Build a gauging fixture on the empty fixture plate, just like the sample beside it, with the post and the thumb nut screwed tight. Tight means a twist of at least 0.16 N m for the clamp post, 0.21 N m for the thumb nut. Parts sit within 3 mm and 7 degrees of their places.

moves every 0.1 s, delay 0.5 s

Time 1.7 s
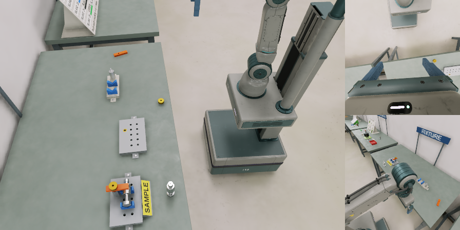C552 R521640496500600500506500400110e601618491

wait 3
Re502496500
R500501500e504493499
Re505490499
Re505490499
Re505488499
Re505487499
Re506485500
Re506483500
Re506481499
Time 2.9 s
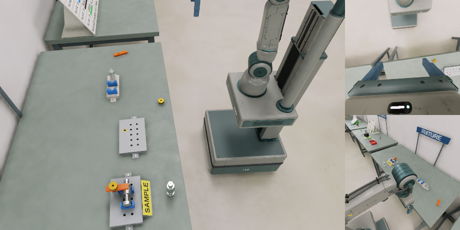C552 R522640496501600500506500400110e603615491

Re506480499
Re506480499
Re505479499
Re505479499
Re504479499
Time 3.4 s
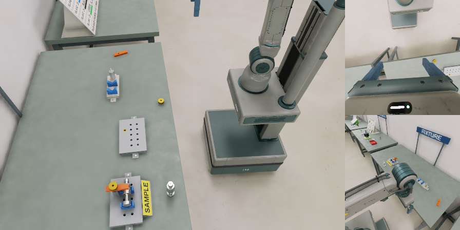C552 R522640496501600500506500400110e605607490

Re503479499
R499500500e503479500
Re502479500
Re502479500
Re502479500
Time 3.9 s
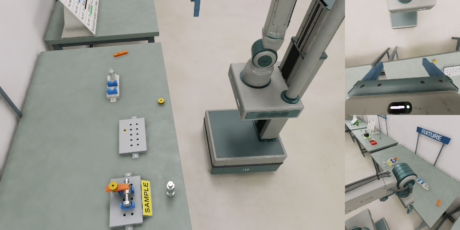C552 R522640496501600500506500400110e608596490

Re501479500
Re501479500
Re500479500
Re500479500
Re499479500
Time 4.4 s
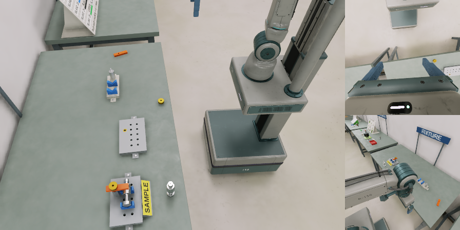C552 R521640496501600500506500400110e609585490

Re498479500
Re498479500
Re497479500
R500499500e497479500
Re497482501
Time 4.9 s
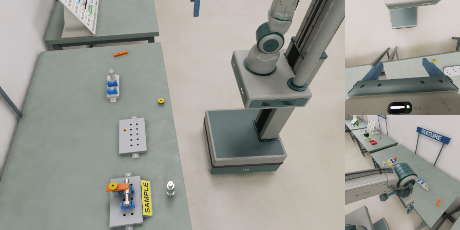C552 R522640496501600500506500400110e609574490

Re497486501
Re498489500
Re498491500
hold
Re499495500
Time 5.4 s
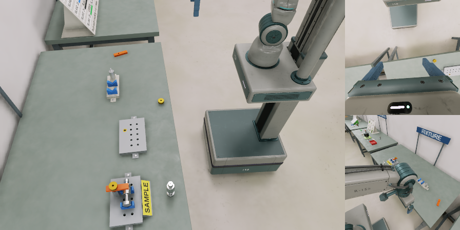C552 R521640496501600500506500400110e607563490

hold
hold
hold
hold
hold
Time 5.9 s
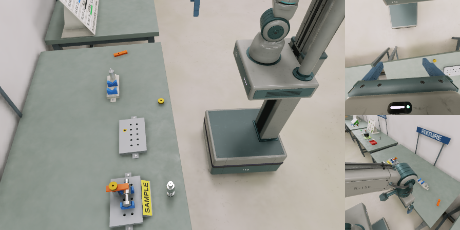C552 R522640496501600500506500400110e606559490

B507500502
B521500506
B536500511
B549501515
B557501517
B559501518
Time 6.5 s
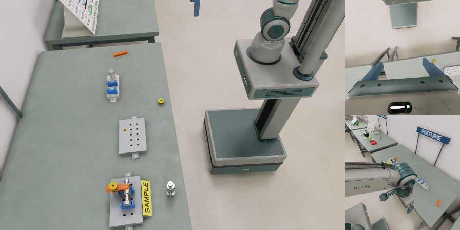C552 R521640495500600500506500400110e606559490

B557501516
B550501515
B538500511
B522500505
hold
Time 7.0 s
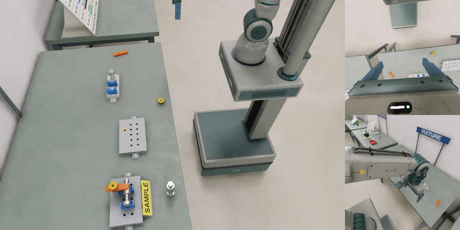C552 R496640488500600500511500401110e581558487

hold
hold
hold
hold
hold
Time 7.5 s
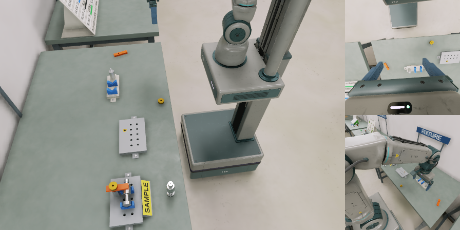C552 R479640482501600500515500401110e564559484

R488494496500491500460
R473490492500481500460
R456492487500474500460
R445497483500471500472
R439501481500468500500
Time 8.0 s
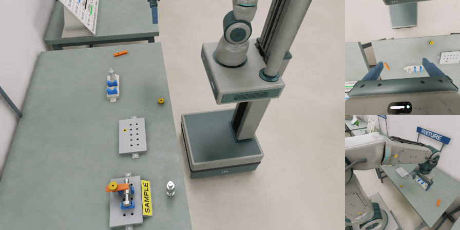C552 R480640483500600500515500401110e565558484

R438505481500466500500
R443516483500463501500
R449529484500460501500
R458543487500459501500
R467553490500458501500
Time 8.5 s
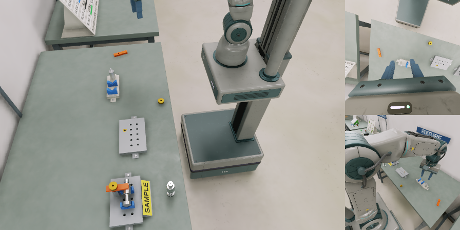C552 R457637475501600500557499418042e543562485

R477559494500459501500
R484562496500461501500
R489562497500464501500
R493560498500468501500
R497552499500473501500
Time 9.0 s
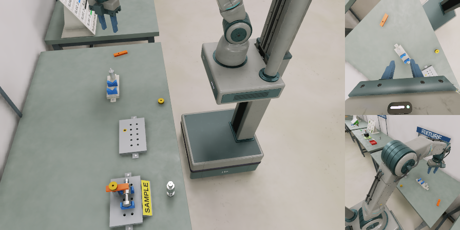C552 R431657466501600500599499483042e516574485

R499542499500478501500
R500529499500486500500
R500519501500492500500
R500510501
hold
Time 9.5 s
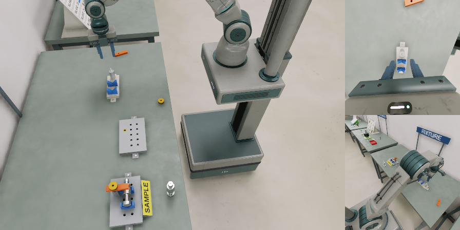C552 R427687465500600500592500540042e502585488

hold
hold
hold
R500509498
R501519497500501500500
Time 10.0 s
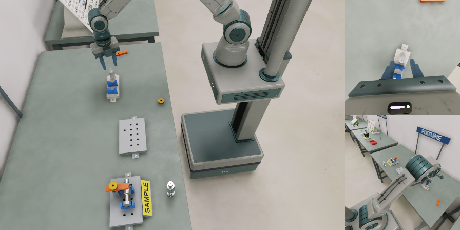C552 R427694465500600500587500550042e498589489

R501525498
R500524499
R500520500
R500517500
R500510500
hold
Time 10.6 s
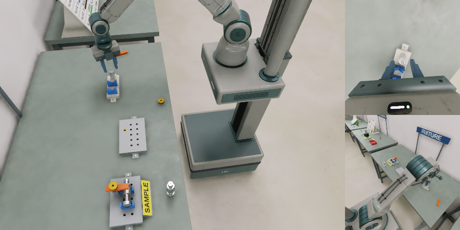C552 R427700464500600500587500549042e496591488

hold
R500499500500500500460
R500500500500500500460
R500500500500500500467
hold
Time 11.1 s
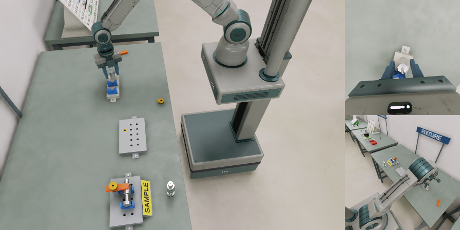C552 R427708464500600500587500549042e493595488

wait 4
R500488499500497500500
R501475497500492500500
R504463487500482500500
R507460476500474500500
R511464461500468500500
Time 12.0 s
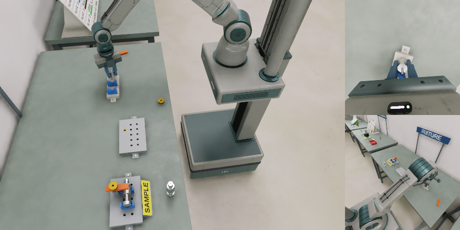C552 R427707464500600500587500549023e493595488

R515473450500466500500
R516482442500466500500
R517489439500468500500
R517494439500470500500
R517498439500471500500
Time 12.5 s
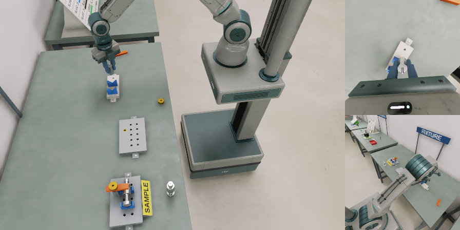C552 R430691455500600500565500576023e499588487

R517501439500472500500
R517502440500472500500
R517506441499471500500
R516510444499470500500
R513517453500471500500
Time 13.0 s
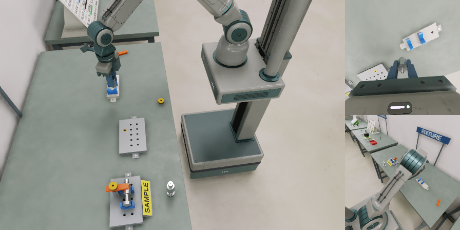C552 R439686424500600500512500599023e499588477

R511521462500473500500
R507524477499479500500
R503524489499485500500
R500519497
R500513499500498501500
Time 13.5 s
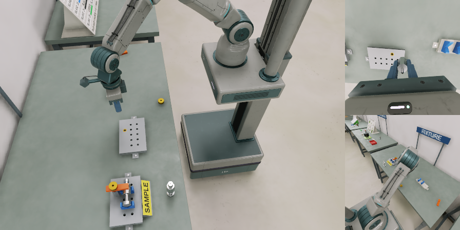C552 R449691392500600501455500590023e494597462

hold
R501501501500500500500
hold
hold
hold
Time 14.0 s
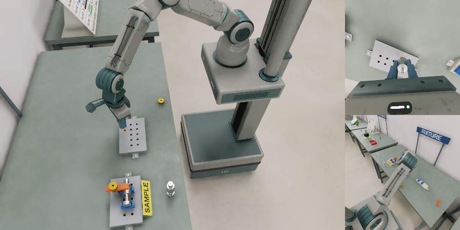C552 R450701388500600500440500580023e491605458

R500499500
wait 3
R502501501
R503503502
R502504502
R501504501
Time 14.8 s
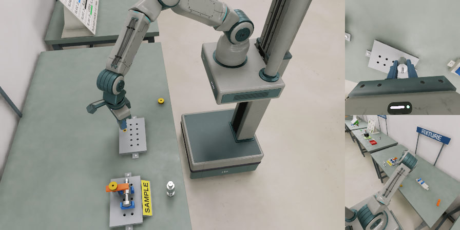C552 R450701388500600500440500580023e491605458

R500505500
R500505500
R500505500
R500504500
R500504500
R500505500
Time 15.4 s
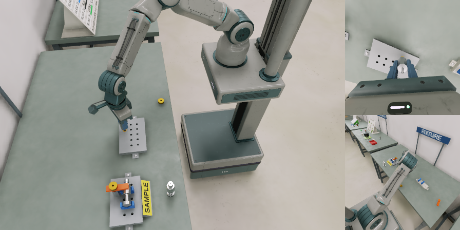C552 R451704388500600500440500580023e490605458

R500500500
hold
hold
hold
hold
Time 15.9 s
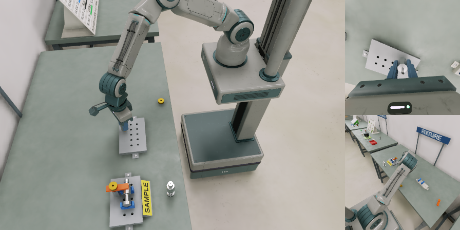C552 R451705388500600500440500580023e490606457

hold
R500499500500523500500
R501499500500546500500
R501499500500557500500
R501499501500558500500
R500499501500558500500
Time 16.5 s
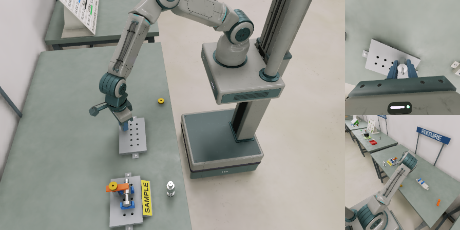C552 R451706388500600500440500580023e490606457

R501499500500557500500
R501499500500557500500
R502500500500557500500
R502500500500558500500
R502499500500558499500
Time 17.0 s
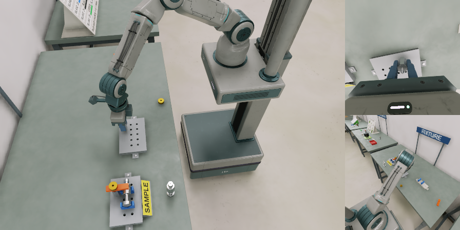C552 R451705389500600500520500598023e495602451

R502499499499557499500
R502500499499557499500
R502500499500558499500
R502500499500558499500
R502500499500557499500
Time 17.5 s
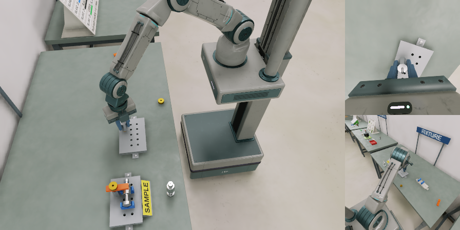C552 R451705389499600500598501522023e501599444

R503499499499557499500
R503500499499557499500
R502500498500558499500
R502500498500558499500
R502500498499557500500
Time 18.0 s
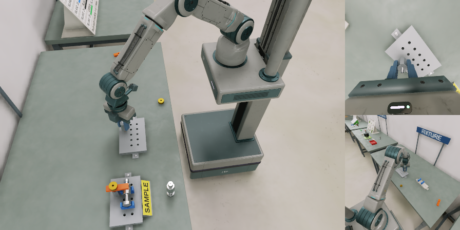C552 R451706388499600500575501434023e507598437

R502500498499557500500
R502500498499557499500
R501500498499557499500
R501500498499558500500
R501500498499558500500
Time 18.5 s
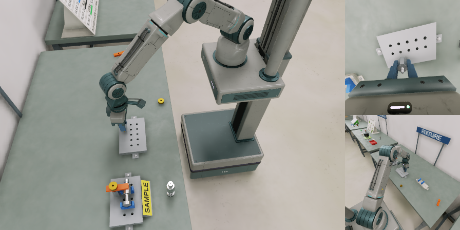C552 R451706388499600501470500405023e513599429

R501500498499557500500e512508484
R501501498499557500500
R501501499500557500500
R501501499499557500500
R501500499499554500500
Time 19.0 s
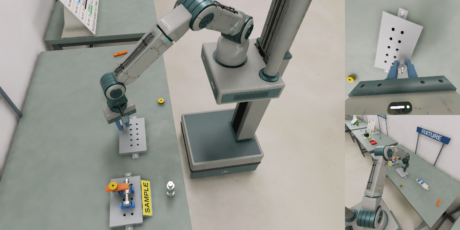C552 R451705389500600501405500468023e518602422

R501500499500535500500
R501500499500513499500
hold
hold
R501500499499500500514
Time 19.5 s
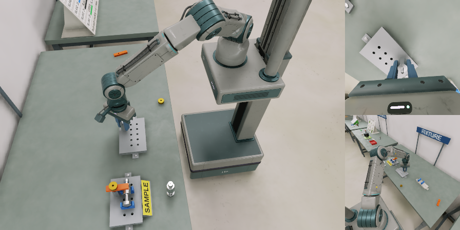C552 R451706388499600500424499565023e524606415

R501500499500500500513
hold
R500501501
R500501501500487500500
R500500501499465500500
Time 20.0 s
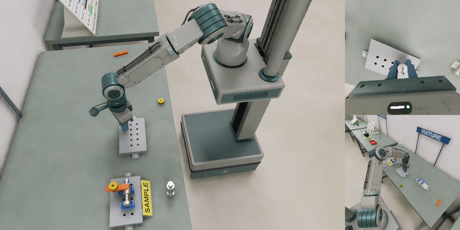C552 R451706388500600500440500580023e525607414

R500500501499448500500
R500500501500443501500
R500500500500442501500
R500500500500442500500
R500500500500442500500
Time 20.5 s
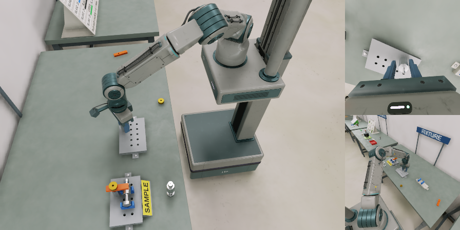C552 R451706388500600500430499572036e524605416

R500499500500443501500
R500499500500443501500
R500500500500443500500
R500500500500442500500e490497512
R500500500500442500500
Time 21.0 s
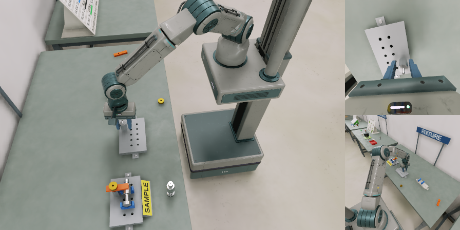C552 R451706388500600499403500477036e518601423

R501500500500442501500
R500500501500443501500
R500500501500443500500
R500499500500443500500
R500500500500442501500
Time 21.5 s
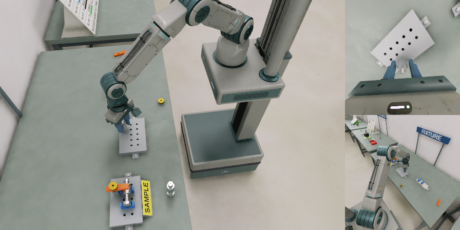C552 R451706388500600499472499404036e512599430

R500500500500442501500
R500500500500443501500
R500500500500443501500
R500500501500443501500
R500500501501442501500
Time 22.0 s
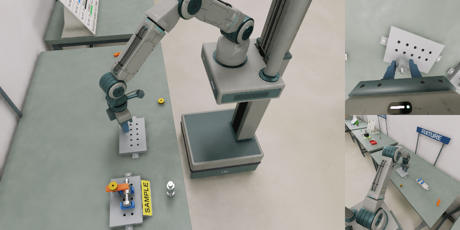C552 R451706388501600499569499427036e506598438

R500500500500442501500
R500500499500443500500
R500500501500443500500
R500500500500443501500
R501500500500442501500
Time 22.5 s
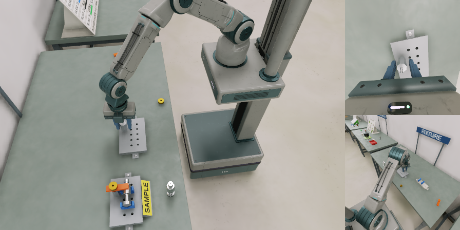C552 R451706388500600499594500533036e500600445

R501500500500442501500
R500500501500443501500
R500500500500443500500
R500500500500455500500
R500501500500477500500
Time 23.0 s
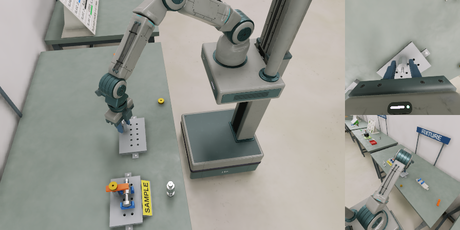C552 R452706388500600499529500596036e494603452

R500500500500494500464
hold
hold
R501500499499500500500
hold
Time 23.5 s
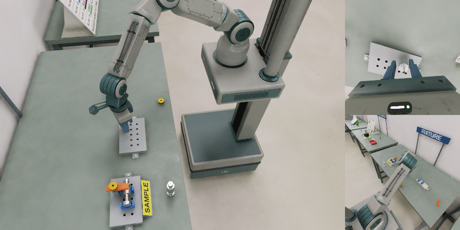C552 R452706388500600500441501581036e489607458

hold
R501500499499524500500
R501500498499547500500
R501500498499557499500
R501500499499558499500
R501500499499558499500
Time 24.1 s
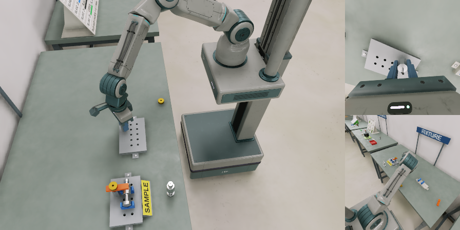C552 R451706389500600500440500580023e489607458

R501500499499558499500
R501500499499558500500
R501500499499558500500
R502500499499558500500
R502500499499558500500
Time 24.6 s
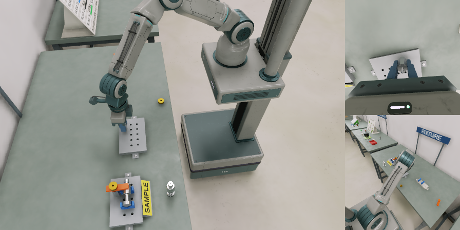C552 R451706388500600500520500598023e495602452

R502500499499558500500
R502500499499558500500
R502500499499558500500
R502500499499558500500
R503500499499558500500
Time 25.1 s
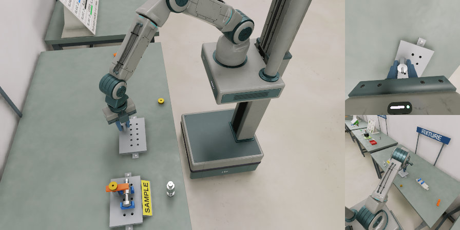C552 R451706388500600501598500522023e500600444

R503500499499558500500
R503500499499558500500
R503500499499558500500
R503500499499558500500e514501484
R503500499499558500500
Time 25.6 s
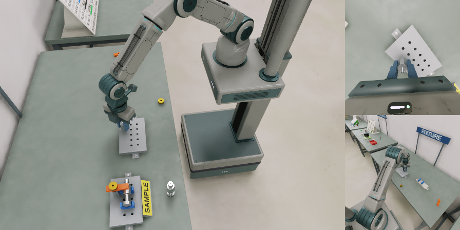C552 R451706388500600501575500434023e506599437

R503500498499558500500
R503501498499558500500
R503501498499558500500
R503501498499558500500
R503501498499557500500
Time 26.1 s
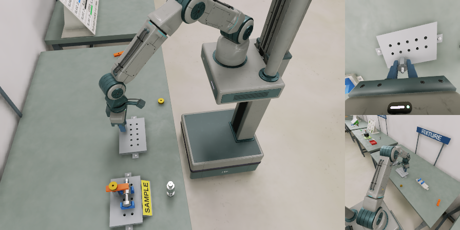C552 R451706389500600501480501402023e513600429

R503501498499557500500
R503501498499558500500
R503501497499558500500
R503501497499558500500
R502501497499554500500
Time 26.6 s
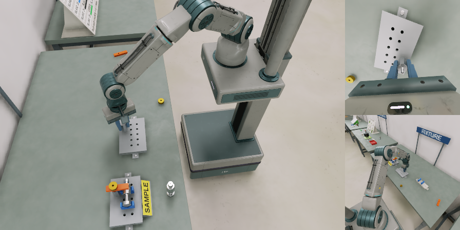C552 R451706389500600500405500468023e518602422

R502501498499535500500
hold
R502501498499502500500
hold
R500500500500500500500
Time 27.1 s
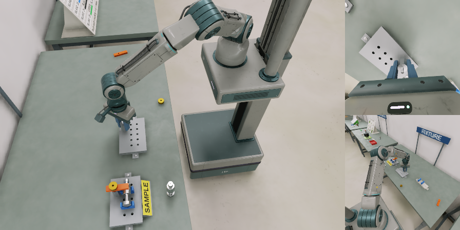C552 R451706389500600500425500566023e524606415

hold
hold
hold
R500500500
hold
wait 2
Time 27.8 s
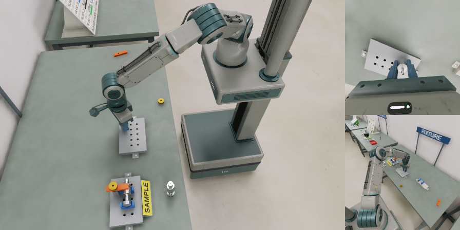C552 R451706389500600500440500580023e524607415

R500500500500500500515
R500500500500500500513
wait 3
R501500500499485500500
R502500499499463500500
R501500498500448500500
R500501499500443501500
R500500499500442501500
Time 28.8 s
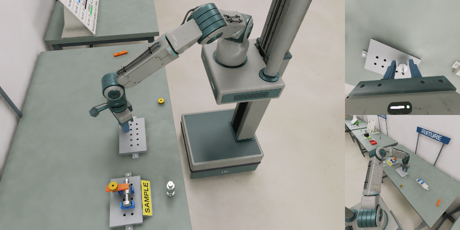C552 R451706389500600500440500580036e524607415

R500499501500442501500
R500499501500442500500
R500500500500442500500
R500500500500443500500
R501500500500443500500
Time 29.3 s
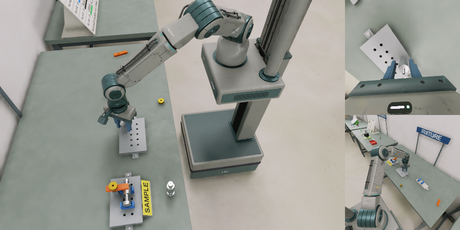C552 R451707388500600500400500506036e520603420

R500499500500443501500
R500500500500442501500
R500500500500442500500
R500500500500442500500
R500499500500443501500
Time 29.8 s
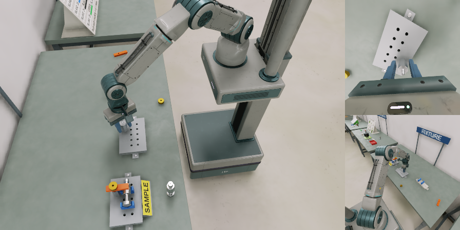C552 R452707388500600500445500417036e514600428

R501499500500443501500
R500500500500443500500
R500500500501442500500
R500500500501442501500
R501500500500443501500
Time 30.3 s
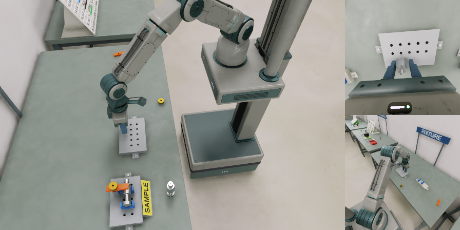C552 R452707388500600499535499406036e508598436

R500500501500443500500
R500500501500443500500
R500500500500442501500
R500500500500442501500
R500500500500443501500
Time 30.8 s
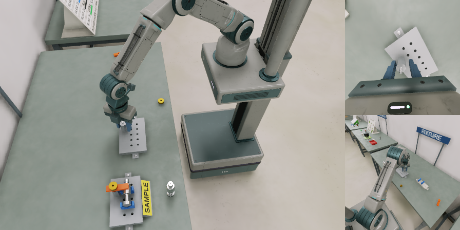C552 R452706388500600499600500494036e502599443

R500500500500443500500
R500500500500442501500
R500500500500442501500
R500500500500443501500
R500500500500443500500
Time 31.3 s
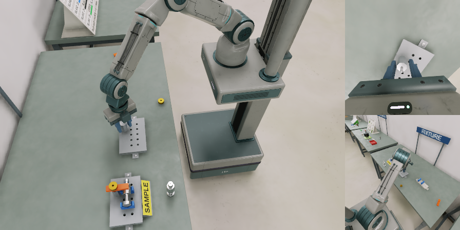C552 R452706388500600499563501577036e495602451

R500500500501457500500
R500500500500479500500
hold
hold
R500500501500501500464
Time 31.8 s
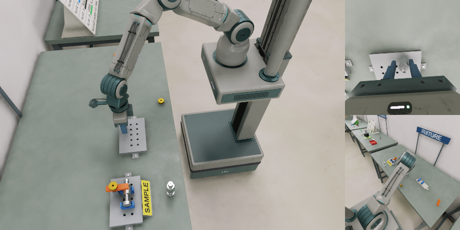C552 R452706388500600499455501590036e490607457

hold
hold
R502500497
hold
hold
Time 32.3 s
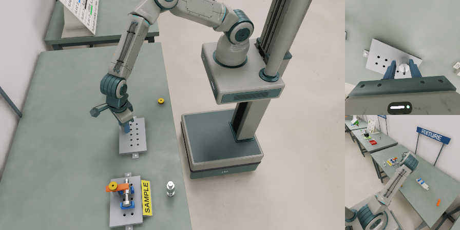C552 R451706389500600500440500580022e489607459

R502500497500523500500
R503500497499546500500
R503500497499557500500
R503500497499558500500
R503500497499558500500
R503500497499559500500
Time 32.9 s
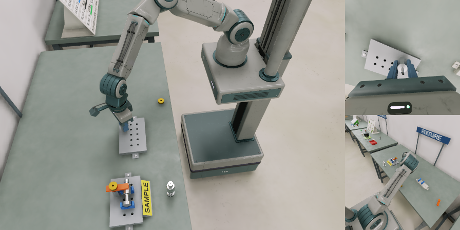C552 R451706388500600500450500586023e489607458

R503500497499559500500
R503500497499558500500
R503500497499558500500
R503500498498559500500
R503500498498559500500
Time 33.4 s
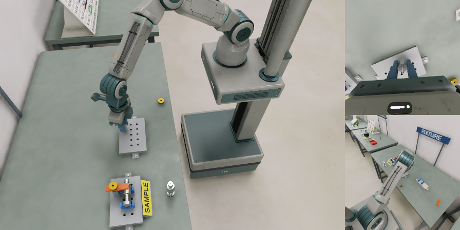C552 R451707388499600500548500587023e495602451

R503500498498558500500
R503500498499558500500
R503500498499559500500
R504500498499559500500e515497483
R504501498499559500500e515498482
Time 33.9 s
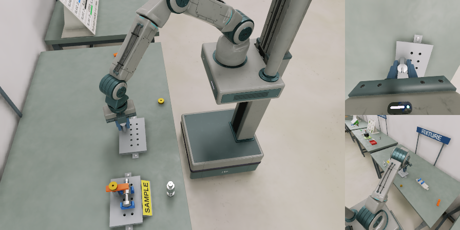C552 R451707388500600501599500512023e501600443

R504501498499558500500
R504501498499558500500
R504501498499558500500
R504501497499559500500
R504501497499559500500
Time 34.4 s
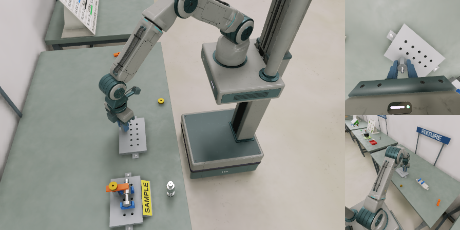C552 R451707388500600501560501420023e507599436

R504501497499558500500
R505501497499558500500
R505501496499558500500
R504501496499559500500
R504501496499559500500
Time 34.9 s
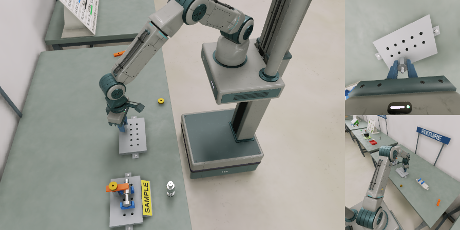C552 R451707389500600501461501408023e513600428

R504501496499558500500
R504501496499558500500
R504501496499558500500
R504501496499555500500
R504501496499535500500
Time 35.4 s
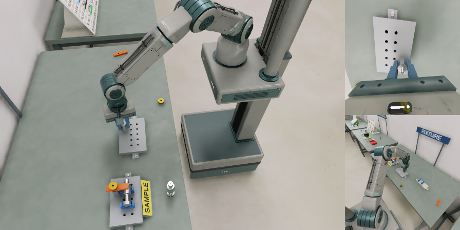C552 R451707389500600500401500488023e519603421

R504501496499514500500
hold
hold
R500500500500500500500
hold
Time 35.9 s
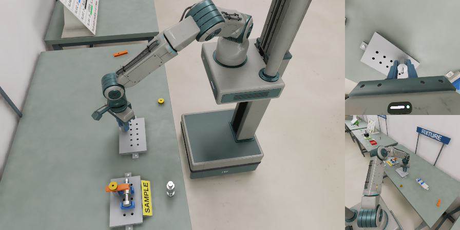C552 R451707389500600500436500577023e524606415

hold
R501500499
R500500500 B500500500
hold
hold
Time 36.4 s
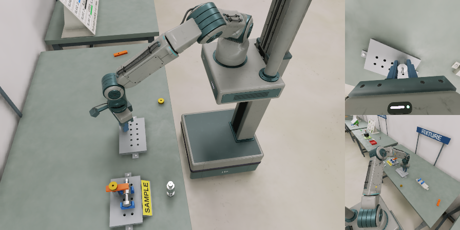C552 R451707389500600500440500580023e524606415

hold
R500500500500500500515
R500500500500500500513
R500500500
R501500499500486500500
R503500497499463500500
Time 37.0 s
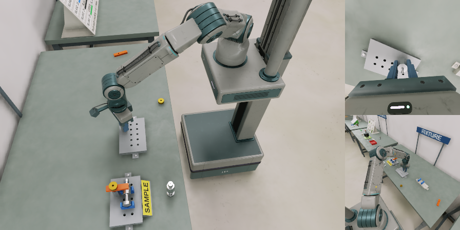C552 R451707389500600500440500580025e524606415

R502500498499448501500
R501500499500443501500
R501500500500442501500
R500500500500442500500
R500499501500443500500
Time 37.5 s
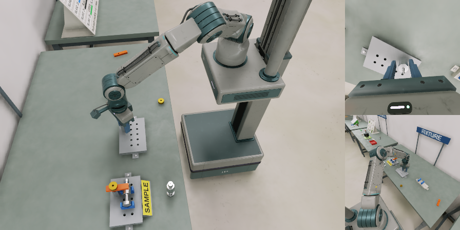C552 R452707388500600500422500563036e523605416

R500500500500443500500
R500500500500442500500
R500500500500442501500
R500499500500442501500
R501500500500443500500
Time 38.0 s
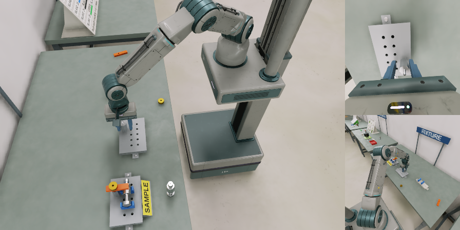C552 R452707388500600499406500465036e517601424

R500500500500443500500
R500500501500443500500
R500499501500442501500
R500500500500442501500
R500500500500443501500
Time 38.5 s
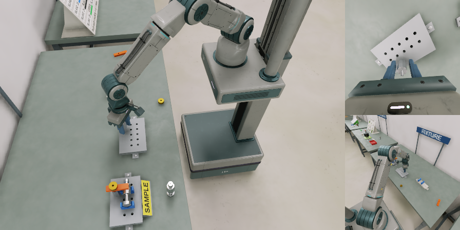C552 R452707387500600499494499400036e511599431

R500500500500443500500
R500500500500442500500
R500500499500442501500
R500500500500443501500
R500500501501443501500
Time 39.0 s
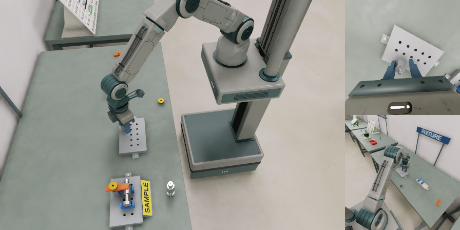C552 R452707388500600499577499437036e505599439

R500500500500443501500
R500500500500442500500
R500500500500442500500
R500500500500443501500
R501499500500443501500
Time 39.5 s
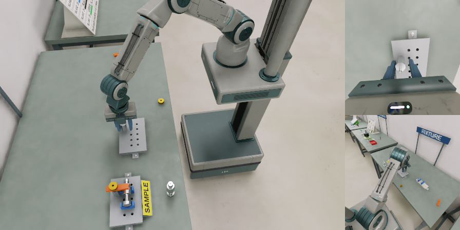C552 R452707388500600500594500535036e499601446

R501500500500442501500
R500500500500442500500
R500500500500443500500
R500500500500457500500
R500500500500479500500
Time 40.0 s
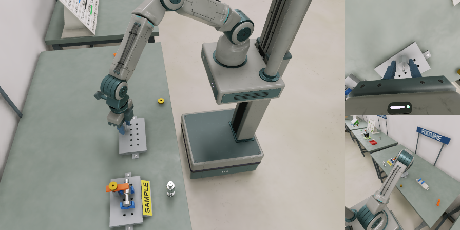C552 R453707387500600500516500599036e493604453

hold
hold
R500500499500501500464
hold
R501500498499500500500
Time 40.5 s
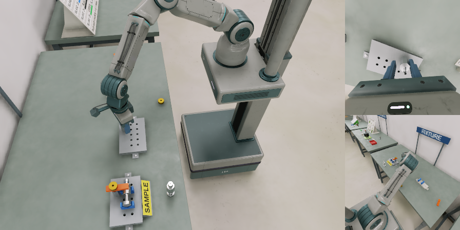C552 R452707388500600500440500580036e488608458

R504500496
hold
R504500495
hold
hold
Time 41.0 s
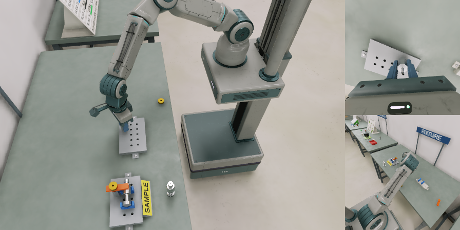C552 R451707389500600500440500580023e488608459

R505500495499522500500
R505500495499545500500
R505500495499556499500
R505500495499557499500
R505500495499557499500
R505500496498557499500
R505500496498557499500
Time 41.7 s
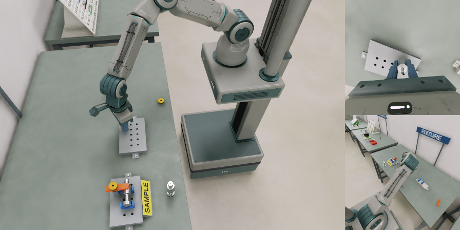C552 R451707388500600500458500591023e490606457

R505500496498557499500
R505500496498557499500
R505500496498557499500
R505500496498557499500
R505500496498558499500
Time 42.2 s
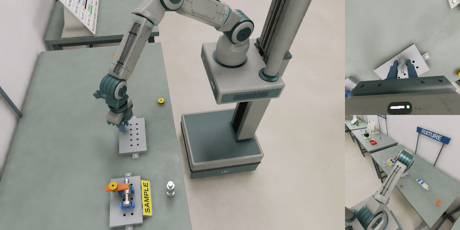C552 R451707388500600500555500584023e496602450

R506501496499558499500
R506501496499557499500
R506501497499557499500
R506501497499557499500
R506501497499557499500
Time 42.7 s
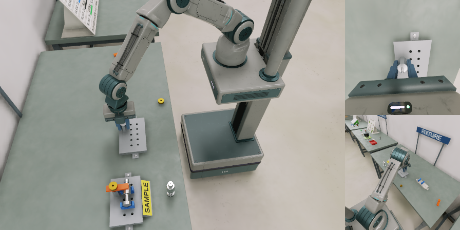C552 R451707388500600500599500486023e501600443

R507501496499557499500
R507501496499557499500
R507501496498557499500
R507501496498557499500
R507501495498557499500
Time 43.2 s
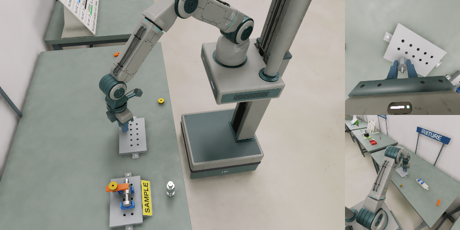C552 R451707388499600500540500408023e507599436

R507501495498557499500
R507501495498557499500
R507501494498557499500
R506501494498557499500
R506501494498557499500e514507483
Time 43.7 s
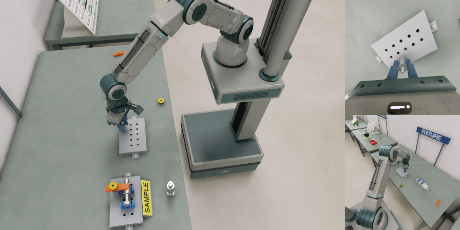C552 R451707389499600501451500413023e513600428

R506501494498555500500
R506501494498546500500
R505501494498535500500
R505501494499525500500
R505501494499520500500
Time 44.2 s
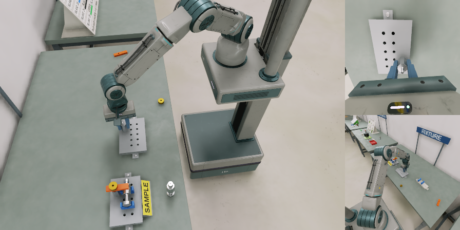C552 R451707389500600501400500497023e519603421

R505501494499516500500
R505501494499512500500
R505501494499510500500
R505501494499509500500
R505501494499508499500
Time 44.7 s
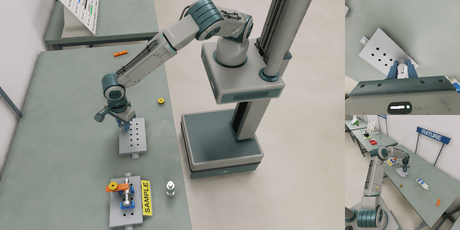C552 R451707389500600500420500560023e523605416

R505501494499508499500
R505501494499508500500
R505501494499509499500
R505501494499509499500
R505501494499508500500
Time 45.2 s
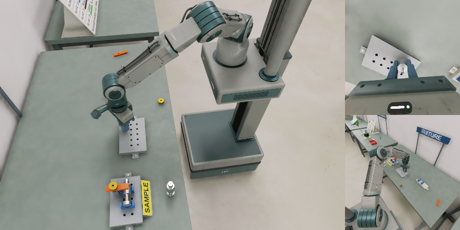C552 R451707389500600500435500576023e524606415

R505501494499508499500
R505501494499508499500
R505501495499508499500
R505501495498508499500
hold
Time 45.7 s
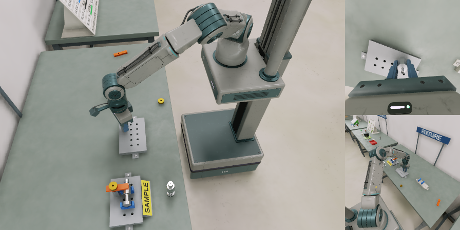C552 R451707389500600500446499584023e524607414

hold
R501500500500500500500
hold
hold
hold
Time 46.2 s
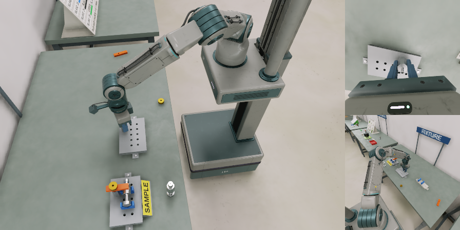C552 R451707389500600500459500591023e525607413

R500500500 B500500500
hold
hold
hold
R500500500
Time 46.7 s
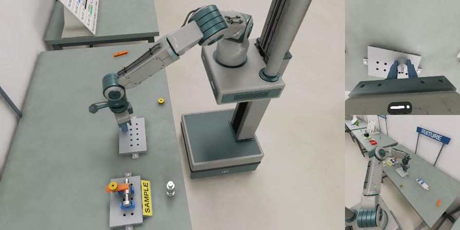C552 R451707389500600500458500591023e525607414

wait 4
R500500500500500500514
R500500500500500500513
hold
hold
R501500499499490500500
R503501497499468500500
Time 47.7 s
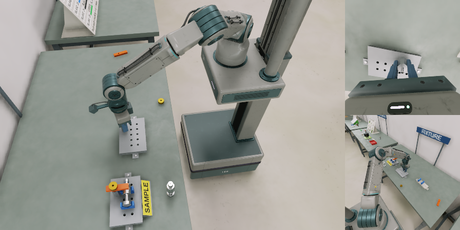C552 R451707389500600500458500591025e525607414

R504500496499451500500
R502500497499444501500
R501500498499442501500
R501499498500442501500
R501499498500442500500
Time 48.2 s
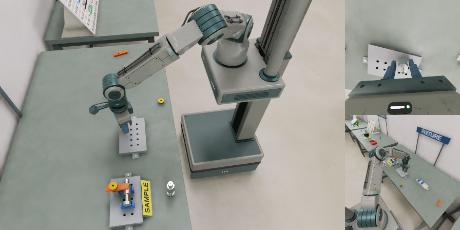C552 R452707388500600499441500581036e524606415

R501499499500442500500
R500500501500442501500
R500500501500442501500
R500500500500443501500
R500499500500443500500
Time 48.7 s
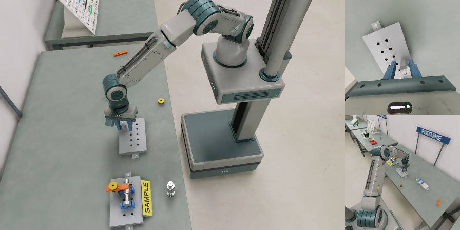C552 R452707387500600499400500491036e519602422

R500500501500443500500
R499500501499443501500
R499500501499442501500
R500499500500442501500
R500500500500443501500
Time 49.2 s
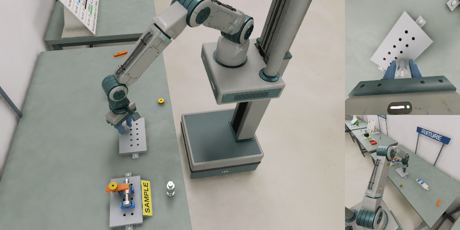C552 R453707387500600499459499409036e513599429

R500500499500443501500
R501500498500442501500
R501500498500442501500
R501500499500442500500
R501500499500442500500
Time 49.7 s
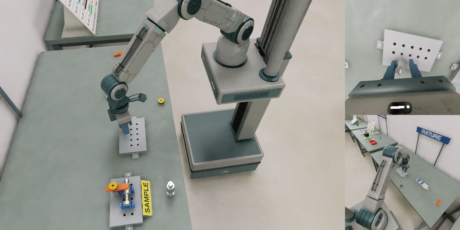C552 R452707388501600499558499418036e506599437

R500500499499443501500
R500500500499443501500
R500500501500442501500
R500500501500442501500
R500500501500443501500
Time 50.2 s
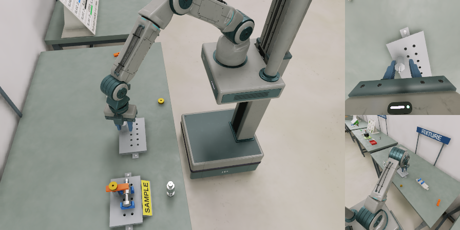C552 R453707387501600500600499510036e500600444

R500500501500443501500
R500500500500443501500
R500500500500443500500
R500500500500453500500
R499500499500474501500
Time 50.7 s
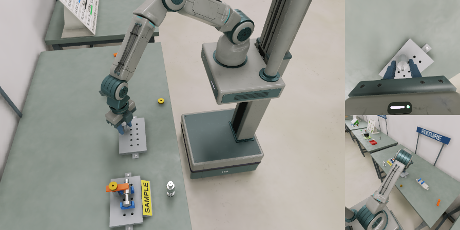C552 R453707387500600499541501591036e494603452

R500500499
R501500499
hold
R501500499
R501500499499500499464
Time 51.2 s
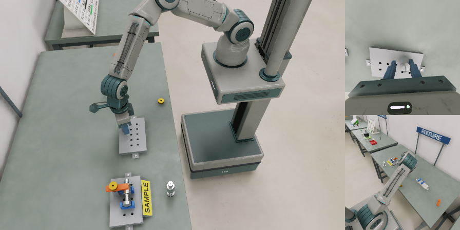C552 R452707387500600499459501591036e489607457

hold
hold
R503500494
R504500494499500500500
R504500493
hold
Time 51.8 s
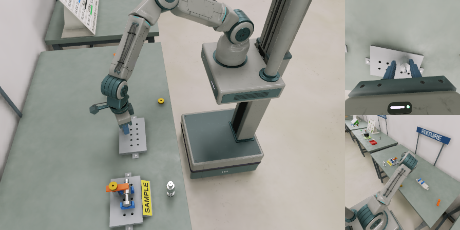C552 R452707389500600499459501591023e489607458

hold
R504500493499522499500
R504500493499545499500
R504500493499555499500
R504500493499556499500
R504500494499556499500
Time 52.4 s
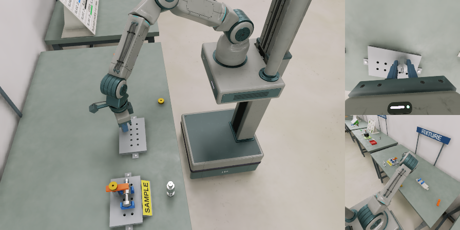C552 R452707389500600500459500591023e489607458

R504500494498557499500
R504500495498557499500
R505500495498557499500
R505500495498556499500
R505500496498557499500
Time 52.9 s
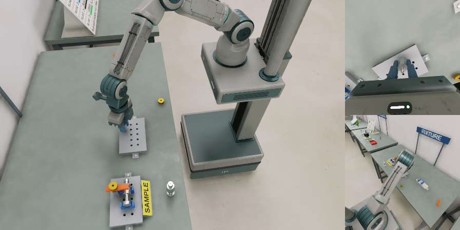C552 R452707388500600500555500583023e494603451

R505500496498557499500
R506501496499557499500
R506501496499557499500
R507501496499557499500
R508501496499556499500
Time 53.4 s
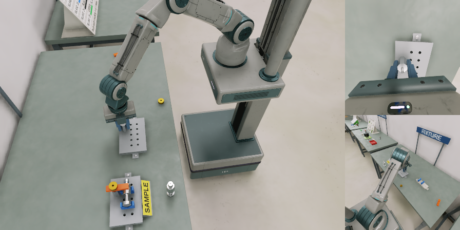C552 R451707388500600500600500507023e500600444

R508501495499556499500
R508501495499557499500
R509501495499557499500
R509501494499556499500
R509501494499556499500
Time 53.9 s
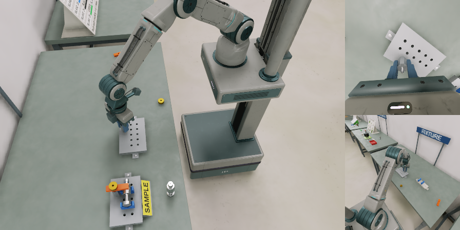C552 R451707388500600500550500413023e506599437

R509501493498556498500
R509501493498557499500
R509501492498557499500
R508501492498556499500
R508501492498556499500
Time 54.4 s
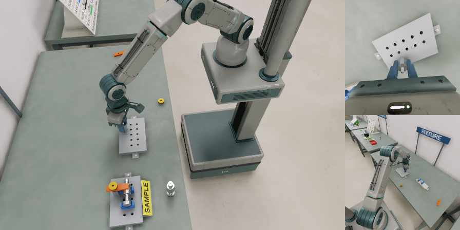C552 R450707389499600501452500412023e512600430

R508501491498556499500e515507482
R507501491498556499500e515508482
R507501491499556499500e513508484
R506501492499556499500
R506501492499553499500
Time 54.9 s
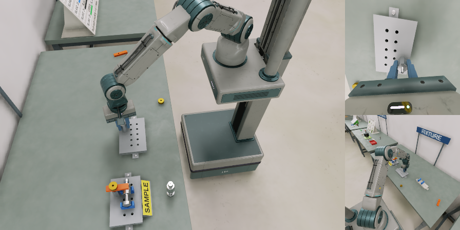C552 R451707389500600501401500484023e517602423

R506501492499534499500
R506501492499513500500
hold
hold
R501500499500500500500 B500500500
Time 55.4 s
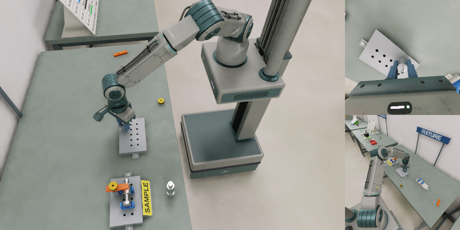C552 R451707389500600500433500574023e523606415

hold
hold
hold
R500500500 B500500500
hold
hold
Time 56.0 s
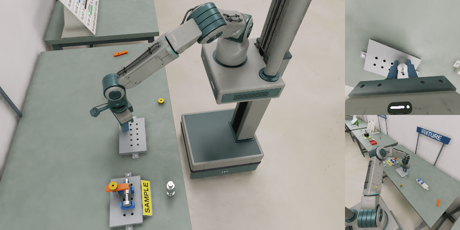C552 R451707389500600501442499581023e524606415

hold
R500500500 B500500500
hold
hold
hold
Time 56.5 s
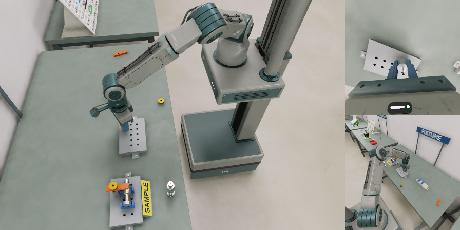C552 R451707389500600500442499581023e524606415

hold
R500500500500500500515
R500500500500500500513
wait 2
R501500498499490500500
R504501495499468500500
R504500494499451500500
R503500497499444500500
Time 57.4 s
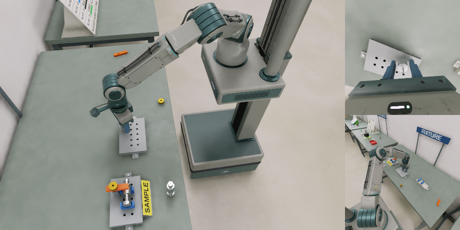C552 R451707389500600500442500581036e524606415

R502500497499442501500
R501500498500441501500
R501499499500442501500
R500499499500443500500
R500499500500443500500
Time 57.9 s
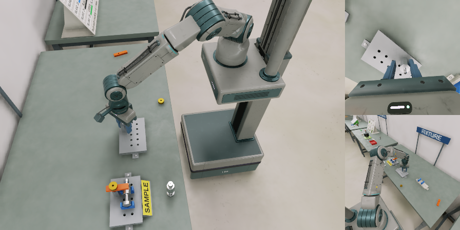C552 R452708387500600499406500534036e521604419

R500500500500442501500
R500500500499442501500
R500500501500442501500
R500500501500443501500
R500500499500443501500
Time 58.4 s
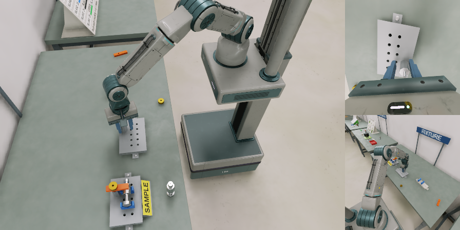C552 R453707387500600499417500444036e515600426

R499499498500442501500
R499499497500442501500
R501499497499442500500
R501500497499442500500
R501500496499442501500
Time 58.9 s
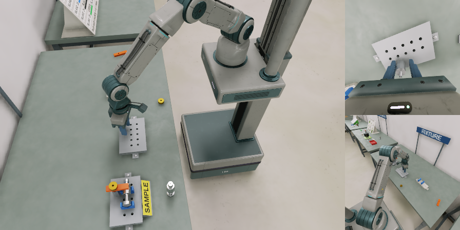C552 R453707387500600499508499400036e509599434

R502500496500442501500
R502500498500442501500
R501500499500443500500
R500500500500443500500
R500500501500443501500
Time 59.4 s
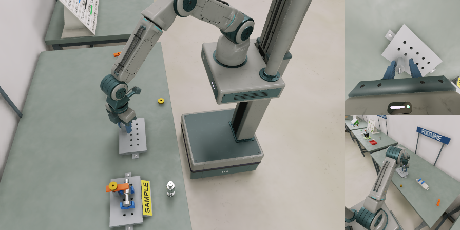C552 R452707387501600499590499457036e502599441

R500500501499442501500
R500500500499442501500
R499500501500443501500
R500500501500443501500
R499500499500442501500
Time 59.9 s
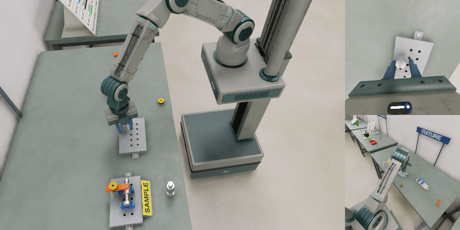C552 R453707386501600499582500557036e497602448

R499500497499442501500
R500500497499453501500
R500500496499475500500
R501500497499492500464
R502500496
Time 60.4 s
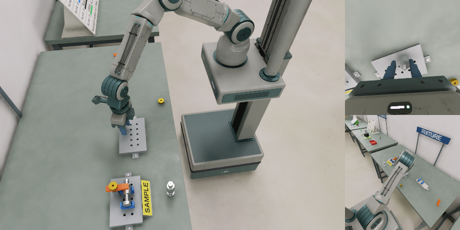C552 R453707387501600499492501600036e491606455

hold
hold
R506500491
hold
hold
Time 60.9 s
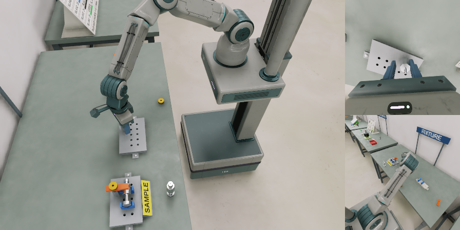C552 R451707389500600500442500582023e488608459

R506500491499523499500
R506500491499546499500
R506500491498557499500
R506500491498558499500
R506500491498559499500
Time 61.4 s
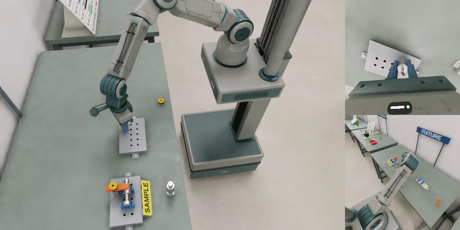C552 R451707388500600500442500582023e488608459

R506500491498559499500
R506500491498559499500
R506500491498559499500
R506500491498559499500
R507500491498559499500
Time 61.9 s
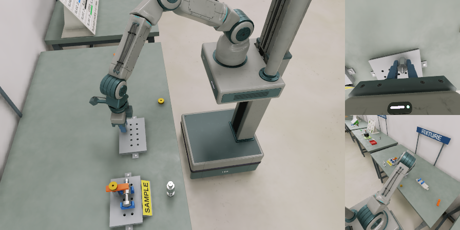C552 R451707388500600500521500598023e493604452

R507500491498559499500
R507500492498559499500
R507500492498559499500
R507500492498558499500
R508500492498558499500
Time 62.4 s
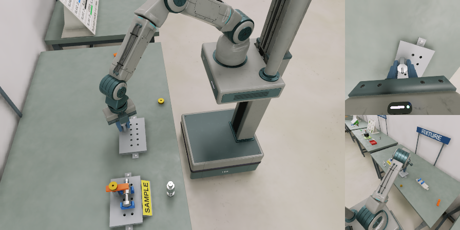C552 R451707388500600500598500520023e499601445

R508500491499559499500
R508500491499559499500
R508501491498559499500
R508501491498559499500
R508501491498559499500
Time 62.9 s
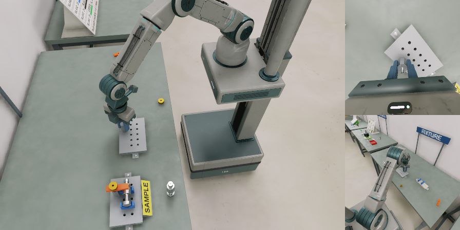C552 R451707388500600500574500433023e505599438

R508501491498559499500
R508501490498559499500
R508501490498559499500
R508501490498558499500
R508501490498558499500
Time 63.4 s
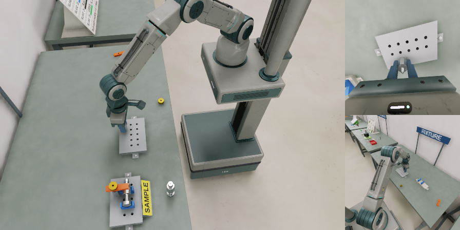C552 R451707389500600500478500402023e511600430

R508501490498559499500
R508501490498559499500
R508501490498559499500
R508501490499559499500
R507501490498555499500e514510483
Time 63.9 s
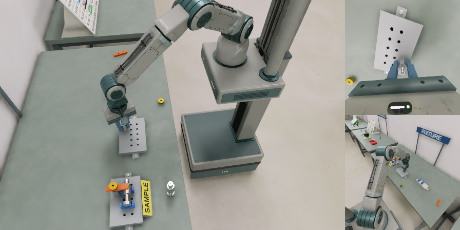C552 R451707389500600500405500470023e517602423

R507501490498535499500e511507488
R507501490499514499500e506503494
hold
hold
R501500499500500500500 B500500500
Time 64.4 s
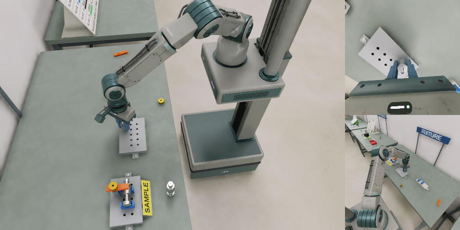C552 R451707389500600500433500574023e523606416

hold
hold
hold
R500500500500500500500 B500500500
hold
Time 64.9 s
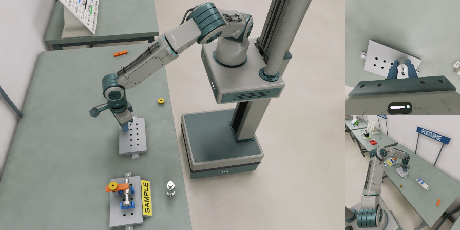C552 R451707389500600500442500581023e524606415

hold
hold
R500500500500500500500 B500500500
hold
hold
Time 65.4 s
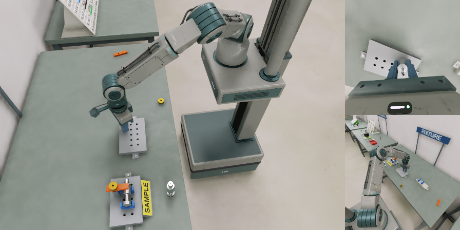C552 R451707389500600500441500581023e523606415

hold
hold
R500500500500500500515
R500500500500500500513
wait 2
R502499498499491500500
R505500493498470500500
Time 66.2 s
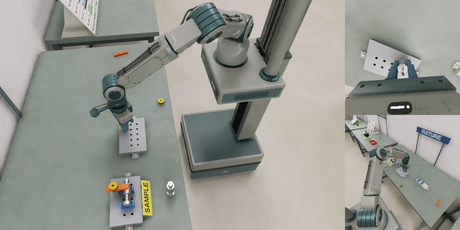C552 R451707389500600500441500580023e523606415

R505500492499452500500
R504501495500444500500
R503501496499442501500
R502500497499441501500
R502500498500441500500
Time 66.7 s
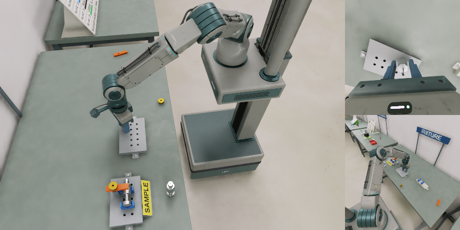C552 R452707388500600499433500574036e523605416

R501499499500442500500
R500499500499443501500
R500499501499443501500
R500500501500442501500
R500500500500442501500
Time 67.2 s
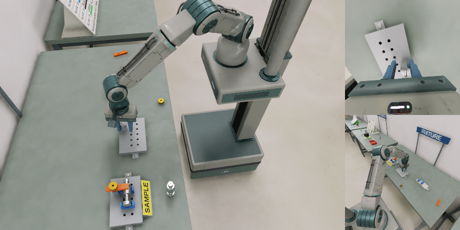C552 R453708386500600499402499482036e518601423

R500500500500443501500
R498499499500443501500
R498499497499442501500
R500499496499442501500
R500499495499442501500
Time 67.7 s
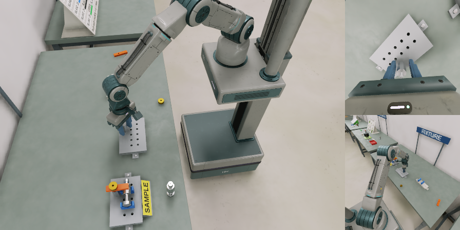C552 R453707386500600498467499406036e511599431

R501500494499442501500
R502500494499442501500
R504500495499442500500
R503500497499442500500
R503500498499442500500
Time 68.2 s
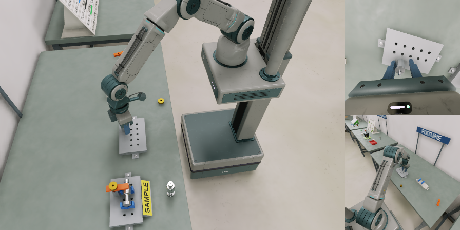C552 R453707388501600499564499423036e505599438

R501500500499442501500
R500500501500442501500
R499501501500443501500
R499500501500443501500
R499500501500443501500
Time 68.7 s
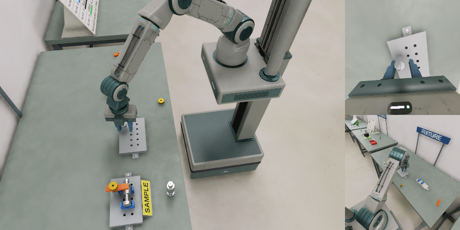C552 R453707386501600499598500518036e499601445

R500500501500442501500
R499500499499442501500
R499500497499442501500
R500500495499453501500
R501500495499474501500
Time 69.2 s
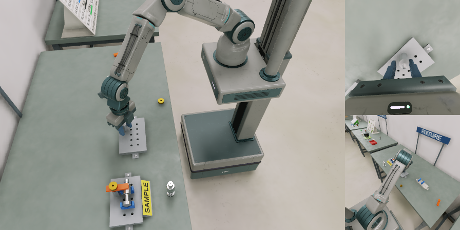C552 R453707386501600499533501594036e493604452

R502500495499492500463
R502500494
hold
R505500489
R506500489
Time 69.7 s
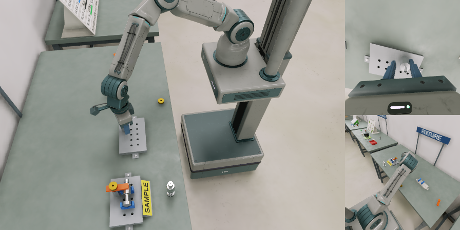C552 R453707387500600500444500583037e488608458

R506500488498499500500
hold
R506500488
hold
R506500488498511499500
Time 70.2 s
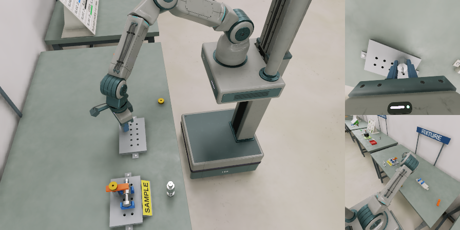C552 R452707389500600500443500582023e488608458

R506500488498532499500
R506500488498550499500
R506500488498557499500
R506500489498558499500
R506500489498559499500
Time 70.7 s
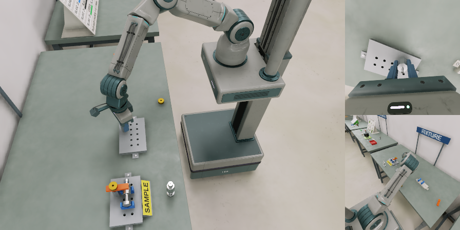C552 R452707389500600500447500585023e488608458

R506500490498559499500
R506500490497559499500
R507500490497559499500
R507500491498558499500
R507500491498558499500
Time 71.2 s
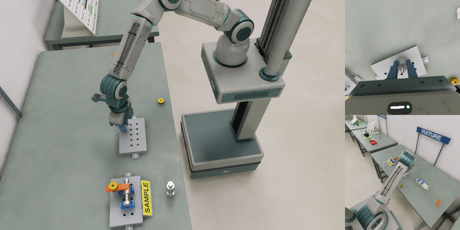C552 R452707388500600500540500592023e494604452

R508500491498559499500
R508500492498559499500
R509500492498559498500
R509500492498559498500
R510500491498559498500
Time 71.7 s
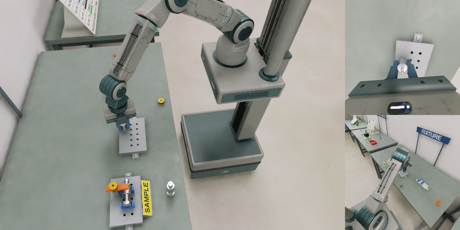C552 R451707388500600500600500502023e499601445

R510500491498559498500
R511500491498559498500
R511500490498559498500
R511500490498559498500
R511500489497558498500
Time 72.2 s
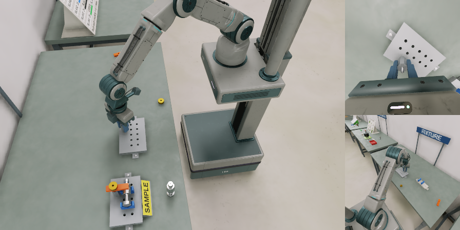C552 R450707388499600500551500414023e506599437

R511501489497558498500
R511501488497559498500
R511501488497559498500
R511501487497558498500
R510501487497558499500
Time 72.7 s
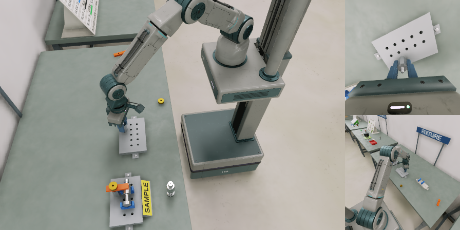C552 R450707389499600500460500408023e512600430

R510501487497559499500
R509501487497559499500
R509501487498558499500
R508501487498558499500
R508501487498548499500
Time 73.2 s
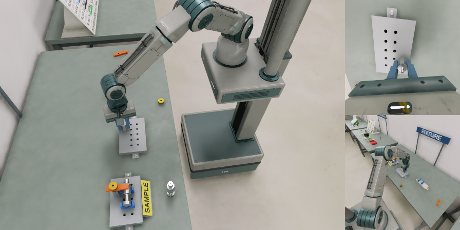C552 R451707389500600500401500488023e518602422

R508501487498526499500
R507501488498509499500
R501500499500497500500 B500500500
hold
hold
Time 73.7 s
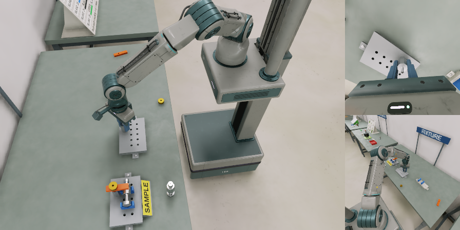C552 R451707389500600500436500577023e523605416

hold
R501500498
R501500498500502500500
R501500499500505500500
R501500499500508500500
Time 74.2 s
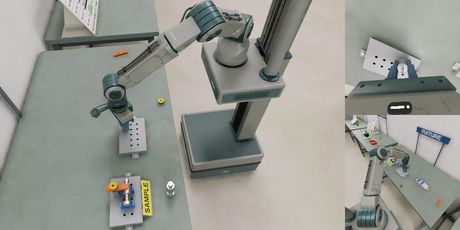C552 R451707389500600500438500579023e523606416

R501500499500510500500
R500500500500500500500 B500500500
hold
hold
hold
hold
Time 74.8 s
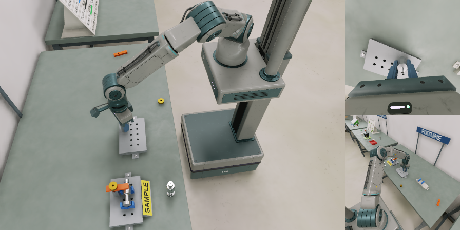C552 R451707389500600500442500581023e523606415

R500500500500503500500
R500500500500506500500
R500500500500508500500
R500500500500499500500
hold
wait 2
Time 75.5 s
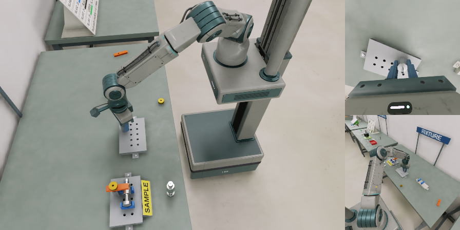C552 R451707389500600500441500581023e523606416

hold
R500500500500500500514
R500500500500500500513
hold
hold
R500495501500499500500
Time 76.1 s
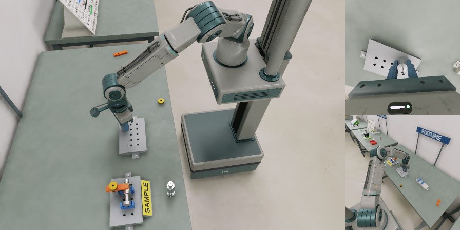C552 R451707389500600500442500581023e523606416

R500485501
R500475501500494500500
R500470502500485500500
R498469505500475500500
R496468511500466500500
R493468517500460500496
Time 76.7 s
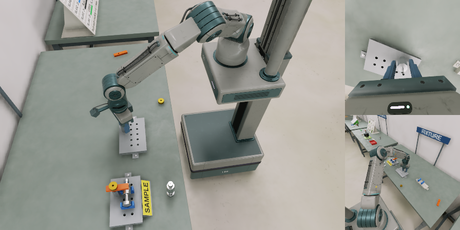C552 R451706389500600500441500581036e524604416

R490472525500457500500
R488478531500456500500
R486485536500456500506
R484490541500457500500
R482494545500457500500
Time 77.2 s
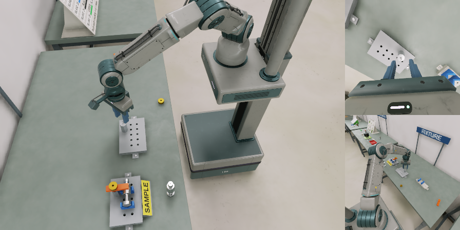C552 R450690392500600500414500550036e524594425

R481498547500457500500
R482504546501456500500
R483508542501456500500
R485513538500456500500
R487518533500457500500
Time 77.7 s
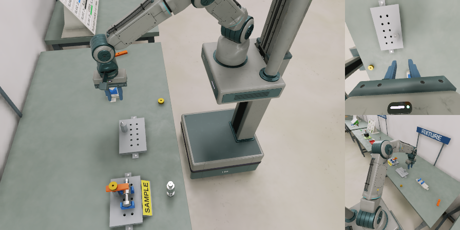C552 R442681412500600499406500467032e517586440

R490524527500458500500
R492527519500461501500
R495527512500467501500
R497524507500475500500
R499520503501484500500
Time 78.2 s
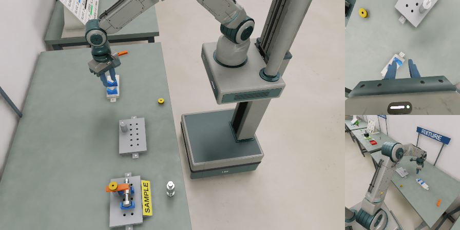C552 R433685432500600500451500413032e508586454

R500514501500491500500
R501506500500496500500
hold
hold
hold
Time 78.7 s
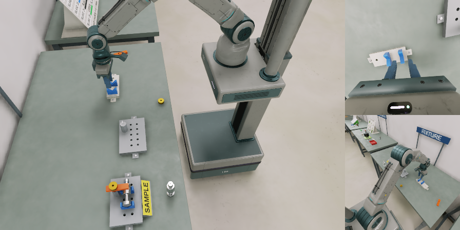C552 R430698439500600499508499400032e500591459

hold
R500511500
R500521501
R501525501
R500520501
R501512500
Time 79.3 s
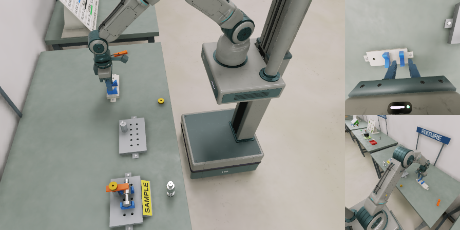C552 R430701439500600500513500401032e500592459

hold
hold
R500499500500500501468
hold
hold
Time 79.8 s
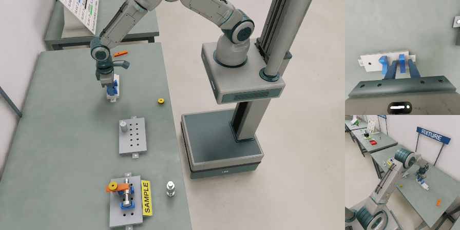C552 R430710440500600500513500401032e496596458

hold
hold
hold
R500488500
R501475498
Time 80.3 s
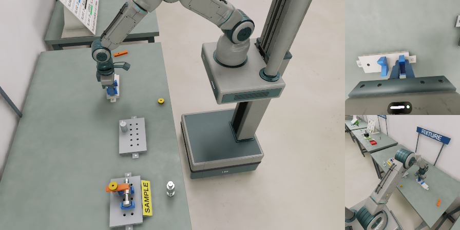C552 R430711440499600500513500401013e497596458

R504461492
R508455485
R513456472
R519464461
R524475451
R526483447
R527491445
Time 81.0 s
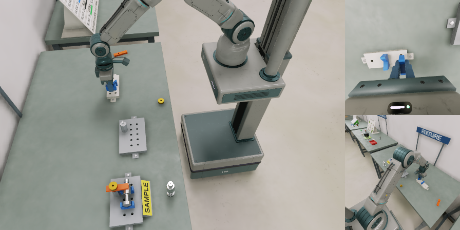C552 R432697436499600500513500401013e503589459

R527497444
R528503444
R527507445
R525514448e508513470
R523522452
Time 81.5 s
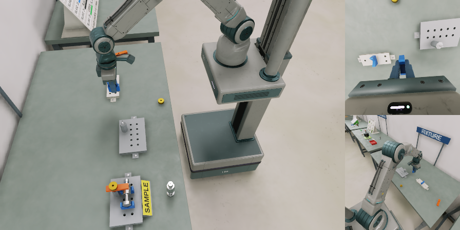C552 R444684412499600500513500401013e513584449

R518529462
R513532474
R507531487
R503527494
R500520499
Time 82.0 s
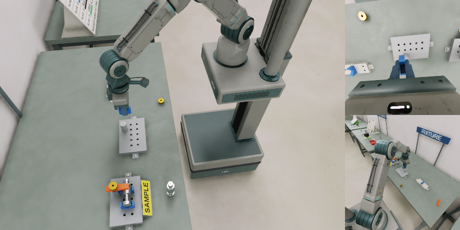C552 R457688387499600500513500401013e518589435

R500512500
R500506500
hold
hold
R500499501
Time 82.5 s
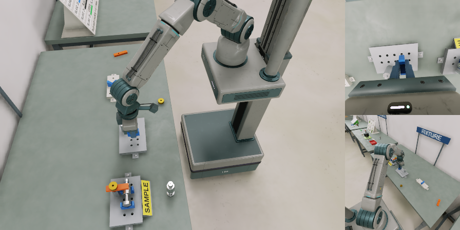C552 R462704377499600500513500401013e516597428

hold
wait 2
R499501501500500499500
R499502502
R498504502
R499504501
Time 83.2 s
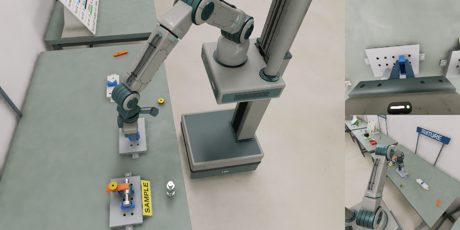C552 R462706377499600500513500401013e516598427

R500505501
R501505500
R500505500
R500505500
R500505501
R500505501
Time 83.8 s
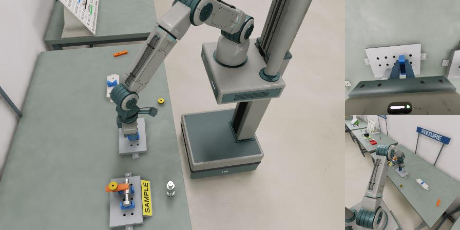C552 R462707378500600500513500401013e515599427

R500504500
hold
hold
R500500500
hold
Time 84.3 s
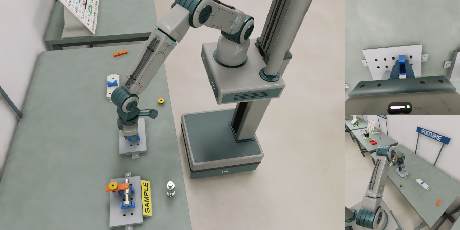C552 R462710378500600500513500401013e514600427

hold
hold
R500500500500500500515
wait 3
R500497500
R500486500
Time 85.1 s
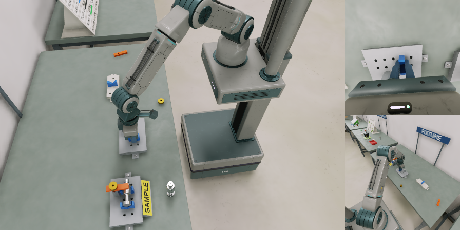C552 R462711378500600500513500401028e514600427

R499472502
R496459509
R493453519500500500504
R487456533
R482465545
R477476552
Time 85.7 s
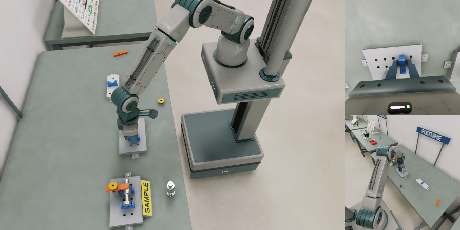C552 R462707377500600500513500401028e515598428

R476484556
R476491557
R476496558
R476500558
R476502558
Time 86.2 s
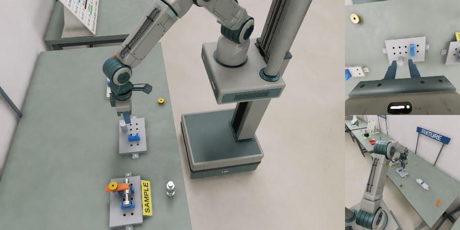C552 R455686393500600500513500401032e517585442

R476506558
R476511556
R478518552
R481524545
R487528532
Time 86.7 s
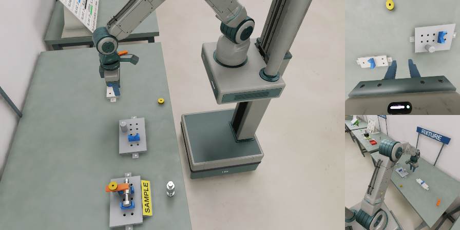C552 R441683425500600500513500401032e512582456

R492529519
R497523508
R499516503
R500508501
R500503500
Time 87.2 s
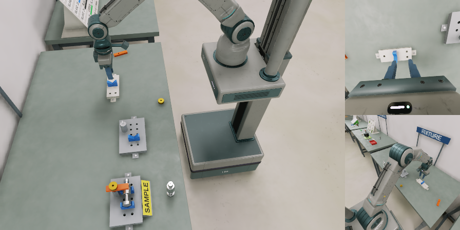C552 R430692449500600500513499401032e502587465

hold
hold
hold
R500510500
R499521500
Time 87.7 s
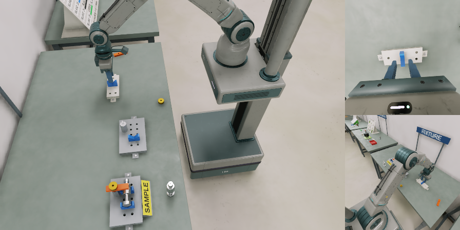C552 R429701452500600500513500401032e499590465

R499525500
R500521500
R501512500
hold
hold
R500499500500500500468
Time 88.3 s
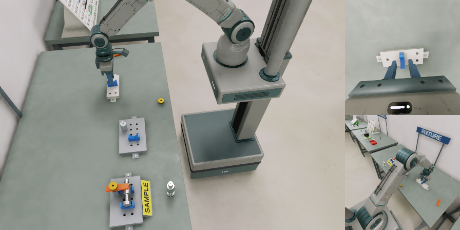C552 R429706452500600500513500401032e496594465

hold
hold
hold
hold
hold
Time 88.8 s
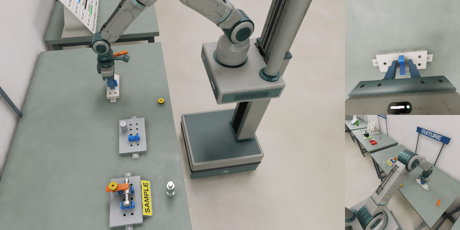C552 R429711452500600500513500401026e495595464

R500489500
R501476498
R504463492
R508457485
R514459472
R520467461
R524477452
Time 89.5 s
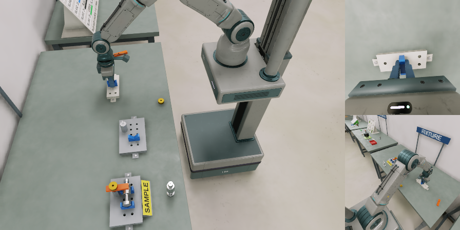C552 R429708452500600500513500401013e497593465

R526485448
R526492446
R526498445
R527502445
R527506446
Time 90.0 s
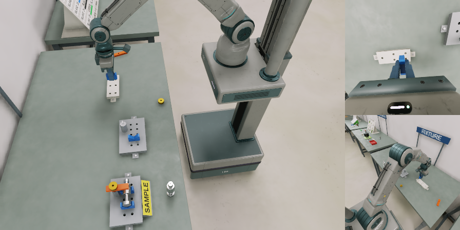C552 R436689438500600500513500401013e509583460

R525512449
R523519453
R518526463
R513529473
R507528486
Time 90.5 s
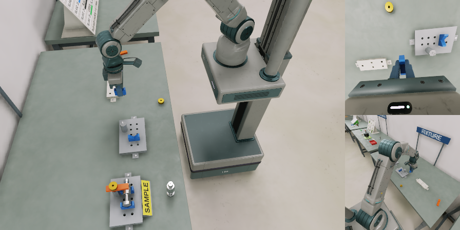C552 R452687408500600500513500401013e516583447

R503525494
R501519499
R500512500
R500506500
hold
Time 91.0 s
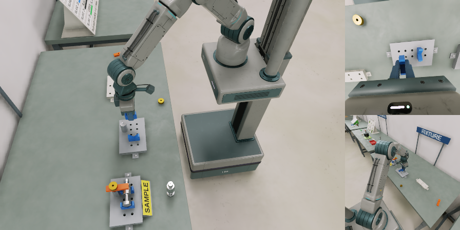C552 R460698391500600500513500401013e516590436

hold
hold
hold
hold
hold
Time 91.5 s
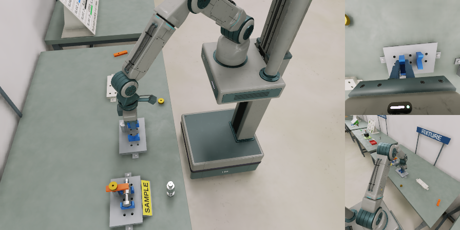C552 R461706390500600500513500401013e514593435

R499500501
R499503500
R499505500
R500505500
R500504500
R500505500
R500505500
R500505500
R500505501
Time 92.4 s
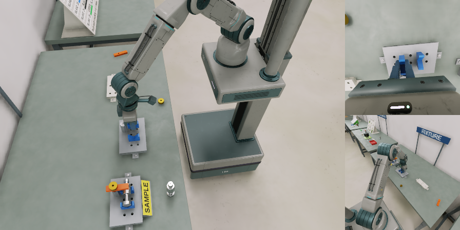C552 R460707390500600500513500401013e513594434

R500505501
R500504501
hold
hold
R500500500
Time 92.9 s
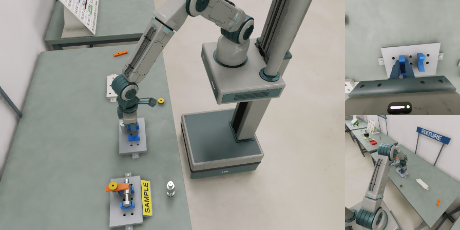C552 R460710390500600500513500401013e513595434

hold
hold
hold
R500500500500500500515
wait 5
R500495500
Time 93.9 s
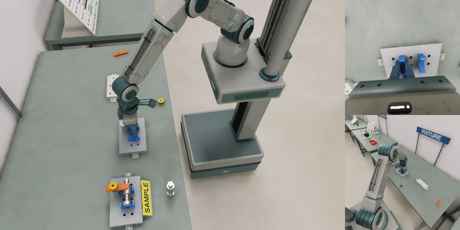C552 R460710390500600500513500401013e512595433

R500483500500500502500
R502470496499501505500
R508461487499502509500
R515460474499503513514
R523468461499504515500
R529478452499504516500
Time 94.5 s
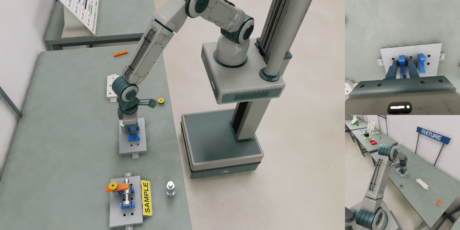C552 R460709390500600500513500401028e514594434

R532486449499504515500
R533491447500504514500
R533495448500504514500
R533498447500503514500
R534498448500503513500
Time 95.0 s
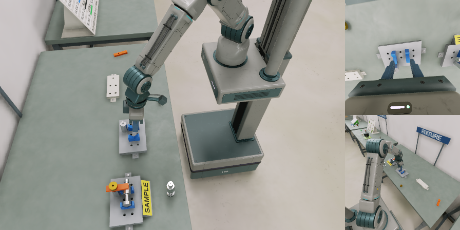C552 R468691378480598498508500400042e534584429

R533498449500503513500
R531499451500503512500
R529499455500503511500
R524499463500502510500
R519501472500501508500
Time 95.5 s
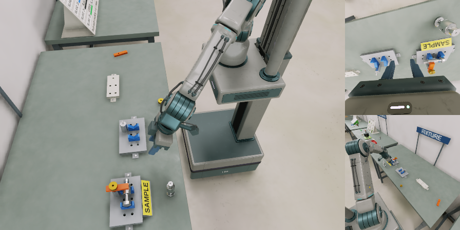C552 R485688350455590499502500400042e556593413

R512504483500501505500
R505506491500501503500
hold
hold
hold
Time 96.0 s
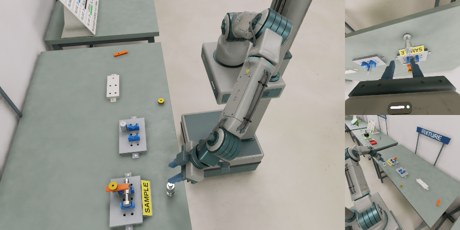C552 R501687328439579502497500400042e570609401

hold
R500500500
hold
hold
R494508502
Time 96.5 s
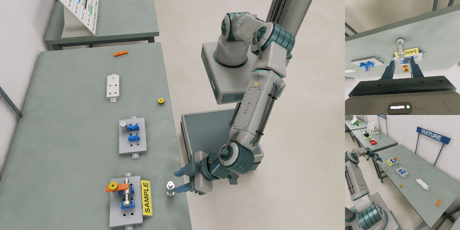C552 R503689324436577503496500400042e571612399

R488515504
R485518504
R488514502
R493508501
hold
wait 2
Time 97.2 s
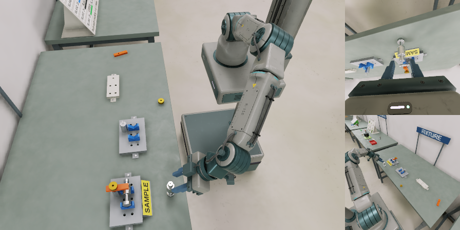C552 R500693325436577503496500400042e569614398

hold
R500500500501500500460
R500500501501500500460
R500500500500500500473
hold
hold
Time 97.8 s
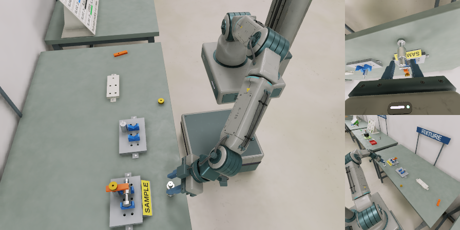C552 R497696325436577502496500400042e568616397

hold
R500494501500501499500
R500488503500503497500
R497485508499506493500
R495487514498509490500
R493491519498511487500
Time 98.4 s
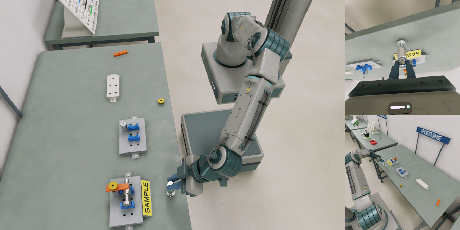C552 R497696325436577503496500400017e568616397

R492494523497512486500
R490497526496513486500
R489498528496513486500
R488499528496513487500
R488500528495513487500
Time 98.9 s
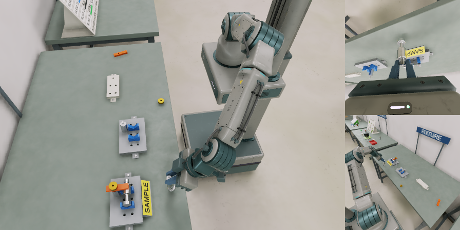C552 R496691330448585509484500401017e561610400

R488500528494513487500
R488499528493513487500
R488499528493512487500
R488499527492512488500
R487499527491513488500
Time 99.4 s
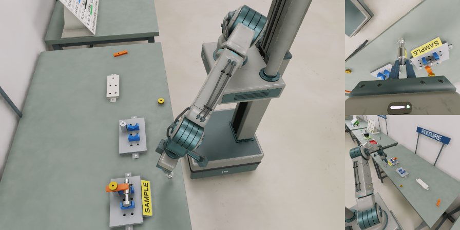C552 R490690344473596512461500408017e548602407

R487499527491513488500
R487499526491513489500
R487498526490512490500
R487498526489512490500
R486498526489513490500
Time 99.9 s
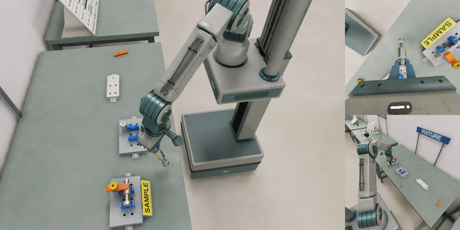C552 R483691358497600502441500419017e536594418

R486498526489513490500
R486498525488512491500
R486498526488512492500
R486498525488513493500
R486499523487513493500
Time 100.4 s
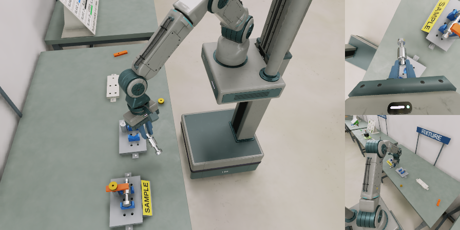C552 R476690372515597482424500435017e525588431

R486500523486512494500
R485502522486512494500
R486503520486513495500
R488505517487513496500e485503522
R490507515487512496500e485505520
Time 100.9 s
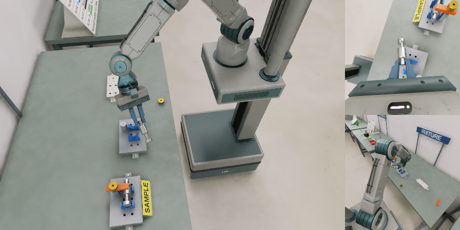C552 R468690385522587455410500457017e515584446

R492509512488510497500
R493510509490509498500
R496510504492506499500
R499510501494504499500
R500510500
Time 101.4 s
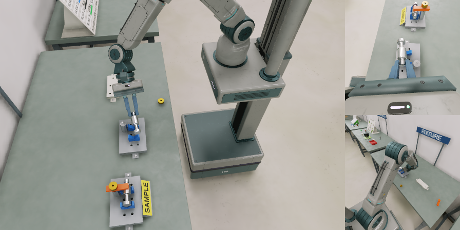C552 R461692394516573433403500476017e507585458

R500509500
R500505500
hold
hold
R501499500499500500500
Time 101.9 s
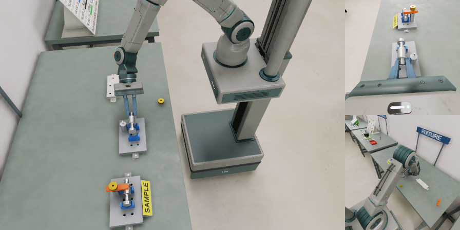C552 R459698396510564424401500487017e500589463

hold
hold
hold
R500500500
R501502499
R502503498
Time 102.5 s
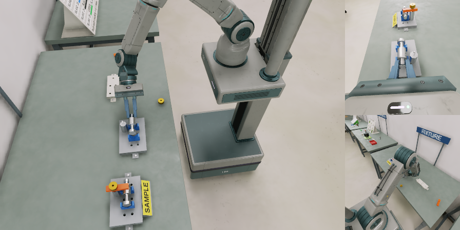C552 R459700396511563423401500487017e499591463

R502504499
R500504500
R500505501
R500505501
R500504500
R500504500
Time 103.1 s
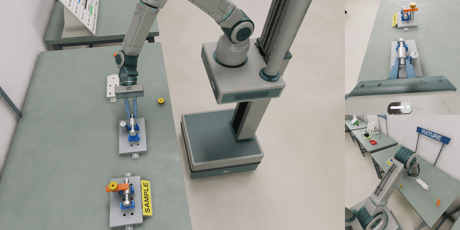C552 R460701395511563423401500487017e499591463

R500504500
R500504501
R500504501
R500504501
R500499500
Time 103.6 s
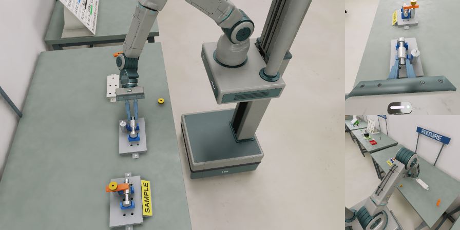C552 R460704395511564424401500486017e497593463

hold
hold
hold
hold
hold
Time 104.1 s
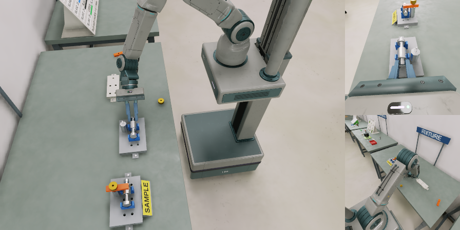C552 R460705395511562423401500486017e496594463

R500500500500500500514
R501500500500499500511
hold
R500500501500500500500
R499498502
R499491506
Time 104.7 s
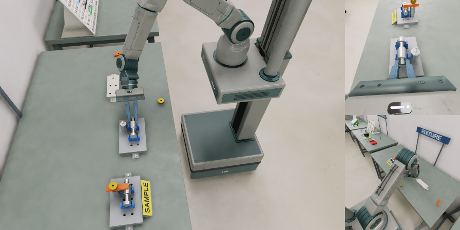C552 R460705395511564424401500487022e497594463

R499484512501499500512
R498483518503494501500
R496487524505488501500
R493494537509481502500
R490499552511476503500
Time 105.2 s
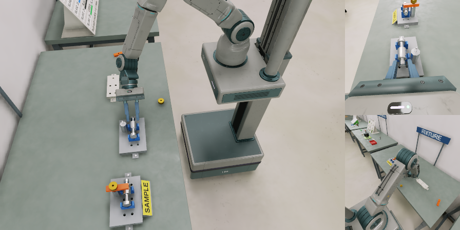C552 R459702397511564424401500486030e497593463

R488501561512473505500
R487502565512473506500
R486502565512472507500
R485503565511472508500
R484503565510472509500
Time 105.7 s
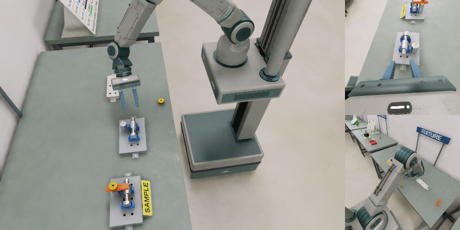C552 R456698412526572436408500462040e499591465

R484502565508472510500
R483502565507472511500
R482502565507472512500
R482502564506472513500
R481501563504472513500e501496515
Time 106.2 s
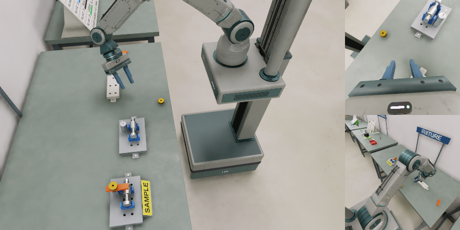C552 R447699449539588472441500419040e495594469

R481501563502472513500
R480501561502472513500
R481502558501473513500
R483504553499474512500
R486508543498476511500
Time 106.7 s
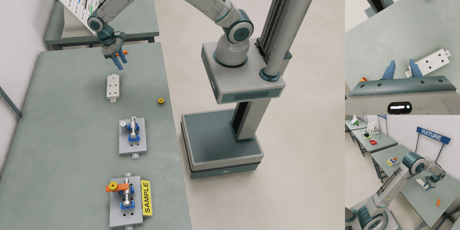C552 R438700479528596495482500402040e494593477

R489511532498480509500
R494513517499487507500
R497512506499493504500
R499507501
hold
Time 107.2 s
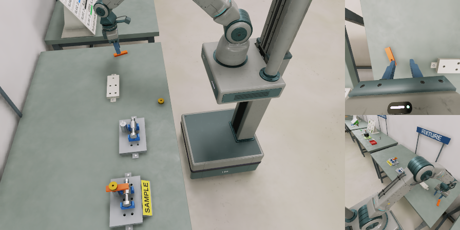C552 R428702508507600502530500405040e495592492

R500500500500500500500
hold
hold
R500502500
R500510501
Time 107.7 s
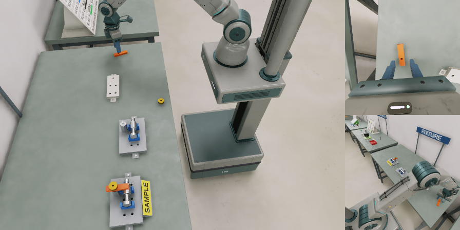C552 R426706512500600500542500409040e494593497

R499518502500499500500
R499521502
R499518501
R500511500
hold
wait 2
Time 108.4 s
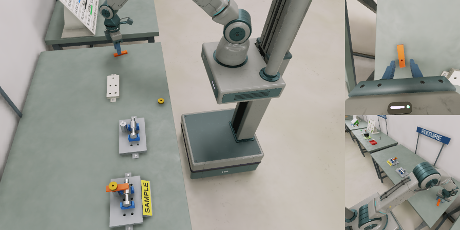C552 R426711513500600500543500410040e492597498

hold
R500500500500500500460
hold
hold
hold
hold
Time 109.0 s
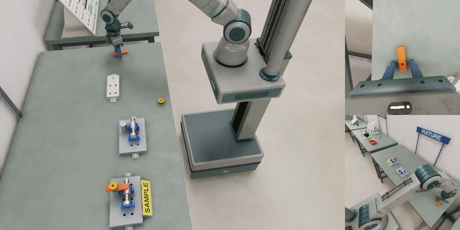C552 R426715513500600500543500410040e491598498

hold
R500486498500501500500
R501471494500502500500
R504458481500503500500
R507456467500504500500
R509462452500505500500
R510471444500505500500
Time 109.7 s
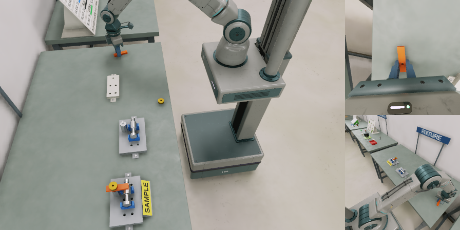C552 R426714513500600500543500410017e492597498

R511480439500505499500
R511486437500504499500
R512491436500504500500
R511493436499504500500
R512497436499504500500
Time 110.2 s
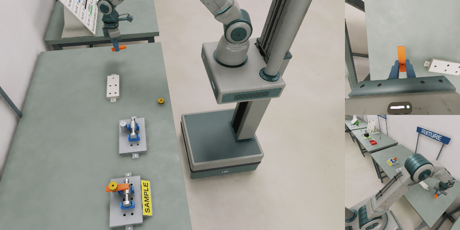C552 R430694494499600500536501407017e502584487

R511499436499504500500
R512499435500504500500
R512499435500503500500
R512500436500503500500
R512500436499504500500
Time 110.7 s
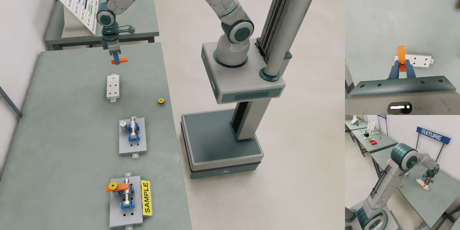C552 R437689458500600500528500404017e508580471

R511500436499504500500
R511500436499504500500
R511500439500503500500e505513467
R511500444500503500500
R509500452500503500500
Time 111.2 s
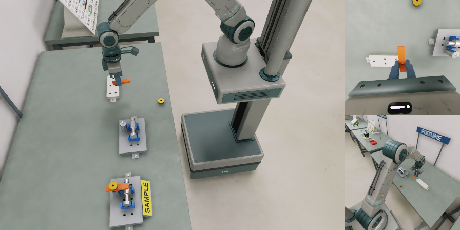C552 R443689427500600500522500402017e512582456

R507501461
R505503472499502500500
R504506481
R502508490
R500510497
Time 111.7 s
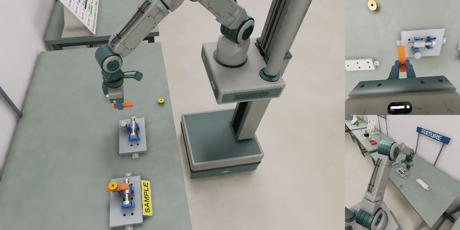C552 R450689397500600501515501401017e514588440

R500507500
R500502501
hold
hold
hold
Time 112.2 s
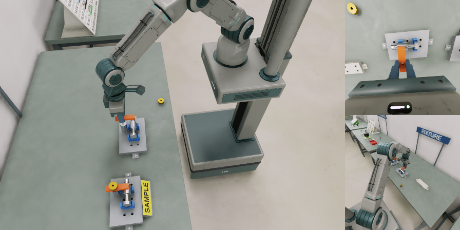C552 R451693388500600500514500401017e514592435

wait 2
R499501501
R498503502
R498504502
R499504501
R500505500
R500505500
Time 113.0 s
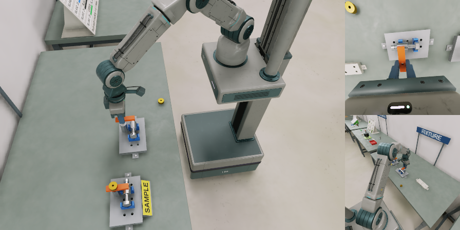C552 R451693388500600500514500401017e513593435

R500505500
R500505500
R500505500
R500505501
R500505501
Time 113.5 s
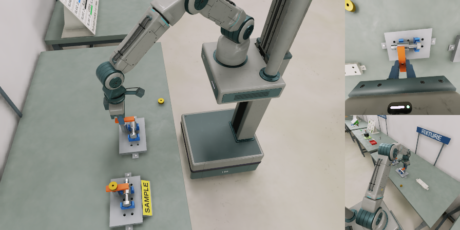C552 R451696389500600500514500401017e512594435

R500505500
R500505500
R500504500
R500504500
hold
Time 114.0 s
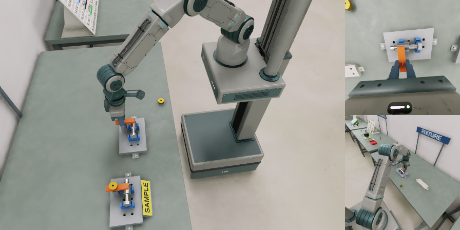C552 R451698389500600500514500401017e512595435

hold
R500500500
hold
hold
hold
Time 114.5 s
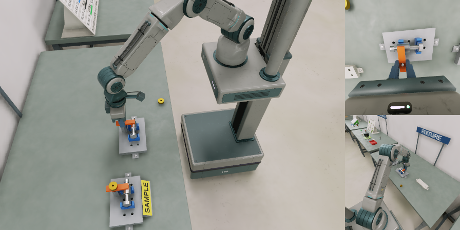C552 R451700389500600500514500401017e511596434

R500500500500500500514
hold
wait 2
R500498500500499500500
R501489501500495500500
R503479504500489500519
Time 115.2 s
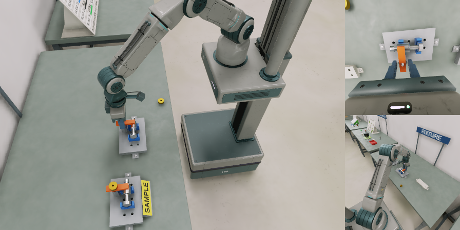C552 R451700389500600500514500401031e511596434

R511475513500478500500
R521478523500467500500
R530485533500461500500
R536491539501458500500
R540496543501457500500
R541500544501457500500
R539505543501458500500
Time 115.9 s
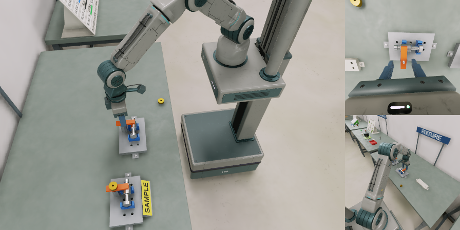C552 R454692392500600500537500407050e515587441

R536510539501458500500
R530517532500459499500
R524523526501461499500
R516527518501466500500
R510526510500473500500
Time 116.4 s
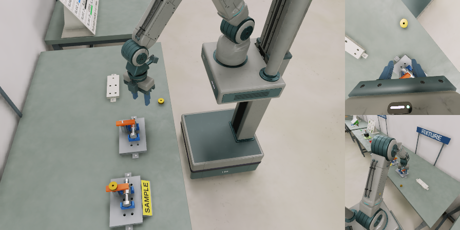C552 R475690416499600500594501465050e525572459

R504522505500482500500
R501516502500489500500
R501509500
hold
hold
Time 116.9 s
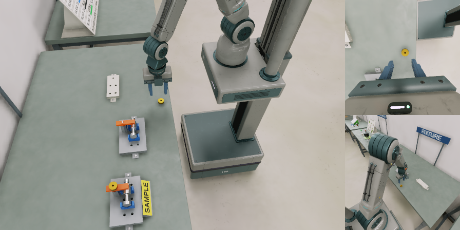C552 R485700428499600500597501525050e523571466

hold
hold
R500510502
R501519503
R501522502
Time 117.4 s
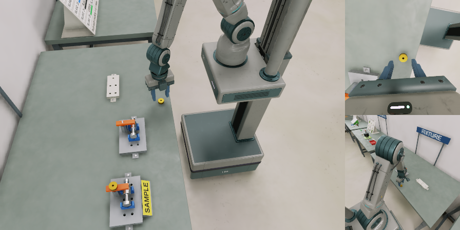C552 R486705428500600500592500538050e520573465

R500517500
R500510500
hold
hold
hold
R500500500500500500460
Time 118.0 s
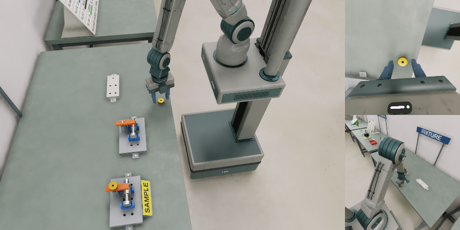C552 R486713429500600500592500538050e515577461

R500500500500500500460
R500500500500500500468
hold
hold
hold
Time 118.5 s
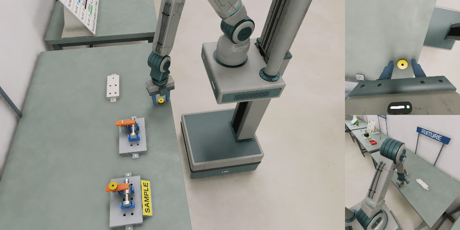C552 R486714429500600500593500538047e515578461

R499487500500492500500
R498473498500483500500
R495462496500473500500
R491458491500465500500
R485461484500461500500
R480467478501460500500
R474476472501459500500
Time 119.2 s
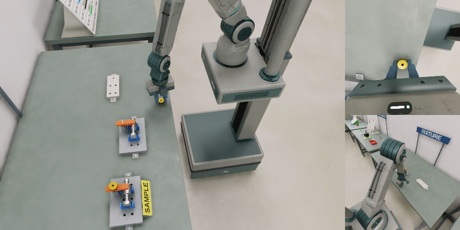C552 R486711429500600500589500545026e517575464

R469483466500458500500e478515496
R464490461500459500500
R462495458500460500500
R461499458500462500500
R464500461499465501500
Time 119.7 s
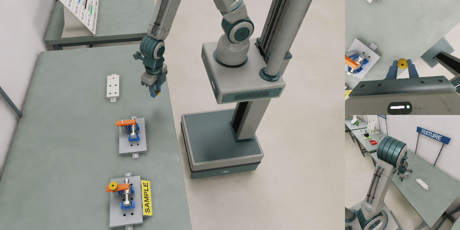C552 R478691419500600500536500593026e517573472

R469501467499470501500
R475501473500475501500
R483503481500481500500
R489506488500487500500
R495508494
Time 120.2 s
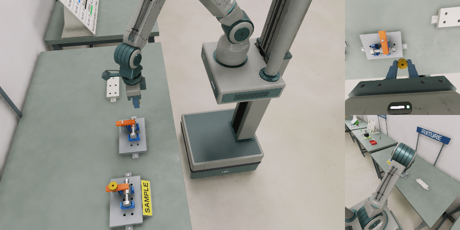C552 R461688400501600501473500596026e500589465

R498509498499498501500
hold
R500502501
hold
hold
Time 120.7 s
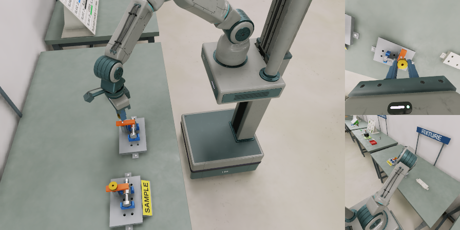C552 R451690389501600500440500580026e493600459

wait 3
R501501500
R502503500
R502504500
R501505500
R501505500
R500505500
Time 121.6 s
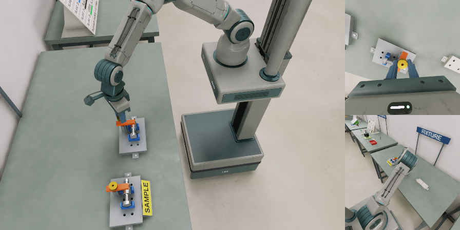C552 R451692389500600500440500580026e493600459

R500505500
R500505500
R500500500
hold
hold
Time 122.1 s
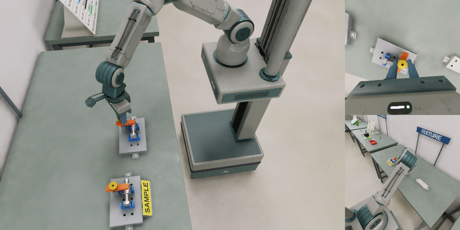C552 R451695388500600500440500580026e493601459

hold
hold
hold
R500500500500523500500
R501500500500546500500
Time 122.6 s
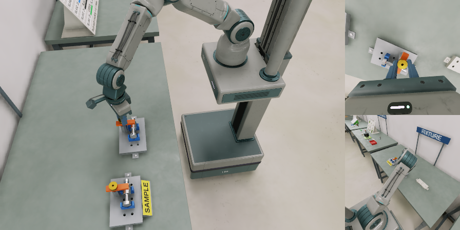C552 R451696389500600500440500580026e493601459

R501499500500557500500
R501500500500557500500
R500499501500557500500
R501500500500557500500
R501500500500558500500
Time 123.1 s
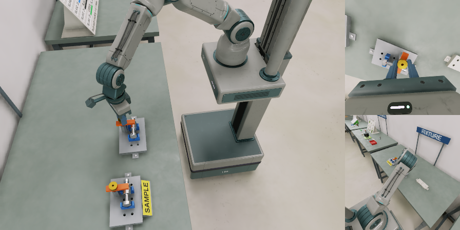C552 R451695388500600500458500591026e494599457

R501500500500558500500
R501500500500558500500
R502499500500557499500
R502499500500557499500
R502499500500558500500
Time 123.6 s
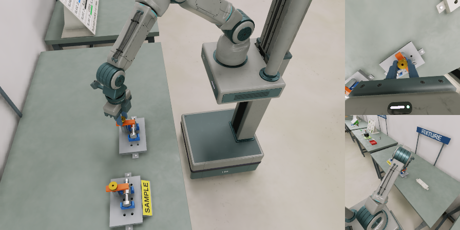C552 R451695388500600500557500582026e500596450

R502500500500558500500
R502500500500557499500
R501501500500557499500
R501501499500558500500
R501501499500558500500
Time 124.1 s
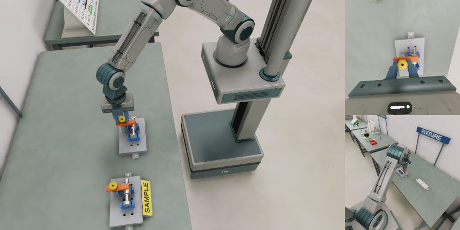C552 R451695388500600500600500491026e506594443

R501501500499557500500
R501501500499557500500
R501501500500557499500
R501501500500558499500
R501502500500558500500
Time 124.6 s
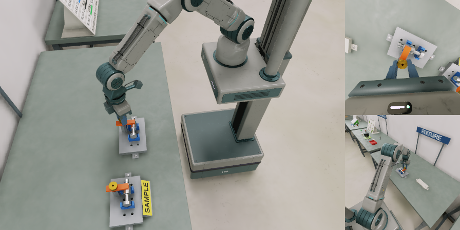C552 R451695388499600501542501409026e512594436

R501501500500557500500
R501501500500557500500
R500501500499558500500
R501501500500558500500
R501501500500557500500
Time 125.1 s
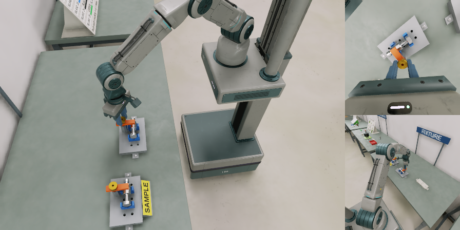C552 R451695388500600501434501425026e517595430

R500501500500557500500
R501501500500558500500e511509484
R501501500500554500500
R500500500500534500500
R500500500500513500500
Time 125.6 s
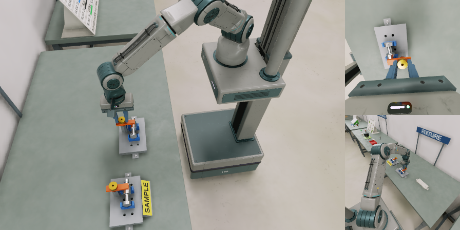C552 R451695388500600501400500509026e522598423

hold
hold
R500500500499500500514
R500500500499500500513
hold
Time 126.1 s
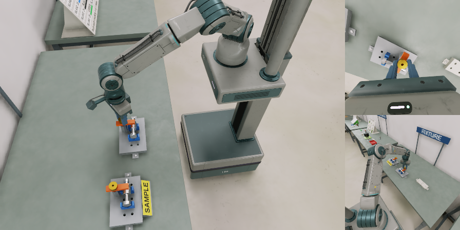C552 R451695389500600501439500579026e525601417

hold
R500500500500496500500
R500500500500477500500
R500500500500456501500
R500499501500445501500
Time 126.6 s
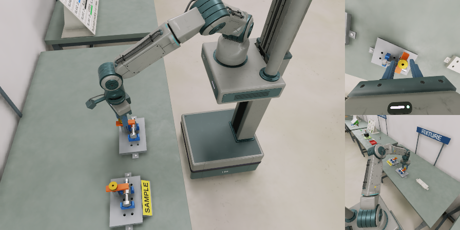C552 R451695388500600500440500580039e525601418

R500500501500442500500
R500500500500442500500
R500500500500443501500
R500499500500443501500
R500500500500442500500
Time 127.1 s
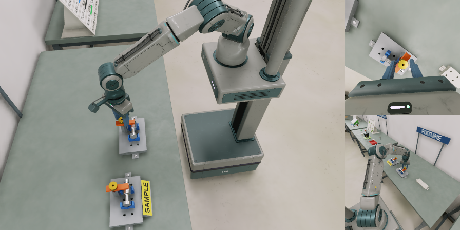C552 R451695388499600500412499548039e523598421

R500500500501442500500
R500500500500442501500
R501499500500443501500
R500500500500443500500
R500500500501442500500
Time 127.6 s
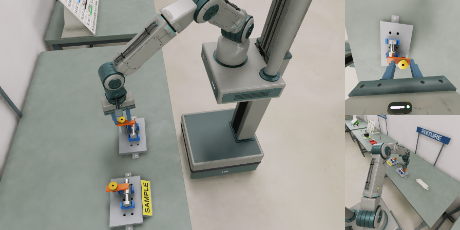C552 R451695388499600500415499448039e518595429

R500500500501442500500
R500500500500443500500
R500500500500443500500
R500501500500443501500
R500500500501442501500
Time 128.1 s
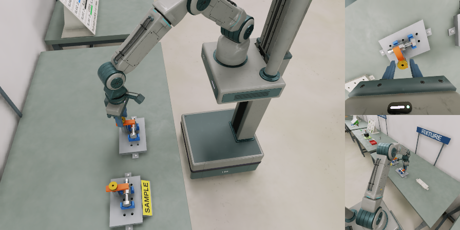C552 R451696388499600499513499401039e512593436

R500500501501442501500
R500500501500443500500
R501501500500443500500
R500500500500442501500
R500500500501442501500
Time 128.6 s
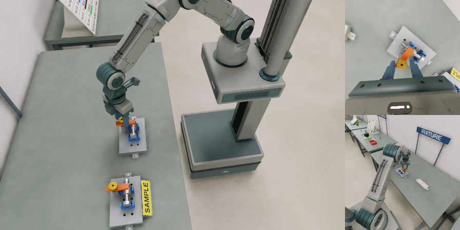C552 R451696388500600499592500462039e506594443

R500500501501443501500
R500500500500443500500e491505510
R500500500500442500500
R500500500500442501500
R500501500500443501500
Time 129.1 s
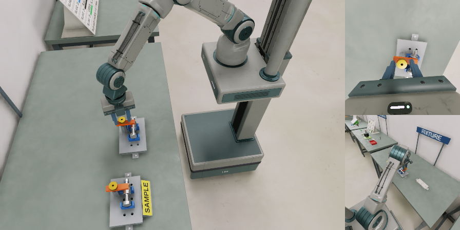C552 R452696388500600500579500561039e500596450

R500501500500443500500
R500500500501446500500
R500500501500465501500
R500500500500487501461
R500499500500498500500
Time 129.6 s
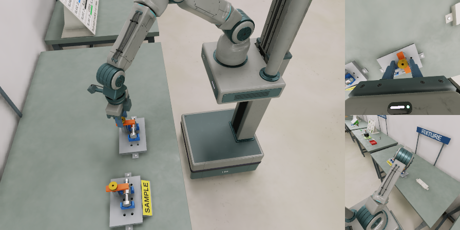C552 R451696388500600499497501600039e495599456

hold
hold
hold
hold
R501500499500524500500
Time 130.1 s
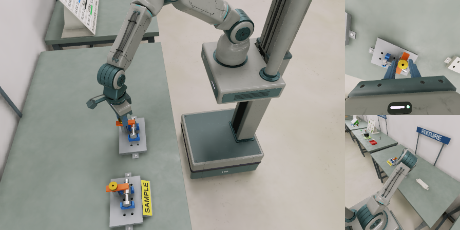C552 R451696389500600500439500579026e492601459

R501500499500547500500
R501500499500558499500
R501500499499558499500
R501499499499558500500
R501499499500558500500
R501499499499558499500
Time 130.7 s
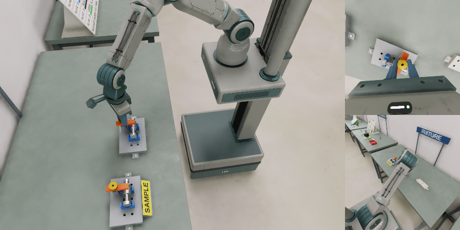C552 R451696389499600500458500591026e494600457

R501499500499558500500
R501499500499558500500
R501499500499558500500
R502499500500557500500
R502499500500557499500
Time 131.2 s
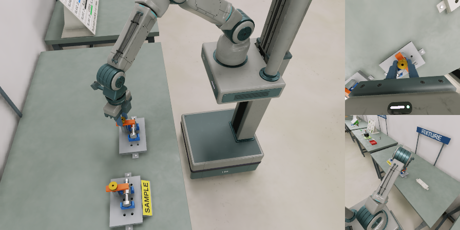C552 R451696388500600501558500582026e500596450

R502499500499558499500
R503499500500558500500
R503499500500558499500
R503499500499558499500
R503499500499557499500
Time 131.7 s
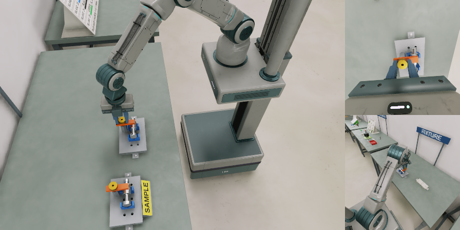C552 R451696388500600500598500481026e505594443

R503499500499557499500
R503499499499558499500
R503499499499558499500
R504499499499558499500
R503499499499558499500
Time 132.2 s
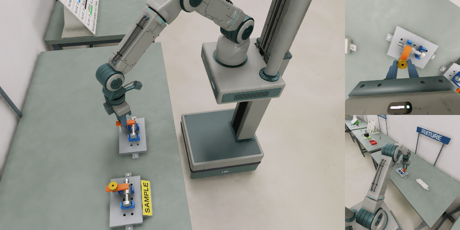C552 R451696388500600500542500409026e511594437

R503499499499557499500
R503499498499557499500
R503500498499558500500
R503500498499558500500
R503500498499557499500
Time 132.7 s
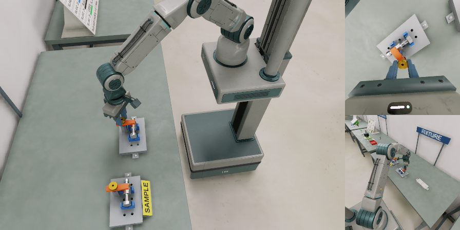C552 R451696389500600500442500419026e516595430

R503500498500557499500
R502500498500558499500
R502500498499554500500e511509485
R502499498499534500500
R502499498500513499500
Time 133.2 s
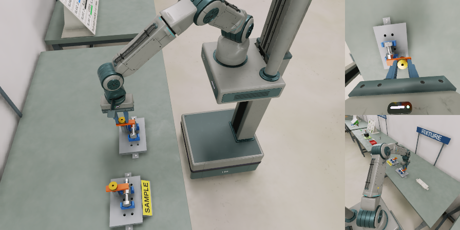C552 R451696389500600500400500509026e522597423

hold
hold
R500500500500500500500
hold
hold
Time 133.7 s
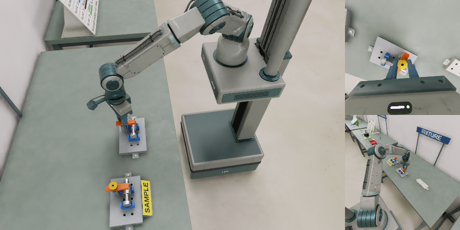C552 R451696389500600500439500580026e526601417

hold
R501500499500499500515
R501500499500500500513
R500500500500500500500
hold
R500500501500498500500
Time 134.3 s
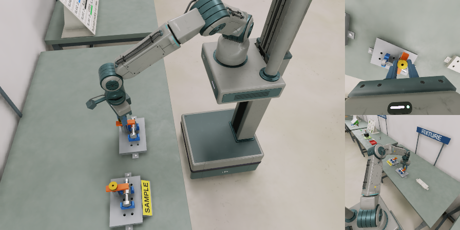C552 R451696389500600500440500580026e526601417

R501500500499481500500
R501499499499459500500
R500499499500446500500
R500499499500442500500
R500500500500442500500
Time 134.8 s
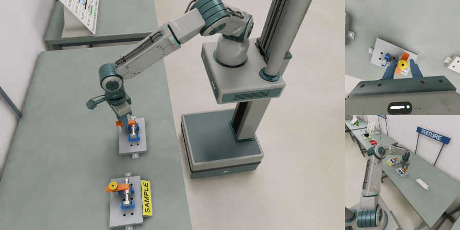C552 R451696388500600500439500580039e526601417

R500499501500442501500
R501500500500442501500
R501499499500443500500
R500500500500443500500
R499500501500442500500
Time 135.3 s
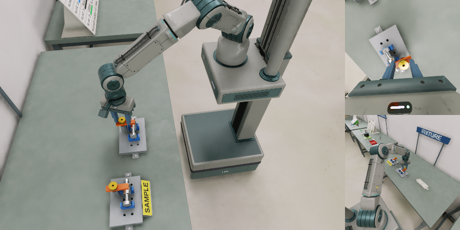C552 R451696388500600500400500502039e521597424

R500500501500442500500
R500499500500443501500
R500499500500443501500
R500500500500442500500
R500500500500442500500
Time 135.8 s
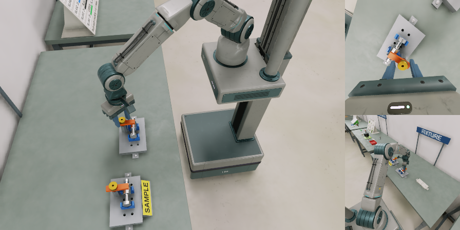C552 R452696388500600500458500409039e516594431

R500500500500443500500
R500500500500443501500
R500500500500443501500
R500500501500442501500
R500500501501442500500
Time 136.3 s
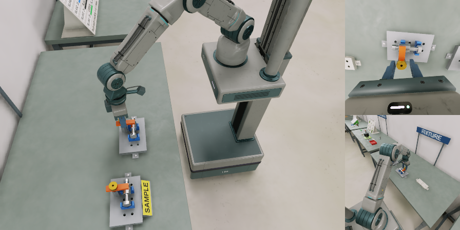C552 R452696388500600499549499413039e510594438

R500500500501443500500
R500500499500443501500
R500500500500442501500
R500500501500442500500
R500500500500443500500
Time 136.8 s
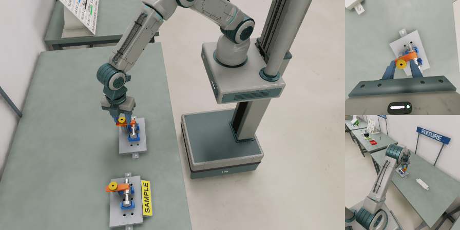C552 R452696388500600499600500499039e504594445

R500500500500443501500
R501499500500442501500
R500500500500442500500
R499500500500443500500
R500500501500444501500
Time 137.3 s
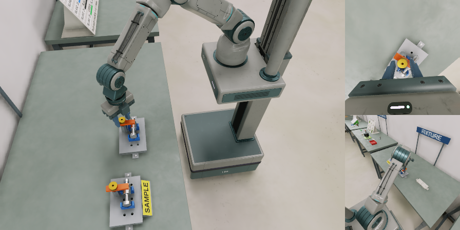C552 R452696388500600500542500591039e498597452

R501500500500461501500
R501500500500484500500
hold
hold
R500500500500500500461
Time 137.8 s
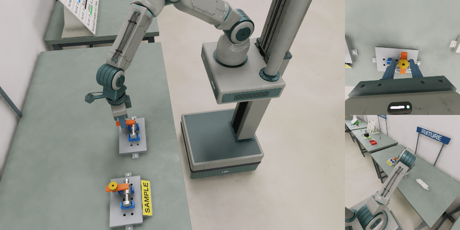C552 R452696388500600500452500588039e493601458

hold
R500500500
hold
hold
hold
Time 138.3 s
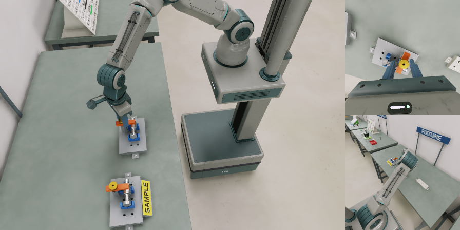C552 R452696388500600499440500580037e492602459

R502500497499523499500
R502500497499546499500
R502500497499557499500
R502500497499558499500
R502500498499559499500
R502500498499559499500
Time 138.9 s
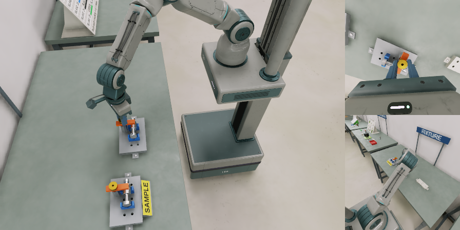C552 R451696388500600500449500586026e492601459

R502500498499559499500
R502500498499558499500
R502500498499558499500
R502500498500558499500
R502500498500559499500
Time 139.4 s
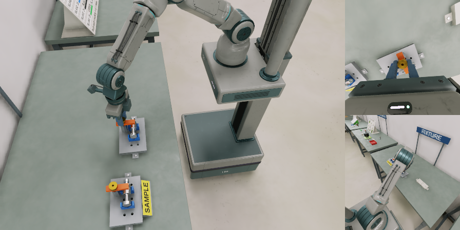C552 R451696388500600500539500592026e498597452

R503500498499559499500
R503500498499559499500
R503500498499558499500
R503500498499558499500
R503500498499558499500
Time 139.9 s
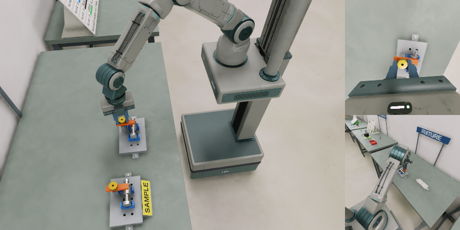C552 R451696388500600500600500502026e504595445

R503500498499559498500
R504500498499559498500e513501484
R504500498499559499500
R504500498499558499500
R504500498499558499500
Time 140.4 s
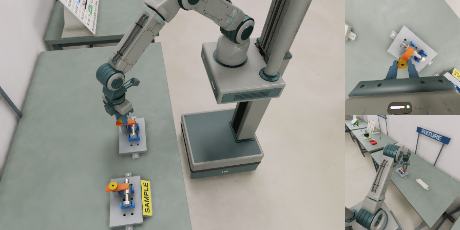C552 R451696388499600500552500415026e509594439

R504500498499558499500
R503500497499559499500
R503500497499559499500
R503500497499558499500
R503500497499558499500
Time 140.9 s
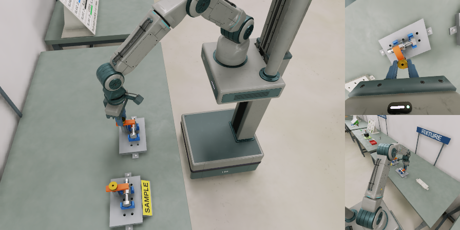C552 R451696389500600500461500408026e516595431

R503500497499559499500
R503500497499559499500
R503500497499558499500
R503500497499554499500
R503500497499535499500
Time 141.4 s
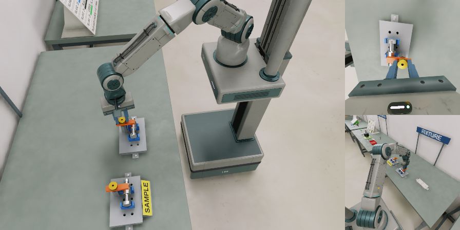C552 R451696389500600500401500487026e521597424

R503500497499514499500
hold
R503500497499501499500
hold
hold
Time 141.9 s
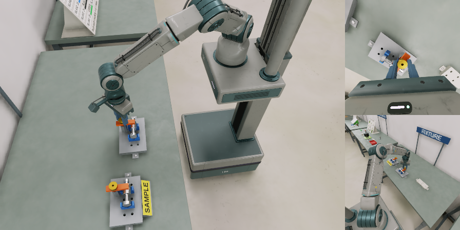C552 R451696389500600500435500576026e525600418

R500500500500500500500
hold
hold
hold
R501500499500500500514
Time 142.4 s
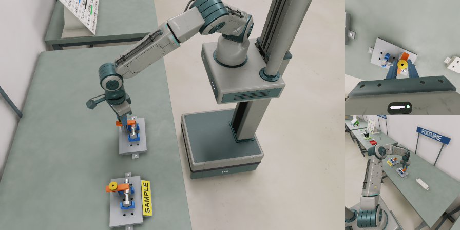C552 R451696389500600500440500580026e525600418

R501500499500500500513
hold
hold
R500500501500499500500
R501500499499481499500
R502499498499459500500
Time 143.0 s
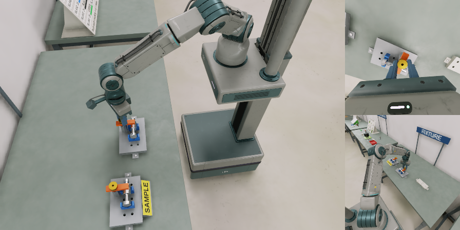C552 R451696388500600500440500580040e525601418

R500499499499446500500
R501500499500443500500
R500500500500442501500
R500499500500442501500
R500499501500443500500
R500500500499443500500
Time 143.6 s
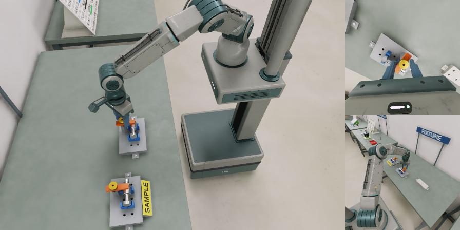C552 R452696388500600499414501551039e523598421

R500500500499442500500
R500499500500442501500
R500499500500442501500
R501500500500443500500
R500500501500443500500
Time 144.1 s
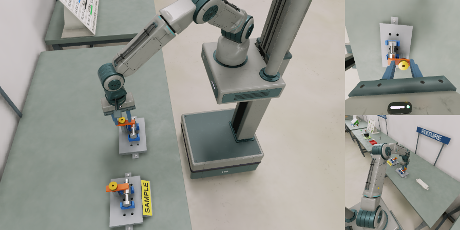C552 R452696388501600499418500443039e517595429

R500500500500443500500
R500500500499442500500
R500500500499442501500
R500500500500443501500
R500500500500443501500
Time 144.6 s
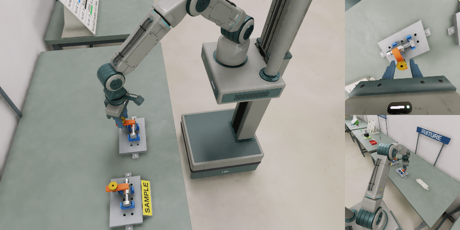C552 R452696388501600500509499400039e512594436

R500500500500442500500
R500500501500442500500
R500500500500443501500
R500500500500443501500
R500500500500442501500
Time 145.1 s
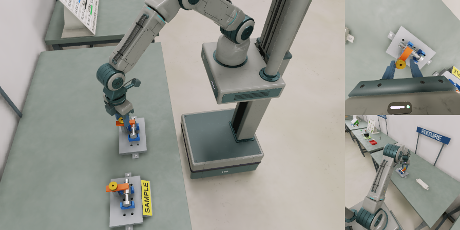C552 R452696388501600499586499448039e506594443

R500500500500442500500
R500500500500443500500
R500499501499443500500
R500500501499442500500
R500500500500442501500
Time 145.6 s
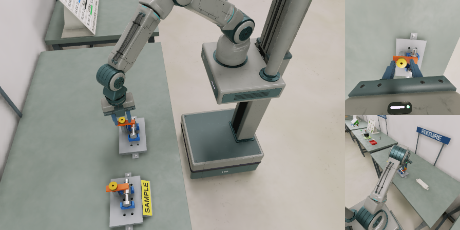C552 R452696388500600500582500558039e500596449

R500500499500443501500
R501500500500444500500
R500500501499461500500
hold
R500500500500497500500
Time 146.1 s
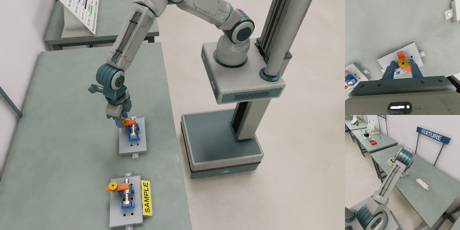C552 R452696388501600499501500600039e494600456

hold
R500500500500500500461
hold
hold
hold
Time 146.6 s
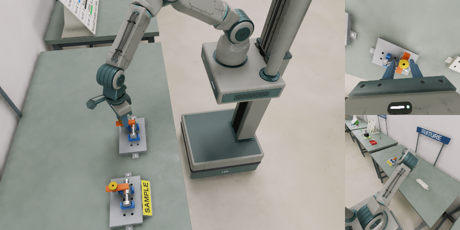C552 R452696388501600499440501580039e491602459

hold
R503500497
hold
hold
R503500497500523500500
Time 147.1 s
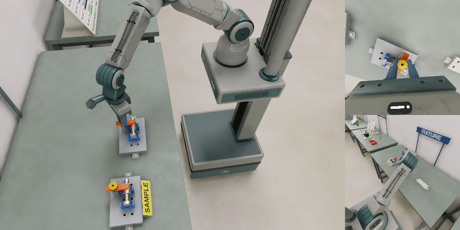C552 R451696388501600500440501580026e491602460

R503500497499547500500
R503500497499557499500
R503500497499558499500
R502500497499558499500
R502500497499559499500
R502500497499559499500
R503500497499558499500
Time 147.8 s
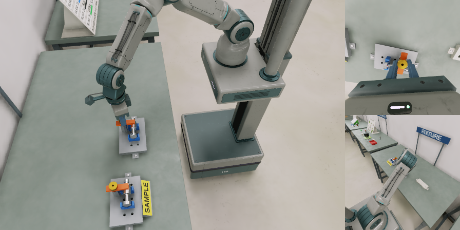C552 R451696388500600500478500597026e494600457

R503500497499558499500
R503500497499559499500
R503499497499559499500
R503499497499558499500
R503499498499558499500
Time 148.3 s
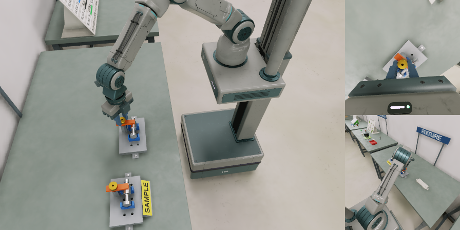C552 R451696388500600500573500568026e500596450

R503499498499559499500
R503499498499559499500
R503499497499558499500
R504499497499558499500
R504499497499559499500
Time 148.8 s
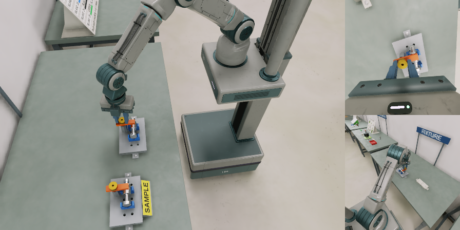C552 R451696388499600500592501461026e506594443

R504499497499559499500
R504499497499558499500
R504499497498558499500
R504500497498559499500
R504500497499559499500
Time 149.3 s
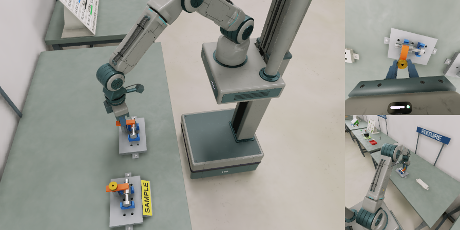C552 R451696388499600501523501403026e512594436

R504500497499558499500e513504484
R504500497499558500500
R503500497499558500500
R503500497499559500500
R503500497499559500500
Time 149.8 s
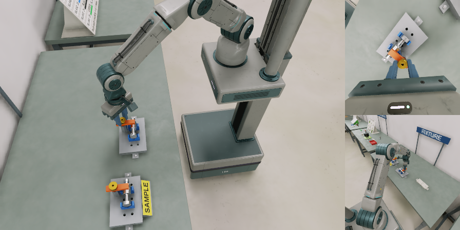C552 R451696389500600501427500432026e517595429

R503500497499558499500
R503500497499554499500
R503500497499535500500
R503500497499515500500
hold
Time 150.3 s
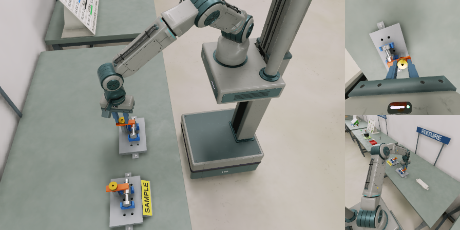C552 R451696389500600500408500539026e523598421

hold
R500500500500500500500
hold
hold
hold
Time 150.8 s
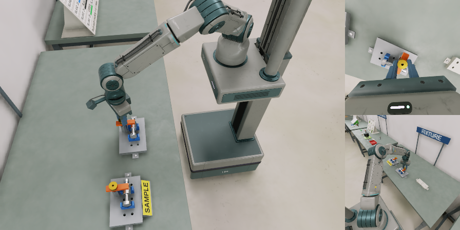C552 R451696389500600500440500580026e525600418

R500500500
hold
hold
hold
R500500500500500500514
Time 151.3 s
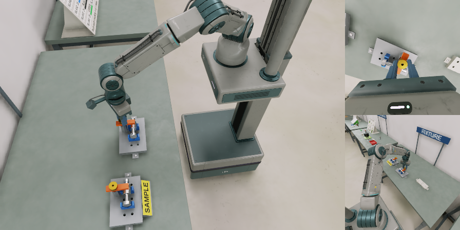C552 R451696389500600500440500580026e525600418

R500500500500500500513
hold
R501499500500485500500
R502499498499463500500
R502499498499448500500
R501500499500443500500
R500500500500442500500
R500500500500442500500
R500499500500442500500
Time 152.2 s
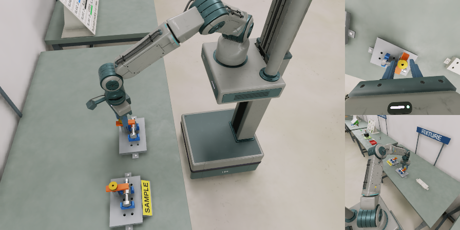C552 R451696388500600500429500570039e524599420

R501499499499442500500
R501500500499443500500
R500500500500443501500
R500499500500442501500
R500499500500442500500
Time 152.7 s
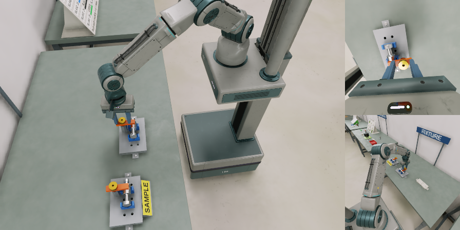C552 R452696388501600500403501475039e518596427

R500500501500443500500
R500500500500443500500
R500500500500443500500
R500500501500442500500
R500500501499442500500
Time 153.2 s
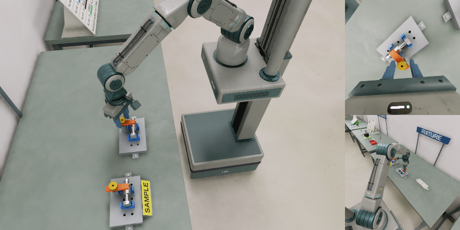C552 R452696388501600500484500401039e513594434

R500500500499443500500
R500500500500443501500
R500500500500442501500
R500500500500442500500
R500500501500443500500
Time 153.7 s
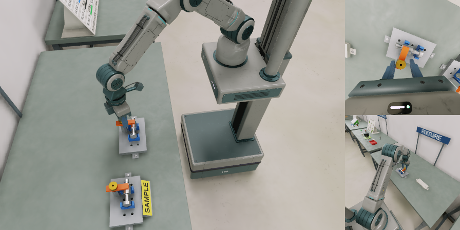C552 R452696388501600500571499429039e507594441

R499500501500443500500
R500500501499443500500
R500500500499442500500
R500500500499442501500
R500500500500443501500
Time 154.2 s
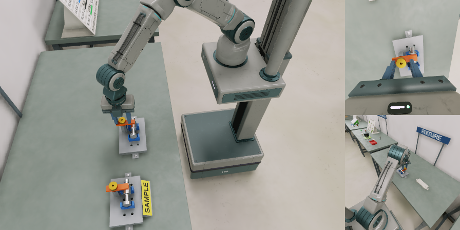C552 R452696388501600500597499526039e501596448

R500500500500443500500
R500500500500442500500
R500500500499442500500
R500499500499457500500
R500500500500480500461
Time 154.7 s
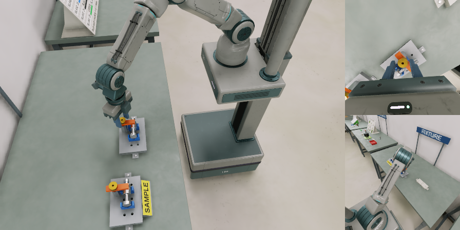C552 R452696388501600500526500596039e496599455

hold
hold
R502500498499500500500
hold
R502500497
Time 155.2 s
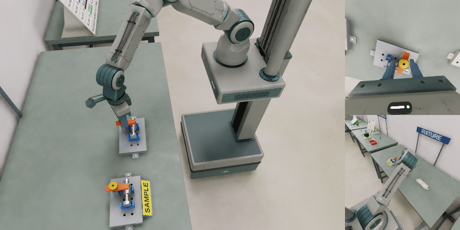C552 R452696388501600500441501580036e491603460

hold
hold
R502500497500523500500
R502500497499545500500
R502500497499555500500
R502500497499556499500
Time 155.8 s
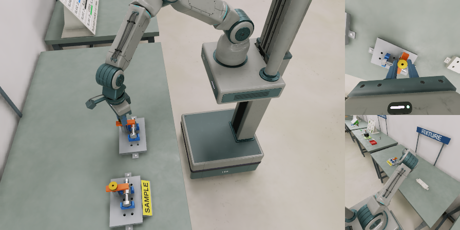C552 R451696388501600500439500580026e491603460

R502500497499556499500
R502500497499556500500
R502500497499557500500
R502500498499557500500
R502500498499557500500
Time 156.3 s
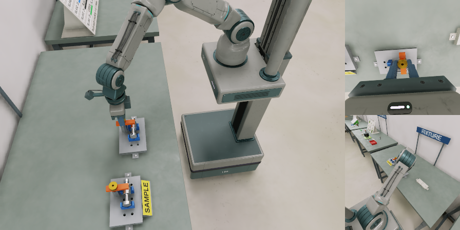C552 R451696388500600500505500600026e495599456

R502500498499556499500
R502500498499556499500
R502500498499557500500
R502500498499557500500
R502500498499556499500
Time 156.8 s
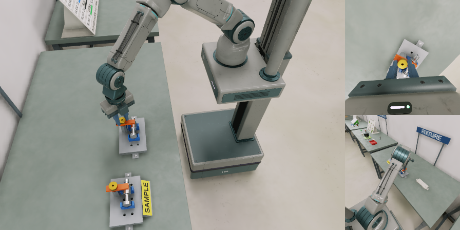C552 R451696388500600500587500550026e501596449

R502500498499556499500
R502500498499557499500
R502500498499557499500
R502500498499557499500
R503500498499557499500
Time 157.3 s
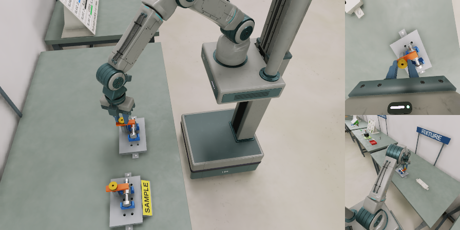C552 R451696388500600500589500454026e506594443

R503500498499556499500
R503500498499556499500
R503500498499556500500
R503500497499557500500
R503500497499557500500
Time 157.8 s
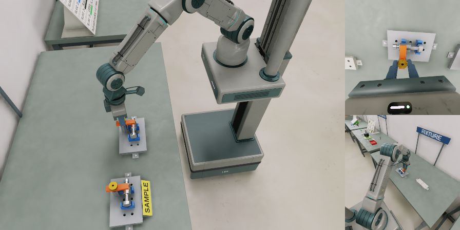C552 R451696388500600501508501400026e512594436

R503500497499556500500
R503500497498556500500
R503500497499557500500
R503500497499553500500
R503500497499534500500e509504489
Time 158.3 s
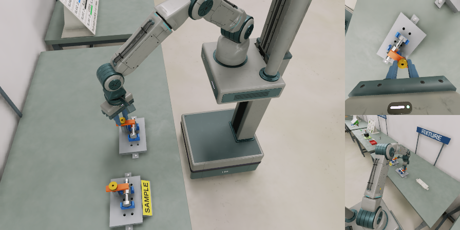C552 R451696389500600501421501439026e517595429

R503500497499514500500
hold
hold
R500500500500500500500
hold
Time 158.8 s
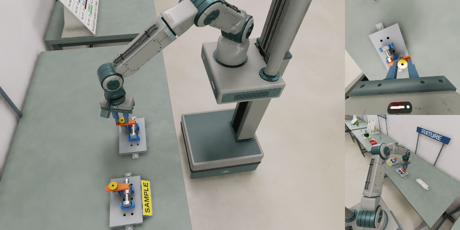C552 R451696389500600500402500522026e521598423

hold
hold
R500500500500500500500
hold
hold
hold
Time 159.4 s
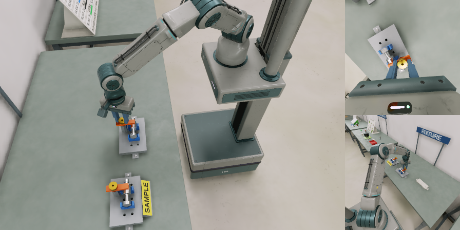C552 R451696389500600500403500524026e522598423

R500500500500500500515
R500500500500500500513
hold
R501500499499487500500
R502500498499465500500
R502499499500449501500
R501499500500444501500
R500499500500444501500
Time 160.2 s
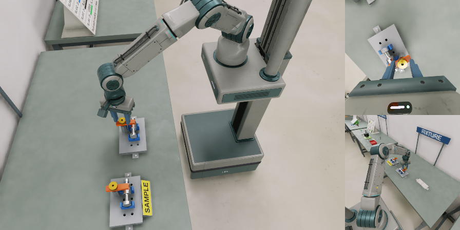C552 R451696389500600500402500522039e521598423

R500500500500444500500
R500500499500443500500
R500499499500443501500
R500499500500443501500
R500500501500444500500
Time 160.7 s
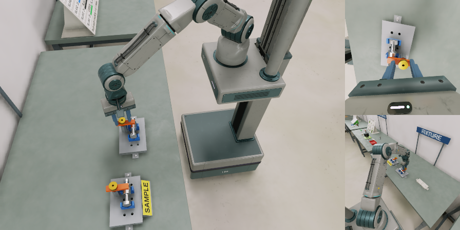C552 R452696388500600500417499444039e518595428

R500500501500444500500
R500500500500443501500
R500499500501443501500
R500500500501444501500
R500500500500444500500
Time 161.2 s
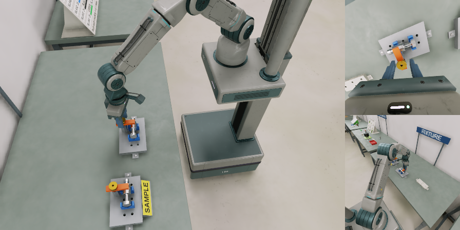C552 R452696388500600499506499400039e512594436

R500500501500444500500
R500500501500444500500
R500500500500443501500
R500500500500443501500
R500500500500444501500
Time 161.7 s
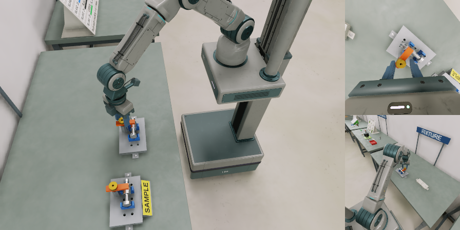C552 R452696388500600499593499463039e506594443

R500500500501444501500
R500500500501443501500
R500500500500443500500
R500500501500444500500
R500500501500444501500
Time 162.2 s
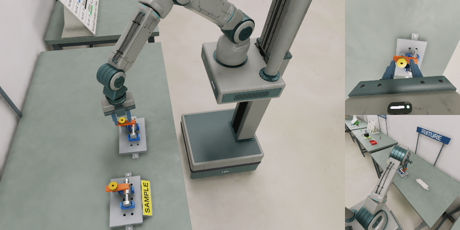C552 R452696388500600499580501560039e501596450

R500500500500443501500
R500500500500443500500
R499500500500444500500
R500500500500458501500
R500500501500480500500
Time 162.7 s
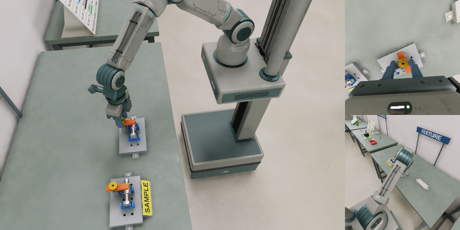C552 R452696388500600499490501599039e495599456

R501500500500495500500
hold
hold
R500499500500501500461
hold
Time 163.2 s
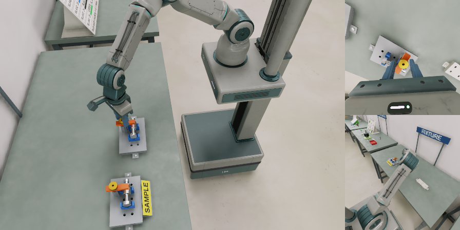C552 R452696388500600499428501570039e491603460

R500500500500500500500
hold
hold
hold
R502500498499523500500
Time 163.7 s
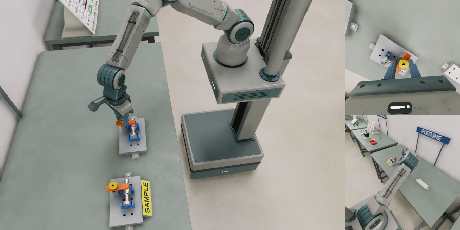C552 R451696388500600500429500570026e491603460

R502500498499546499500
R502500498499557499500
R502500498499558499500
R502500498499559499500
R502500498499556499500
R502500498499543499500
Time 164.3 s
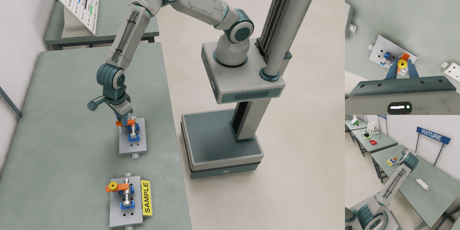C552 R451696388500600500454500589026e492601459

R500500500500492500500
hold
hold
hold
hold
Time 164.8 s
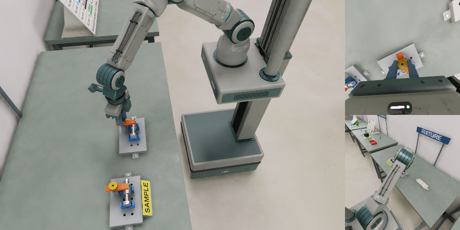C552 R451696388500600500540500592026e497598453

R500500500500502500500
R500500500500504500500
R500500500500505500500
R500500500500506500500
R500500500500507500500
R500500500500506500500
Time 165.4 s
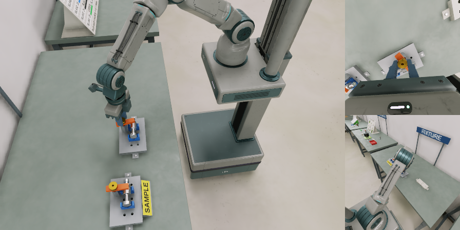C552 R451696388500600500527500596026e496598454

R500500500500505500500
R500500500500504500500
R500500500500503500500
R500500500500503500500
hold
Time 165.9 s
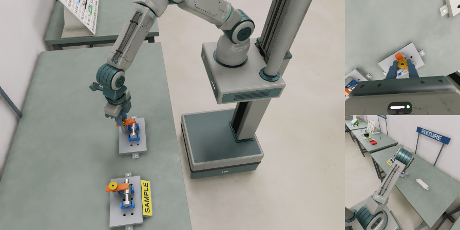C552 R451696388500600500535500594026e497598453

R500500500500503500500
R500500500500503500500
R500500500500503500500
R500500500500503500500
hold
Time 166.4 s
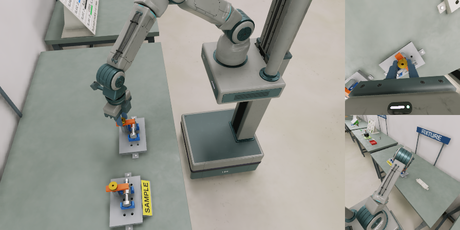C552 R451696388500600500539500592026e497598453

R500500500500503500500
R500500500500503500500
R500500500500504500500
R500500500500506500500
R500500500500507500500
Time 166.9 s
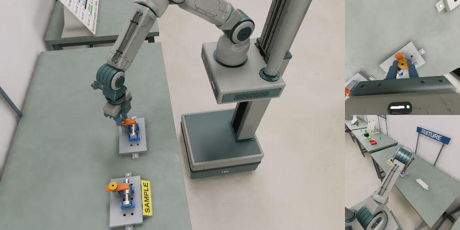C552 R451696388500600500542500591026e497598453

R500500500500507500500
R500500500500505500500
R500500500500500500500
hold
hold
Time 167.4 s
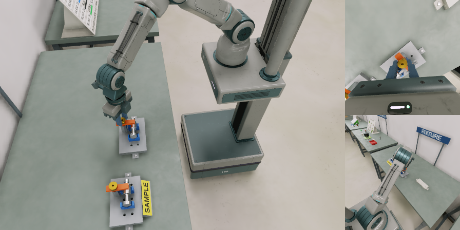C552 R451696388500600501547500588026e498597452

hold
hold
R500500500500499500516
hold
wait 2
R500499500500500500538
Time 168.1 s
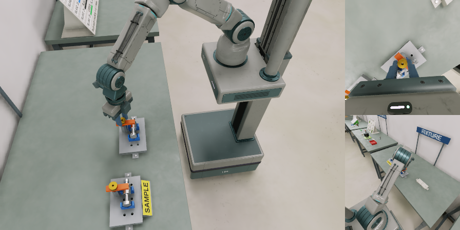C552 R451696388500600501550500587026e498597452

R500491500
R500480500
R500468501
R500461501
R500465500
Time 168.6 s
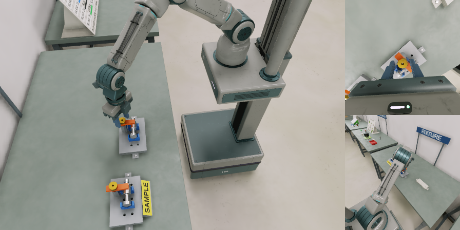C552 R451696388500600501549500587073e498597452

R501475500
R500487500
R500495500
hold
hold
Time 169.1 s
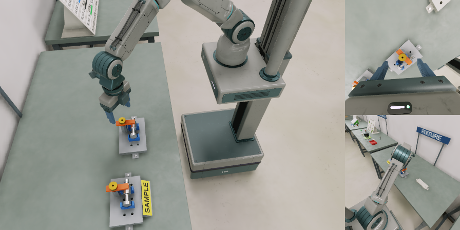C552 R451681388500600500549500587080e502592455

hold
hold
hold
hold
hold
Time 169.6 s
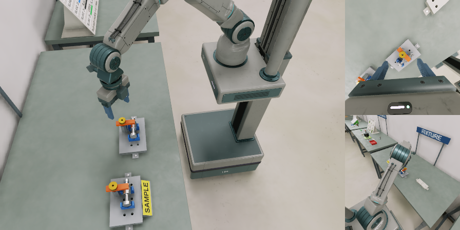C552 R451677388500600501549500587080e502591455

hold
hold
hold
hold
hold
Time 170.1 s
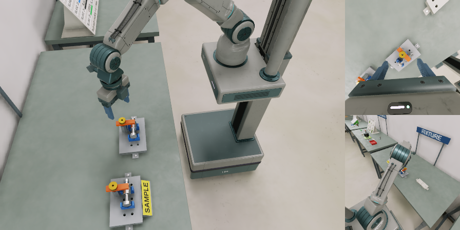C552 R451677388500600501549500587080e502591455

done
